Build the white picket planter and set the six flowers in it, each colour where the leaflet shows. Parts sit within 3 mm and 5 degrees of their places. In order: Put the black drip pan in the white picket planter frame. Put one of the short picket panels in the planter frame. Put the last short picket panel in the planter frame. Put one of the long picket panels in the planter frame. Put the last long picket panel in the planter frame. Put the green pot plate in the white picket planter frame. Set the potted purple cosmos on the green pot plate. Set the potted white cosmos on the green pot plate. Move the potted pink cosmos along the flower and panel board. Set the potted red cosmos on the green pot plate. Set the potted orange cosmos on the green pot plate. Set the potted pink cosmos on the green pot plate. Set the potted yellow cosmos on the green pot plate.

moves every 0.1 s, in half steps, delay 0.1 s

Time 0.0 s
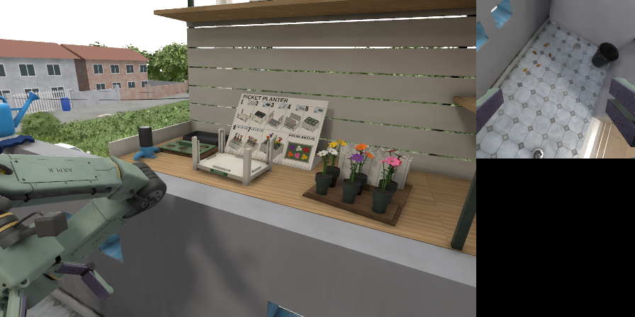C520 R451584309565574484497481402120e441575396

hold
R500496500
R500488500e500488500
R500476500e500474500
R500464500e500464500
R500456500e498458499
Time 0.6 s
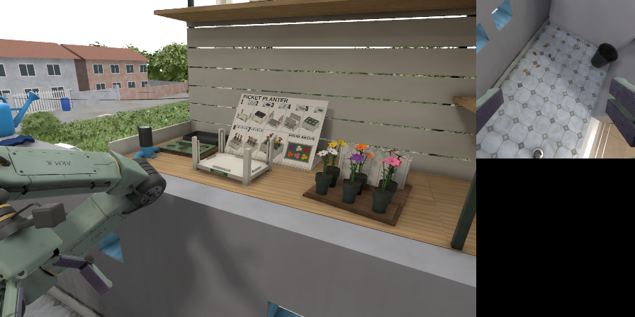C520 R451578309565574484497481402120e441570396

R500450500e498454499
R500452500e498454499
R500458500e500458500
R500458500e500458500
R500458500e500458500
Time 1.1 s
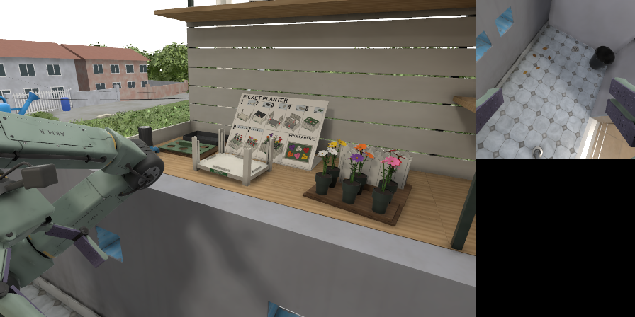C520 R451566309565574484497481402120e441558396

R500458500e500458500
R500458500e500458500
R500458500e500458500
R500460500e500460500
R500462500e500462500
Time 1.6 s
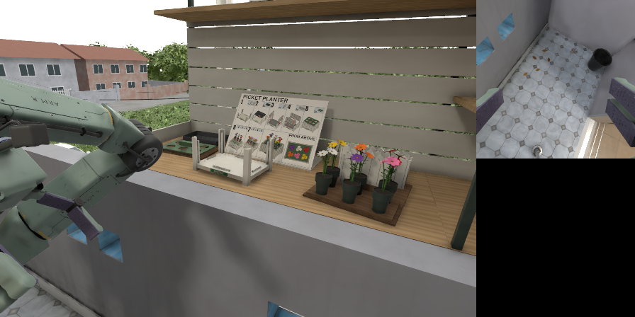C520 R451554309565574484497481402120e441546396

R500464500e500464500
R500462500e500462500
R500462500e500462500
R500464500e500462500
R500468500e502464501
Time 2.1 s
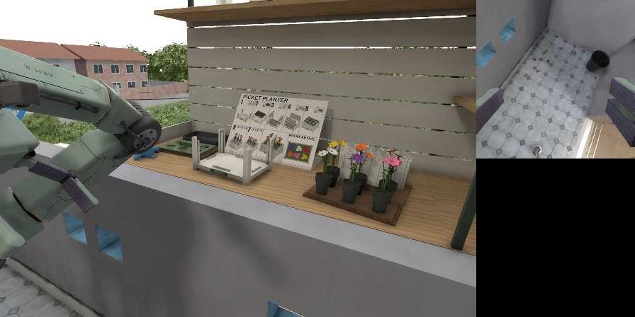C520 R451545309565574484497481402120e441538396

R500474500e503468502
R500486500e503482502
hold
hold
hold
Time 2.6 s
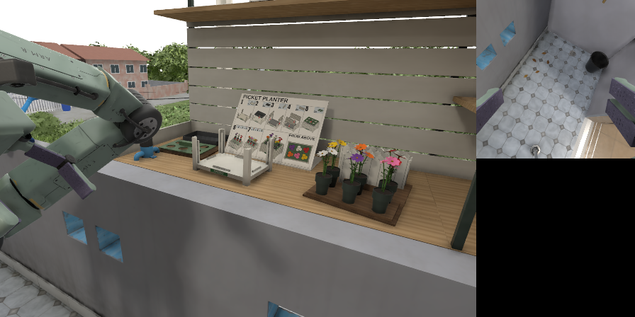C520 R451541309565574484497481402120e441532396

hold
R500500500
B500501501
B501504502
B503507504
B505511506
B506515508
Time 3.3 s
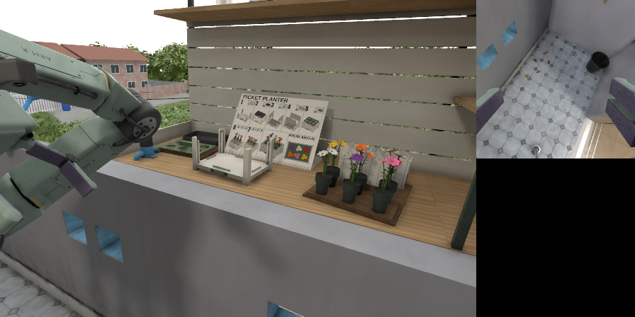C520 R450541311565574484498481402120e440532398

B507518510
B509521512
B510525513
B511529515
B512531516
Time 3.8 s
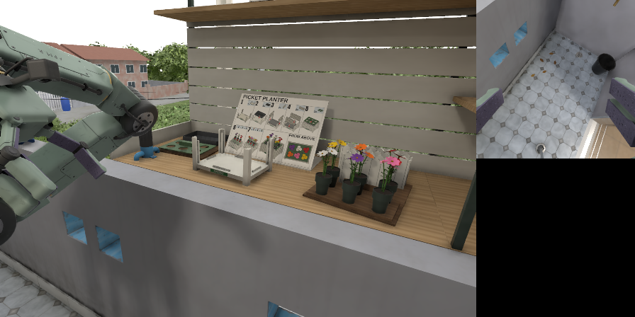C520 R447541329566574487502481402120e432532418

B513533518
B514535519
B514537521
B515539522
B516541522
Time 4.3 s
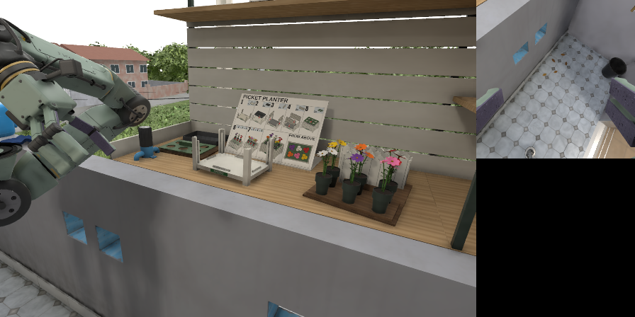C520 R440541354567574491508481402120e421532439

B516543523
B516544524
B517544524
B517545524
B517544524
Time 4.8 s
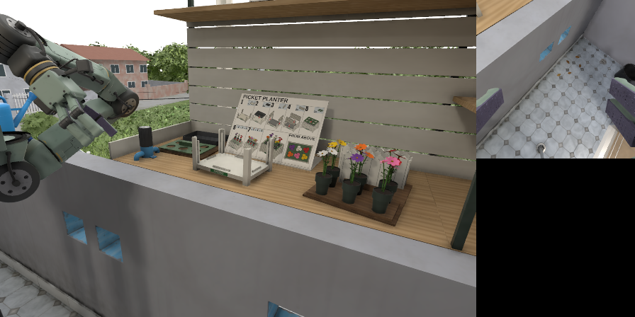C520 R427540391567574498518481404120e397532477

B517545524
B517544524
B516543523
B516542523
B516541522
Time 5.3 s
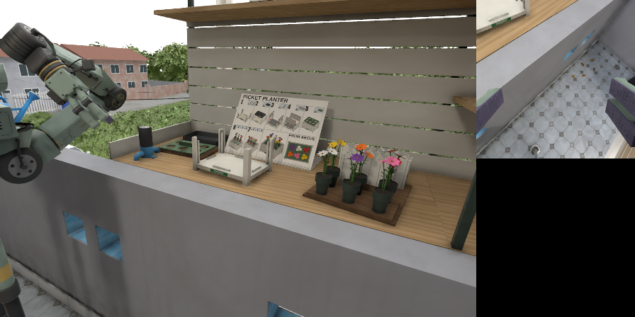C520 R412541424567574504527481406120e375532507

B515539522
B514536520
B513535519
B513532517
B512529516
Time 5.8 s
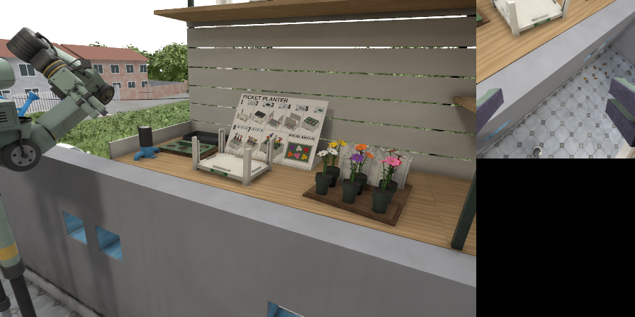C520 R397541451567574509534481408120e354532530

B510526514
B509523512
B508520511
B507517509
B505513507
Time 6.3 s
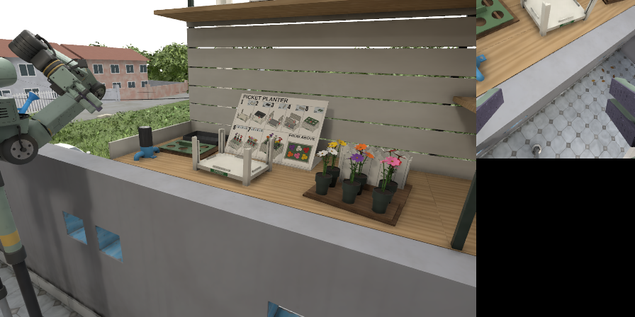C520 R387540466566574512538481410120e342532541

B503509505
B502506504
hold
hold
hold
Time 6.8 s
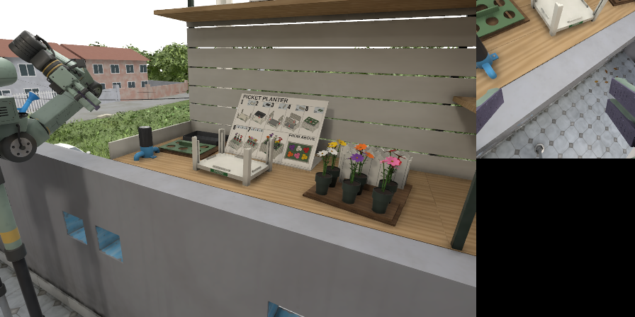C520 R383540472566574513540481410120e337532546

hold
hold
R515500519500502500500e469502517
R532500540503506500500e438506531
R548500562504508498500e438522538
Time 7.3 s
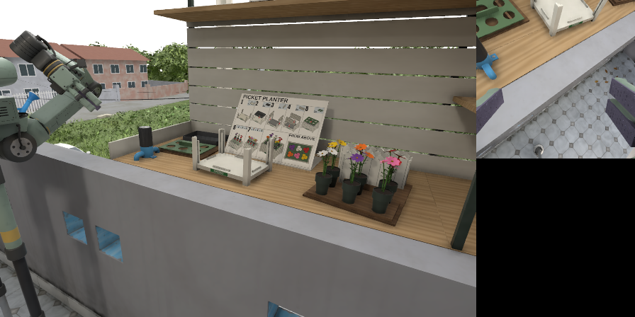C520 R386541474566574513539481410120e330532549

R558500575504510498500
R566500584504512498500
R566502584504512498500e471548531
R566500584504512498500e462532523
R565498586505512496500e475534519
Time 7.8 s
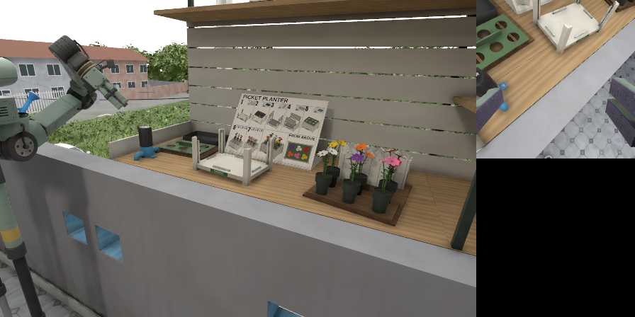C520 R402541495567573509529485406120e321544558

R565500586505512496500e493540515
R568502586505512496500e503540512
R566500584505510496500e508534509
R568498586505510496500e514530505
R568500586505510496500
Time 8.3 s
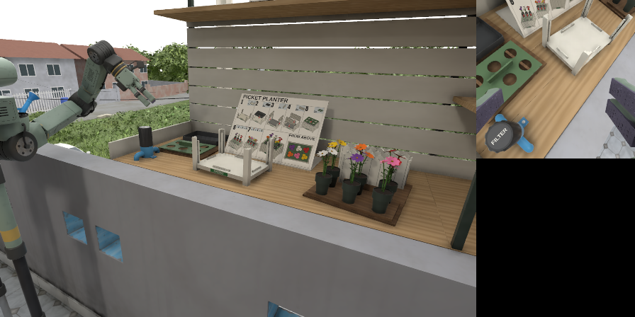C520 R420541519569572504518489402120e323553560

R568502586505512496500
R566500584505512496500
R568500586505510496500
R567500583505510496500
R567502583507512498500e541506486
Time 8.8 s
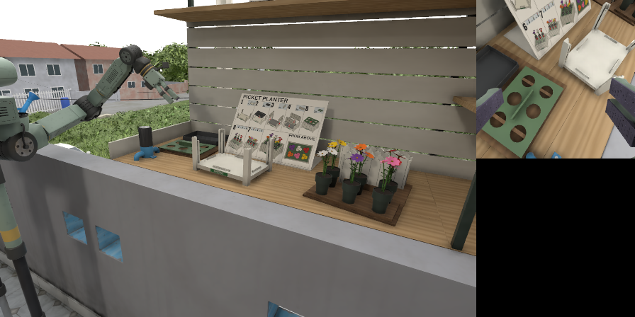C520 R438541542571571500507492401120e329556559

R566500584505512496500e546500483
R569500587505510496500e551492476
R566504584507510498500e553486471
R565510583508514496500
R557526580509518495500
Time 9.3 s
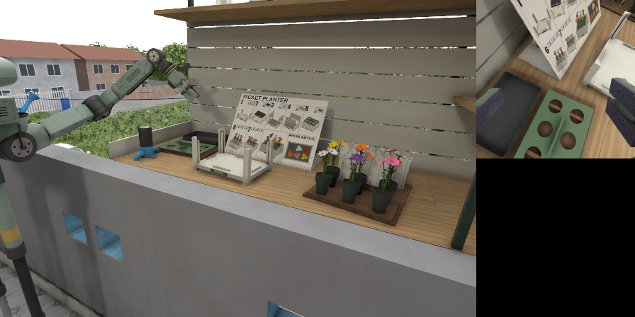C520 R455542563571570495496497400120e341554554

R549546576511524496500
R534562564514526495500
R518570545514526495500
R508562532511522496500
R504542518508516496500
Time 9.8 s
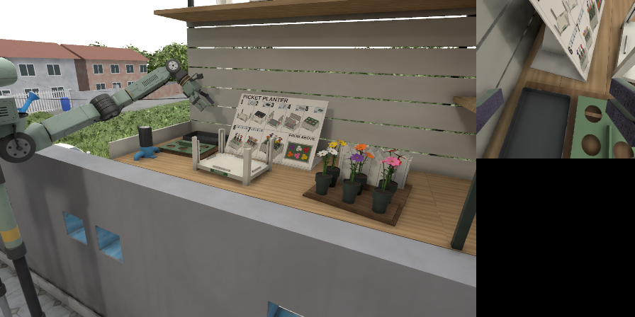C520 R465555581571569485474506404120e355552544

R502522507504508498500
hold
hold
hold
hold
hold
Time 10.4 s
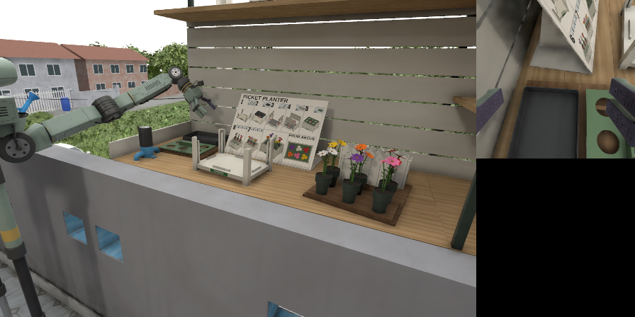C520 R466561584571569482467510406120e356554544

Re492492504
hold
Re490484503
hold
Re490484500
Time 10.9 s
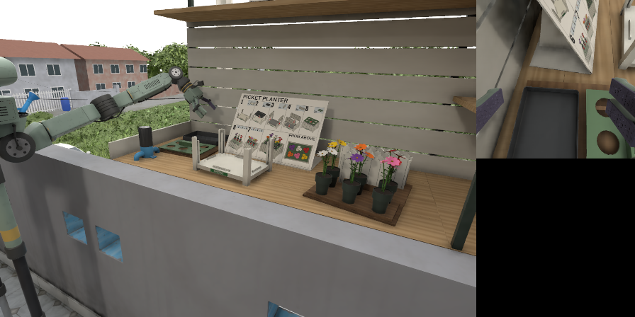C520 R466561584571569482467510406120e355551544

hold
Re494484498
hold
hold
hold
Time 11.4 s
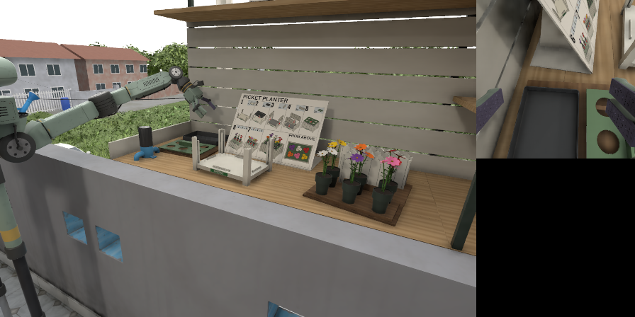C520 R466561584571569482467510406120e353548544

R500502500500500500460e497494500
R499514494499502502460
R496528489498504503460
R495538486496506505460
R497536485498506506460
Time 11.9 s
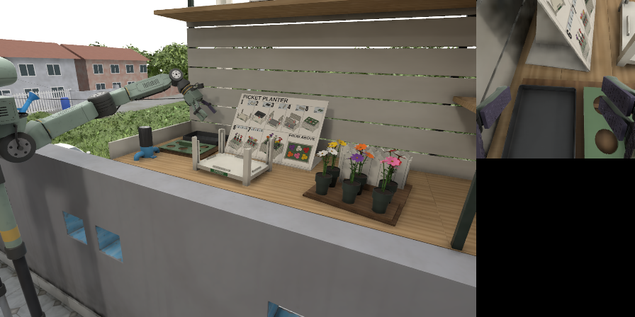C520 R465565582569569480465508407103e352549545

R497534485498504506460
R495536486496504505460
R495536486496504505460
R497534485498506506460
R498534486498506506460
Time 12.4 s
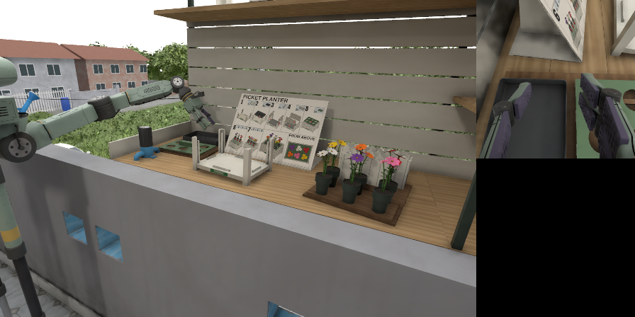C520 R464576578564573475460504409052e349553549

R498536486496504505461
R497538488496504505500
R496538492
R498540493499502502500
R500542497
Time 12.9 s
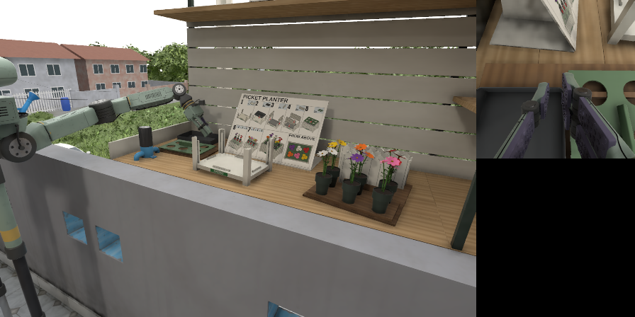C520 R464586575561574471457501410013e348558551

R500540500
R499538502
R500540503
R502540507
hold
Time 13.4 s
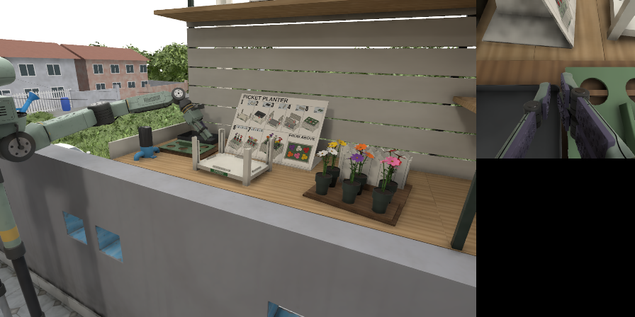C520 R463588573562573470457500410013e346560552

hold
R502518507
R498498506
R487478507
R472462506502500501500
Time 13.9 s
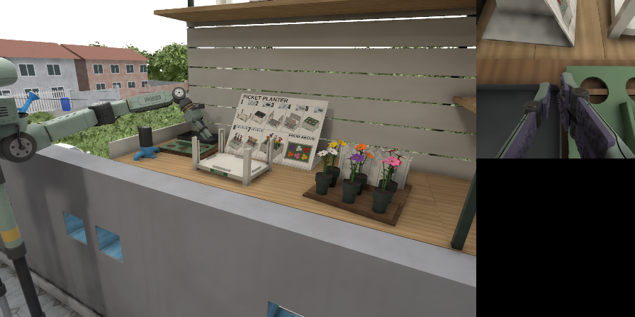C520 R463588574561574471457500410013e347559552

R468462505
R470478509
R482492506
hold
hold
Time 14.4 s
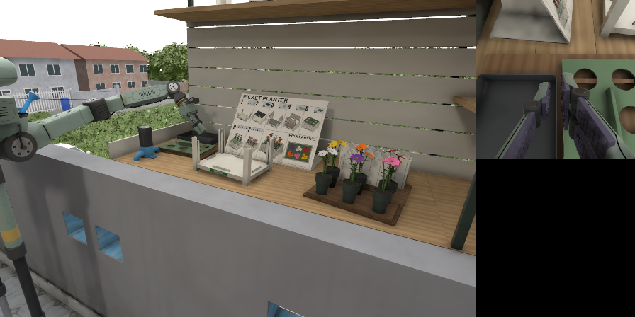C520 R456581576560574471457500410013e340556555

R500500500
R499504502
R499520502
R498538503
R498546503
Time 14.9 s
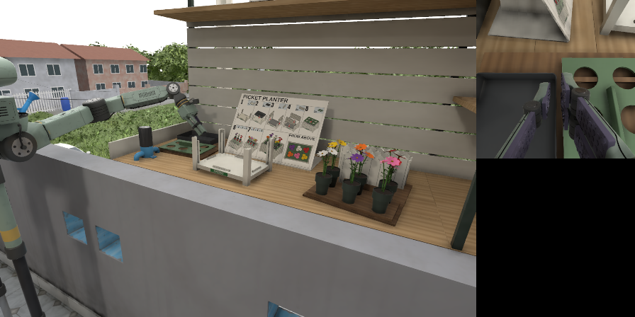C520 R456585576560574471457500410013e339558556

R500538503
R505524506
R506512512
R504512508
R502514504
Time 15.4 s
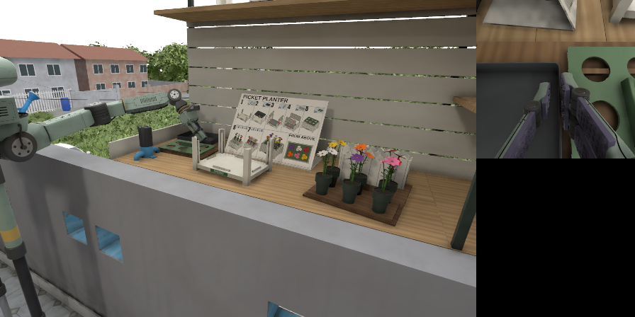C520 R457592578560574471457500410013e340561556

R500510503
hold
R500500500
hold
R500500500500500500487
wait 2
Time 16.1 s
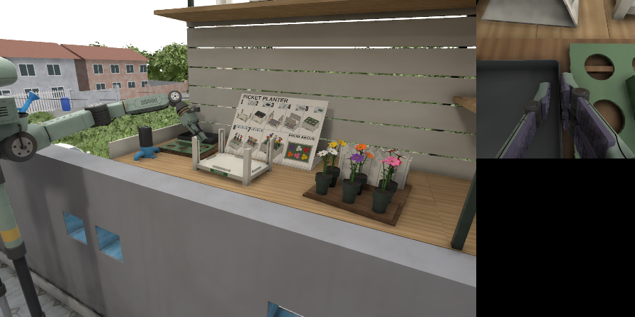C520 R457593578560574471457500410013e340562556

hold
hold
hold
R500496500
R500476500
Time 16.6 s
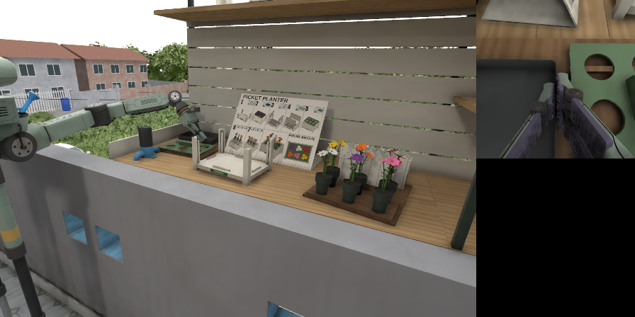C520 R457593578560574471457500410002e340562556

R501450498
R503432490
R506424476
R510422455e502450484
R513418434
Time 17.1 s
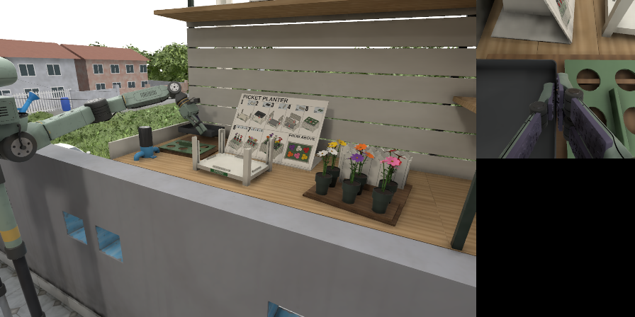C520 R458578575560574471457500410002e342552553

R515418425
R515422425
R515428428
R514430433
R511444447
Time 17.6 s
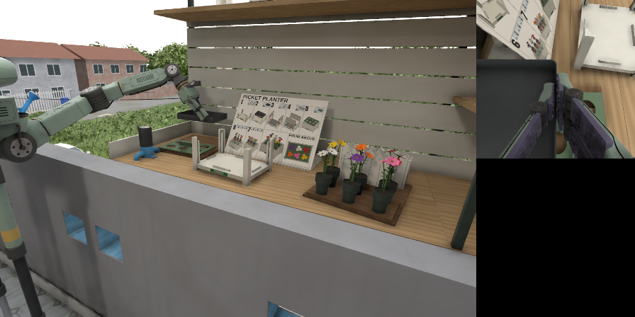C520 R462557555560574471457500410002e344540547

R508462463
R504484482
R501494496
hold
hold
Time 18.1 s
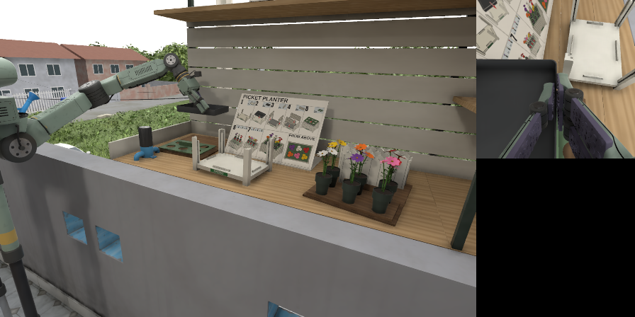C520 R463550549560574471457500410002e345538545

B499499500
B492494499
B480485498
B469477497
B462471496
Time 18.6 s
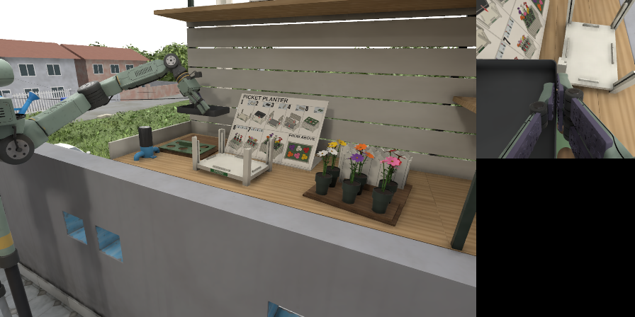C520 R465550539560574470456500410002e347538535

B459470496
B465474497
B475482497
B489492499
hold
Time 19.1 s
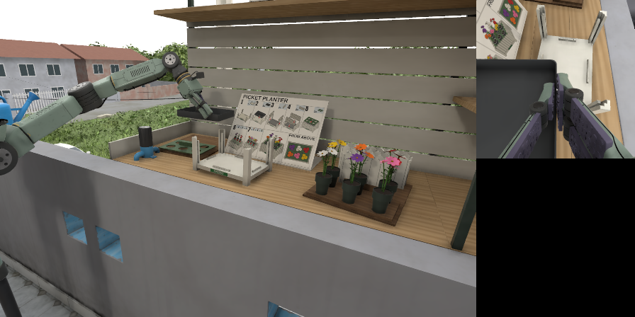C520 R470549516560574470455500411002e351537514

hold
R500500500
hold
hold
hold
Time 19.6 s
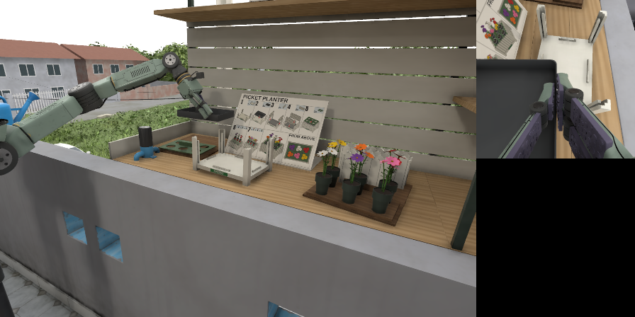C520 R469550517560574470455500411002e351538515

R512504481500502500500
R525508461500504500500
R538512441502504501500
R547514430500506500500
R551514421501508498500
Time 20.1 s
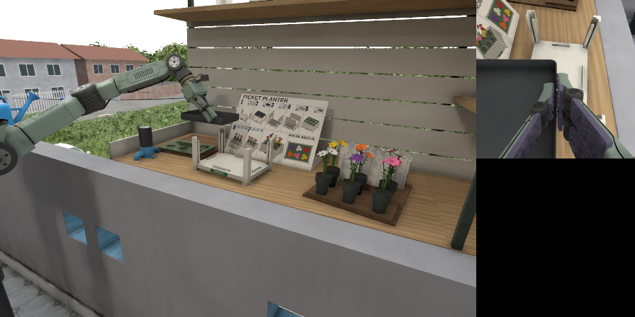C520 R477552506558574467452499412002e358539511

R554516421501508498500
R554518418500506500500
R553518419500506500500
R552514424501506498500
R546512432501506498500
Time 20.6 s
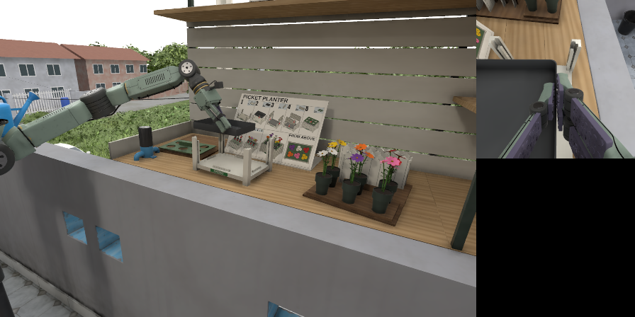C520 R492557484556574464446500416002e372541498

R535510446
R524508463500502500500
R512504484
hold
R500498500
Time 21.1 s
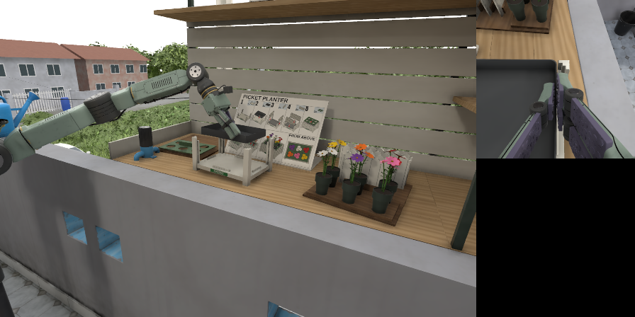C520 R497559475555574462444500417002e378543490

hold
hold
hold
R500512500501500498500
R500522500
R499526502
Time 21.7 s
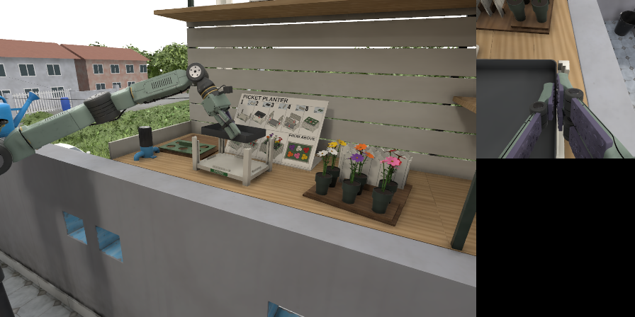C520 R497560475556574463444500417002e377544493

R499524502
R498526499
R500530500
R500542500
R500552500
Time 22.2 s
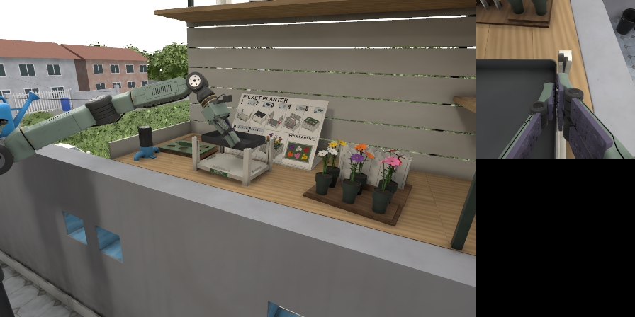C520 R497567475556574463444500417002e376546496

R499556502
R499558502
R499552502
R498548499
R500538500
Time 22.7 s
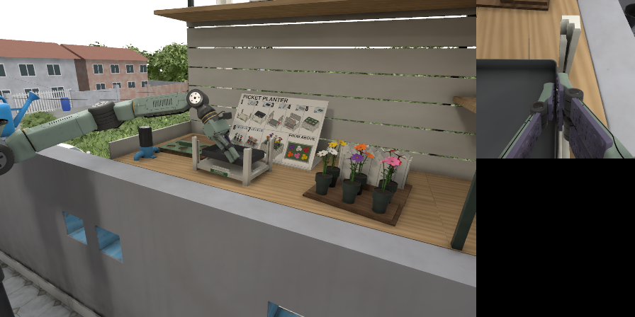C520 R497583475556574463444500417002e374554503

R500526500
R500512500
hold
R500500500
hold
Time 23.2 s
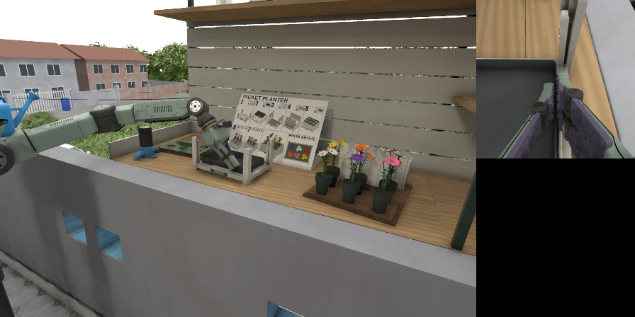C520 R497588475556574463444500417002e374555503

hold
hold
R500500500500500500510
R500500500500500500506
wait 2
R500488500
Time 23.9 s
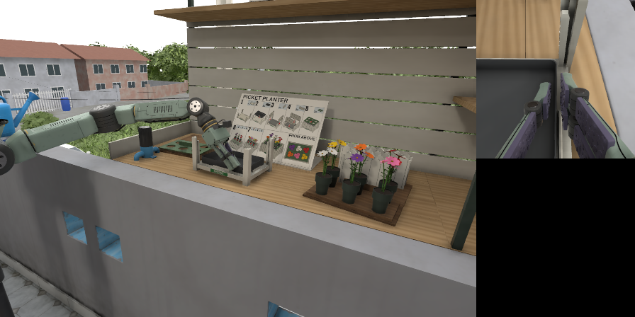C520 R497588475556574463444500417012e374555503

R500464500
R500434500
R499412502
R484410511498502499500
R464414527
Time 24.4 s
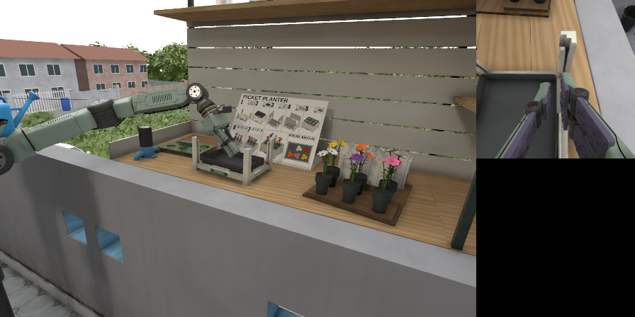C520 R496571476556574462443500418012e374548500

R447420545497502498500e457458530
R436428549497504498500
R434438550496506499500
R436440549496506499500
R448450541496504499500
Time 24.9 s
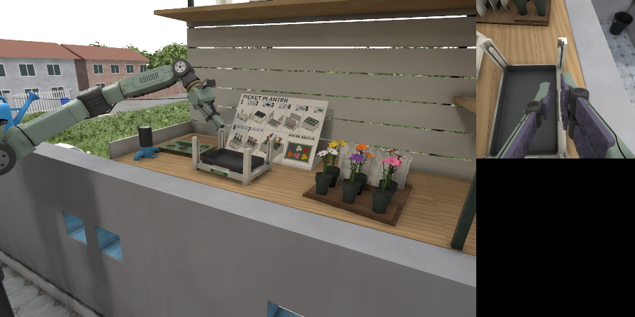C520 R480551489556571458441499419012e361539509

R459462529
R475478519497502500500
hold
R499500502
hold
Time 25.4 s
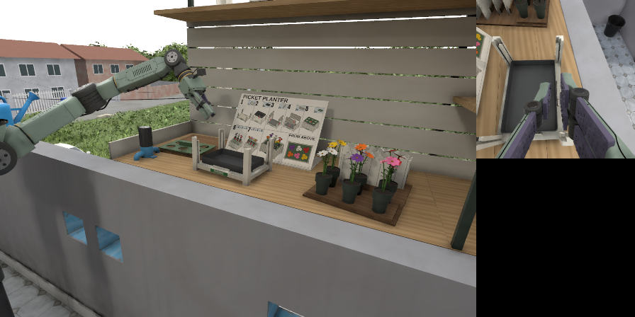C520 R474545493556570456440498420012e357538511

hold
hold
B501498500
B502495500
B502492500
B502489500
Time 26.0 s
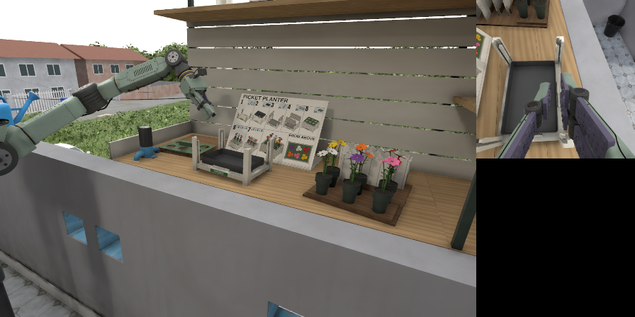C520 R476546493556571456440498420012e359538511

R500500500 B503486500
B504484500
B504481500
B505479500
B505476500
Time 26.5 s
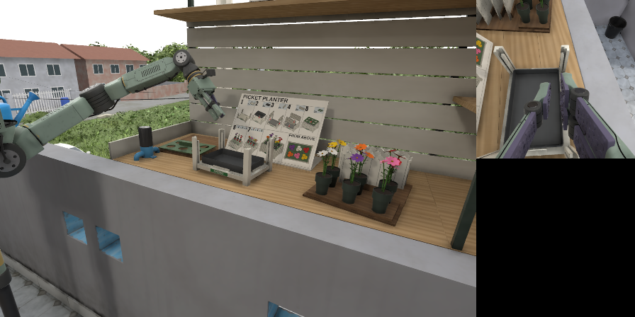C520 R483546491556571456440498420012e365538509

B506474500
B506472501
B507471501
B507468500
B507466500
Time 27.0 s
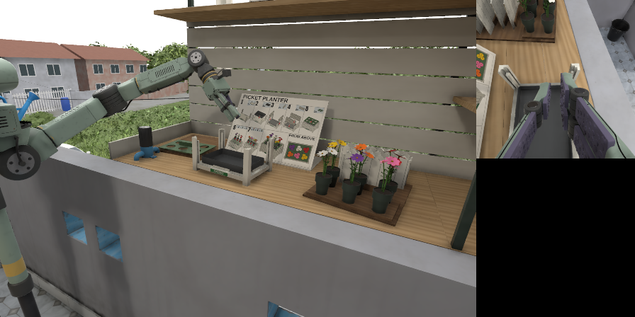C520 R500545486556571456440498420012e383538504

B508464500
B509463500
B509461500
B509459501
B509459501
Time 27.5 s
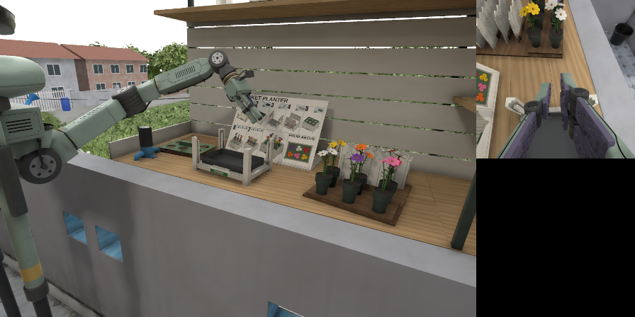C520 R521546481556571456440498420012e404538498

B510457500
B510456500
B510455500
B510454501
B510455501
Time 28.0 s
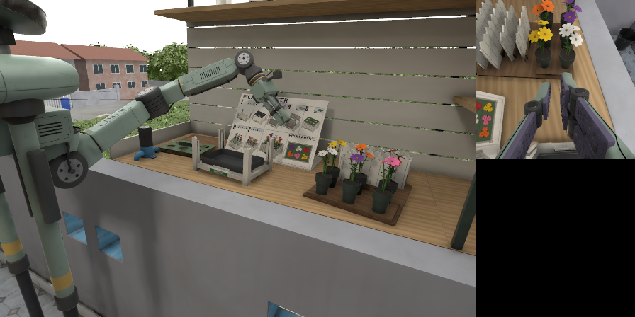C520 R544546474556571456440498420012e427538492

B510455500
B510455500
B510455500
B510456501
B510456501
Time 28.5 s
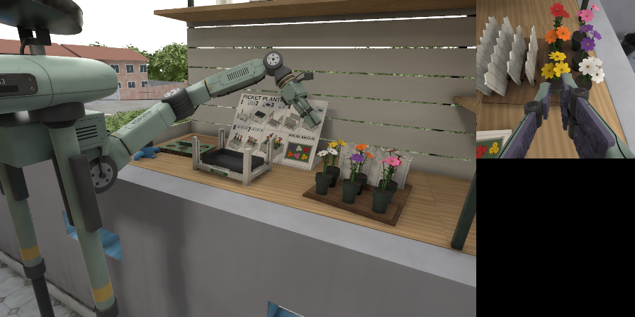C520 R569546468556571457440498420012e452538485

B510455500
B510456500
B509458500
B509459501
B509460501
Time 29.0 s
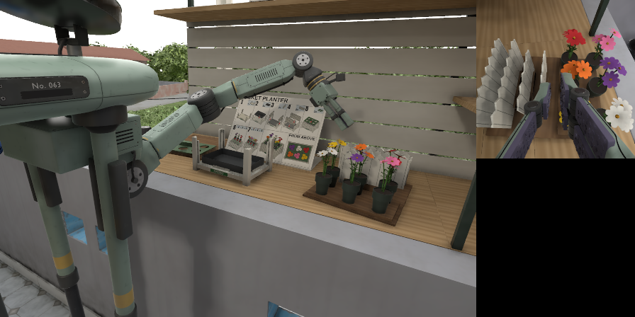C520 R590546462556571457440498420012e471538480

B509462500
B508463500
B508464500
B508465500
B507467500
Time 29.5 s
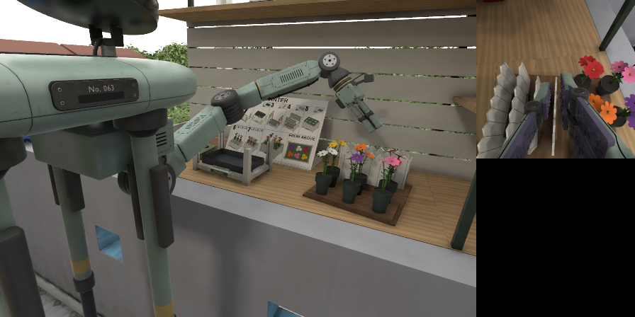C520 R612545456556571457441498420012e495538474

B506471500
B506473501
B506475501
B506477500
B505479500
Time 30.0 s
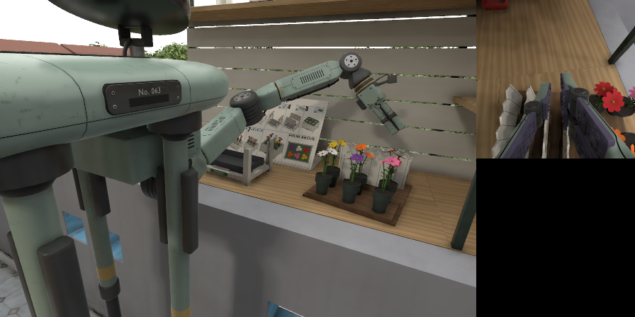C520 R625546453556571457441498419012e507538470

B504481500
B503484500
B503486500
B503489500
B502492500
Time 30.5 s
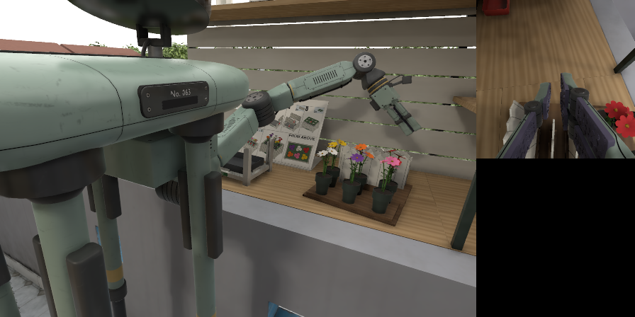C520 R635546451556571457441498420012e518538468

B501495500
hold
hold
hold
R476512504e476518527
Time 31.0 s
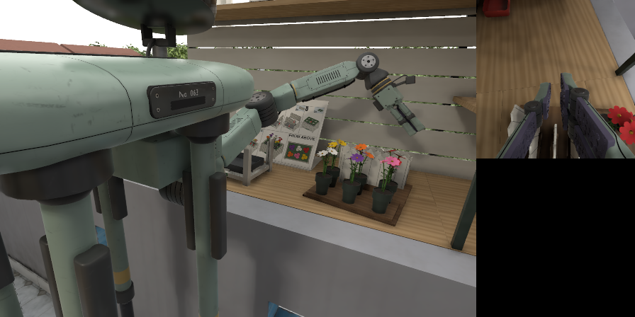C520 R636546450556571457441498420012e519538467

R450526512498502499500e449530552
R427540522497504498500
R416546523497504498500
R412550522496504499500
R416548521
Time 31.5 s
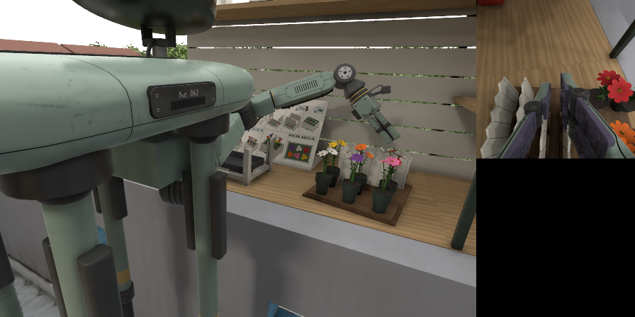C520 R617556455557569455439498421012e498546483

R431538517497504500500
R451524510
R474514505
hold
hold
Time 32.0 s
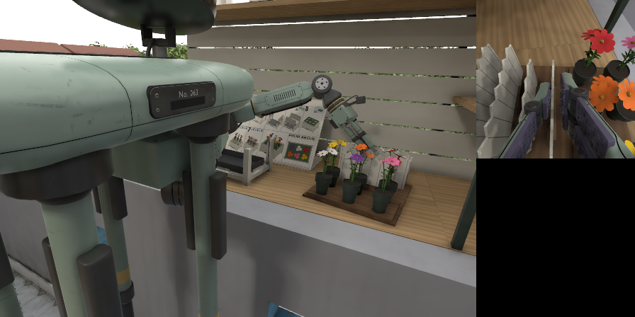C520 R605562458556568453438497422012e486551487

R500500500500502500500
R500500500
hold
R502504501500500500508
R504518505
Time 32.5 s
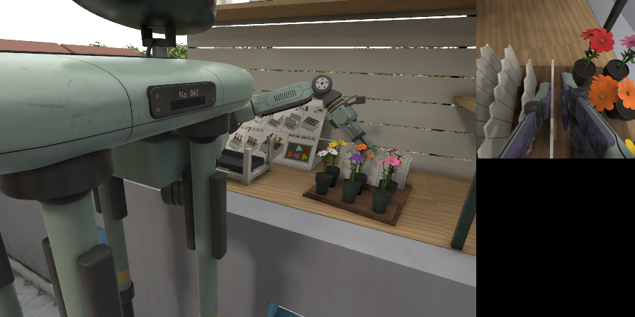C520 R606562458556568452437497422012e487552487

R505532506
R508544506
R506546505499500502500
R507542501
R507536498
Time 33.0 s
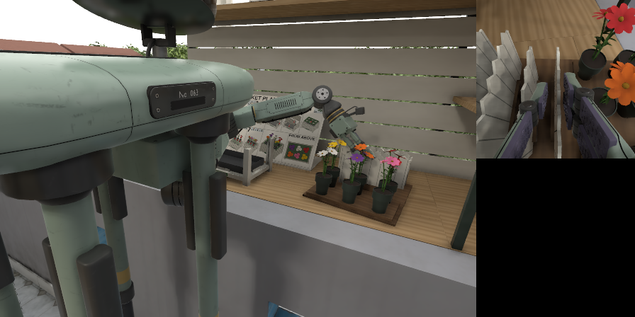C520 R607572459555568452437496422020e487556489

R505532494
R504526495
R501516498
hold
R500500500
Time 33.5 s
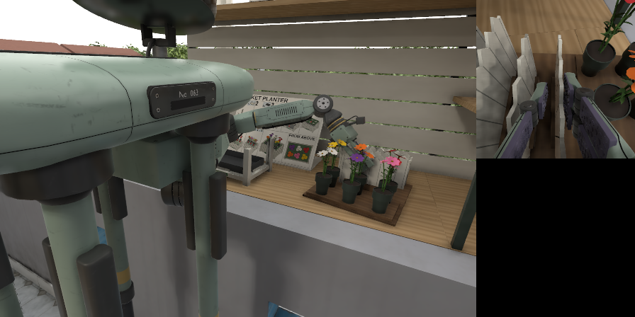C520 R608579458555568452437496422020e487560489

hold
R500500500500500500480
R500500500
hold
hold
hold
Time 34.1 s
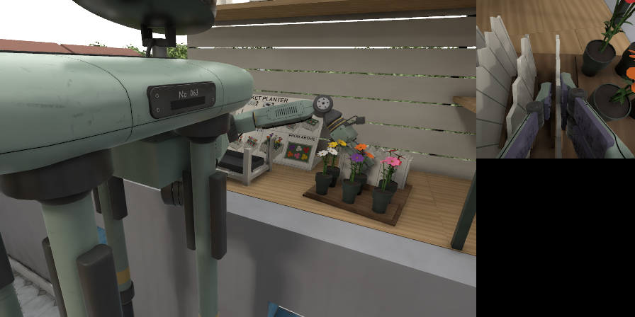C520 R608579458555568452437496422004e487560489

hold
hold
hold
R502496501
R502476501
R500450503
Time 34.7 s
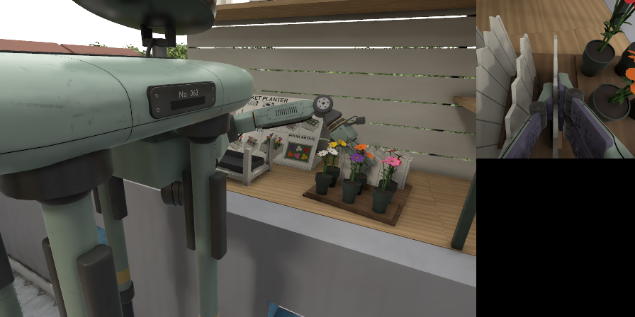C520 R608578458555568452437495422003e487559489

R494428508501498498500
R489420514501496498500
R476414527500490500500
R462414539500482500500
R442420546500476500500
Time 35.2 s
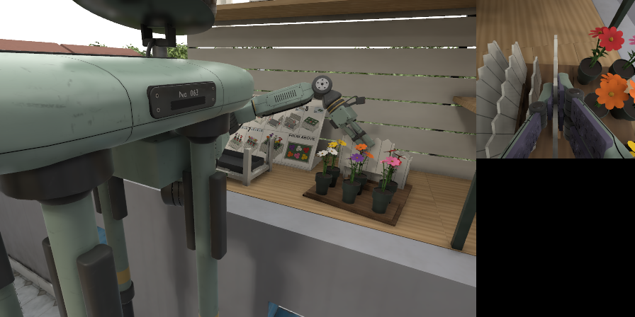C520 R606561461557568454440496420003e486551487

R427438545500472500500
R415462541500468500500e393464491
R402478541502464501500e377472485
R401488537502464501500e387500488
R403490536500464500500e394506483
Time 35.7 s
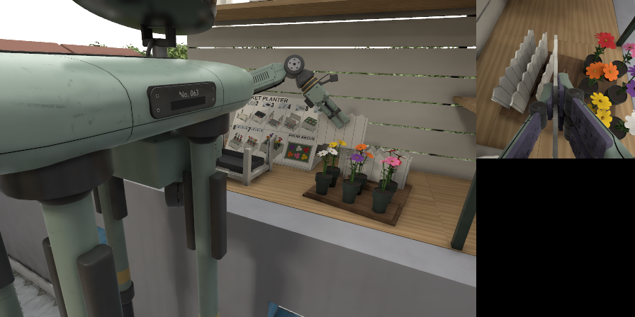C520 R582545474569569476469497405003e455541484

R402492538500464500500
R402490538500464503500
R405490535500464503500
R405492535502462501500e415508462
R407492534500462500500e426518465
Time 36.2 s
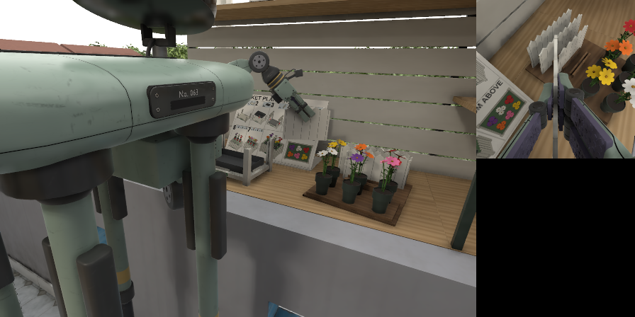C520 R558543483573569499501498400003e431539476

R405490538500462500500
R403490536500462503500
R406490533500464503500
R406490536500464500500
R403492536500462500500
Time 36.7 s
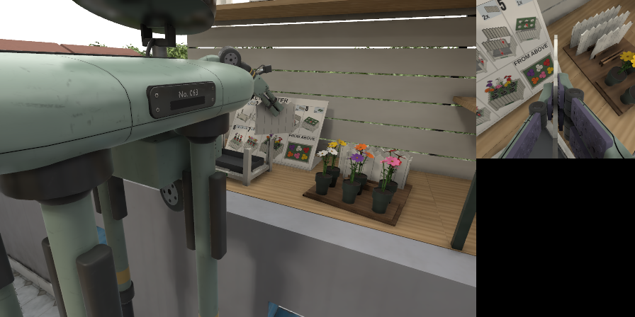C520 R529540494567569527539499408003e408540458

R399490535502462501500
R402490535502464501500
R401490537499462502500
R397492539499462502500
R396500536502468501500
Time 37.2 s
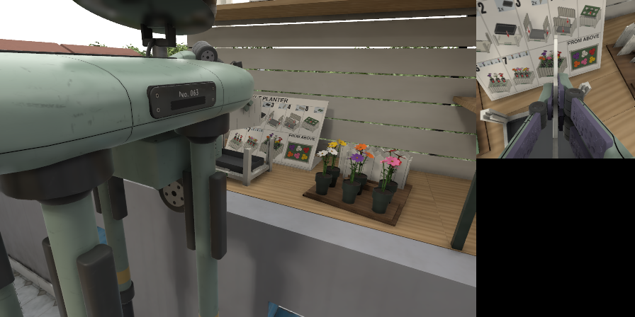C520 R502538504553569550569499428003e395540441

R397508534502472501500
R404520532502478501500
R415528528500486500500
R434528520500492500500
R456522511
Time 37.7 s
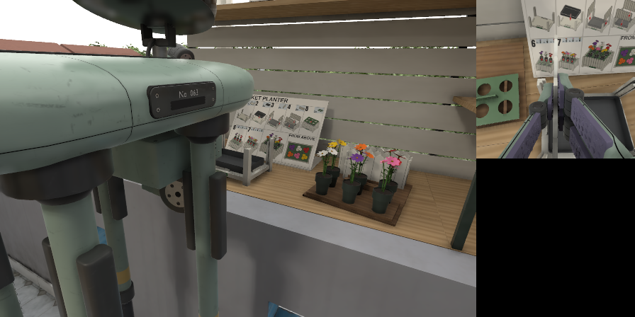C520 R476542512542568560582499443003e387549429

R478512506
hold
hold
hold
hold
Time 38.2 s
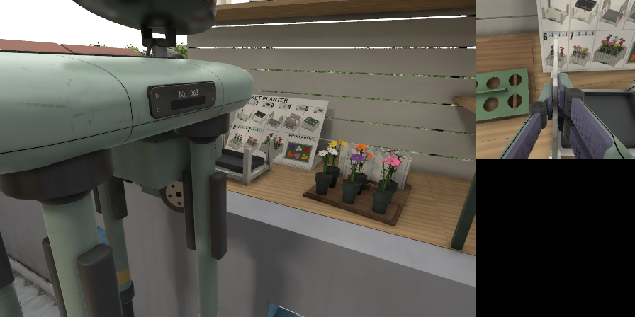C520 R471545513541568560583500444003e386550428

R500510500
R501522498499498502500
R500526497
R498526499
R500528500
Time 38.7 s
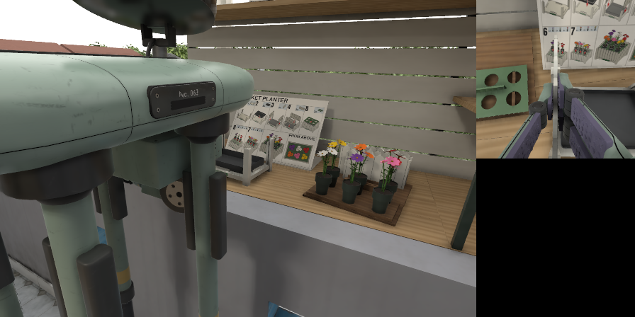C520 R472550513540569561583500444003e385553427

R500532500
R500542500
R500552500
R498560499
R498558499
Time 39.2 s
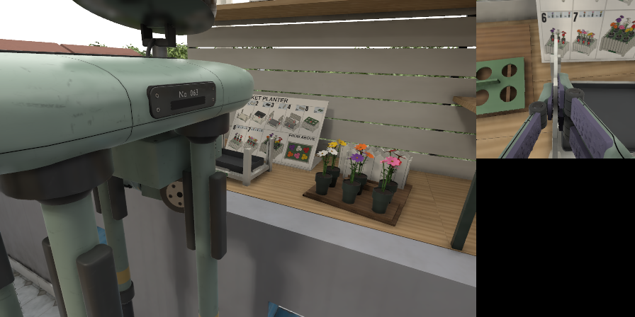C520 R471562513540569560583500444003e383559425

R500554500
R500546500
R500536497
R501524498
R500512500
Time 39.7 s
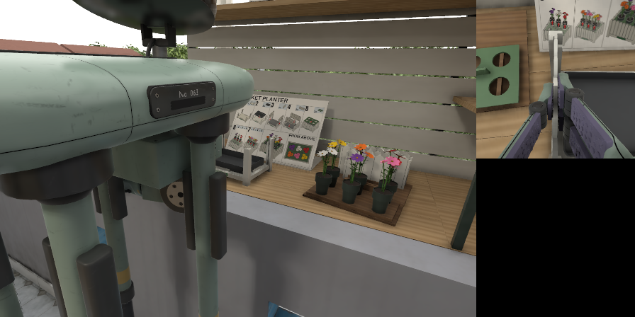C520 R472574513540568561583500444003e381566424

R500504500
hold
hold
R500504500500500500524
hold
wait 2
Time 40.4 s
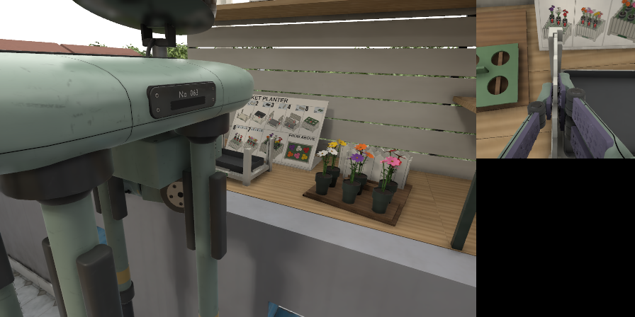C520 R472574513540568561583500444013e381566423

hold
hold
R498486499
R495464494
R496438489500502500500
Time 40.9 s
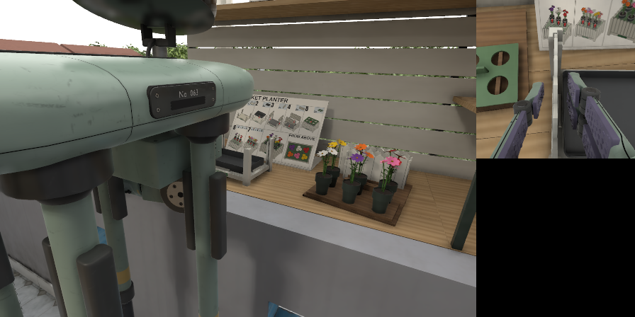C520 R471573513541568561583500444030e381566423

R503416487
R528422481499510502500
R568452472499522502500
R595476470500528503500
R607486467500532503500
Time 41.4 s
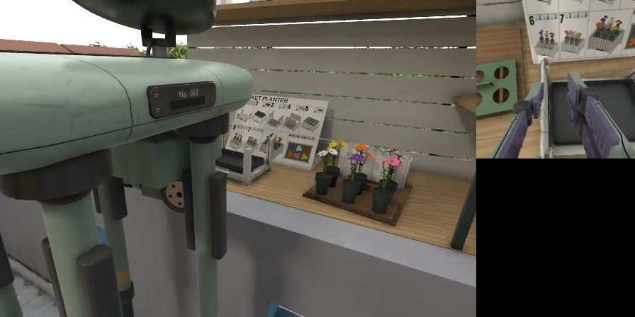C520 R480555507546569555576501435030e386554431

R607488467499532502500
R605488465499534502500
R603488466499534502500
R603488466500534500500
R605488465502534501500
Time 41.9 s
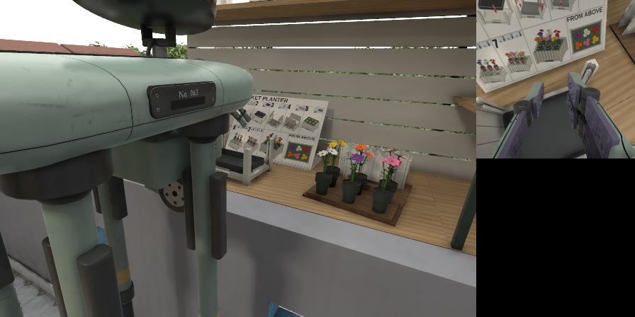C520 R509552498559571538553502415030e398548450

R604490467500534503500
R601488467499532502500
R603488466499534502500
R604488464499534502500
R603488466500534500500
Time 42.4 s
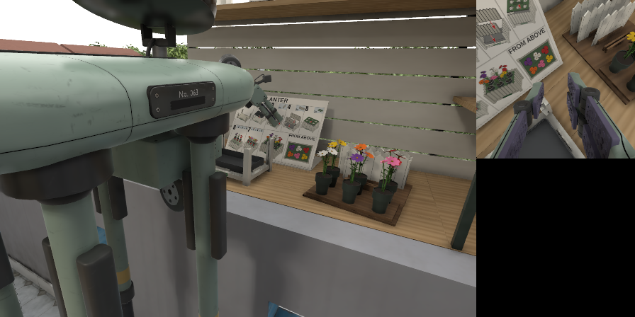C520 R538549488566573518523502403030e418541469

R601488467500534500500
R601488467502532501500
R601488467502532501500e612510554
R604488464499532502500e623516550
R601494467499532502500e617508532
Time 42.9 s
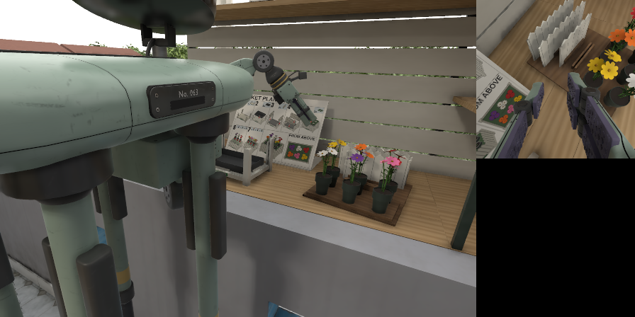C520 R566545479567574496492502400030e448541483

R604498464500532500500
R601508465500532500500
R599518468500532503500
R595530470500530503500
R593542468500530500500
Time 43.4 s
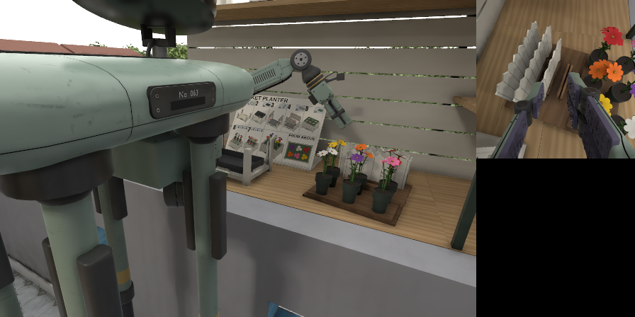C520 R591546471561576477464501407030e474542486

R586550471500528500500
R579556473500526500500
R566550478500522500500
R545538484500516500500
R527524491500510500500
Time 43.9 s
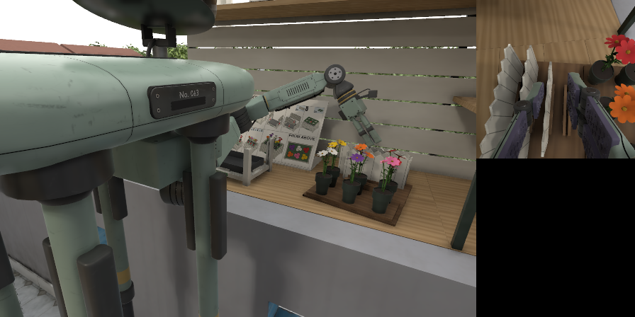C520 R615560462551577461439499421030e503551482

hold
hold
R499500502
hold
R500500500e493488499
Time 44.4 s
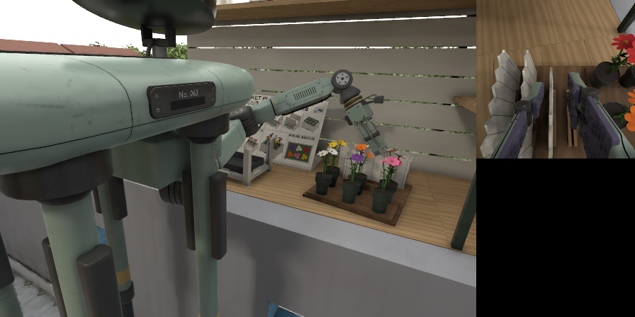C520 R618563461550577459437499422030e504552482

Re484466495
Re482452491
Re483448486
Re485448483
Re488456483
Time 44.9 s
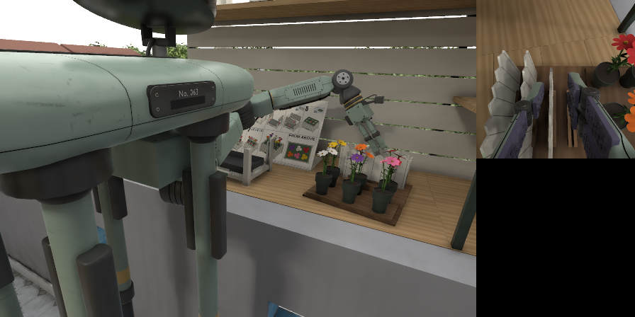C520 R618563461550577459437499422030e500540479

hold
hold
hold
R503518502501500498490
R506534505e502530514
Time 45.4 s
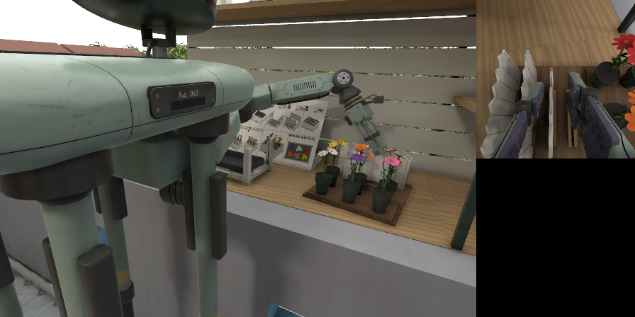C520 R617563461550577459437499422030e499537478

R508544506500498500500e505536516
R510546503
R508544499
R505536496
R505530496
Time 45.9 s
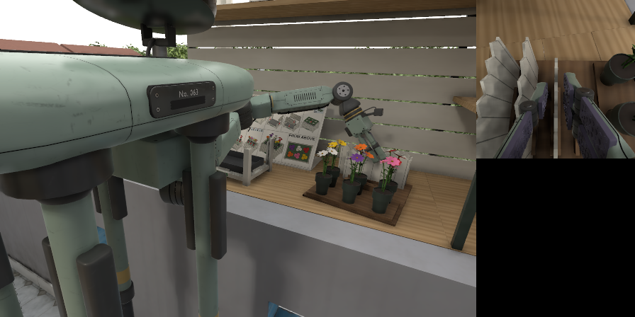C520 R620575462550576460438500422020e500545481

R504526495
R502516497
hold
hold
hold
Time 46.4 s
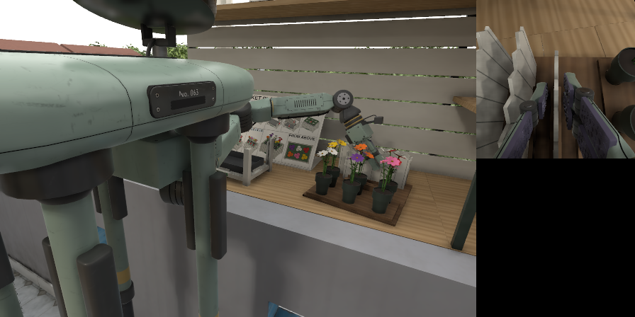C520 R621579461550576460438500422020e500546482

R500500500500500500480
hold
hold
hold
hold
hold
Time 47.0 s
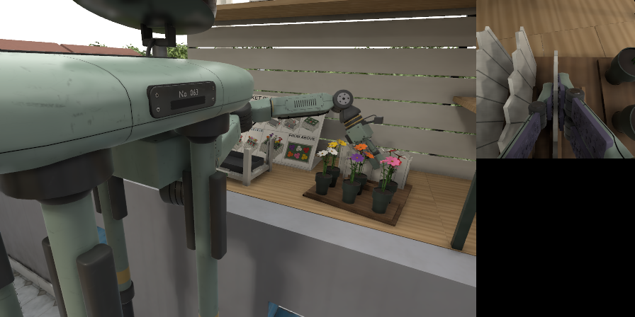C520 R621579461551576460438500422004e500546482

hold
hold
R500486500
R500464500
R493444502500498500500
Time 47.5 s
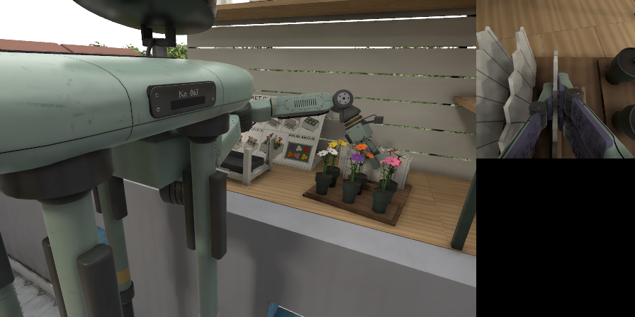C520 R621577461551576460438500422003e501545481

R479434507502492501500e482476496
R458440518502482501500e456490511
R434456530500472500500e423500524
R421464537498466499500e405500525
R415466538498464499500e403504521
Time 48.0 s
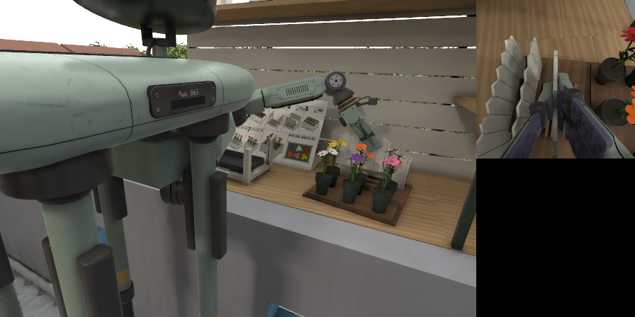C520 R612563465555577468449501414003e491542483

R415468535499464502500e410498511
R416468536499464502500e415496505
R418468537499464502500e420494499
R416468536500462503500e424500497
R417470535502462501500e431502494
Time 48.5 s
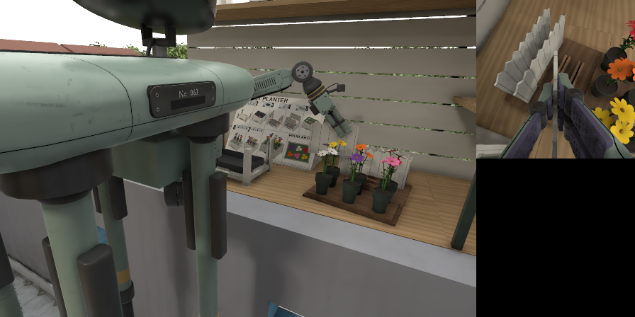C520 R586553476564576490485500401003e462541485

R420474531500464500500
R421478527499464502500e432488483
R424482522499464502500e443498486
R427486519499464502500e444494481
R428488515499462502500e446488475
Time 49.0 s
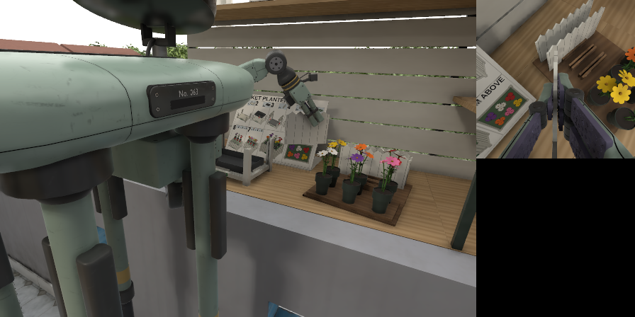C520 R565547484564576513520500402003e443540481

R429490510499462502500e455498483
R431494507499464502500e459500484
R433496508499464502500e457486474
R434498504500462503500e458482470
R436498501502462501500e472498484
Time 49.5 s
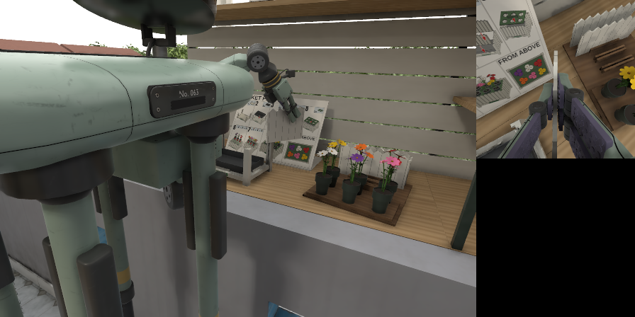C520 R545545486555576534553500415003e430538475

R439500501500464500500e475500486
R439502501499464502500e470488477
R443500499499466502500
R452500500499472502500
R462502501499478502500
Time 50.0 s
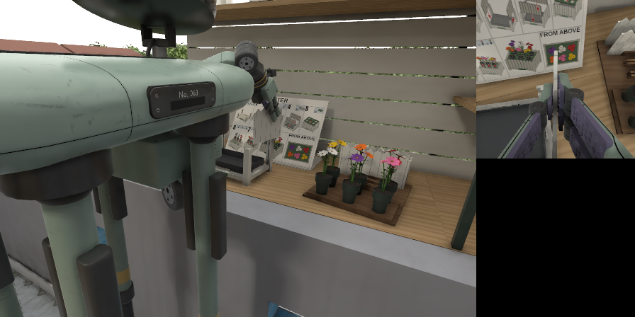C520 R529545486541576551578500437003e422536469

R477500500500486500500
hold
R500500500499500502500
hold
hold
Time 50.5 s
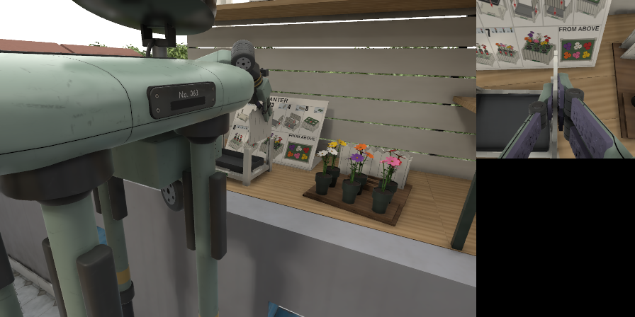C520 R525545486536577553583500444003e421534467

R498512499
R498524499500498500500
R498526499
R500524500
R500528500
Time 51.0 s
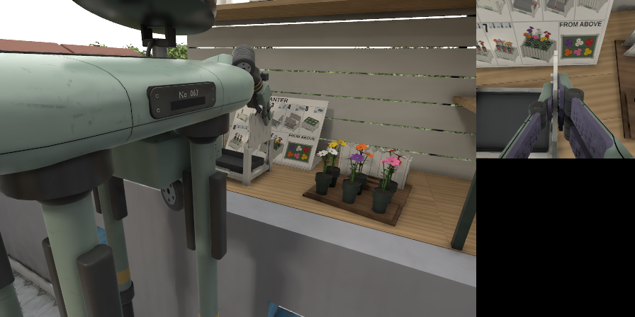C520 R524549486536576554583500445003e420536467

R500534500
R500544500
R500552500
R498556499
R498558499
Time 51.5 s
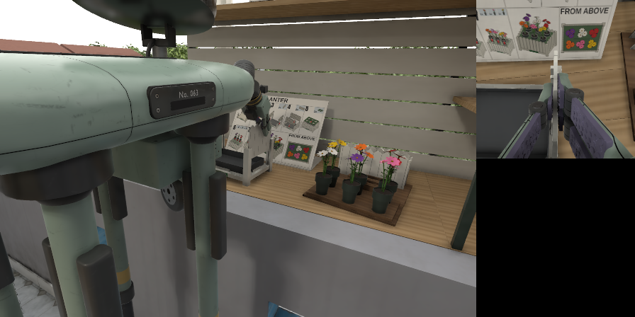C520 R525561486536577554583500445003e417541468

R500554500
R500548500
R501536498
R500522500
R498512499
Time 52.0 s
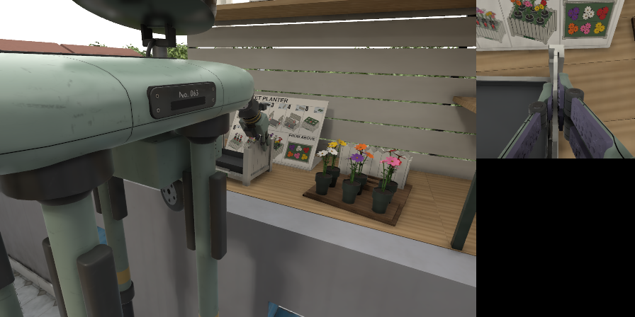C520 R525573486536577554583500445003e416545469

hold
hold
R500506500500500500524
hold
hold
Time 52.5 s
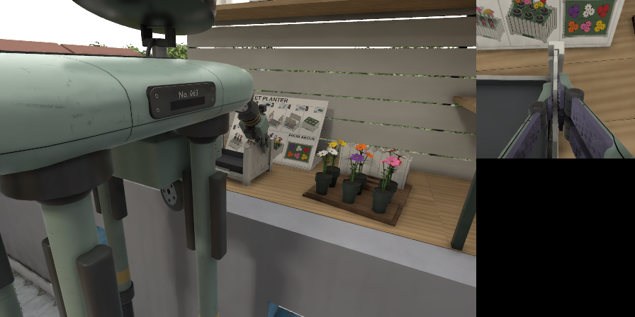C520 R524575486536576554583500444009e415546469

hold
hold
R500498500
R500496500
R498476496
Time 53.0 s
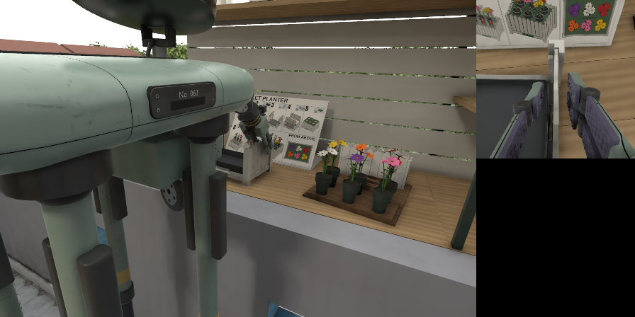C520 R524574486536576554583500444030e415546469

R496454492
R496430489e512476497
R503418490500504500500
R536426490500516500500
R569444490500528500500
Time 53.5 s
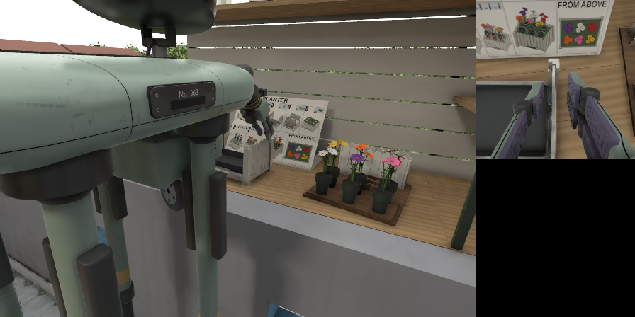C520 R527557484539576552580500440030e419540469

R587460489500534500500
R590468492500536500500
R590470492500534500500
R590470492501536498500e582514544
R587470492501536498500e589530549
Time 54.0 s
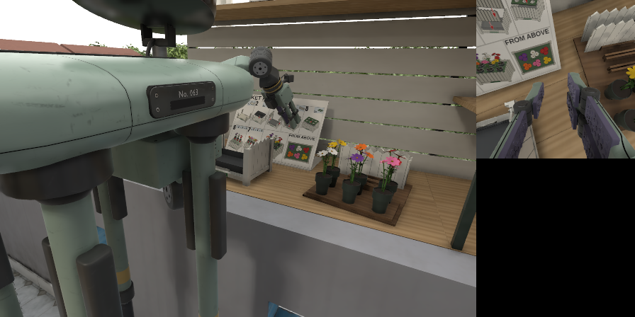C520 R551547481553577537557500418030e439538479

R587472492500536500500e587522538
R587472492501536498500
R586472491501536498500
R583472491501534498500
R586470491500536497500
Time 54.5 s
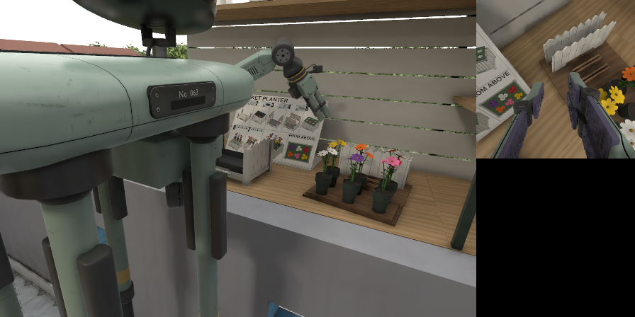C520 R574539479561577517526500403030e462540485

R586470491500536497500
R585472492501534498500
R586470491501534498500
R587470489501536498500
R589470490501536498500
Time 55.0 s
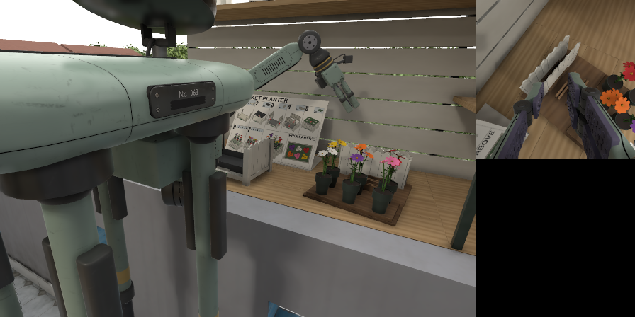C520 R596532476564577497495500400030e482539484

R585472492501534498500
R571482494501534498500
R552494495501534498500
R534508499501534498500
R523516500501534498500
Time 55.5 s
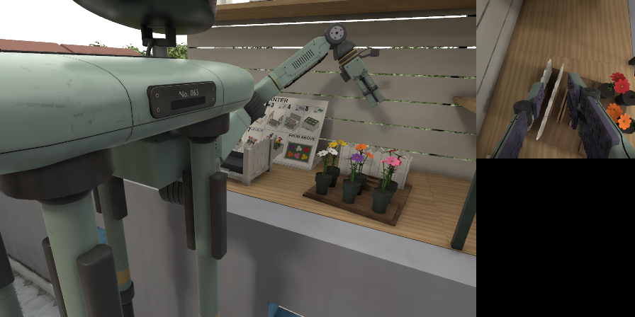C520 R615528474558577474459500409030e511536472

R517520501498532499500
R512518501500528500500
R507514501501522498500
R503510500501516498500
hold
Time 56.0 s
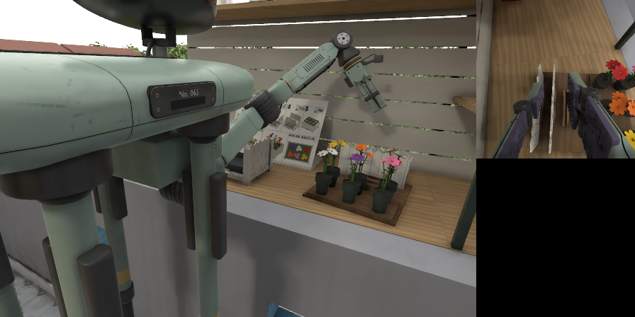C520 R618532475551576460438500421030e520537466

R500502500500502500500
hold
hold
R501500498496500495510
R502498497490500490500
R500498497490500487500
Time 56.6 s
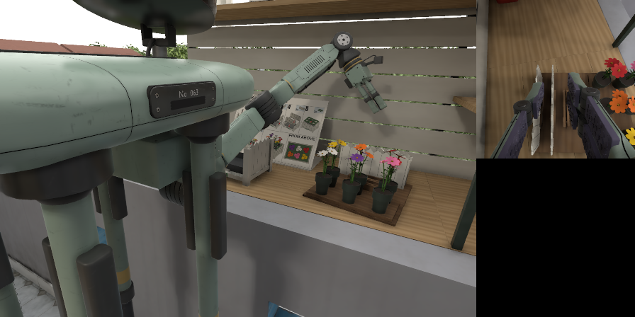C520 R618532474552574458437500422032e519539468

R498500496491500488500
R498500496
R498498499497500498500
hold
hold
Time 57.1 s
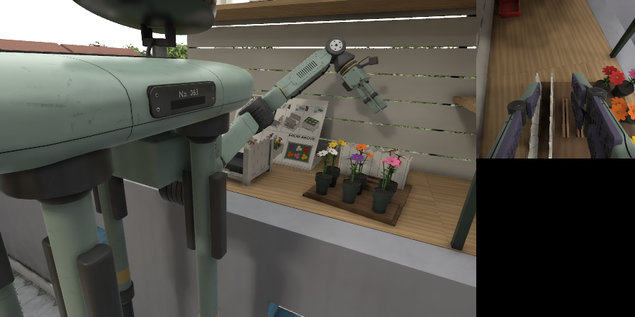C520 R618532473557568455438500422040e515543472

hold
Re496492499
Re488480499
Re483474499
Re484472498
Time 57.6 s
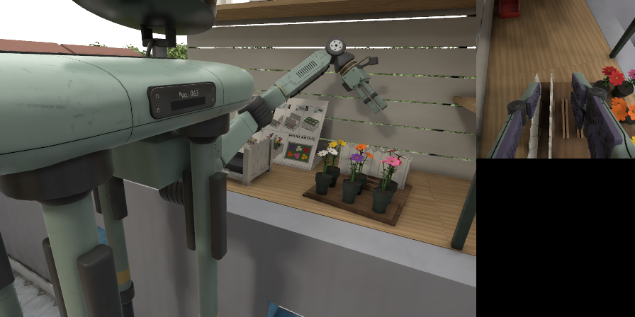C520 R618532474557568454437500422040e514541472

Re485472496
Re484472495
hold
R500500500e497490498
Re500494497
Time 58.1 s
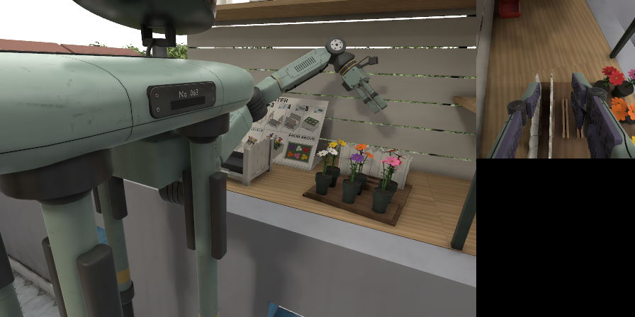C520 R618532473557568454437500422040e510534471

hold
hold
hold
R502522501500500500480
R502544501e488534529
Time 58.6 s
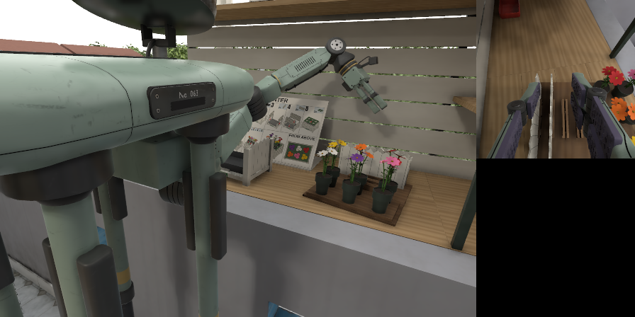C520 R618534473557568454437500422040e509535472

R504562505
R504572505
R502578504
R503578502
R505580504
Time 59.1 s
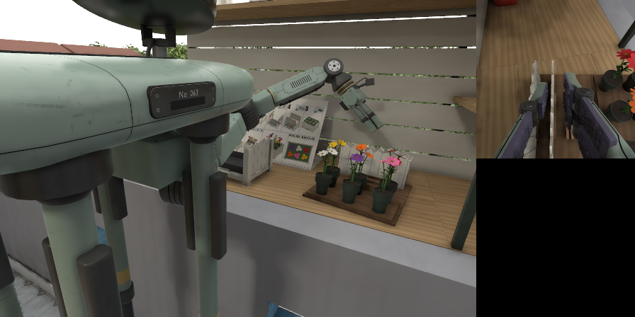C520 R619553475557568454438500422020e503547480

R505580504
R505574504
R506566502
R505554496
R505546496
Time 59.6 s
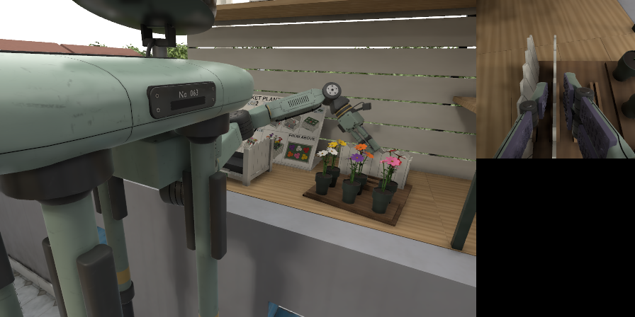C520 R620572475557568454437500422020e501557485

R505536496
R505532496
R502516497
hold
hold
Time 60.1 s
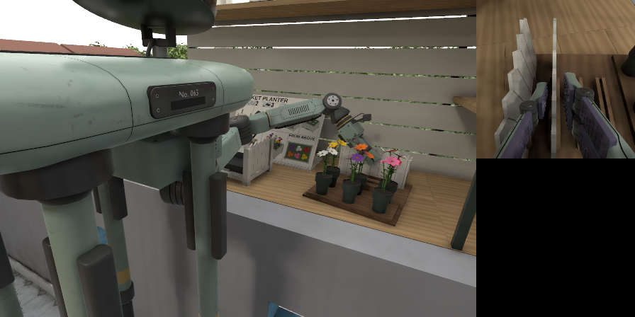C520 R621579474557568454437500422020e500560485

hold
R502500501500500500480
hold
hold
hold
hold
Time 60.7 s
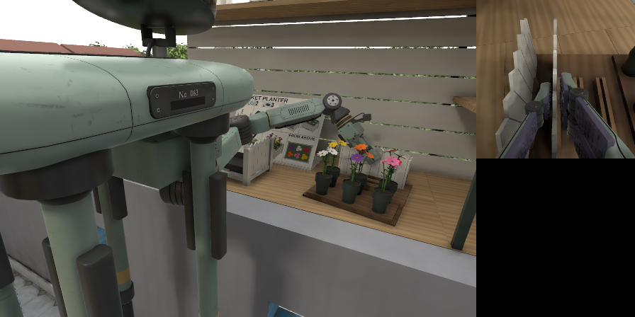C520 R621579474557568454437500422007e501560485

hold
R498496499
R498476499
R497452500
R482436506
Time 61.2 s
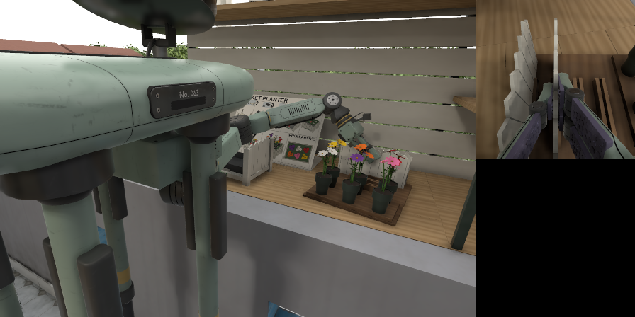C520 R621575474557568454437500422003e501558485

R463432515
R438440528
R417448535
R409454538e429478513
R407452542
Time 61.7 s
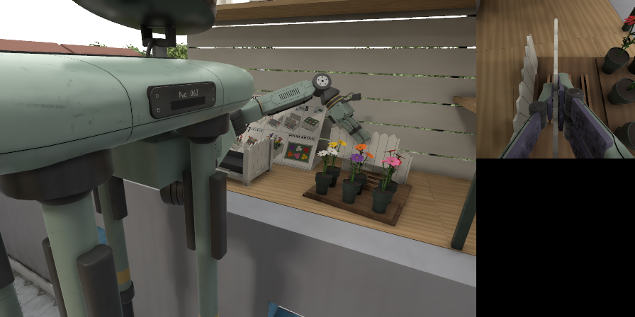C520 R606559481558568455438500422003e488551487

R409454538
R409454538
R407454539
R407454539
R408454540
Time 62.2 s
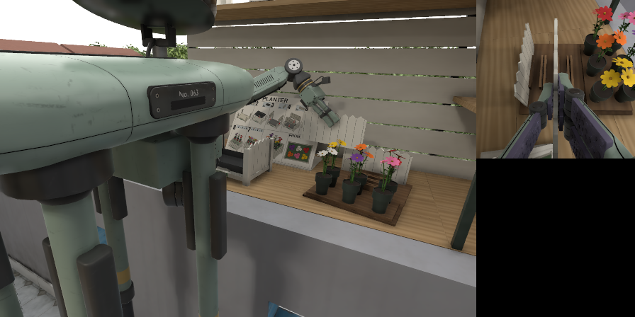C520 R581547491558568455438501422003e471547488

R408454540499500502500
R407460539
R402466538
R401478537500498500500
R397490534e435500490
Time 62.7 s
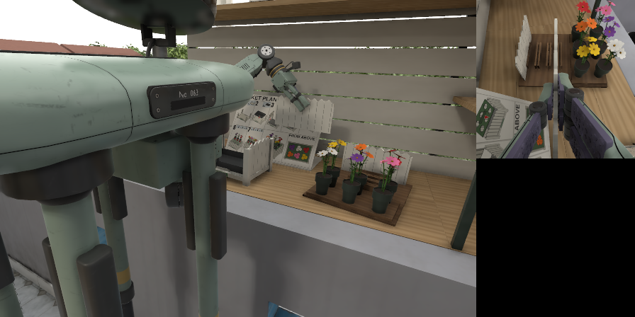C520 R555536502558568455438500421003e457544486

R395500530500498500500
R394510529500496500500
R398522527499496502500
R396528526
R404530522499498502500
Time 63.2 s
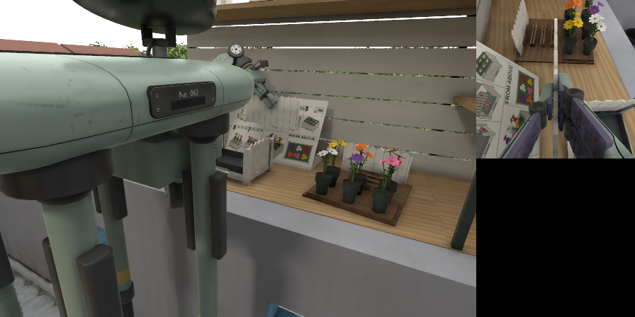C520 R527538510559568457441500419003e437549483

R411528520500496500500
R431520517
R450516512500498503500e471506485
R476508504
R494502501
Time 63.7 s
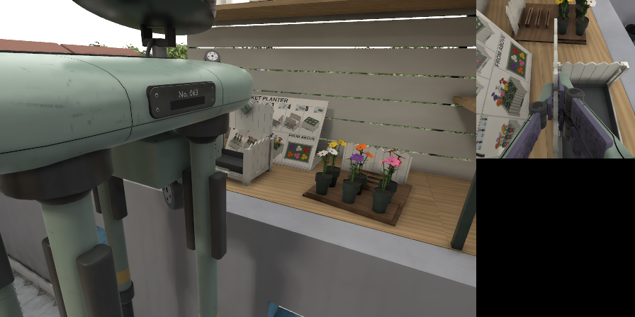C520 R508544514560568459444500417003e427554479

hold
hold
R502510501500500497500
R503520500500502497500
R502526501
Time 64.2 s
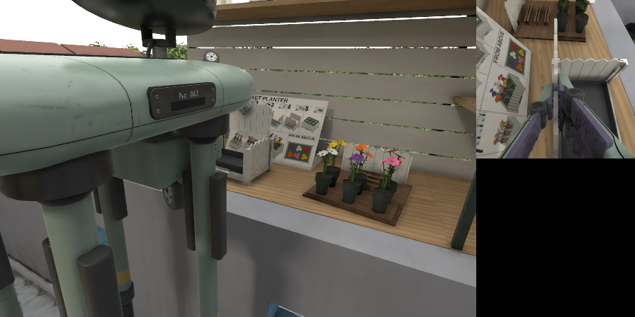C520 R508546514560568459443500418003e426555479

R502526501
R500530500
R499536502
R499546502
R500562503
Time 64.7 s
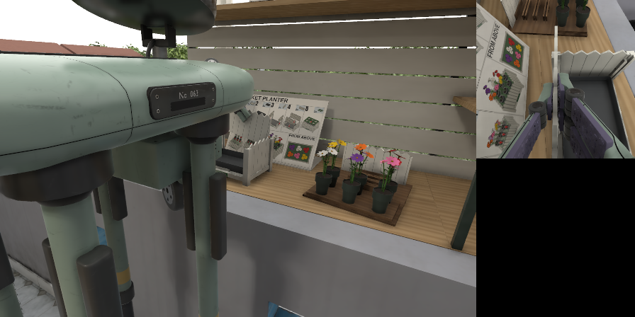C520 R508552514559570460443501418004e425558479

R499580507
R499596512
R500508510498500499500
R503502512494500495500 B500500500
R506496505
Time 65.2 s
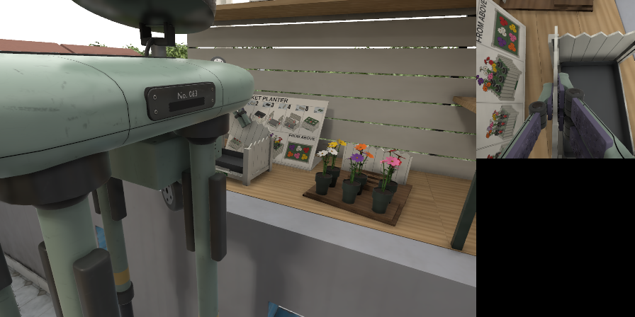C520 R508558513548582470443503418003e424555478

hold
hold
R496488505493500492500
R497476508489500489500
R494466508485500486500
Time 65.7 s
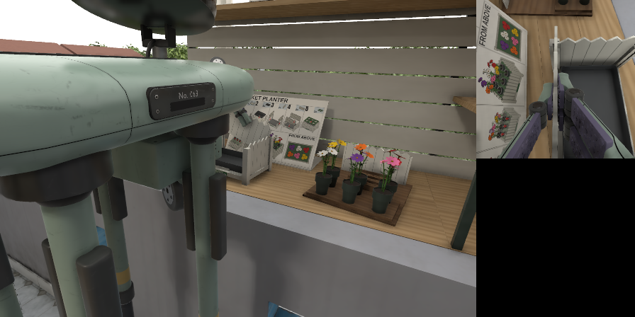C520 R509555514554576464442503418003e425557479

R492464507487498487500
R494470508489498489500
R495478506492498491500
R498488503
R498496499498500499500
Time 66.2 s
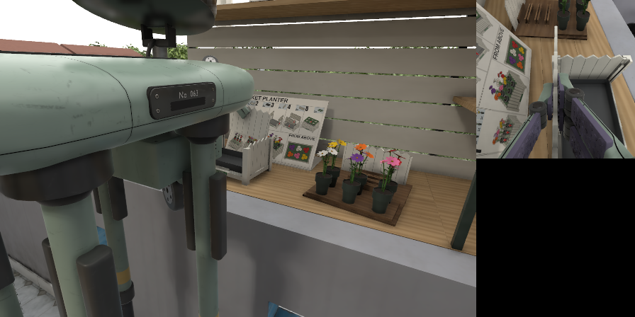C520 R507547516562566458443500417003e427557480

hold
hold
R500490500496500495500
R500482500493500489500
R500482500491500488500
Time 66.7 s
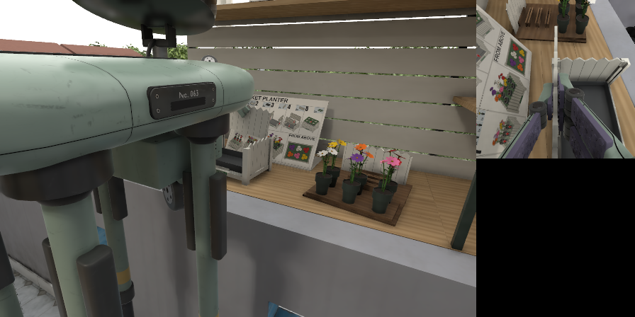C520 R507546516564564456443500418003e427558480

R500488500491500488500
hold
R500498500
hold
hold
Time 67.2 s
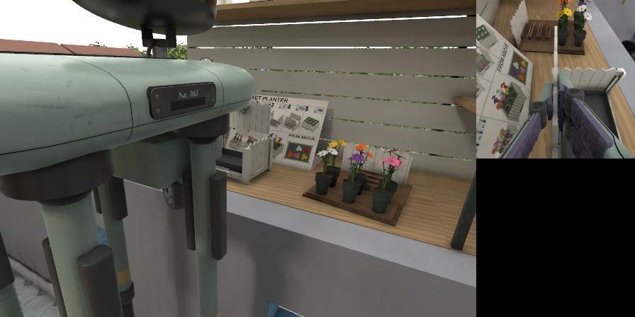C520 R507544516567557454443500418003e427560481

R500508497
R500516497
R500522500498498499500
R500522500
R500520500500500500500
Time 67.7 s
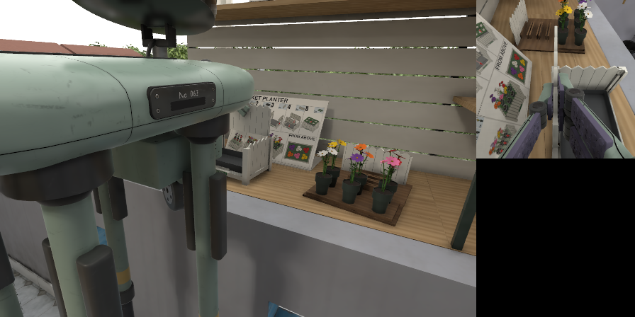C520 R507547515568557454444500417003e425563480

R500516503
R500518503e494504498
R500522500
R500514500
hold
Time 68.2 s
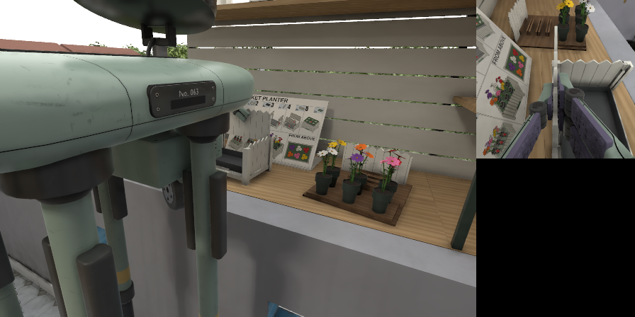C520 R507553515568557454444500417003e424566480

hold
R498518499
R498536499
R500546500
R500550500
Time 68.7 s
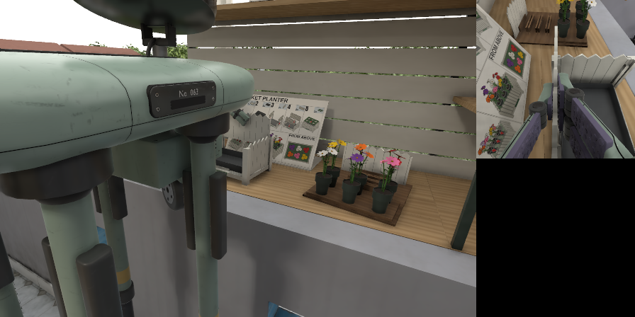C520 R507558515568557454444500417003e422570479

R500552500
R500550500
R500542500
R500534500
R500526500
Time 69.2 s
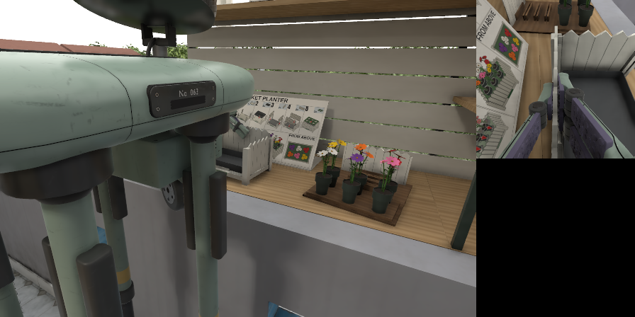C520 R507571515568557454444500417003e420579478

R500518500
hold
hold
R500500500
hold
R500500500500500500524
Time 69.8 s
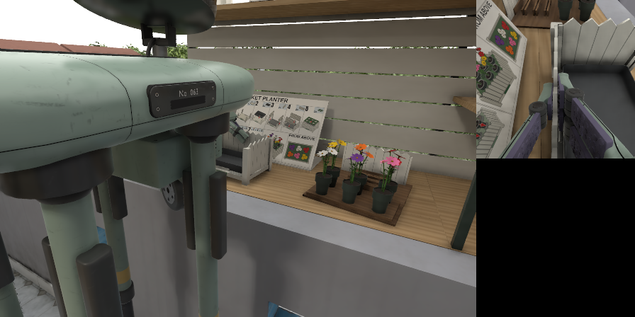C520 R507574515568557454444500417003e419580478

hold
hold
hold
hold
hold
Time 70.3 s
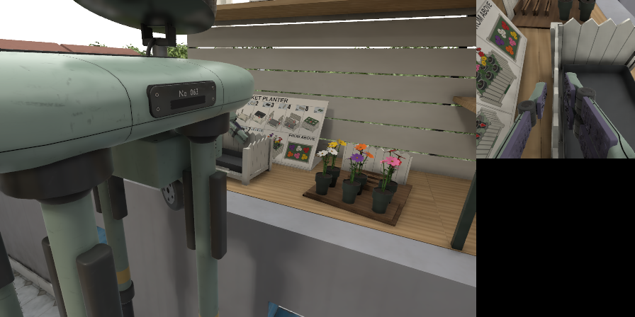C520 R507574515568557454444500417030e419580478

R500496500
R496476502
R492450504
R492424507e512446507
R502408507e521434509
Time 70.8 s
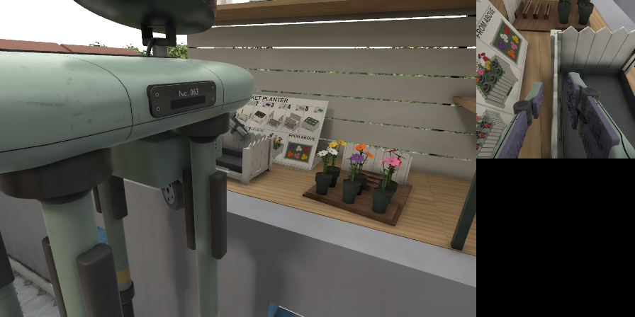C520 R506566516568557454444500417030e421573479

R529408505502500501500
R559416505
R577422502502502501500
R584430499
R590444499503500502500
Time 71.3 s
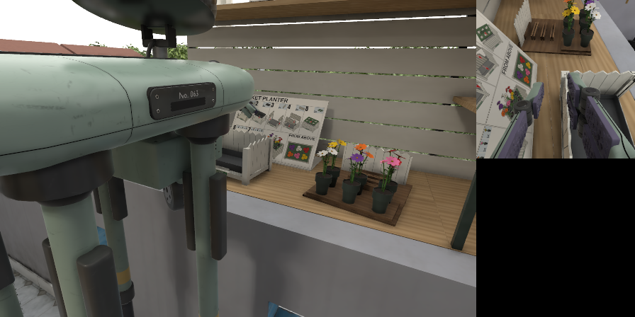C520 R519543517567558453443500418030e437556484

R601456497504500505500
R606478494505500506500
R609496491507502508500
R607512489508502509500
R605520488508502509500
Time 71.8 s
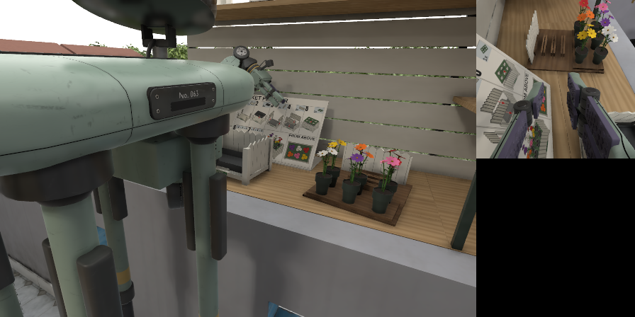C520 R546535516562564455441500419030e461546487

R605524488508502509500
R608524488508502509500e587480492
R603522489508502509500
R594520490508502509500
R575518492505500506500
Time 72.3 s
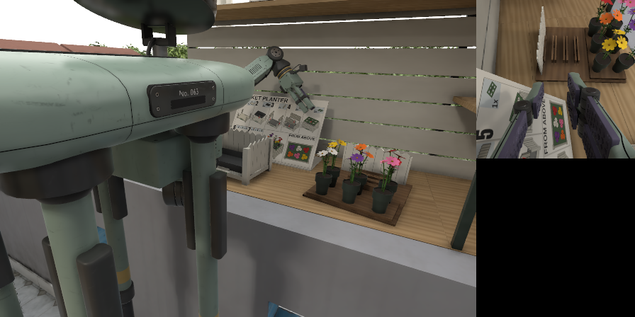C520 R574541512554572457439500421030e486541484

R549512495505500504500
R524508498
hold
hold
hold
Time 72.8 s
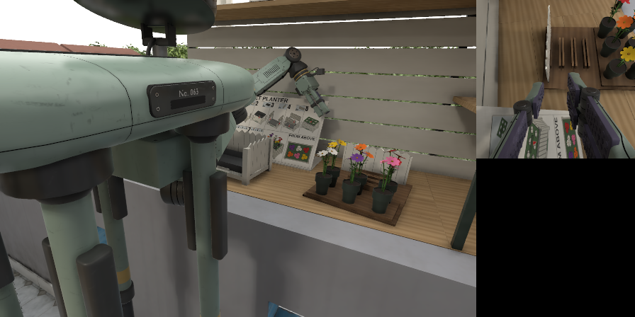C520 R584543511552575459438500421030e493540482

hold
B498496500
B496488499
B493480499
B490473498
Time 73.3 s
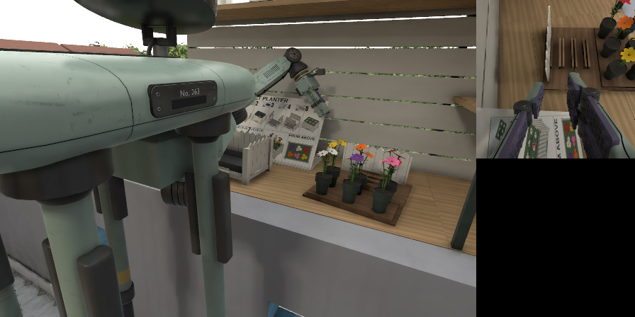C520 R586543509552575459438500421030e497540478

B487468498
B486464498
B486463498
B486463498
B487466498
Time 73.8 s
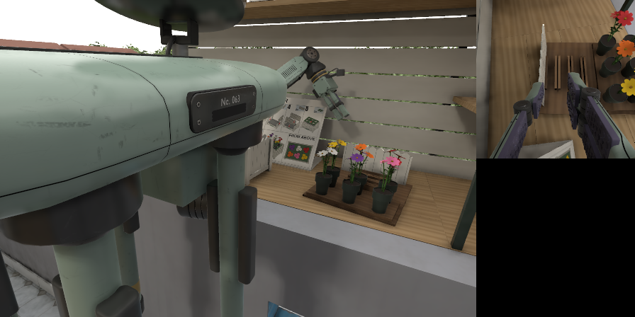C520 R600543492552575459438500422030e511540462

B489471498
B492477499
B495485499
hold
hold
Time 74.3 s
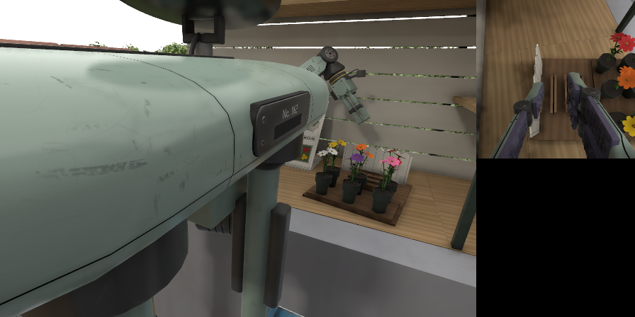C520 R610543481552575459437500422030e520540453

hold
hold
hold
hold
hold
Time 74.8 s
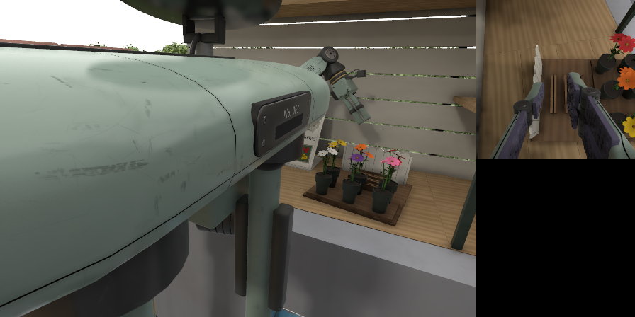C520 R610543482552575459437500422030e519540453

R515514497
R533530493
R550546491502500501500
R561554489
R563556488500500503500
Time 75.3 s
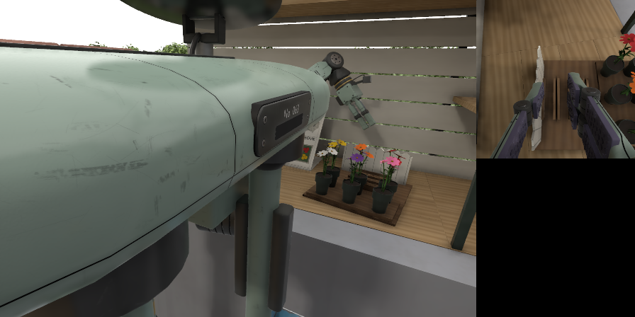C520 R618551480551575459437500422030e525544453

R560554488
R547542491502500501500
R532528495
R517512498
R506504499
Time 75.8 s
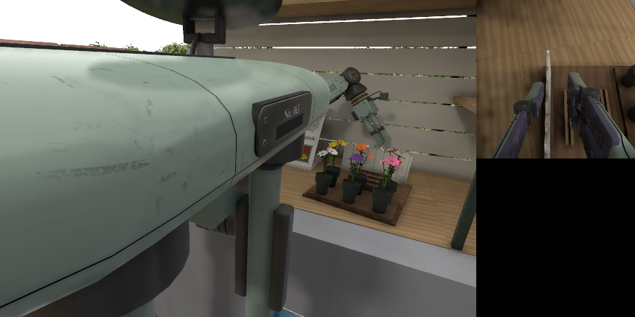C520 R631562477550576459437499422030e534548450

hold
hold
R504516505500500500490
R508534509
R508546509
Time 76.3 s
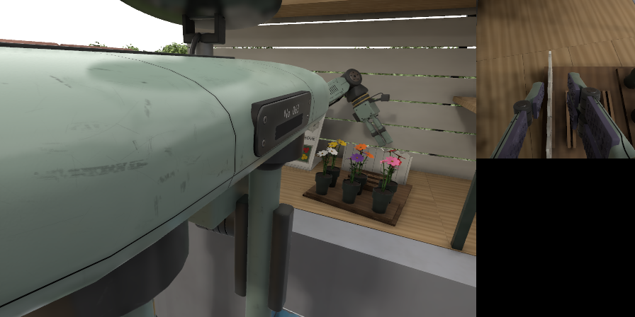C520 R631563478550576459437500422030e534549450

R509546505
R507542501
R507536498
R505532496
R505526496
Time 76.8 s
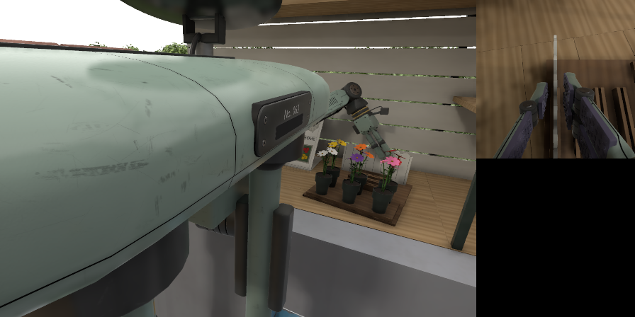C520 R634575479550576459437500422020e533555453

R502514497
hold
R499500502
hold
R500500500500500500480
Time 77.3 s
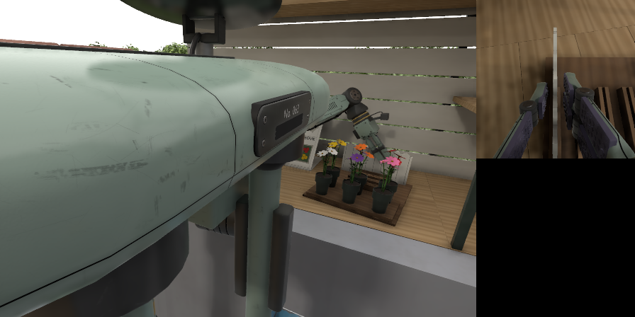C520 R634579478550576459437500422020e532557454

hold
hold
hold
hold
hold
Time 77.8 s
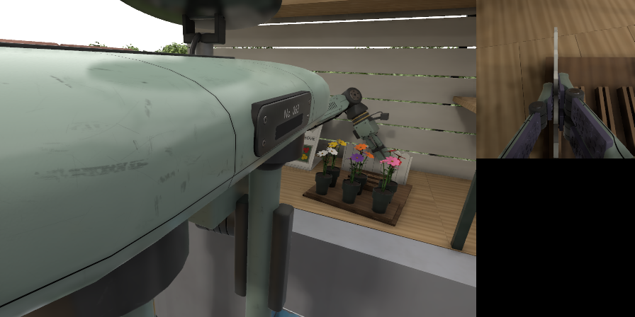C520 R634579478550576459437500422004e532557454

R500496500
R500476500
R501452498
R505432491503498500500
R508422483
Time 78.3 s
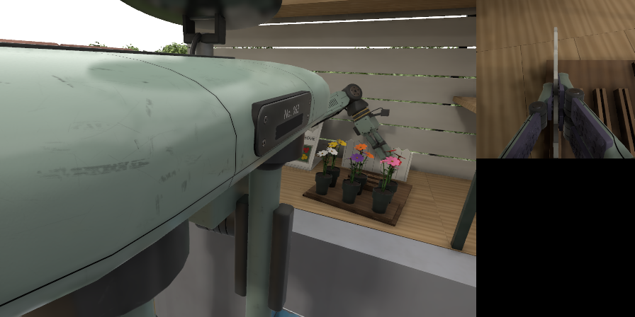C520 R634572478550576459437500422003e535552451

R513416467501496498500
R520412452501496496500
R522410446502496494500
R521412448501494496500
R521416450501494496500
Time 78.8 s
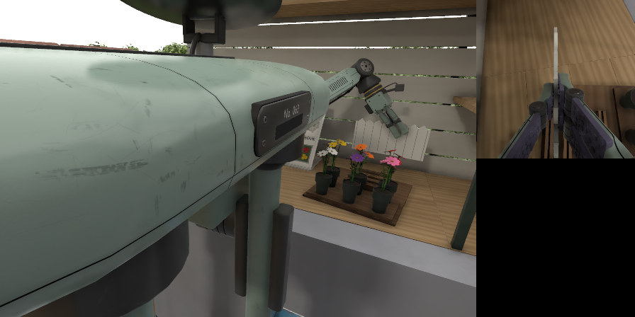C520 R639548467554575463440503420003e538540445

R520424455501496496500
R515440464501496496500
R511458476
R506478489
hold
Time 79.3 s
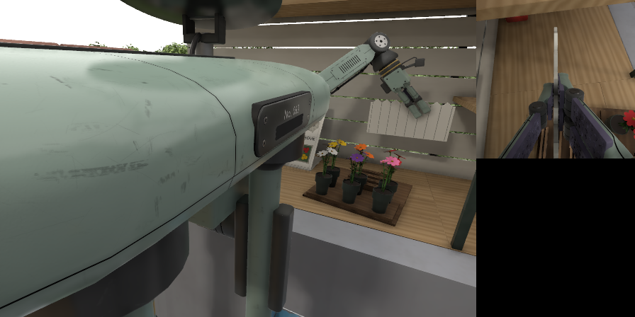C520 R643532458557574465443505418003e541533438

R500500500
hold
hold
B500502500
B499504500
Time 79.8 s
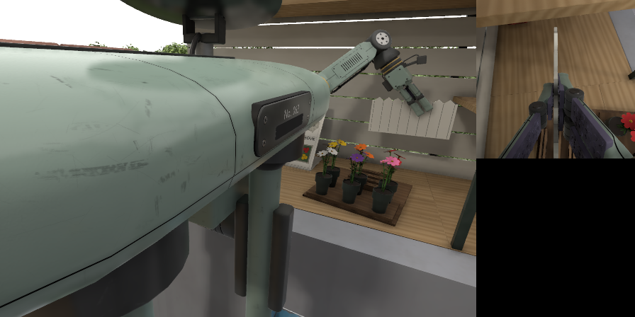C520 R643532457557574465443505418003e542533437

B498507500
B498510500
B497513500
B496516500
B496518500
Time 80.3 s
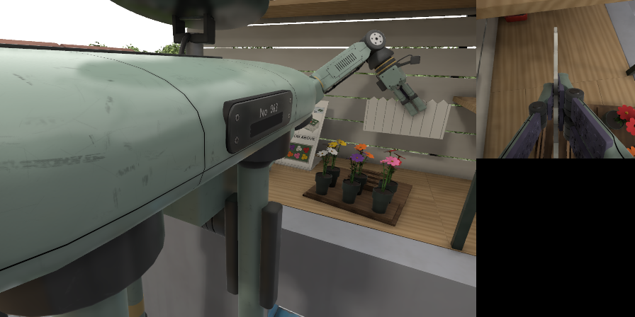C520 R637532459557574465443505418003e536533439

B495520500
B495523501
B494525501
B493528500
B493530500
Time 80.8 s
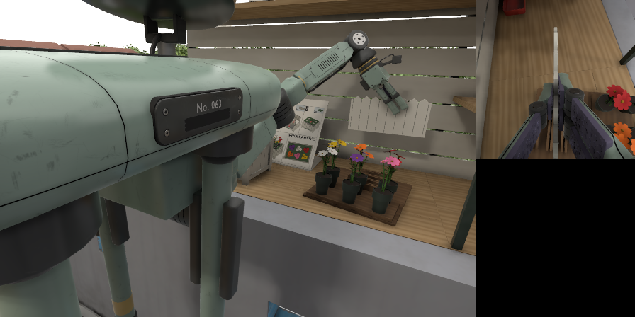C520 R624532463557574465443505418003e523533443

B493532500
B492534500
B491536500
B491538501
B491540501
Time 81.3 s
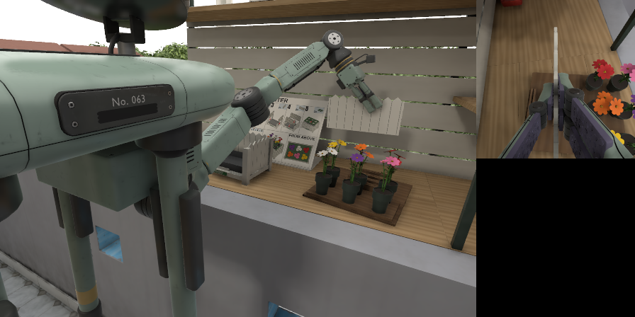C520 R605532468558574465444505418003e504533448

R499500502 B491540500
B490542500
B489543500
B489544501
B490544501
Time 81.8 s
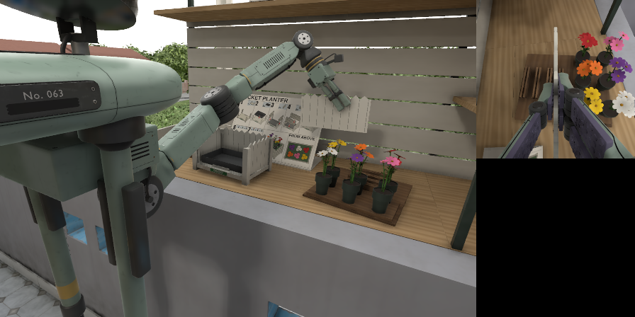C520 R582532475558574465444505418003e481533454

B490545500
B489545500
B489545501
B489545501
B490545500
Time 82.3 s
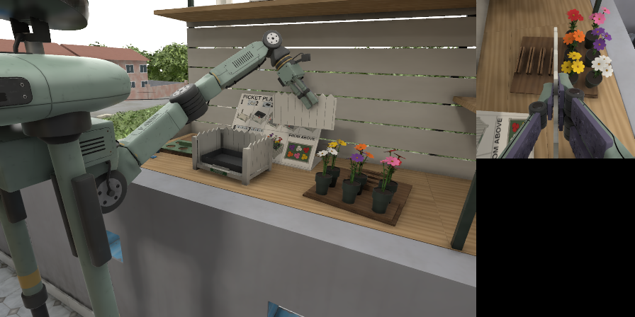C520 R557532481558574466444505417003e456533461

B490545500
B490544500
B489543501
B490542501
B490541500
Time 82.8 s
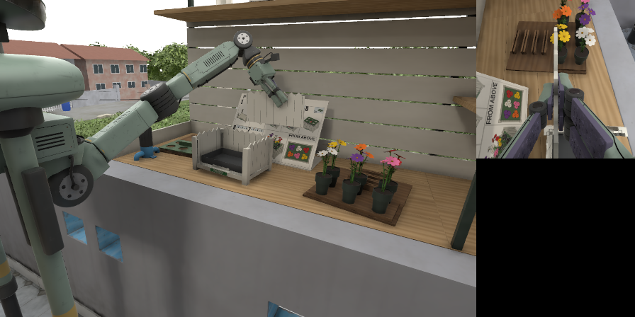C520 R533532488558574466444505417003e432533468

B491540500
B491538500
B491537501
B491535501
B492534500
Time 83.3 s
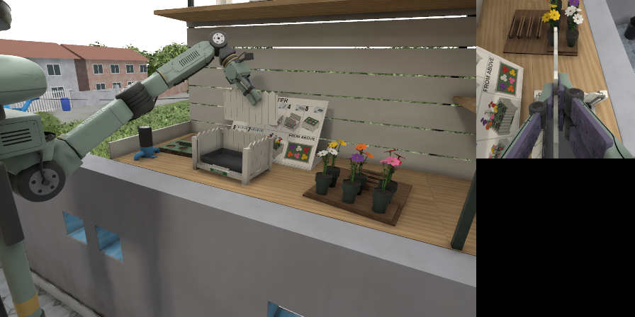C520 R512532494558574466444505417003e411533473

B493531500
B493529500
B494527500
B494525500
B495523501
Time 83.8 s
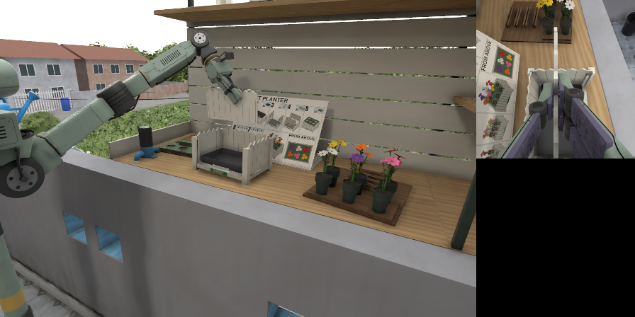C520 R496532498558574466444505417003e395533478

B495520501
B496517500
B496514500
B497512500
B498509500
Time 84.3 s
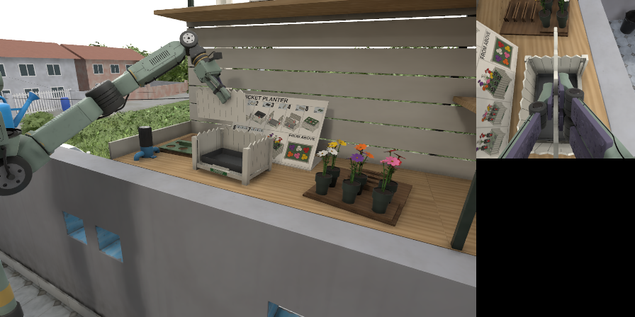C520 R488532501558574466444505417003e387533480

B499506500
B499504500
hold
hold
hold
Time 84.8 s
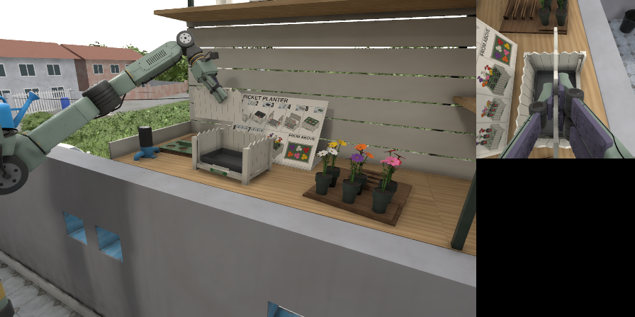C520 R485532501558574466444505417003e384533480

R504510482499500502500
R508520461
R511530443499500504500
R512536429498502506500
R515538425498502506500
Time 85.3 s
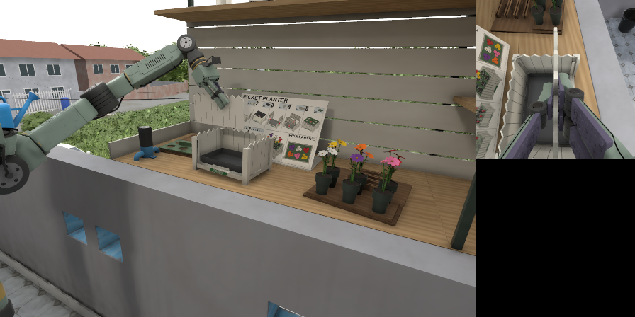C520 R488538490555576465444503417003e379536486

R514536430496502505500
R509528446
R505518464498502503500
R502510481
hold
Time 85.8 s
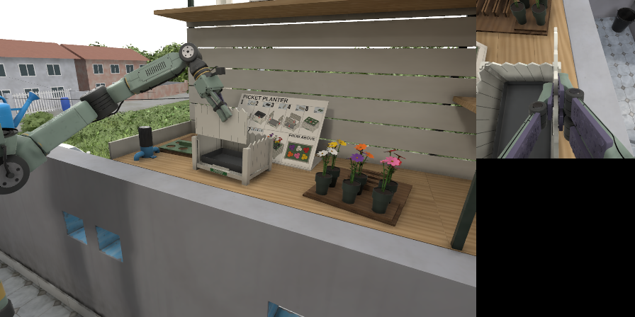C520 R490545477553577463443500418003e378538488

R500500500
R500498500
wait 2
R499502502
R499508502501500498500
R499514502
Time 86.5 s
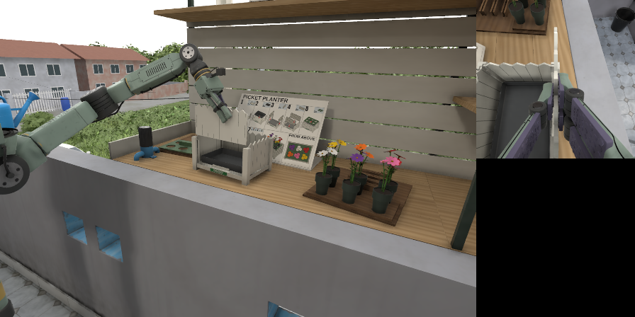C520 R490546477553576463443500418003e377539489

R500518500
R500520500
R498518499
R498522499
R500528500
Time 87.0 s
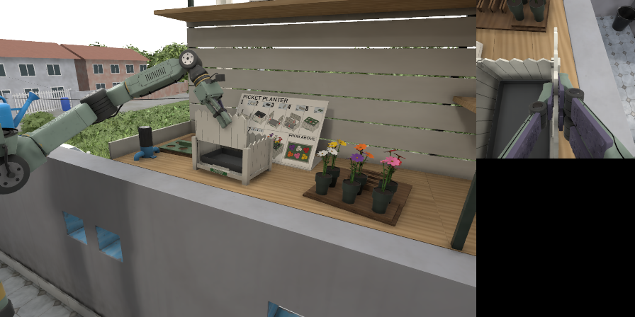C520 R490551477553576463443500418003e375541491

R500540503
R500552503
R499560502
R500560500
R499556502
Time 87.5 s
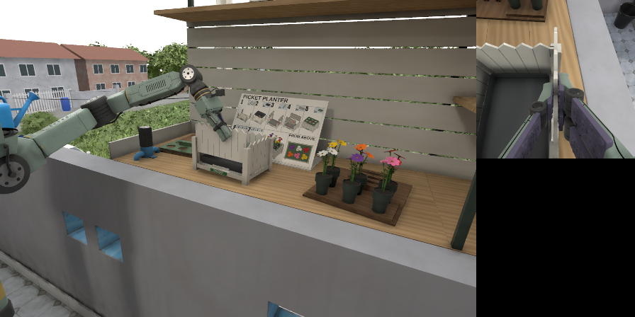C520 R490565477553576463443500418003e372548495

R500550500
R500538500
R499526502
R499512502
R500502500
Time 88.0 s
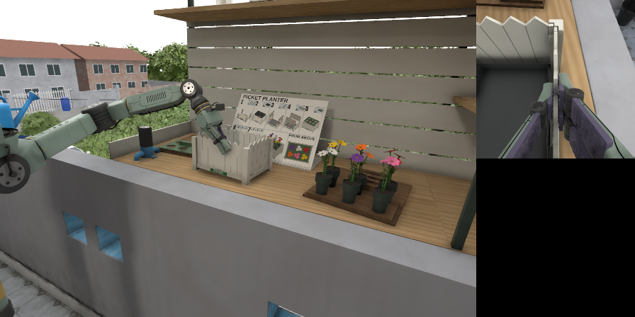C520 R490574477553576463443500418003e371553497

hold
hold
R500502500500502500524
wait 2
R501500498500500500500
hold
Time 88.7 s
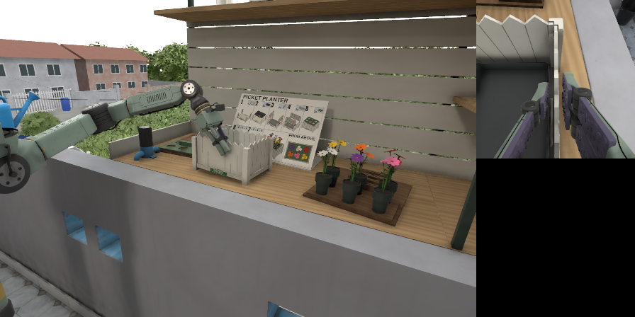C520 R490574477553576463442500418021e371553497

hold
R498486503
R494462505
R489436507
R483418512
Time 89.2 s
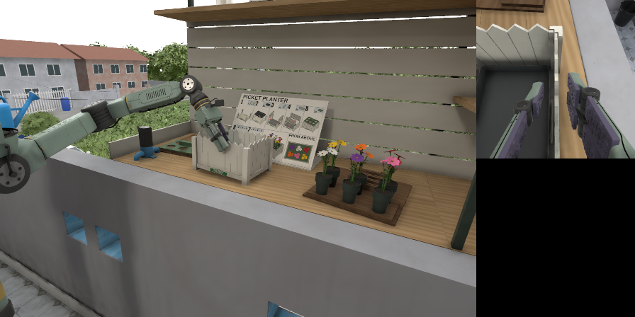C520 R489567478553576463443500418030e371550496

R464418523500498500500
R440436542
R425462558500498500500
R422480568500496500500
R430496577499496502500
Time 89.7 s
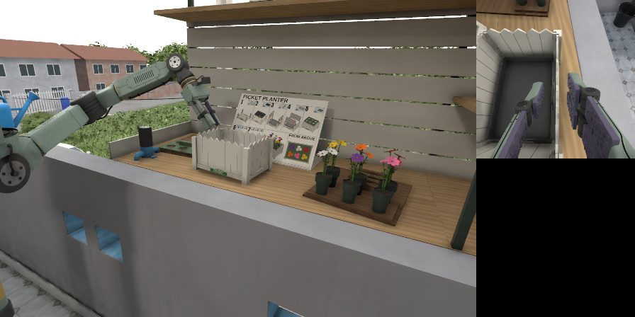C520 R475552488554576464444501417030e363544497

R442514584499496502500
R452530592500494500500
R454538596502494501500
R456536595500494503500
R459536592499494502500
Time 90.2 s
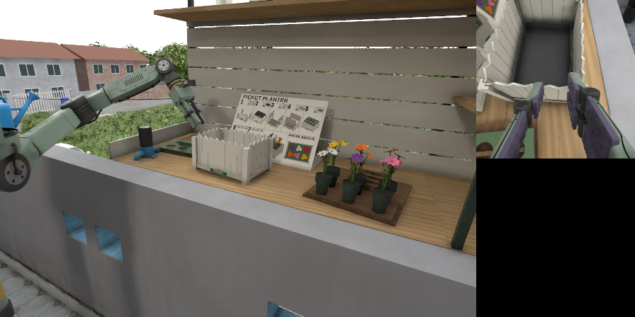C520 R459558515555577467449500414030e349550502

R459538595500494500500
R459538595502494501500
R460536593502494501500
R459536592500494500500
R461536589500494500500
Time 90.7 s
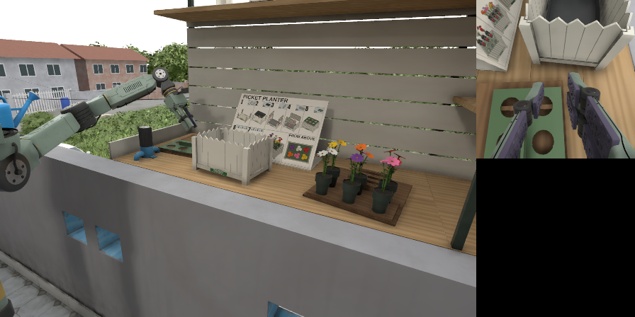C520 R447569541557576470454500411030e349555504

R465534584502496501500
R468530574502496501500
R477522556502496501500
R486512535
hold
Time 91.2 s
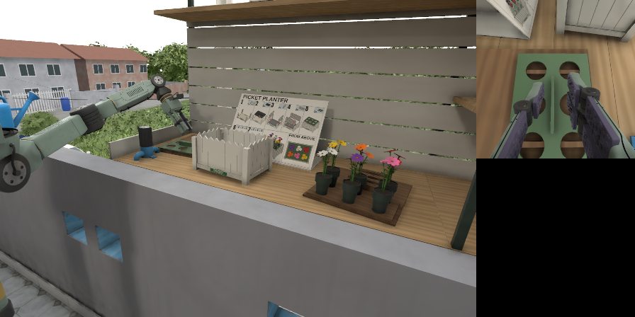C520 R439576558558576472456500410030e359555502

R500500503
hold
hold
R501522498500498500496
R500544500
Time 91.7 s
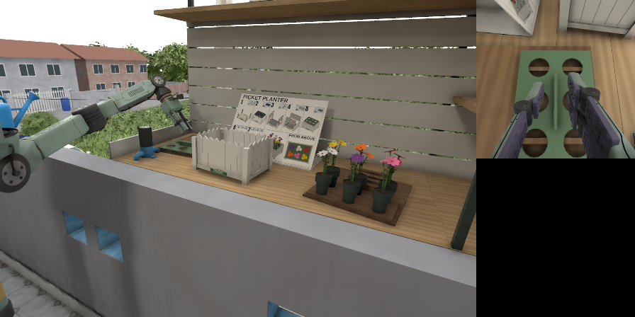C520 R440577558558577473457500410030e357556503

R500550503
R502546501
R500544500
R499538502
R497522500
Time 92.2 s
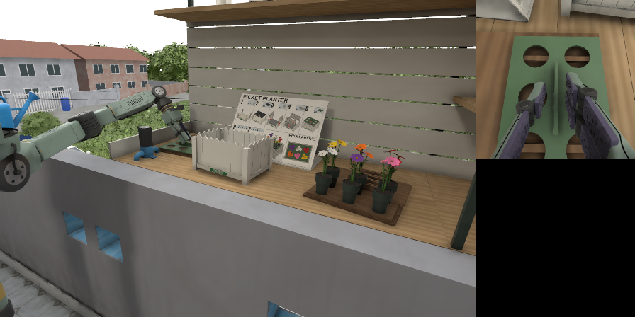C520 R440589559558577473457500410026e352563505

hold
R500500500
hold
R500502500500500500474
R500500500
hold
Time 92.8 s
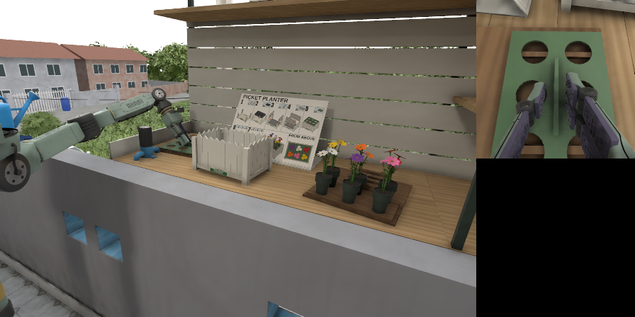C520 R439591559558577473457500410026e351565505

hold
hold
hold
hold
hold
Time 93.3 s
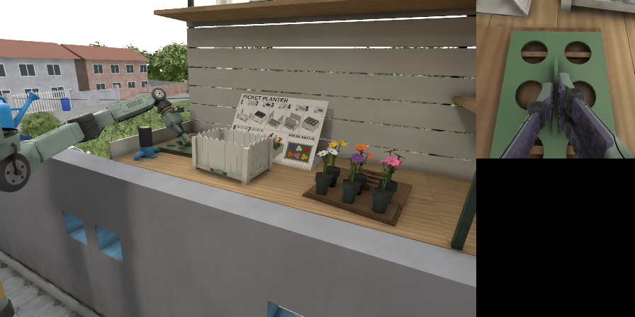C520 R439591559558577473457500410006e351565505

R500496500
R500476500
R501452498
R503432492
R508422486
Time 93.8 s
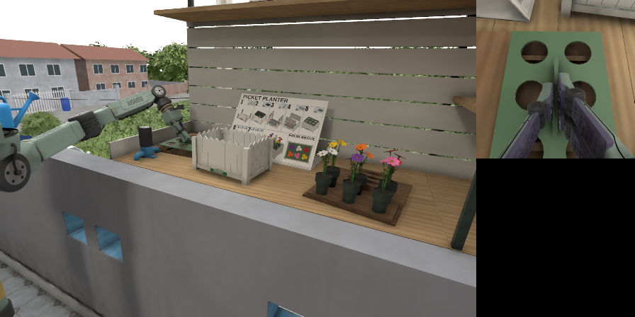C520 R440584559558577473457500410005e354559504

R518412474500502500500
R528408461
R531408453
R531412453
R539418447501502498500
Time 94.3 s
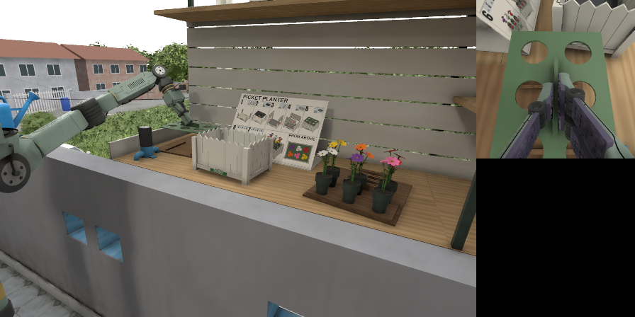C520 R446560549558577472457500410005e362546498

R546428437500504500500
R554448428500506500500
R561470421500506500500
R567492418498506499500
R567508420498506499500
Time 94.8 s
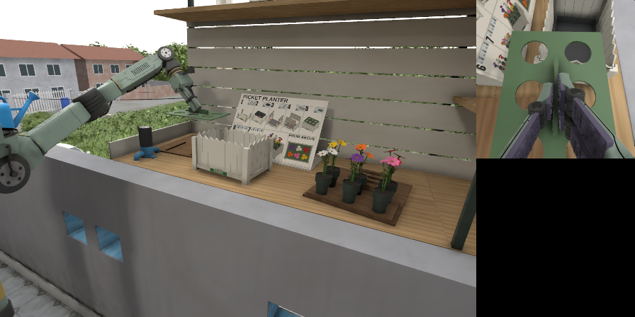C520 R460545530556577470453500412005e367541494

R567520420498508499500e508508499
R568524419500508500500e514508495
R565524419500506500500
R567524418498508499500
R562524427498506499500
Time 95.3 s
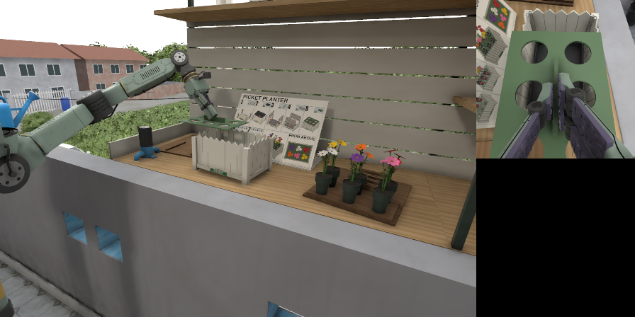C520 R479551508554577466447500415005e373543493

R557520433501506498500
R545514446501506498500
R529510462
R515506481
R504502495
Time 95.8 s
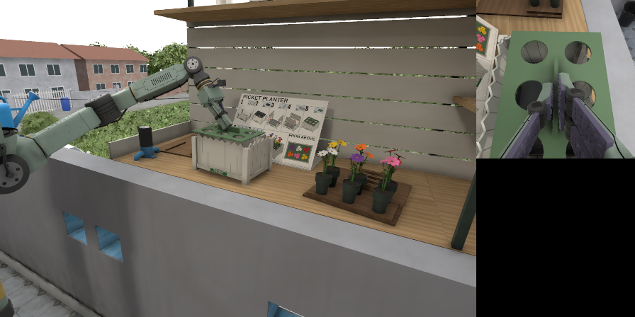C520 R491555493553577464443501418005e380545490

hold
hold
R506500515
R512500530
R514502531499498502500
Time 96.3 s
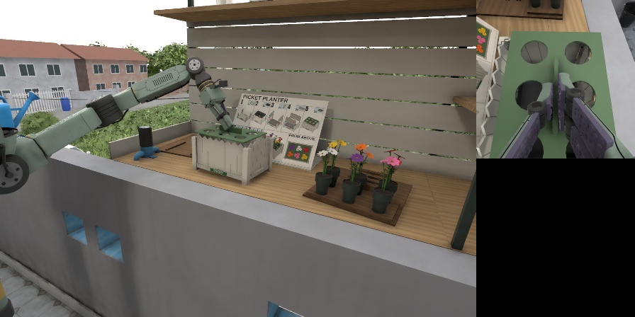C520 R492556496553577464443500418005e383545488

R514506524
R509512512
R502520504
R499526502
R498526499498500499500
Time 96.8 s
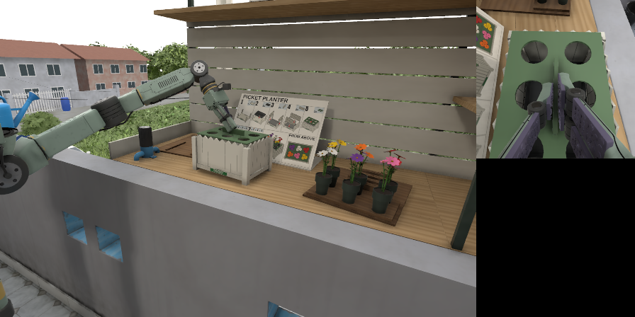C520 R494560499553577464444500417005e385547488

R498524499
R500520500
R500512500
hold
hold
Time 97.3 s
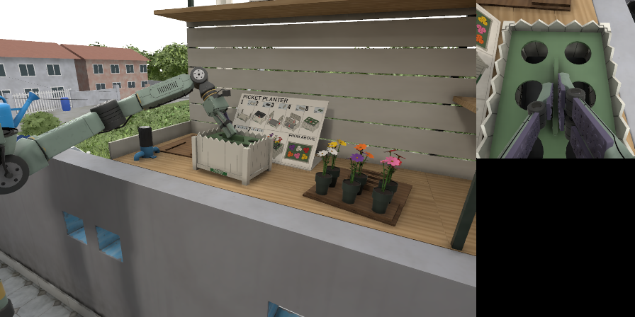C520 R494564499553576464444499417005e383550490

R500500500500500500540
R500500500500500500540
R500500500500500500540
R500500500500500500540
R500500500500500500539
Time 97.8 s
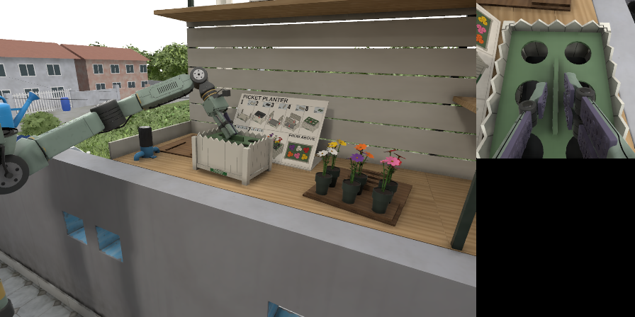C520 R494564499553576464444499417025e383550490

hold
hold
hold
hold
hold
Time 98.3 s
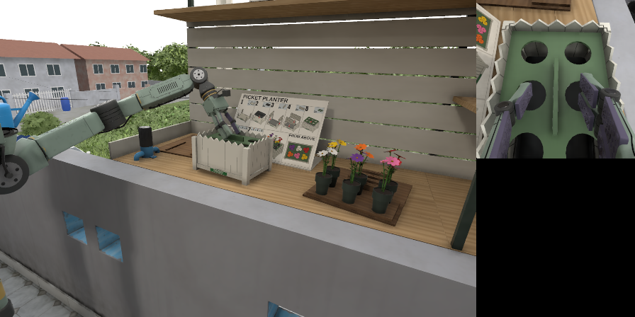C520 R494564499553576464444499417060e383550490

R500488500
R500464500
R501436498501498498500
R501414496501496498500
R501424493501486498500
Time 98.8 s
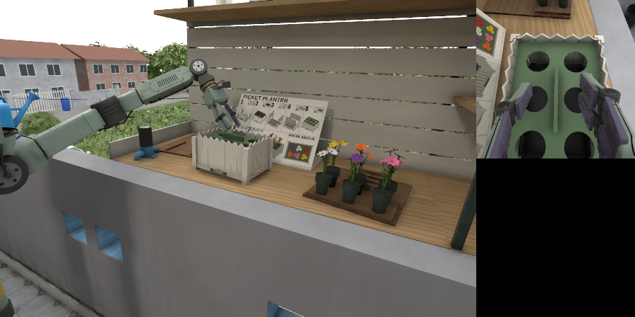C520 R494552499554576465445500416060e387543484

R501452486501474496500
R499480482501464496500
R499496479501462496500
R500504477501464496500e448496525
R500506477500464497500e462506519
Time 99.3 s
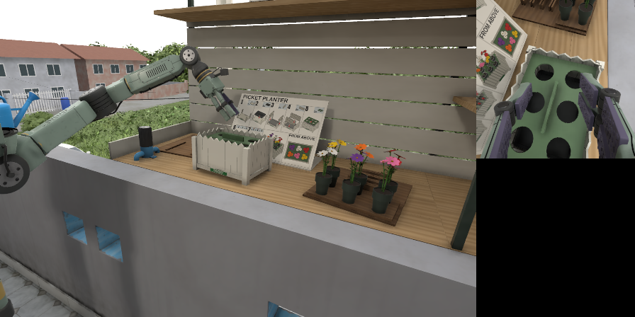C520 R494545494564575482470503405060e376538489

R499506479498462496500e476512517
R500504477499462494500e485512513
R500504477501464496500e494510508
R499504479500464497500e499502502
R500506480500462497500e507502498
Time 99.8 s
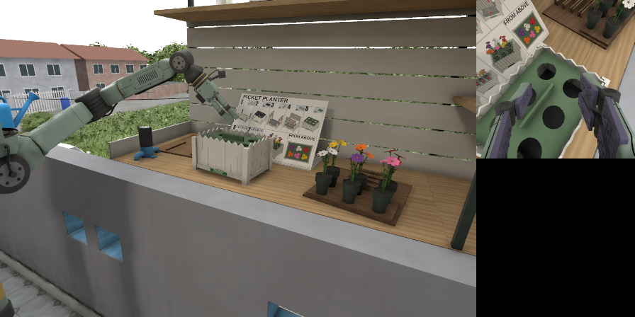C520 R494547488569572505505503400060e370540493

R499504479500462497500e518510496
R500504477500464497500e522504492
R500504477501462496500e527504488
R499504479501462496500e531504486
R499504479500466497500e531500483
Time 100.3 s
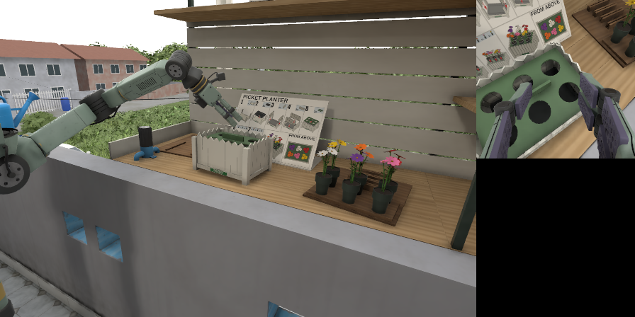C520 R494548482565569532542502409060e376542491

R499504482501472498500e531500483
R499504489501478498500e525504487
R499504492500486500500e517504491
hold
R500500500
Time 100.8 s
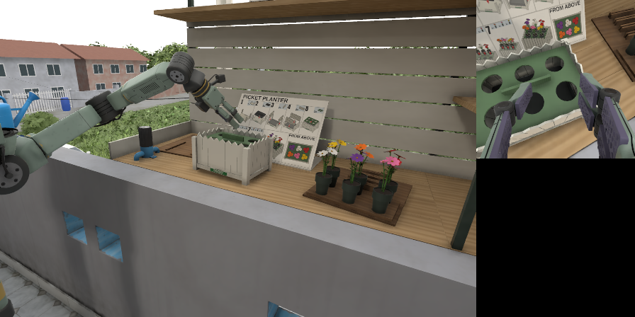C520 R494549479559568543557502418060e382542488

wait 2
B500499500
B499496500
B499492500
B498488500
B498484500
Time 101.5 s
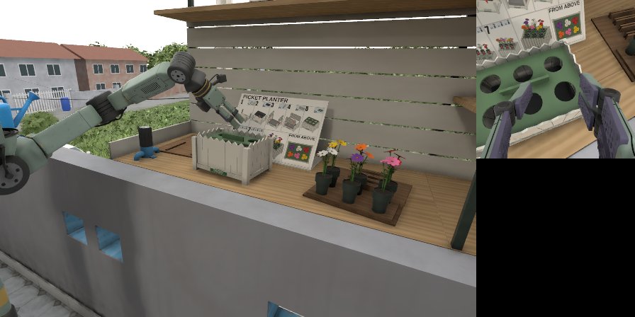C520 R495549478559568543557502418060e384542486

B497480500
B496477500
B496473500
B495470499
B495467499
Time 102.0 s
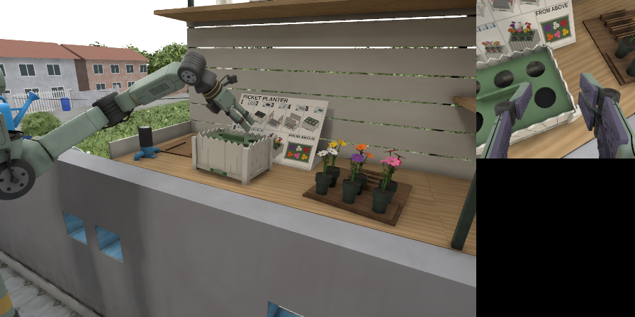C520 R506549470559568543557502418060e395542477

B495464500
B494462500
B494461500
B494459500
B493457500
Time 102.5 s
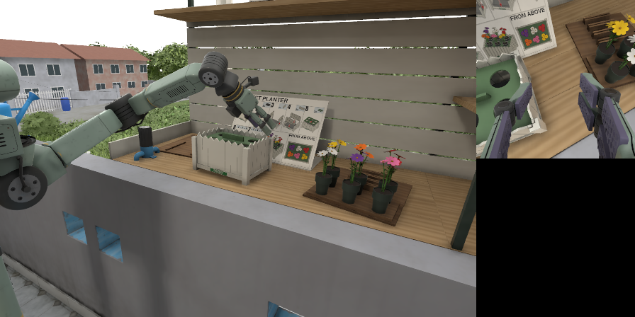C520 R522548457559568543557502418060e412542465

B493457499
B493456499
B493456500
B493456500
B494458500
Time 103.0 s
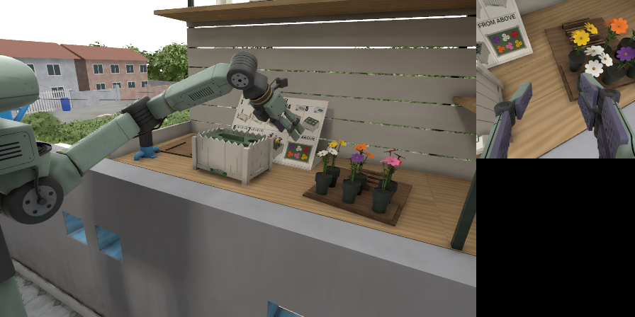C520 R540549444559568543557502418060e428542453

B494458500
B494459500
B494461499
B494465499
B495466500
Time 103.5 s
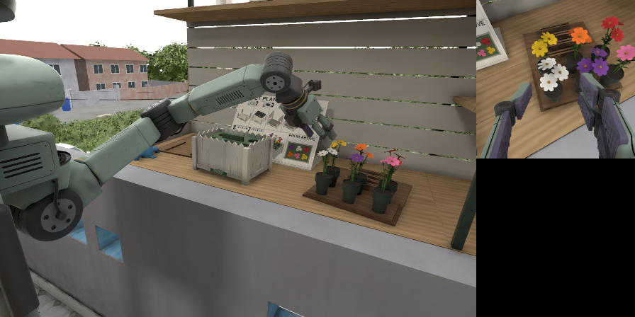C520 R560549429559568542557502418060e449542437

B496469500
B496472500
B496476500
B496480500
B497484500
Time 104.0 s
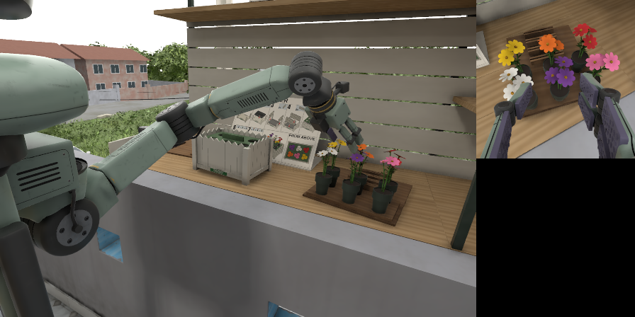C520 R572549420559568543557502418060e461542428

B498487500
B499491500
B500495500
hold
hold
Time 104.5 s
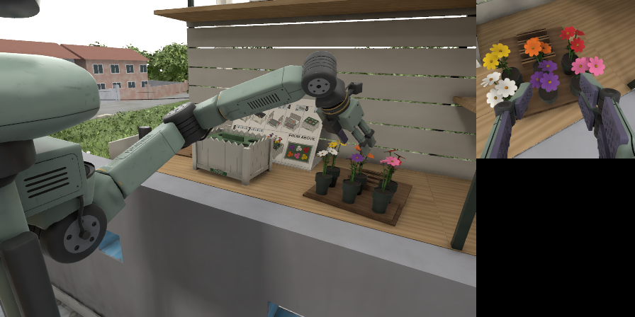C520 R576549416559568543557502418060e464542425

hold
hold
R498516499500494500500
R495536496501486498500
R493554492500480497500
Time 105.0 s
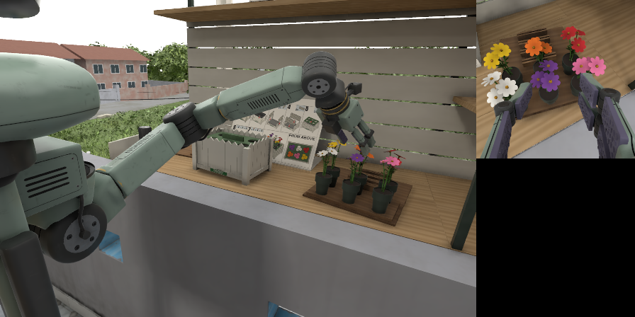C520 R576550417558568544558502419060e465542426

R493566492500476497500
R493568492501476498500
R493560492501476498500
R494548495498482499500
R494532498498488499500
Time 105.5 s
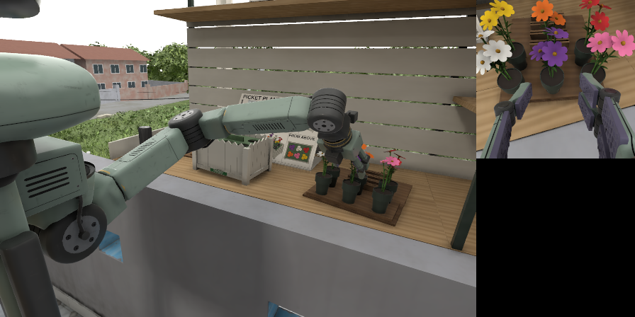C520 R574568414549567556575500434060e469547425

R496516499500494500500
hold
hold
hold
R509508512500500500508
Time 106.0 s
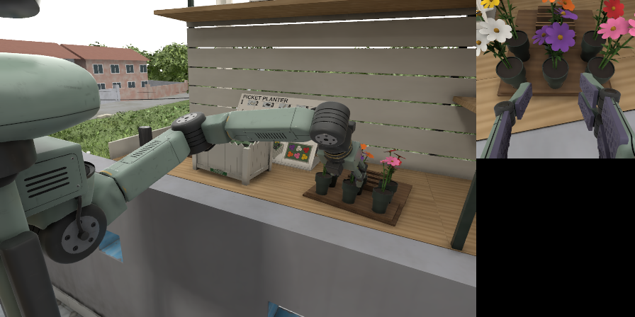C520 R573571414547567558578500437060e469548425

R520516523
R529526535
R531528539
R529528538
R525524532500500500500
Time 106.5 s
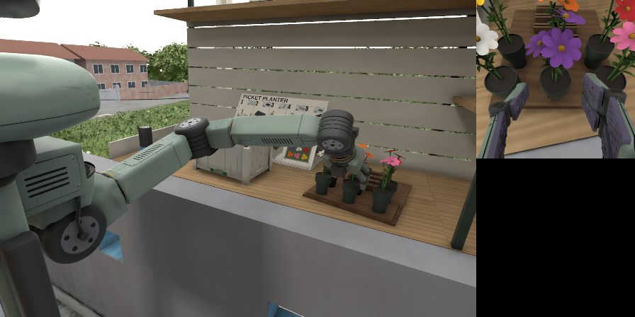C520 R580577423546567558578500437068e471552425

R519522525
R515518517
R508510509
hold
hold
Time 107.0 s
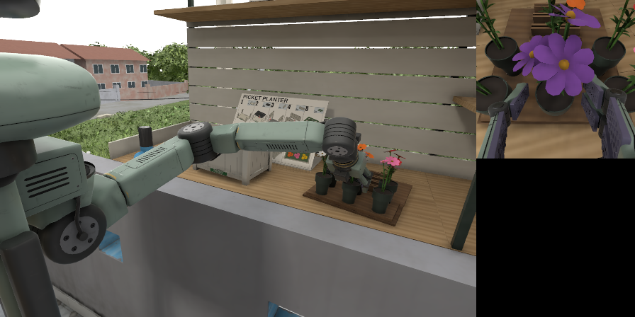C520 R584581427546567558578500437068e473554425

hold
R500500500500500500472
hold
hold
hold
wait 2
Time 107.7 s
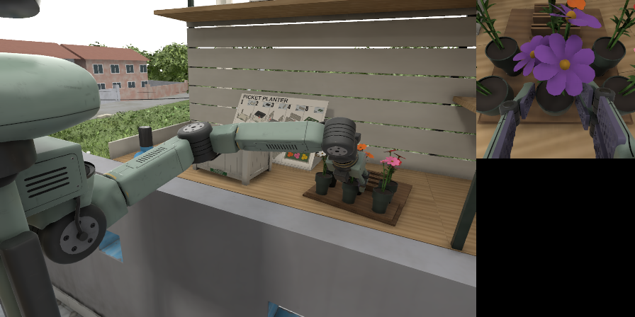C520 R584581427546567558578500437049e472554425

hold
hold
R500496500
R500476500
R498452499
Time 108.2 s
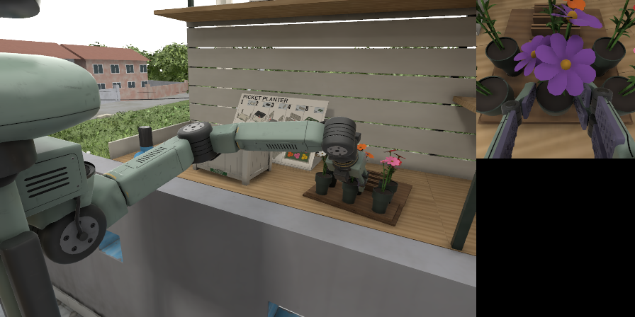C520 R584579427546567558578500437049e473553424

R490436490
R478434476500498500500
R457442454
R439458442500496500500
R422458457
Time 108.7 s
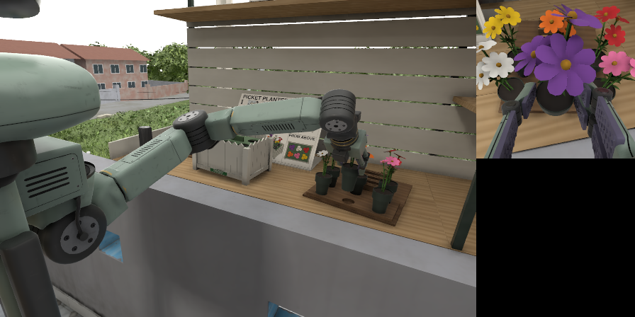C520 R575564418546567559579500438049e469545423

R414458487499496502500
R416460526e440488532
R425464558
R429468572500498500500
R430466577500496500500
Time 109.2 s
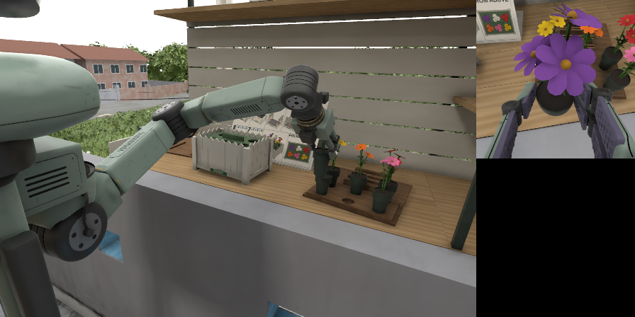C520 R553553426545567559580500440049e451541432

R430466577
R432468574
R431468576502498501500
R430466577e432508516
R430466574500498500500e436512514
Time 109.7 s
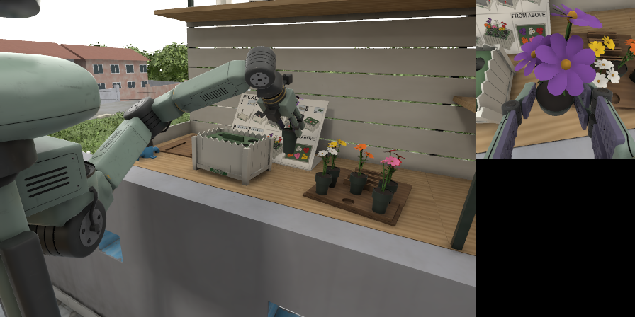C520 R534544447544567560581500441049e431542438

R432468574
R431466576500496500500
R432468574
R431472576
R431476578
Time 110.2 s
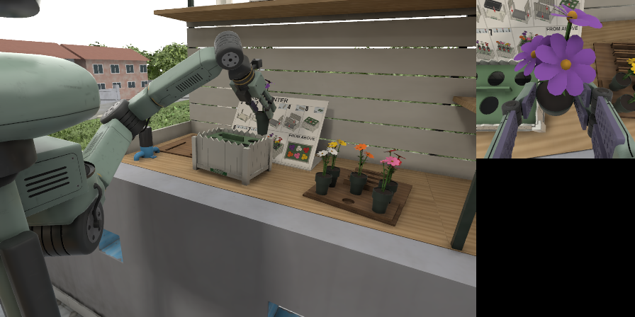C520 R515535467543567560582500442049e414544440

R435484581
R437494585502498501500e460522502
R441506586
R443514590
R447522588
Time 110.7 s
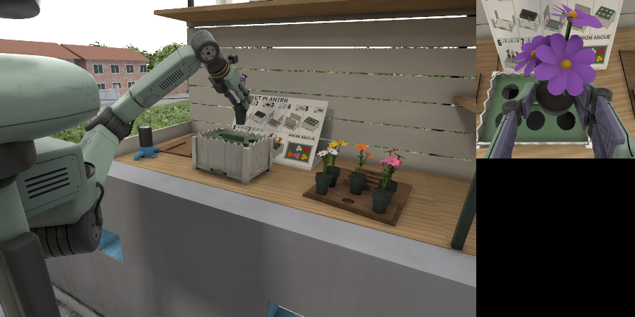C520 R498535491542567561582500443049e403550440

R450530588
R453532583
R457530578
R469524557
R479516540
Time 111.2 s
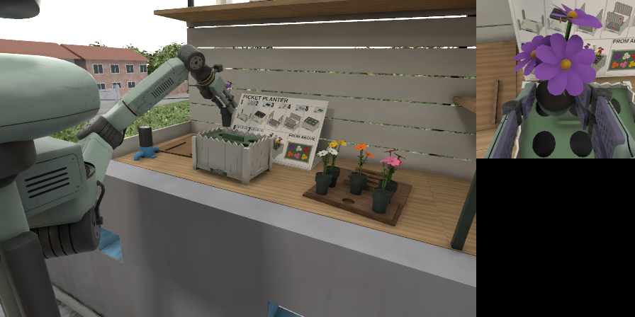C520 R487542512542567561582500443049e398556441

R488508521
hold
hold
hold
R500520497
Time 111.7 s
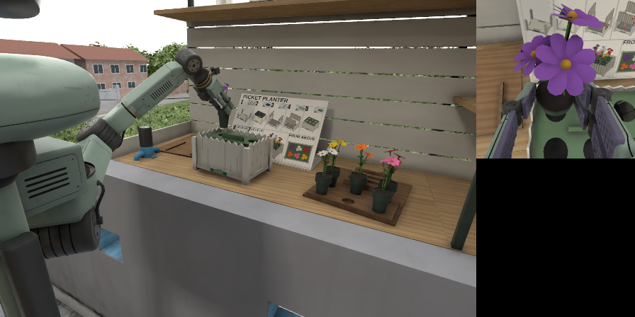C520 R485544515542567561582500443049e397557441

R500540497
R500546500
R500546500498500499500e492536504
R500542500
R500540500
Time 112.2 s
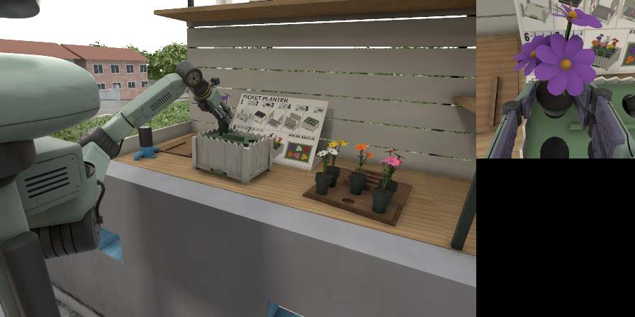C520 R485555514542567561582500443049e394566441

R500536500
R500532500
R498528499
R498524499
R500514500
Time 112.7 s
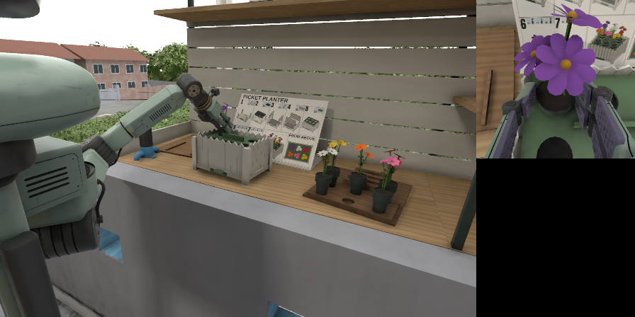C520 R485564514542567561582500443049e392571441

hold
hold
R500500500500500500510
R500500500500500500506
hold
hold
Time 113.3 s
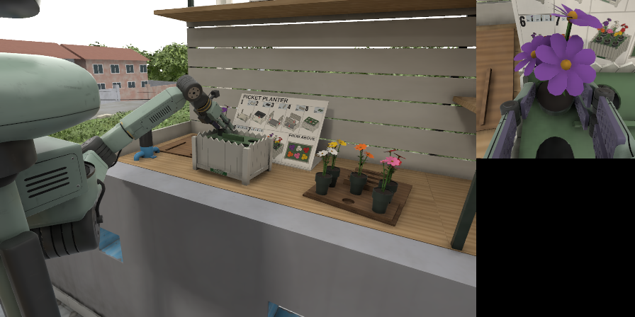C520 R485564514542567561582500443054e392571441

R495492491
R484476478
R475460458
R468452437
R488462425
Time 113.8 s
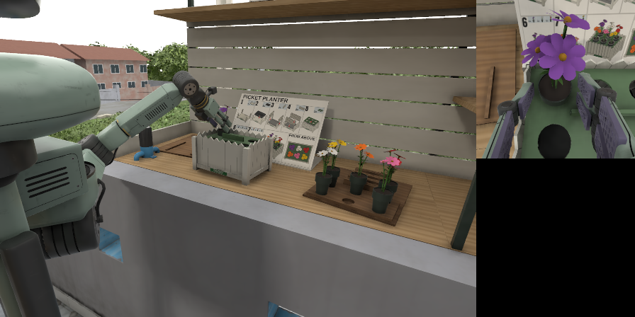C520 R481558508542567561582500443055e386568439

R528480415
R560496413499502502500
R570500413499504502500
R569498414e543484513
R568498416500502500500
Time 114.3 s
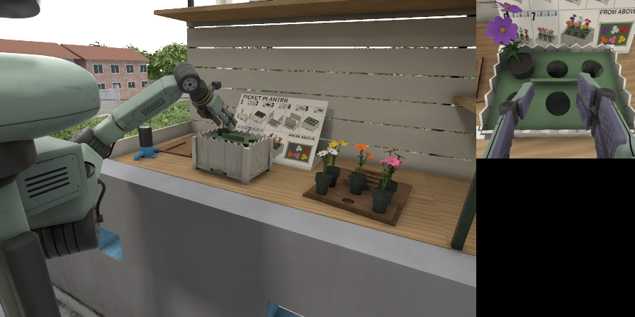C520 R492554485543567561581500442055e392563440

R570500413
R569502414500504500500
R571506418
R573510422
R580514423498502499500
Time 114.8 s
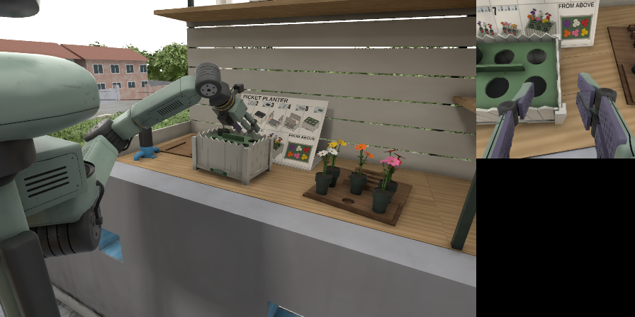C520 R508555464544567560580500441055e404558442

R580518430
R583524433500504500500e587492499
R582528437
R585532439
R587532443498502499500
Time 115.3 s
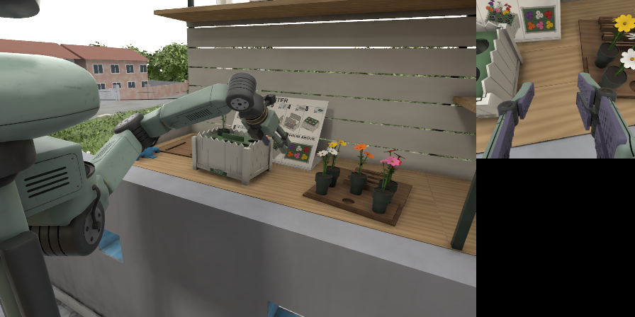C520 R533561443545567559579500439055e431552441

R584534444
R581534449500502500500
R567528456
R551520466
R529512482
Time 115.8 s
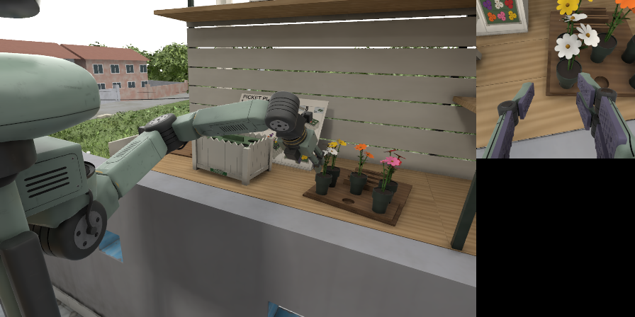C520 R554570429545567559579500438055e452552436

R511504493
hold
R500500500
R500500500500502500500
hold
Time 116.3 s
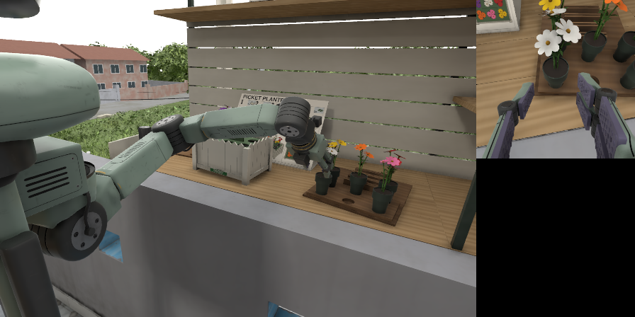C520 R557571427546567558579500438055e453552435

hold
R510510513500500500513
R520518526
R529526535
R532528537
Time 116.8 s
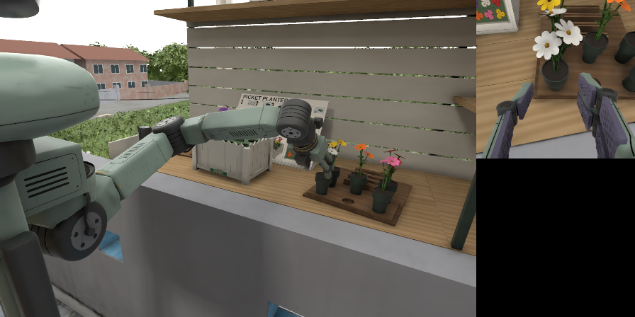C520 R560573431546567558578500438063e454554436

R531528539
R525524532
R519522525
R516518518
R510510510
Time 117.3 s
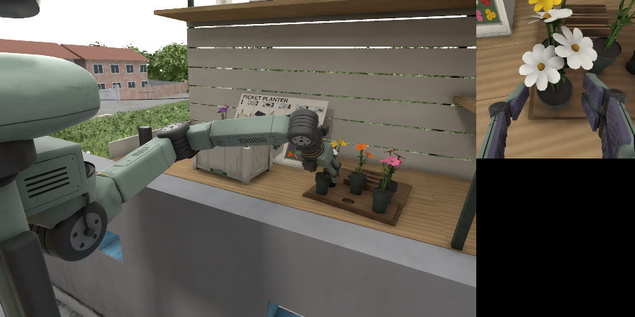C520 R567580440546567558578500438068e456558435

hold
hold
hold
hold
R500500500500500500472
hold
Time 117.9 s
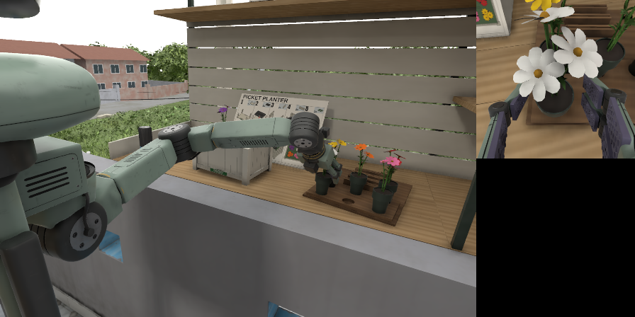C520 R568581440546567558578500438067e456558435

hold
hold
hold
hold
hold
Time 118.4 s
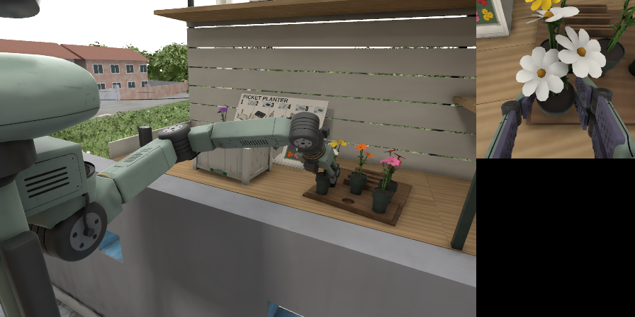C520 R568581440546567558578500438049e456558435

hold
R500488500
R500466500
R495444504
R485432509
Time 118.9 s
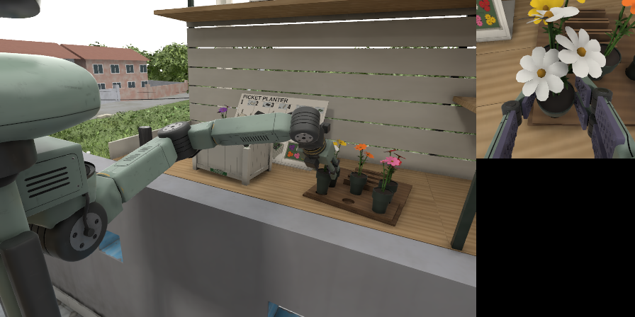C520 R567574441546567558578500438049e456555435

R466432524501500498500
R444442540503498500500
R429448552503498500500
R426452556503498500500e434492520
R426452556
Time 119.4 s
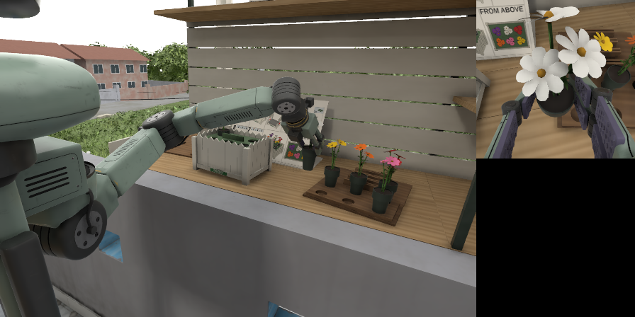C520 R552558452546566560579501438049e442549438

R426452556503498502500
R427452555503496502500
R424450555504496501500
R426454556
R425460561503498500500
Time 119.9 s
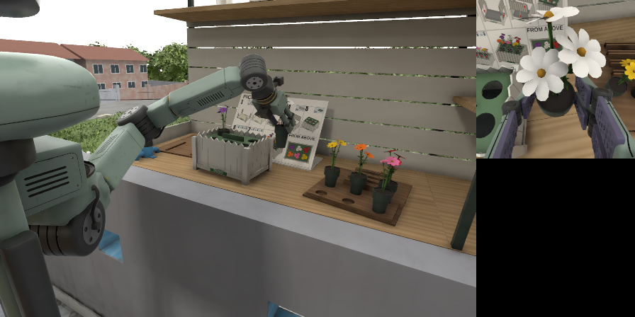C520 R532545467544564562580503440049e424546440

R427468565503498500500
R426476569504496501500
R431488573e450518502
R431500578504498501500
R436510579504498501500
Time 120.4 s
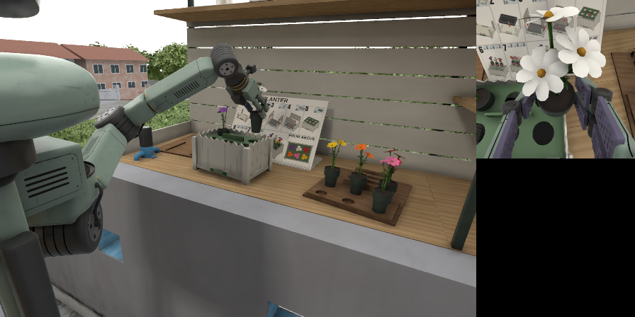C520 R512540486543563565581505442049e409550441

R441514576503496500500
R454516563503496500500
R466516547
R478508528
R491502511502500501500
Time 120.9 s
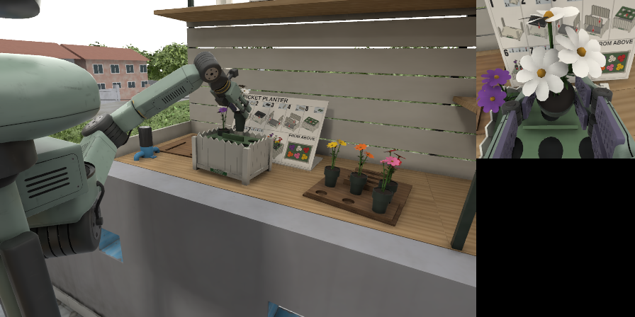C520 R501544501542562567582506443049e401554441

R499500502
hold
hold
R499520502
R500540503
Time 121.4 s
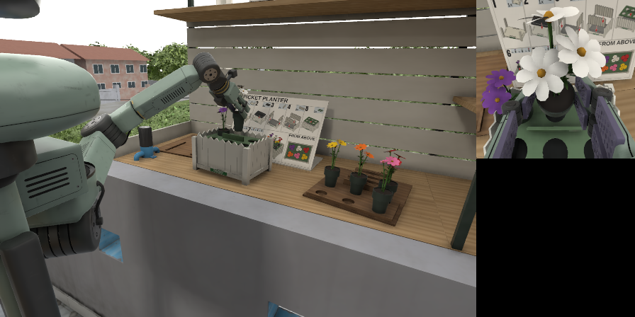C520 R500544502541561567582507443049e401554441

R501550506
R499546504
R499542504496500499500
R499538504494500498500
R498534506491500498500
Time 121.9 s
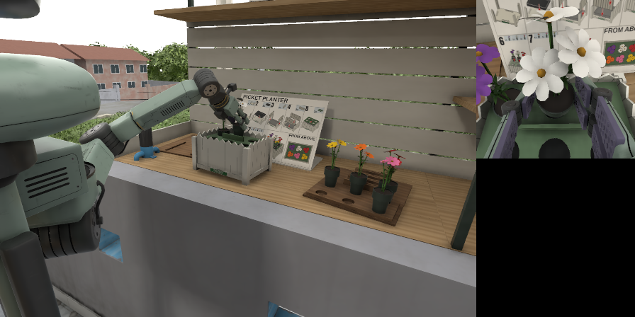C520 R500558503542563566582505443049e398562442

R498530506488500499500
R499526504488500499500
R499522504493500499500
R500512503
R500504500
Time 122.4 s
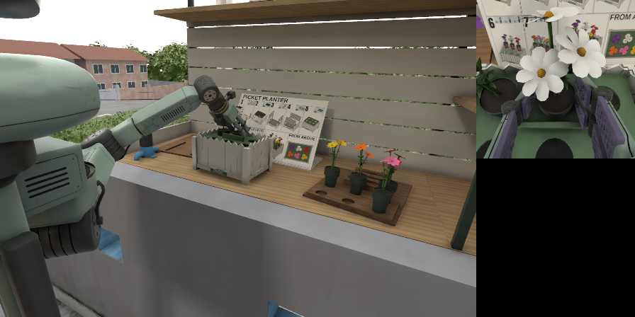C520 R500564504542567561582500443049e398566442

hold
hold
R500502500500500500510
R500502500500500500506
hold
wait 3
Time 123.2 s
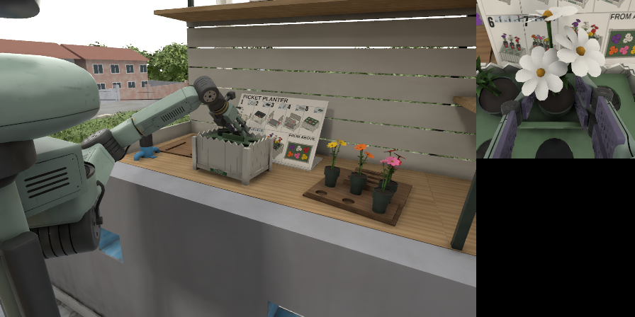C520 R500564504542567561582500443054e398566442

R498496499
R488482486
R477468467
R471456447e476484492
R477454432e479482491
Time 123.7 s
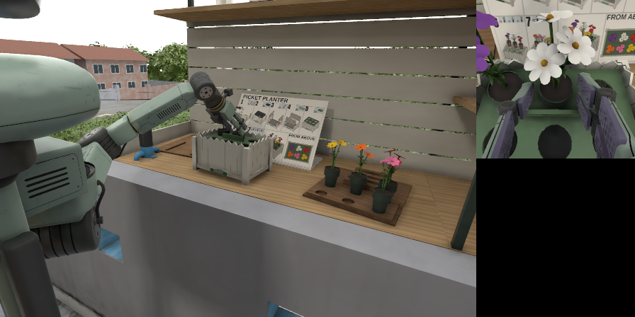C520 R496558497542567561582500443055e394563441

R511470420
R551492418499502502500
R572500417
R575502416
R572502417498502499500
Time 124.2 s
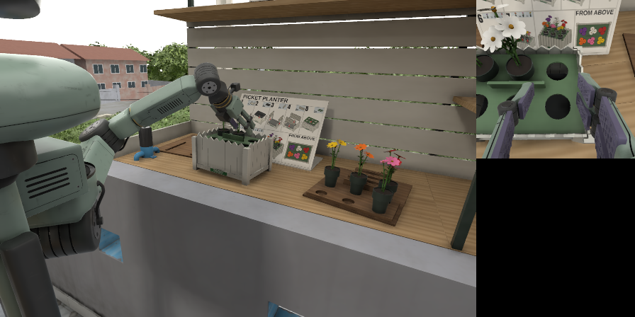C520 R508555475543567561582500442055e402557442

R572504417
R571502418
R572502417500502500500e577478499
R571502418e579480496
R570502420500502500500
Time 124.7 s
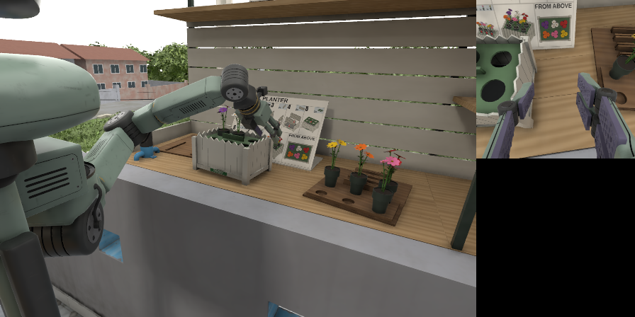C520 R527555453544567560581500441055e422550442

R571502418500502500500
R574502418
R575506419500502500500
R576508425
R578514429500502500500
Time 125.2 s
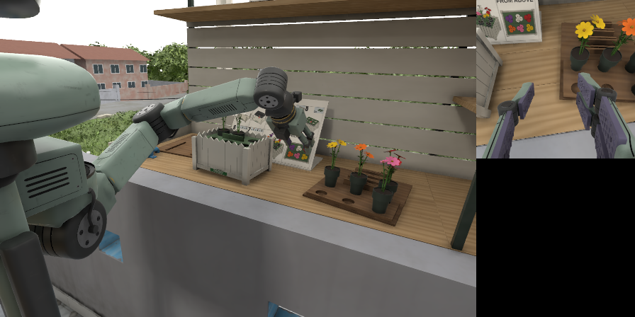C520 R548557431544567560580500441055e445543435

R580518430500504500500
R583524433e585506462
R583526438e583510458
R585532442498504499500e580514456
R586532445
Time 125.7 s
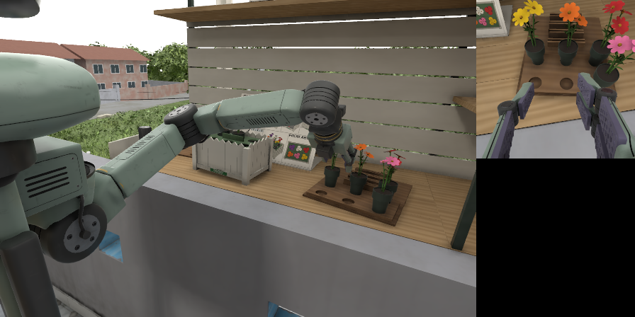C520 R571563413545567559579500439055e469544423

R583534448
R578530452501502498500
R559524463
R542518475501504498500
R521510489
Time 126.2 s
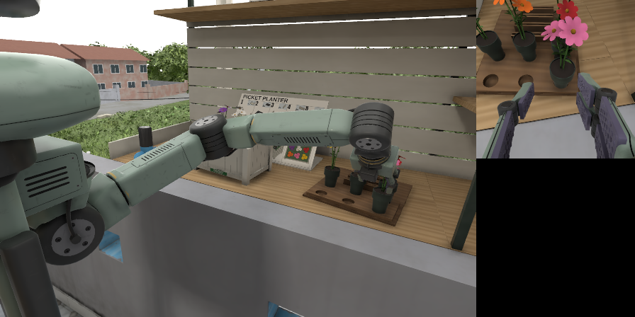C520 R589570401546567558578500438055e485547410

hold
hold
hold
hold
R509508512500500500513
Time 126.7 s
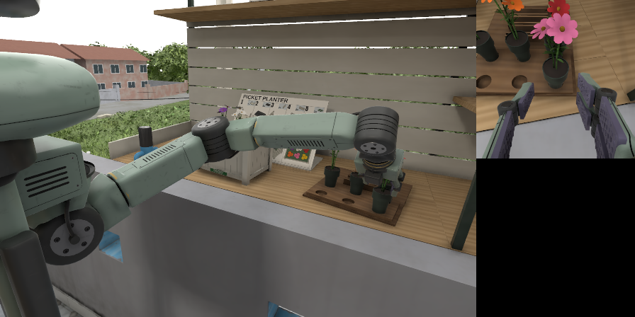C520 R590571401547567558578500437055e485548410

R520518526
R529526535
R532528540
R529528538
R525526532
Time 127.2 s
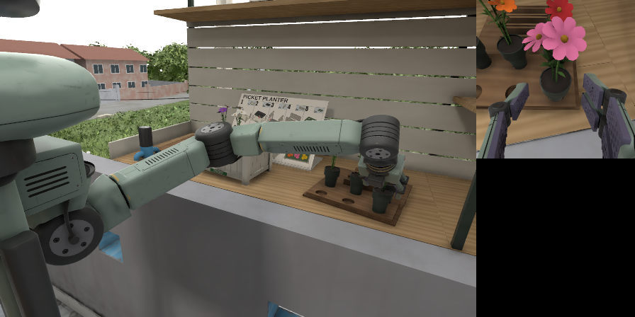C520 R597577410546567558578500438068e487552410

R520520526
R515518519
R508510509
hold
hold
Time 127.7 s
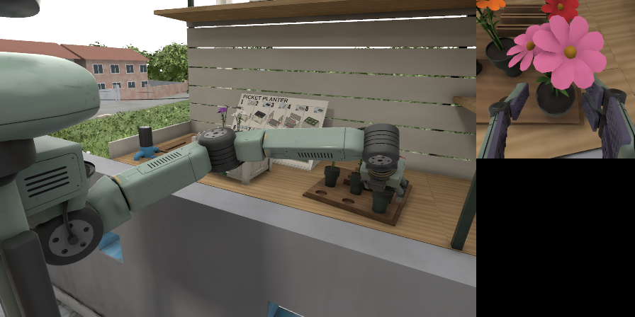C520 R600581414546567558578500437068e488554409

hold
hold
R500500500498500499472
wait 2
R500500500
hold
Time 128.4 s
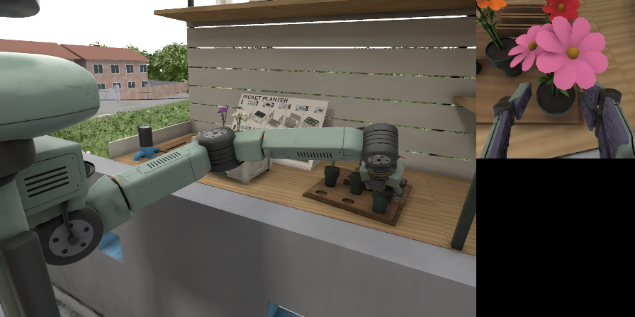C520 R600581414547567558578499437054e488554410

hold
hold
hold
R500488500
R500468500
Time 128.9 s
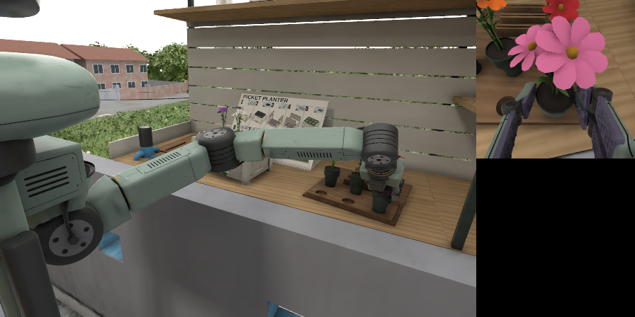C520 R600581414547567558578499437049e488554410

R484460505
R455470518
R435490535
R424502549
R422506558
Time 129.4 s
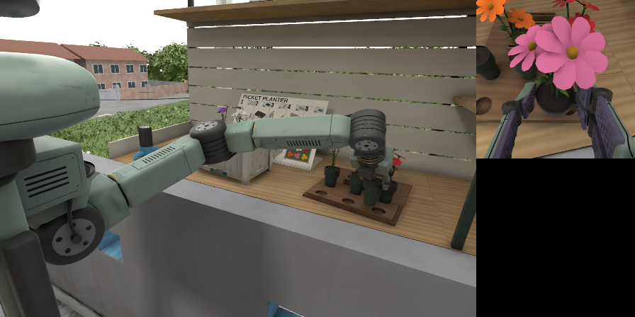C520 R590574419548566558578499437049e477550420

R426502566
R433498567
R438496563
R448496554
R464498540
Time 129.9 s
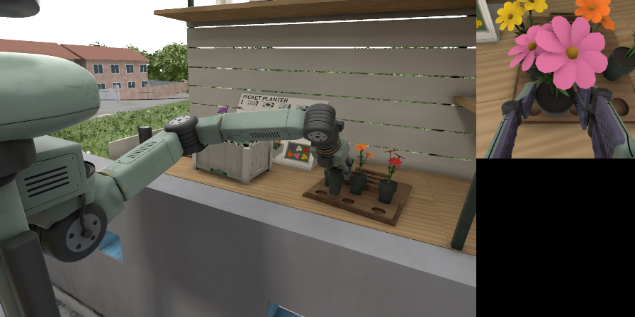C520 R573574435547567558578499437049e461551431

R478500526
hold
hold
hold
R499510502502500501500
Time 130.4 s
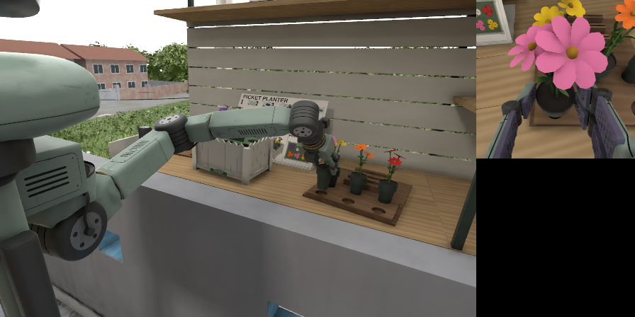C520 R567574441547567558578499437049e455551434

R496522505
R498526503
R499522502
R498518499
R500518500
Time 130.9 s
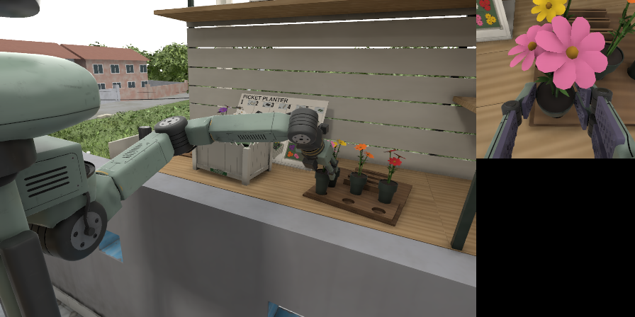C520 R567578441547566558578500437049e454553435

R499520502
R500520503
hold
hold
R500506503
R502496501
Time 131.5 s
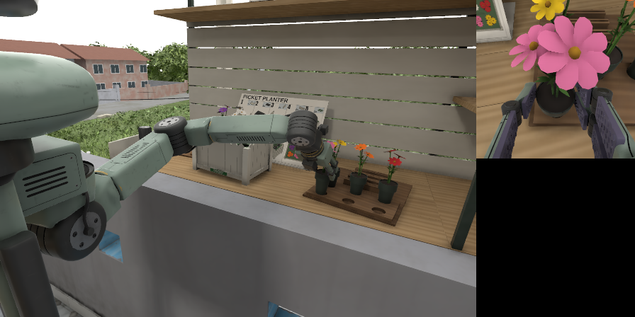C520 R567579441548565559578500437049e454553435

R503494500
R502496497
R501504496
R501512498
R500514500
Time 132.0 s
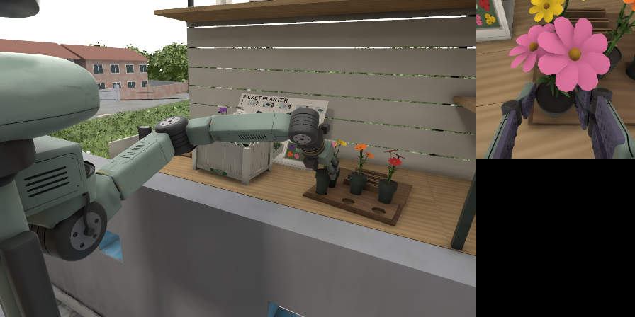C520 R567578440547567558578500437049e455553435

R500512500
hold
R500502500
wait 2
R500502500499500502510
R500502500499500502506
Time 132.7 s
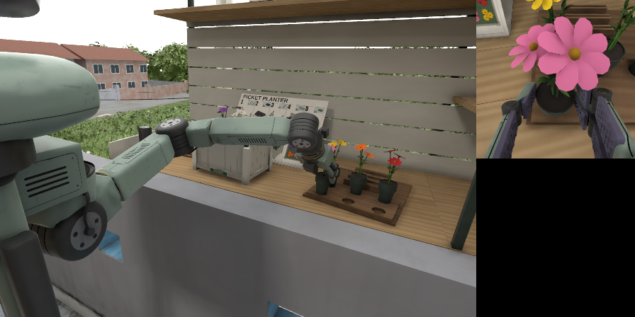C520 R567581440547567558578500437049e455554435

R500500500500500500500
hold
R495492494e500502500
R485478481
R474464465
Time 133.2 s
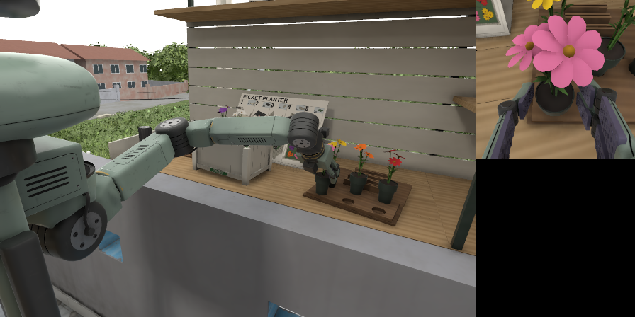C520 R567580439546567558578500437055e454554435

R464456449
R483468441
R526492434
R565508439
R587508453
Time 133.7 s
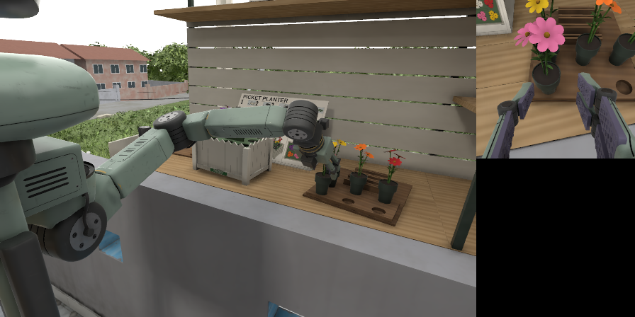C520 R564573426547567558578500437055e457549433

R593498468
R596492478
R598490482
R591490487
R574492489
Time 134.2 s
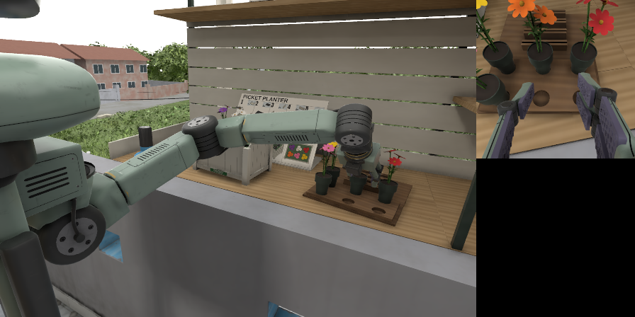C520 R591572417546568558578501438055e483549413

R556494490
R535496494
hold
R503500502
hold
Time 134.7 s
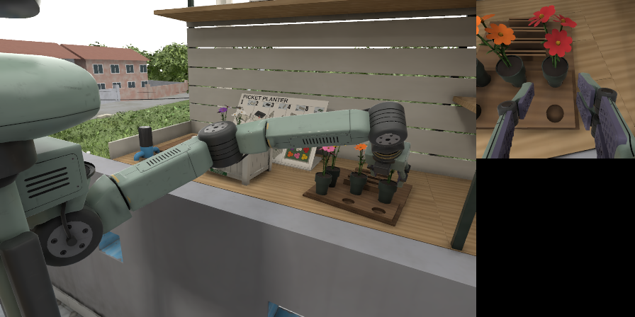C520 R602571415546567558578500438055e489550406

hold
hold
R509508512500500500513
R520516526
R529524535
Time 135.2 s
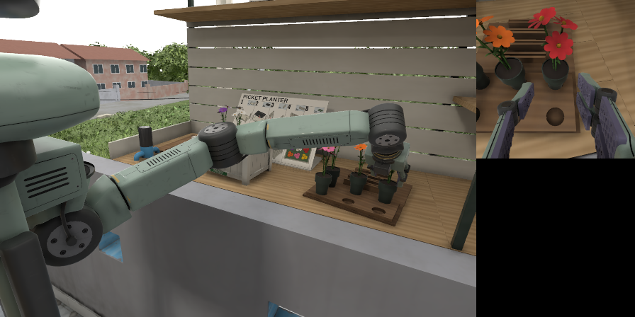C520 R604573418546567558578500438060e490551405

R531528539
R530526536
R525526532
R520522523
R515516519
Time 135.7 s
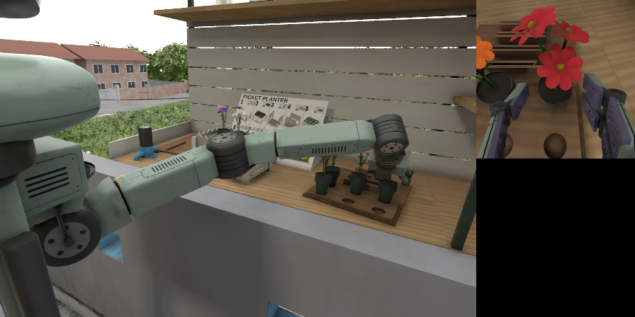C520 R611580427546567558578500438068e495556401

R510508510
hold
hold
hold
R500500500500500500472
hold
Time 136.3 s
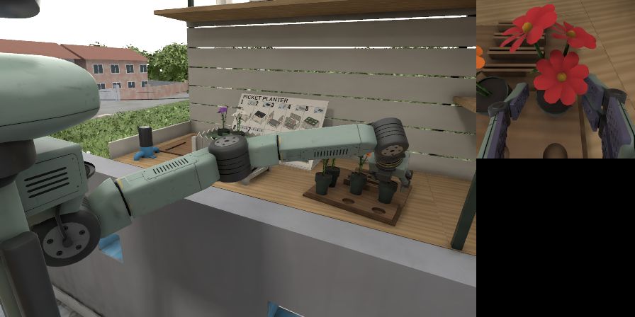C520 R612581429546567558578500437068e495556400

hold
hold
hold
hold
hold
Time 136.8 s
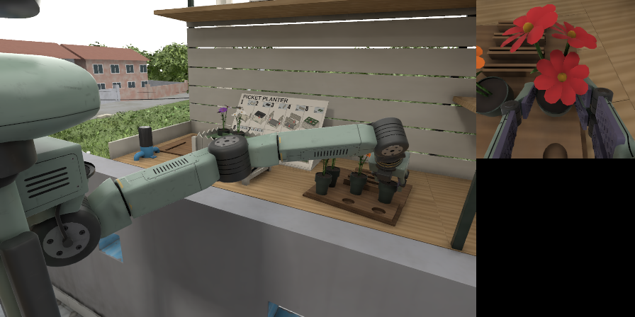C520 R612581429546567558578500437049e495556400

hold
R500496500
R500476500
R498450499
R496430492
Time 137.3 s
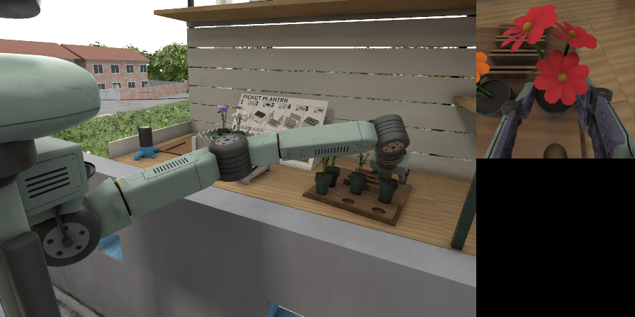C520 R612576429546567558578500437049e496554398

R492420484
R485414468
R477410454
R468408453
R458410462
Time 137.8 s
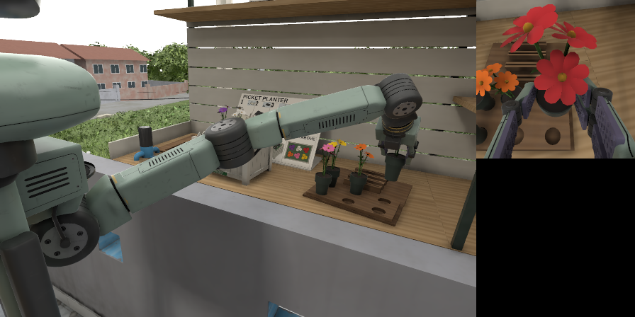C520 R608555421547567558578500437049e495545393

R442422493503498500500
R428432520e455474554
R419450546502498501500e449490569
R417464562502496501500e441494573
R416472569503496502500
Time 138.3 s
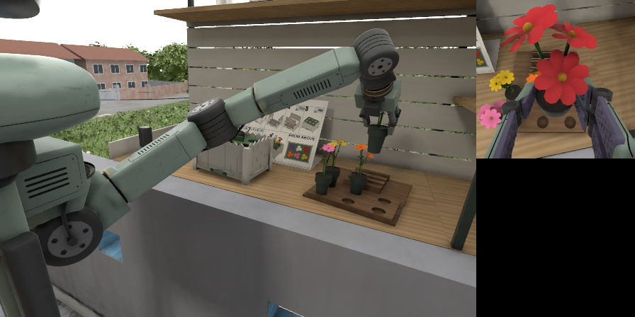C520 R588535425546565560579501438049e481535407

R419474569
R419474569502498501500
R416476572504496501500
R416478572
R415482573502496501500
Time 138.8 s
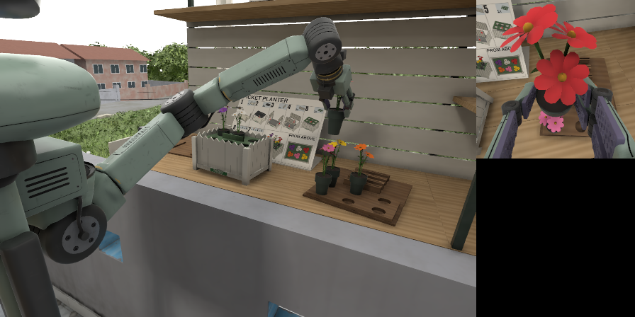C520 R566528444544564563580504440049e461533423

R415492573
R419502571502498501500e428516543
R420510574503498502500e427524542
R421520575
R424528575502498501500
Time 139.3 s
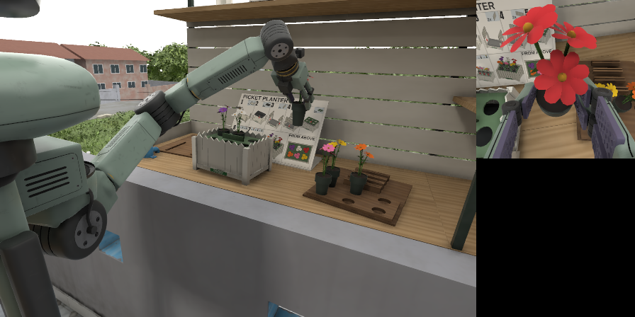C520 R543529464543563565581505441049e440537434

R428534573503498500500
R429538572
R428540570502498501500
R430538567
R438534561500498500500
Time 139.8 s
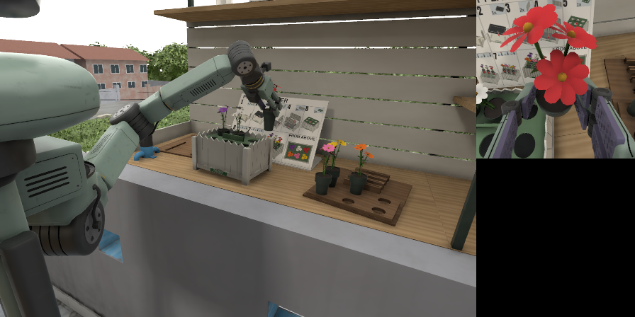C520 R523539483542562567582507442049e420547441

R451528550500498500500
R466518534
R482508516
hold
R500500500
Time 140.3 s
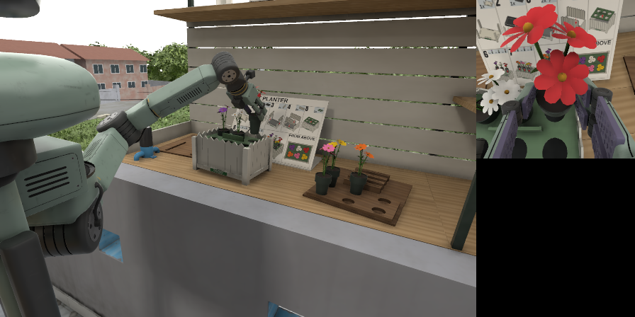C520 R515544491541562567582507443049e412552442

hold
R500502500
R499520502e499518504
R499540504
R499548507
R499544504
R499540504
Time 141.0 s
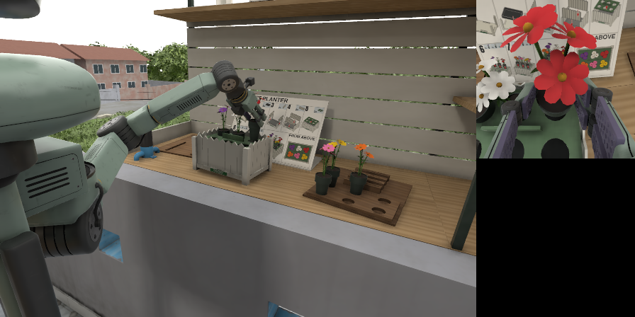C520 R515552492541562567582507443049e410558443

R498540506496500499500
R498536509488500499500
R499530507487500497500
R499526504490500497500
R499522502496500499500
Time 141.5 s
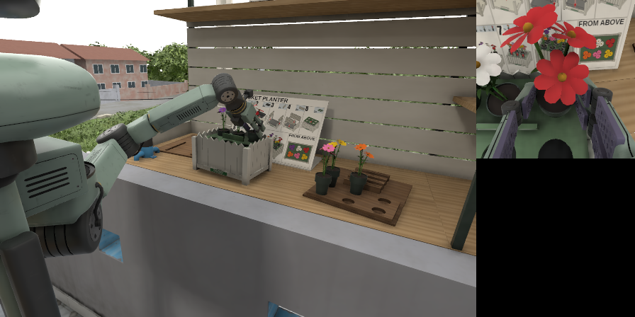C520 R515561494542565563582502443049e410562444

R499512502497500500500
R500504500
hold
hold
R500502500500500500510
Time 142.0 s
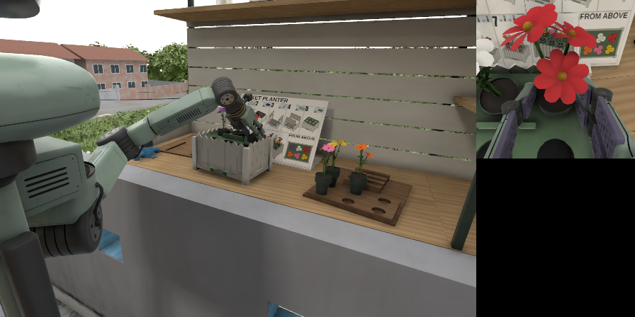C520 R515564494542567561582500443049e409564444

R500502500500500500506
hold
hold
R498496499
R491484485
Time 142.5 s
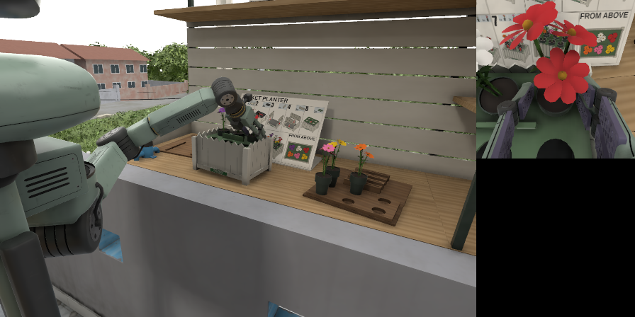C520 R515564494542567561582500443055e409564444

R481470470
R470456451
R469454438
R498462425
R532474416
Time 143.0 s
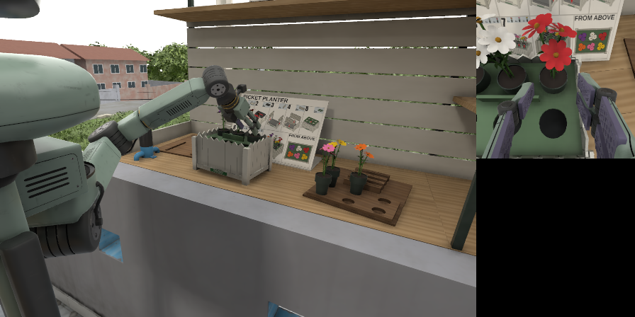C520 R510554480543566562582500443055e405558443

R553482412
R558486413e562468498
R561490415e569470496
R563496419e572472492
R566502422500498500500e576476491
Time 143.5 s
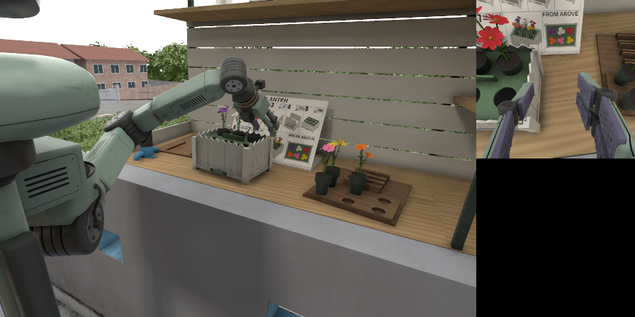C520 R525551457542567562582500443055e421550442

R567506423500496500500
R572514424
R571518428500498500500
R574520428498496499500
R572518430
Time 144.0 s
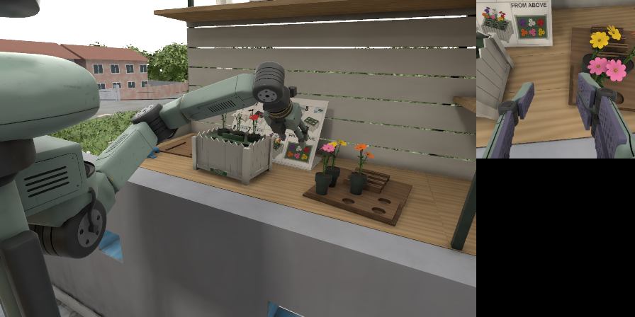C520 R544554437540567563584500446055e444544436

R574520428500498500500
R571520431500496500500
R578524439500496500500
R585528452e585512452
R588534478500498500500
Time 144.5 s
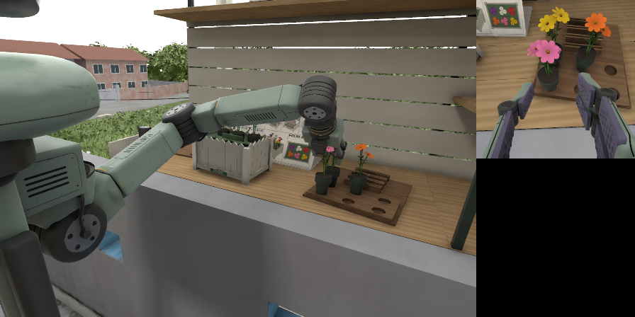C520 R566561419537567564586501449055e468543424

R588538500501496498500
R580538524
R571534540500500497500
R549526541
R533518533
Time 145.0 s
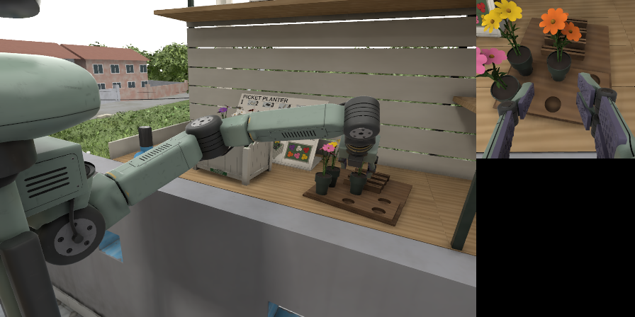C520 R586570425535567565588501452055e481549415

R515508519501500498500
hold
hold
hold
hold
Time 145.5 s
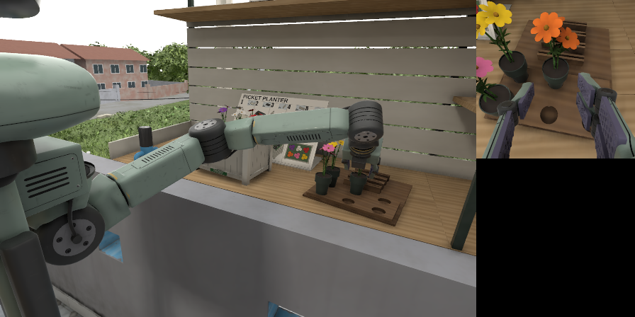C520 R588571427536567566588500452055e482550414

R507510513500500500513
R516518528
R522526540
R522526543
R521526542
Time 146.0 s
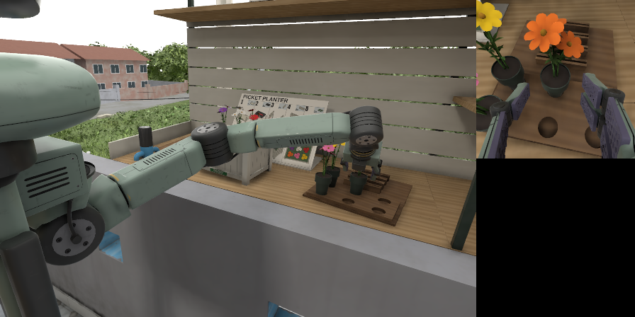C520 R592576435535567566588500452068e484553414

R520526536
R516522528500502500500
R511516521
R506508512
hold
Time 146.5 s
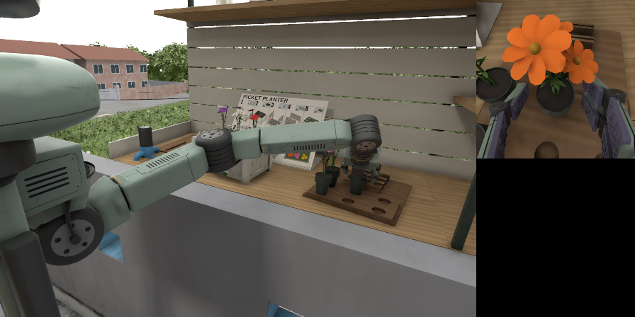C520 R596581442536567565588501452068e486556413

R498500499
hold
hold
R502500501500500500472
hold
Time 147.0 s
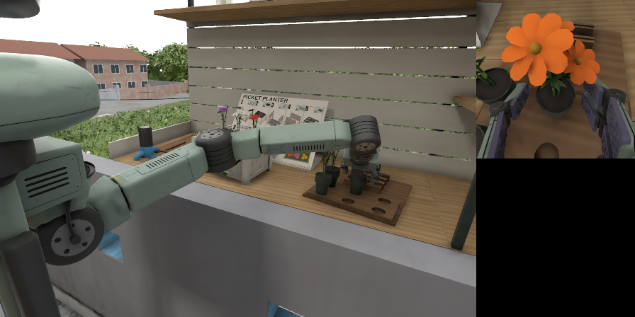C520 R596581442536567565587500452068e486556413

R500500500
hold
hold
hold
hold
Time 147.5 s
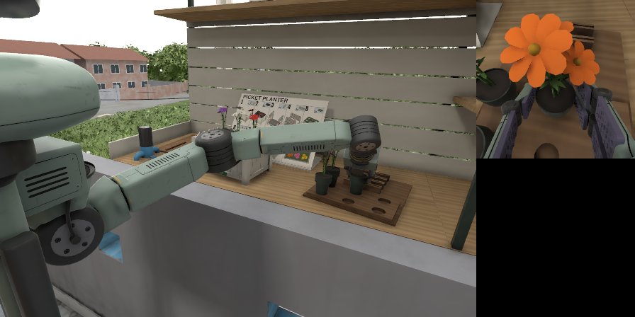C520 R596581442536567565587500452049e486556413

hold
R500496500
R500476500
R501452498
R499430494
R500418490
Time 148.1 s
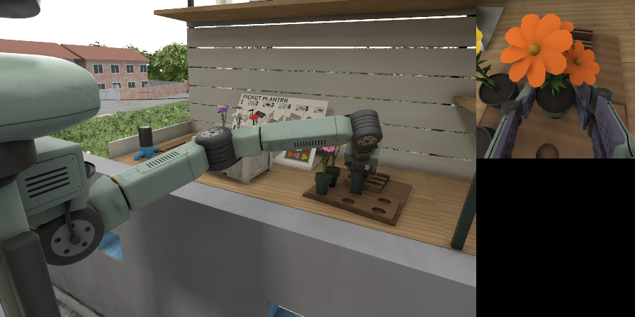C520 R596574442536567565588500452049e486552410

R501410483
R502400474
R499394472
R491398475500498500500
R471404488
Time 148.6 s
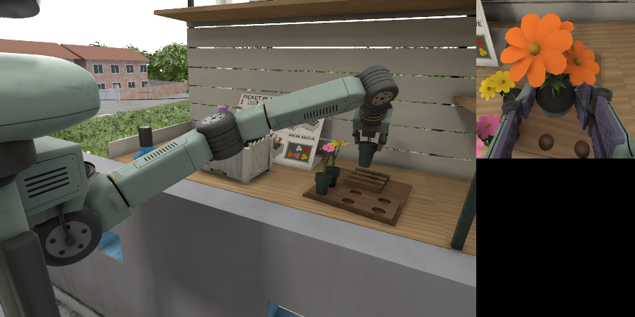C520 R596548436536567565587500452049e490539397

R448416502501498498500
R423442524
R409470536500498500500
R403490544e420494587
R400496547499496502500
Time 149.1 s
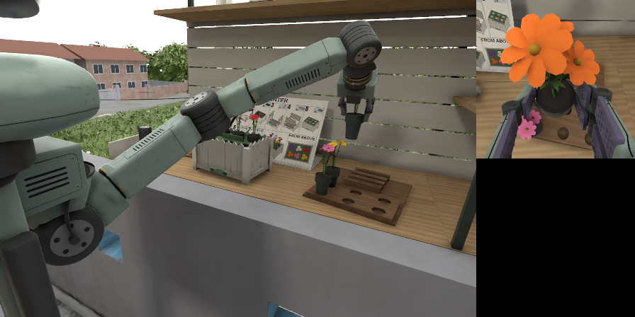C520 R577531440535566566588500453049e473532413

R402498548
R402498548
R402498548499498502500
R399500548499496502500
R400500547
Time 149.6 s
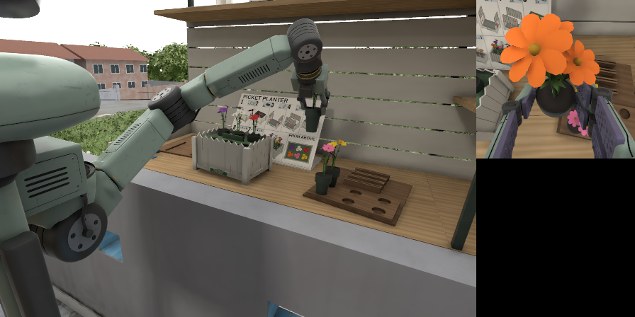C520 R553530452534566567589500454049e454532426

R401500549499496502500
R401498549e415518531
R399498548
R402500548500498500500
R404504549500496500500
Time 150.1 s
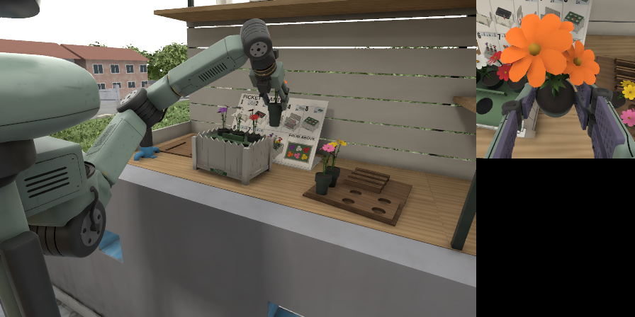C520 R524530466533566567590500456049e424536436

R407508552
R409512556499498502500
R412518558e427540509
R415524561
R419530561500498500500
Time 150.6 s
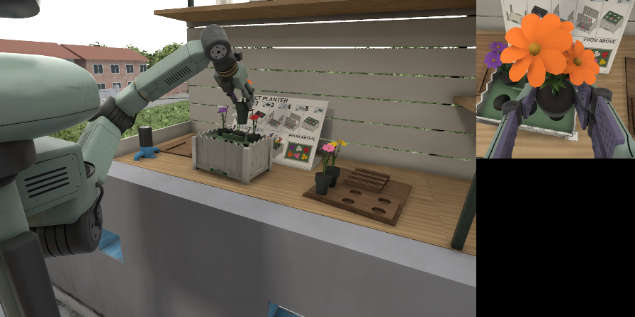C520 R499533481532567567590500457049e403545438

R421534563
R427534562
R435534558
R450526545
R464518530
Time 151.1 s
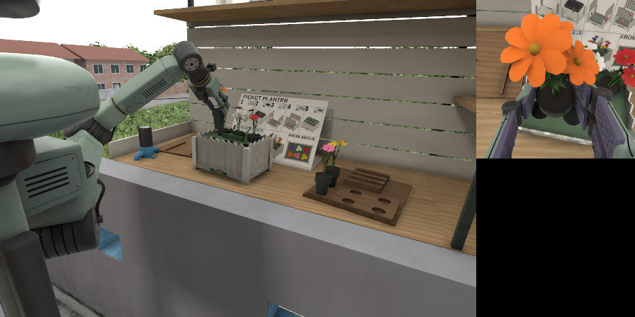C520 R479542497531567568591500458049e388555437

R483508515
hold
R500500500
hold
R500504500
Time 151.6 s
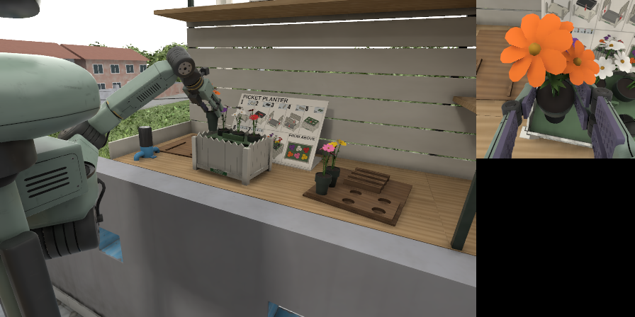C520 R475544500531567568591500458049e387556437

R500520497
R500538497
R500546500e490534503
R500546500e495532504
R500544500
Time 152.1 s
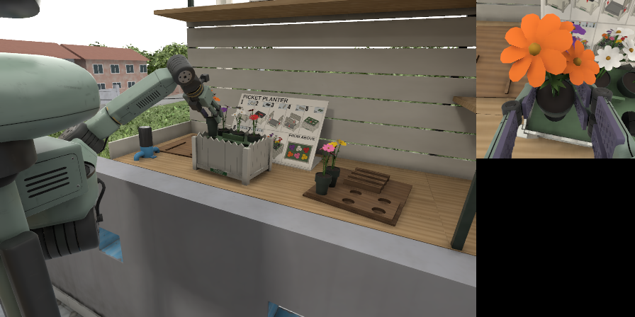C520 R475550500531567568591500458049e385561437

R498540499
R498536499
R500532500
R500528500
R500524500
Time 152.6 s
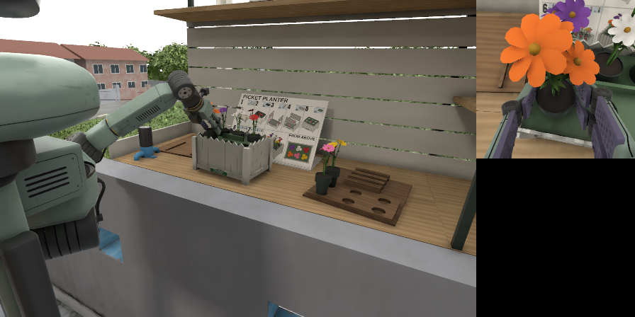C520 R475562500531567568591500458049e382569437

R500514500
hold
hold
R500502500499500502510
R500502500499500502506
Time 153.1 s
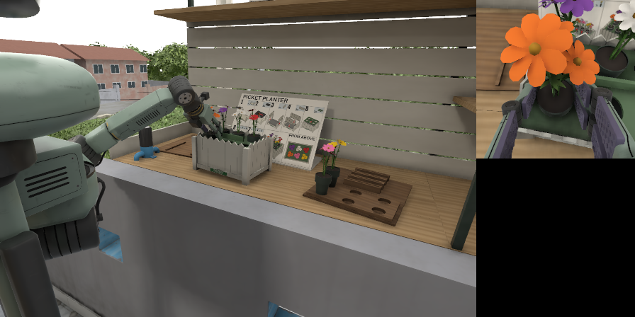C520 R475564500531567568591500458049e382570437

hold
hold
R496490492
R488476476
R482462455
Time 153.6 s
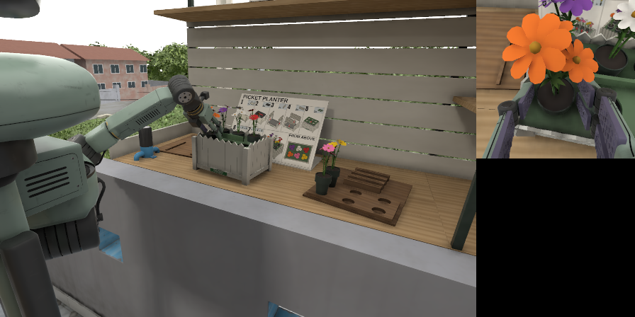C520 R474562497531567568591501458055e381569437

R477454439
R498462430498504499500
R538480425498508499500
R569498427500510500500
R581504429500510500500e552484521
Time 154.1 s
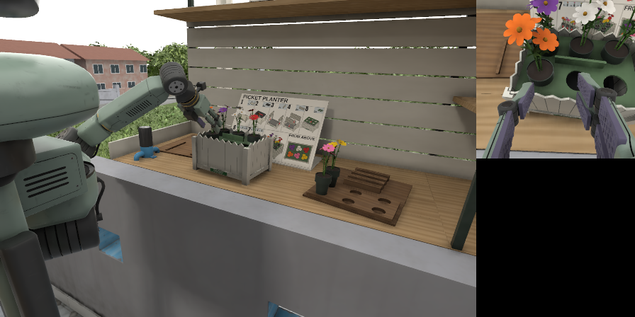C520 R479555479534567566589500454055e382563436

R582504430499510502500e560480521
R583506433499510502500e561480519
R582508434500510500500e563482516
R585510437498510499500
R585514439498508499500
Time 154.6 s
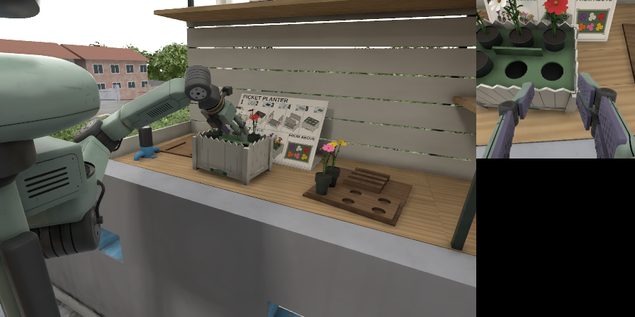C520 R502557461540567563584500446055e399557441

R587518441500508500500
R587520443500506500500
R589522448500506500500
R589524448500506500500
R589524448e588496498
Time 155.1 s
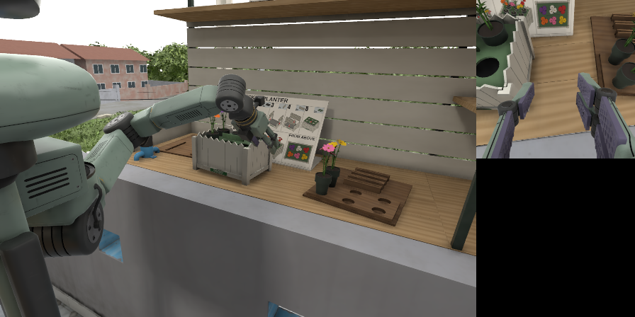C520 R526563446543567560581501442055e421552442

R589524448500504497500
R588524449500506497500
R585524449500506500500
R581522451500506500500
R566518460
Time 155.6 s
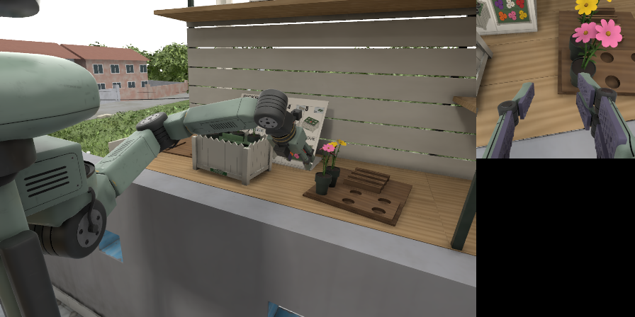C520 R549569432545567558579500438055e445551438

R549512472
R531508483501502498500
hold
R501500498
hold
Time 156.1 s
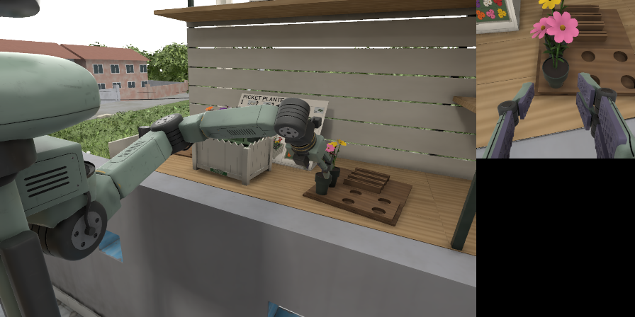C520 R557571428546567558578500438055e452551436

hold
R510508513500502500513
R520516526
R527526536
R532528537
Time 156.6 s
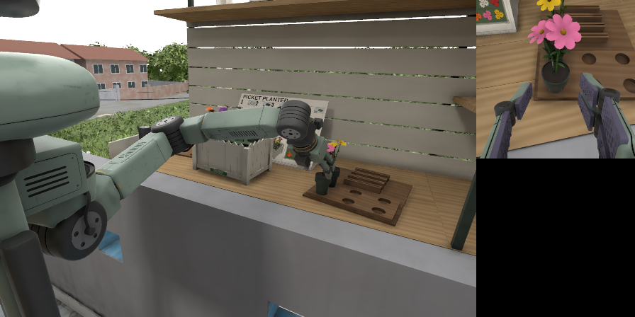C520 R560574432547567558578500437067e453554436

R529528535
R524526531
R519520525
R515516519
R509510512
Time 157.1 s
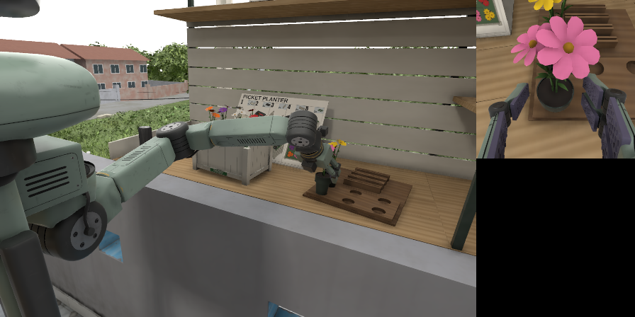C520 R567580440547567558578500437068e455557436

hold
hold
hold
R500500500500500500472
hold
hold
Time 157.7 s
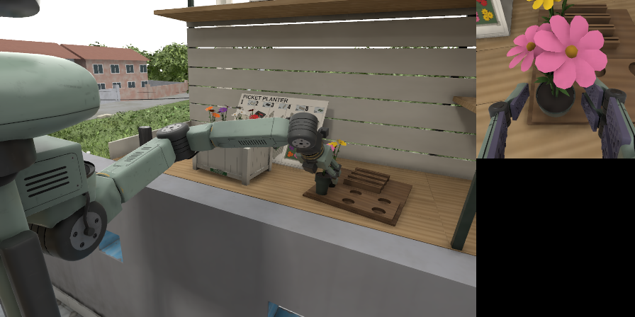C520 R567581441547567558578500437065e455558436

hold
hold
hold
hold
hold
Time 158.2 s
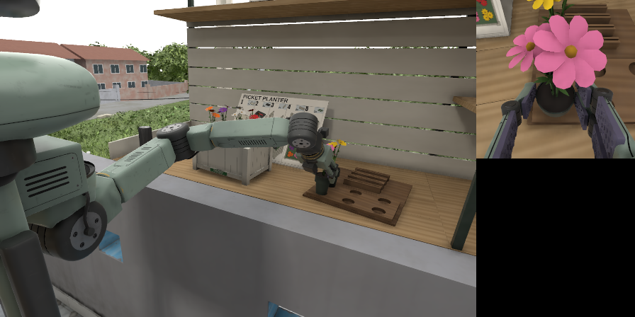C520 R567581441547567558578500437049e455558436

R500488500
R500466500
R496444502
R487434507
R467432517
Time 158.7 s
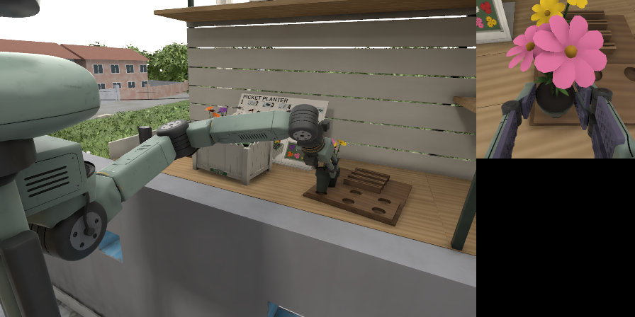C520 R566573441547567558578500437049e455553435

R443442531502498501500
R424446542503496500500
R420448544503498500500e430490519
R420450544502498501500
R420452544502498501500
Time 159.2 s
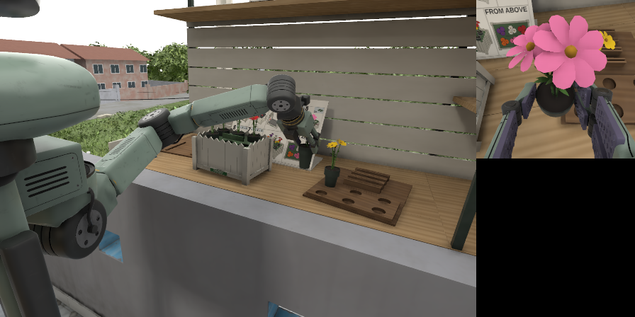C520 R549557450546566559578501438049e438548439

R423450544504498501500
R423452544
R420456547502496501500
R418462547503496500500
R416470549504496501500
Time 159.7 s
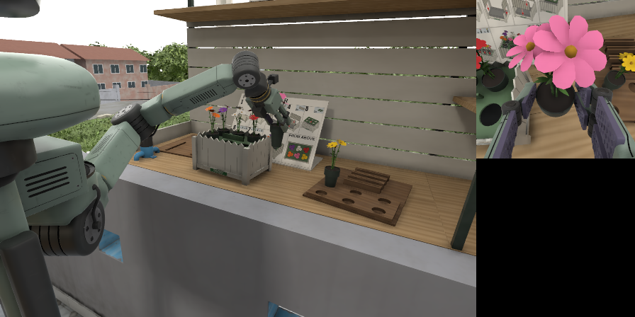C520 R527544463545565562580503440049e418545440

R415478553e433516501
R416490556503498502500
R413500559504496501500
R419508556
R423514554502498501500
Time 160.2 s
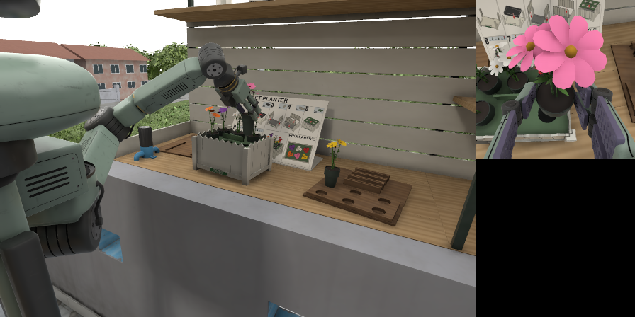C520 R504541478543562565581505442049e399551440

R437516545503498502500
R454512533
R472508519
R489502507500498500500
hold
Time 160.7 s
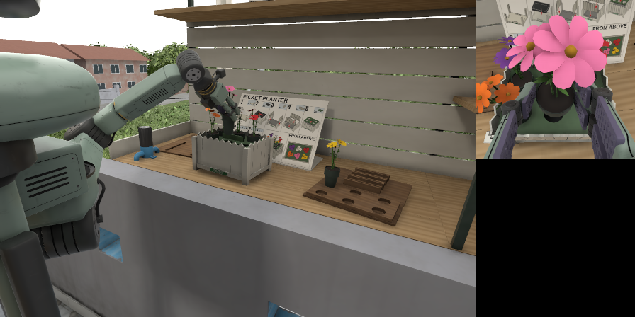C520 R491544487542562567582507443049e390556438

R500500500
hold
R500512503501500498500
R500530503
R499544504
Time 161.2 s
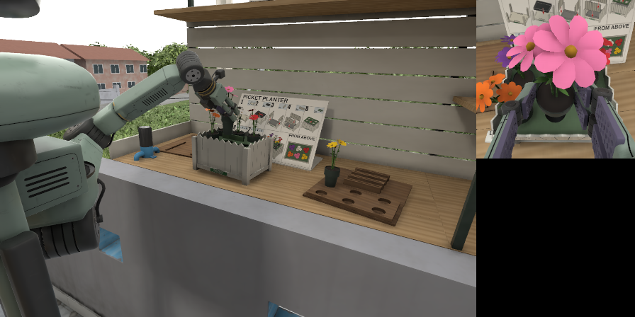C520 R491546487541561567582507443049e389558438

R499548504
R499544504
R499540504497500500500
R497538508491500498500
R497534508487500497500
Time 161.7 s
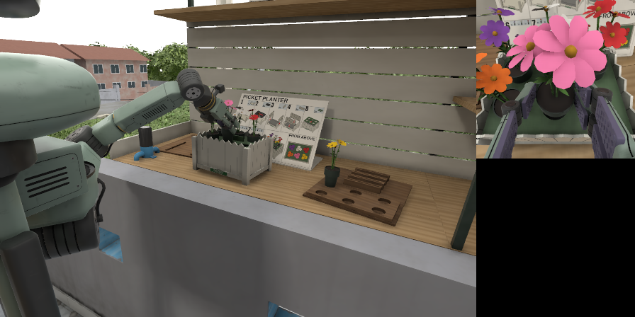C520 R490557488541562567582506443049e387564439

R498530506488500499500
R500526503491500498500e505522504
R500516503496500499500
hold
R500502500
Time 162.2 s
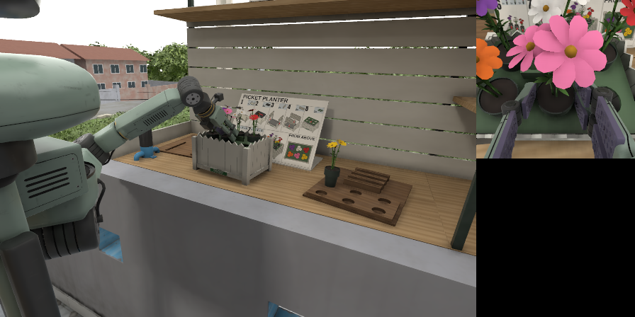C520 R490564490542567561582500443049e387569439

R500502500
hold
R500502500500500500510
R500502500500500500506
hold
hold
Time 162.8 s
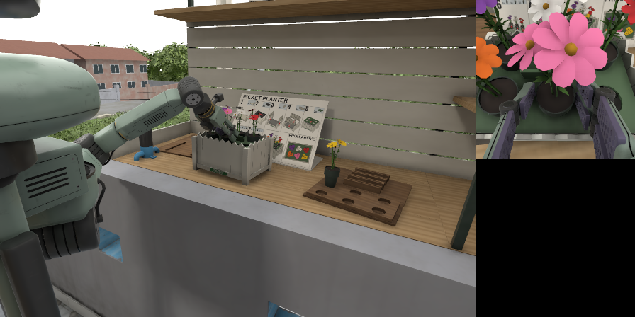C520 R490565490542567561582500443055e387569439

R495492494
R484478478
R475462460
R470452441
R493462434
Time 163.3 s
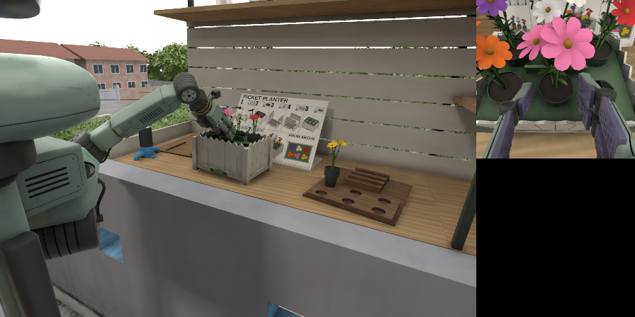C520 R486559483542566562582500443055e383565437

R539482434499502502500
R574496434499504502500
R583502435500504500500
R588504436
R587508443498502499500
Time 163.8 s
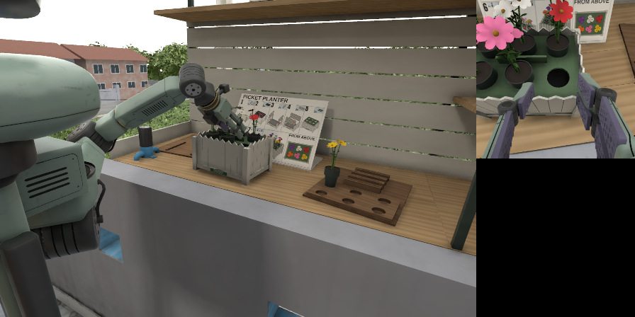C520 R500555465544566561581500441055e397557440

R593510448498504499500e584480512
R594514454500504500500e589484509
R595520460e590486504
R598522465500502500500
R601524472500504500500
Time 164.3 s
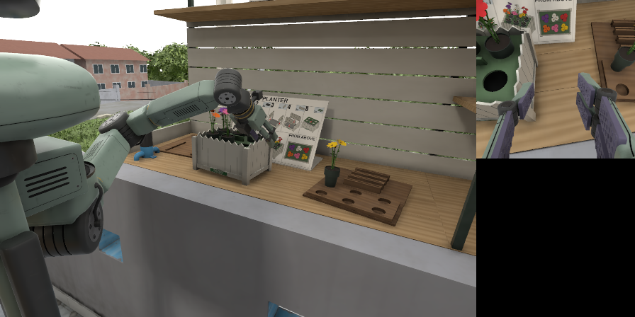C520 R526559453544567559580500440055e421551442

R600526476
R597528476
R598528478501504498500
R597526479
R592526480
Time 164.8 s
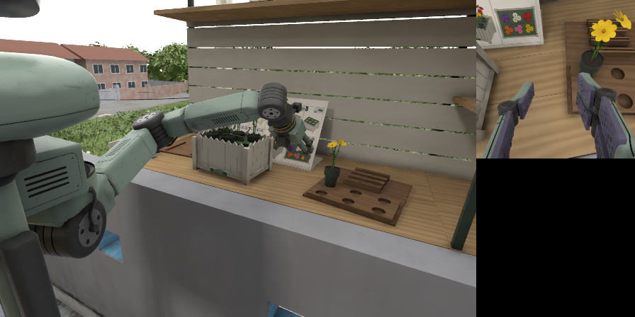C520 R553566446545567559579501438055e445551438

R578522482500502497500
R557516486
R533510493
R514504498
R503502502500502500500
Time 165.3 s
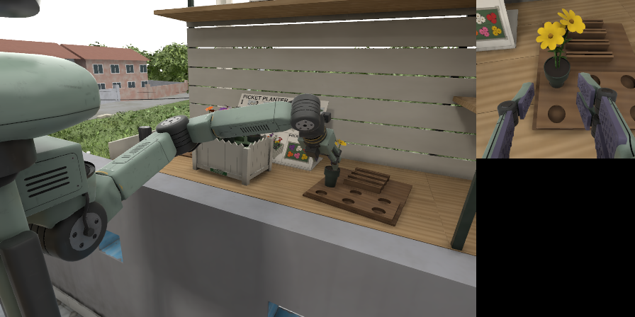C520 R569571442546567558578500438055e457552434

R500500500
hold
R505504506500500500513
R514512518
R522522530
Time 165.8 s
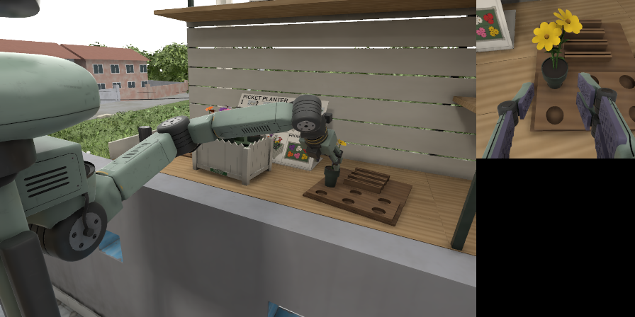C520 R569571443547567558578500437058e457553434

R531526539
R531528539
R529528535
R522522527
R517520521
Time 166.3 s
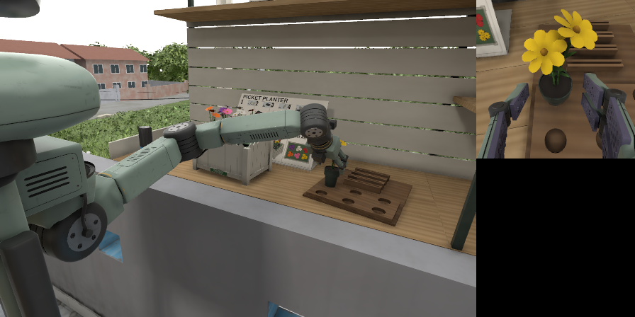C520 R577579453546567558578500437068e462557432

R511514516
R505506506
hold
hold
hold
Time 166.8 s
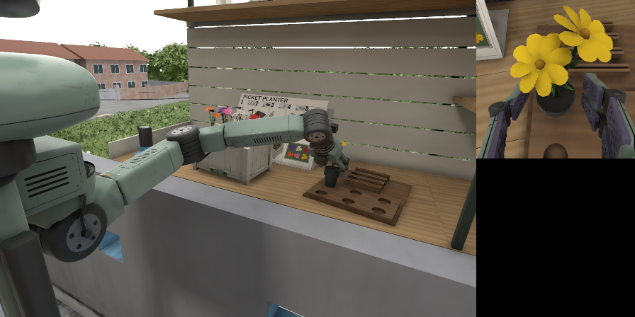C520 R579581455547567558578500437068e463559432

R500500500500500500472
hold
hold
hold
hold
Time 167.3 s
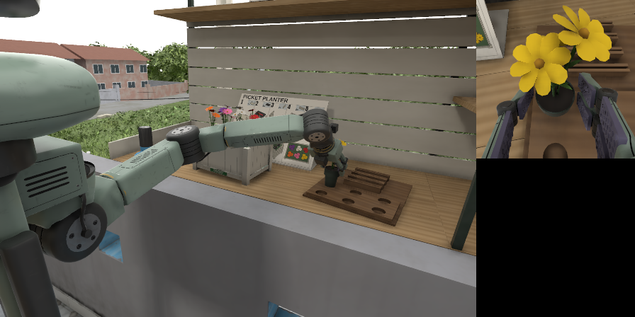C520 R579581455547567558578500437052e463558432

hold
hold
hold
R500488500
R500466500
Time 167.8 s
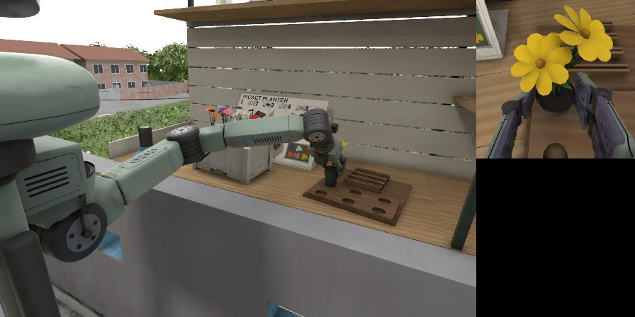C520 R579581455547567558578500437049e463558432

R494446501
R486434502
R464436510503498500500
R437444519
R416450523503498500500
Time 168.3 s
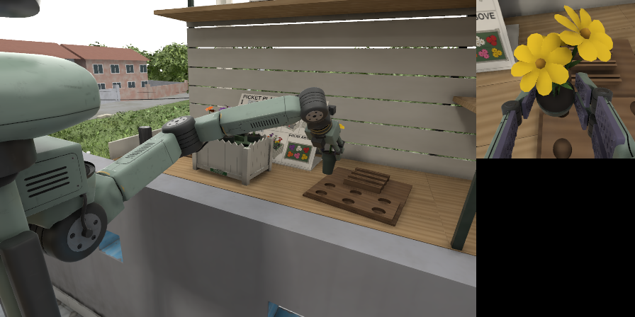C520 R571564457547566559578501437049e457550433

R410454524503496500500e426486526
R410456524503496502500e428488520
R413458524503498502500
R410454524
R410454524502496501500
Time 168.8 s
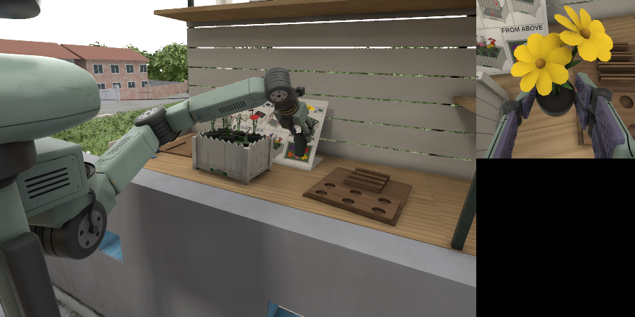C520 R547552463546564562579503439049e436546439

R410456524503496502500
R410458524503496502500
R408462527503496500500
R407472529503496500500
R407486532503496502500
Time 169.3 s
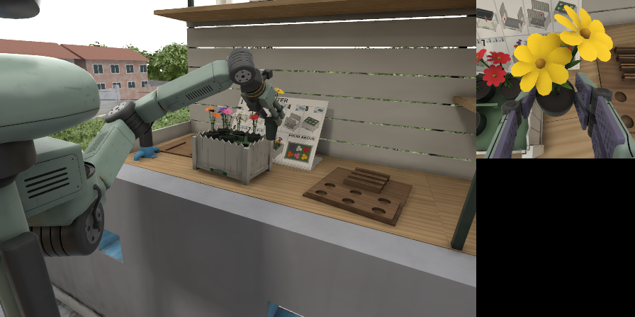C520 R522541470543562565581505442049e415544439

R414502532503498502500e428524502
R431514527503498500500
R448516521
R467512513502498501500
hold
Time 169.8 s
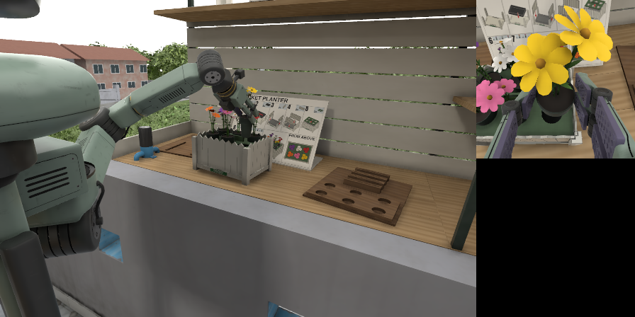C520 R505544477542561567582507443049e400550439

hold
hold
hold
R499520502
R499540504
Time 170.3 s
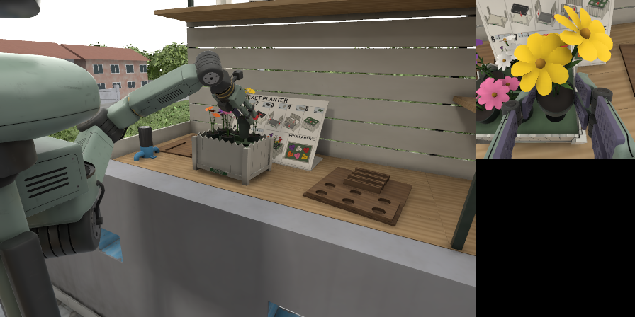C520 R505545477541561567582507443049e400550440

R498548506
R498544506
R499542504497500500500
R499540504493500499500
R499536507488500499500
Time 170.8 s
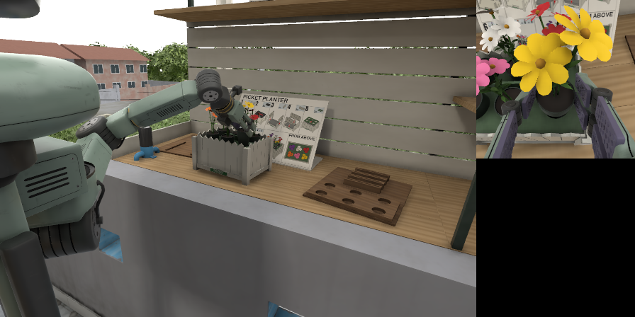C520 R505558478541563566582506443049e397557441

R499530507487500497500
R499526504490500497500
R499522502
R499512502497500500500
hold
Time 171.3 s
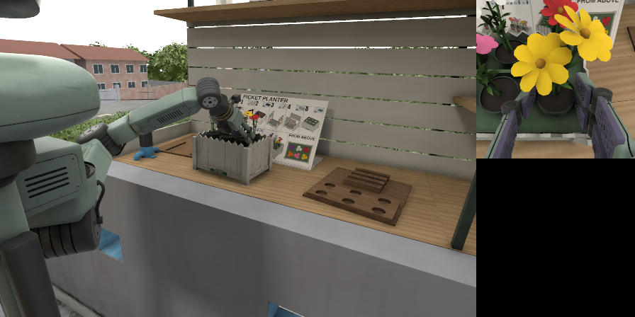C520 R505564480543567561582500443049e397562441

hold
hold
R500502500500500500510
R500502500500500500506
hold
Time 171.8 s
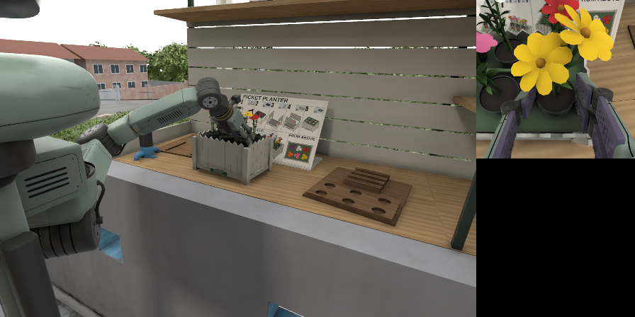C520 R504564480542567561582500443055e397562441

hold
R495492494
R486480482
R479468468
R472460458
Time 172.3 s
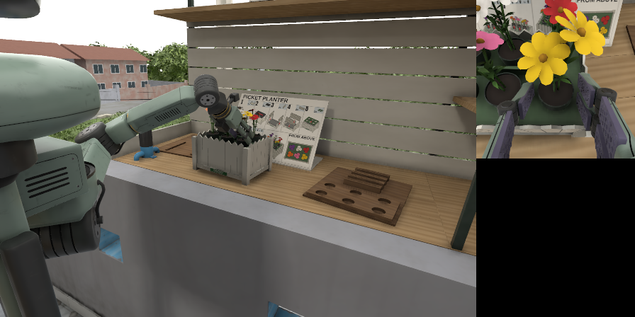C520 R502560476542567561582500443055e395560441

R472464458
R477474467
R485486481
R493494492
hold
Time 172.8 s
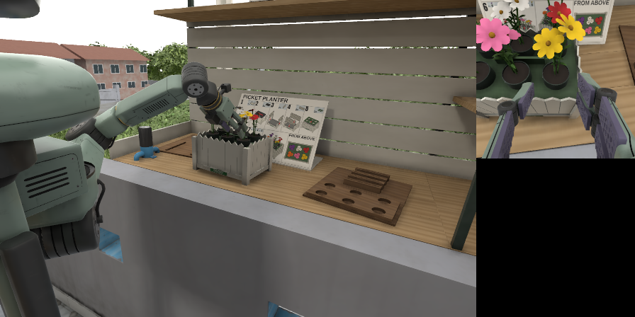C520 R497554468542567561582500443055e391556439

hold
hold
R493488489503500500540
R486476476505500496540
R477464464508500493540
R471456459511500493540
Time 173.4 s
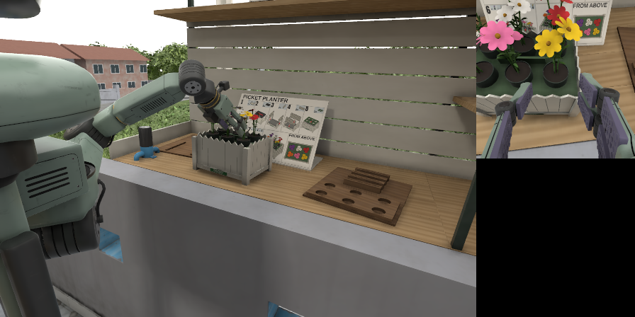C520 R494551465544564563582500443066e388554437

R471454459509500495540e480488490
R472458461509500495540
R479468468506500495533
R486476479505500496500
R492488491
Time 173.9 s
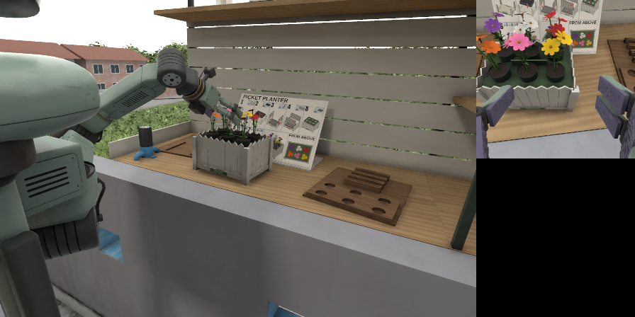C520 R487540455547556568582500443109e384552435

hold
hold
hold
hold
hold
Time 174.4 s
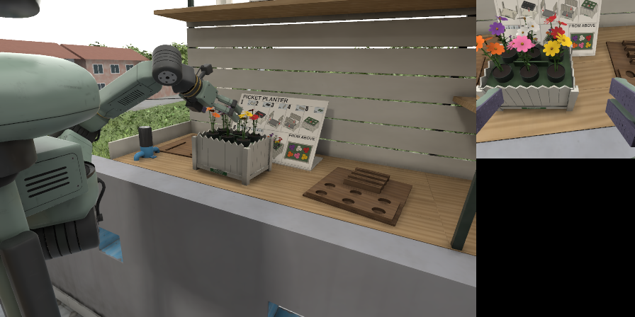C520 R487539454547556568582500443120e383551434

hold
hold
hold
hold
hold
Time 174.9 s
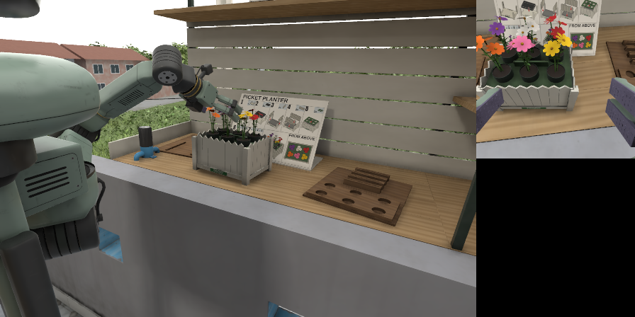C520 R487539454547556568582500443120e383551434

done
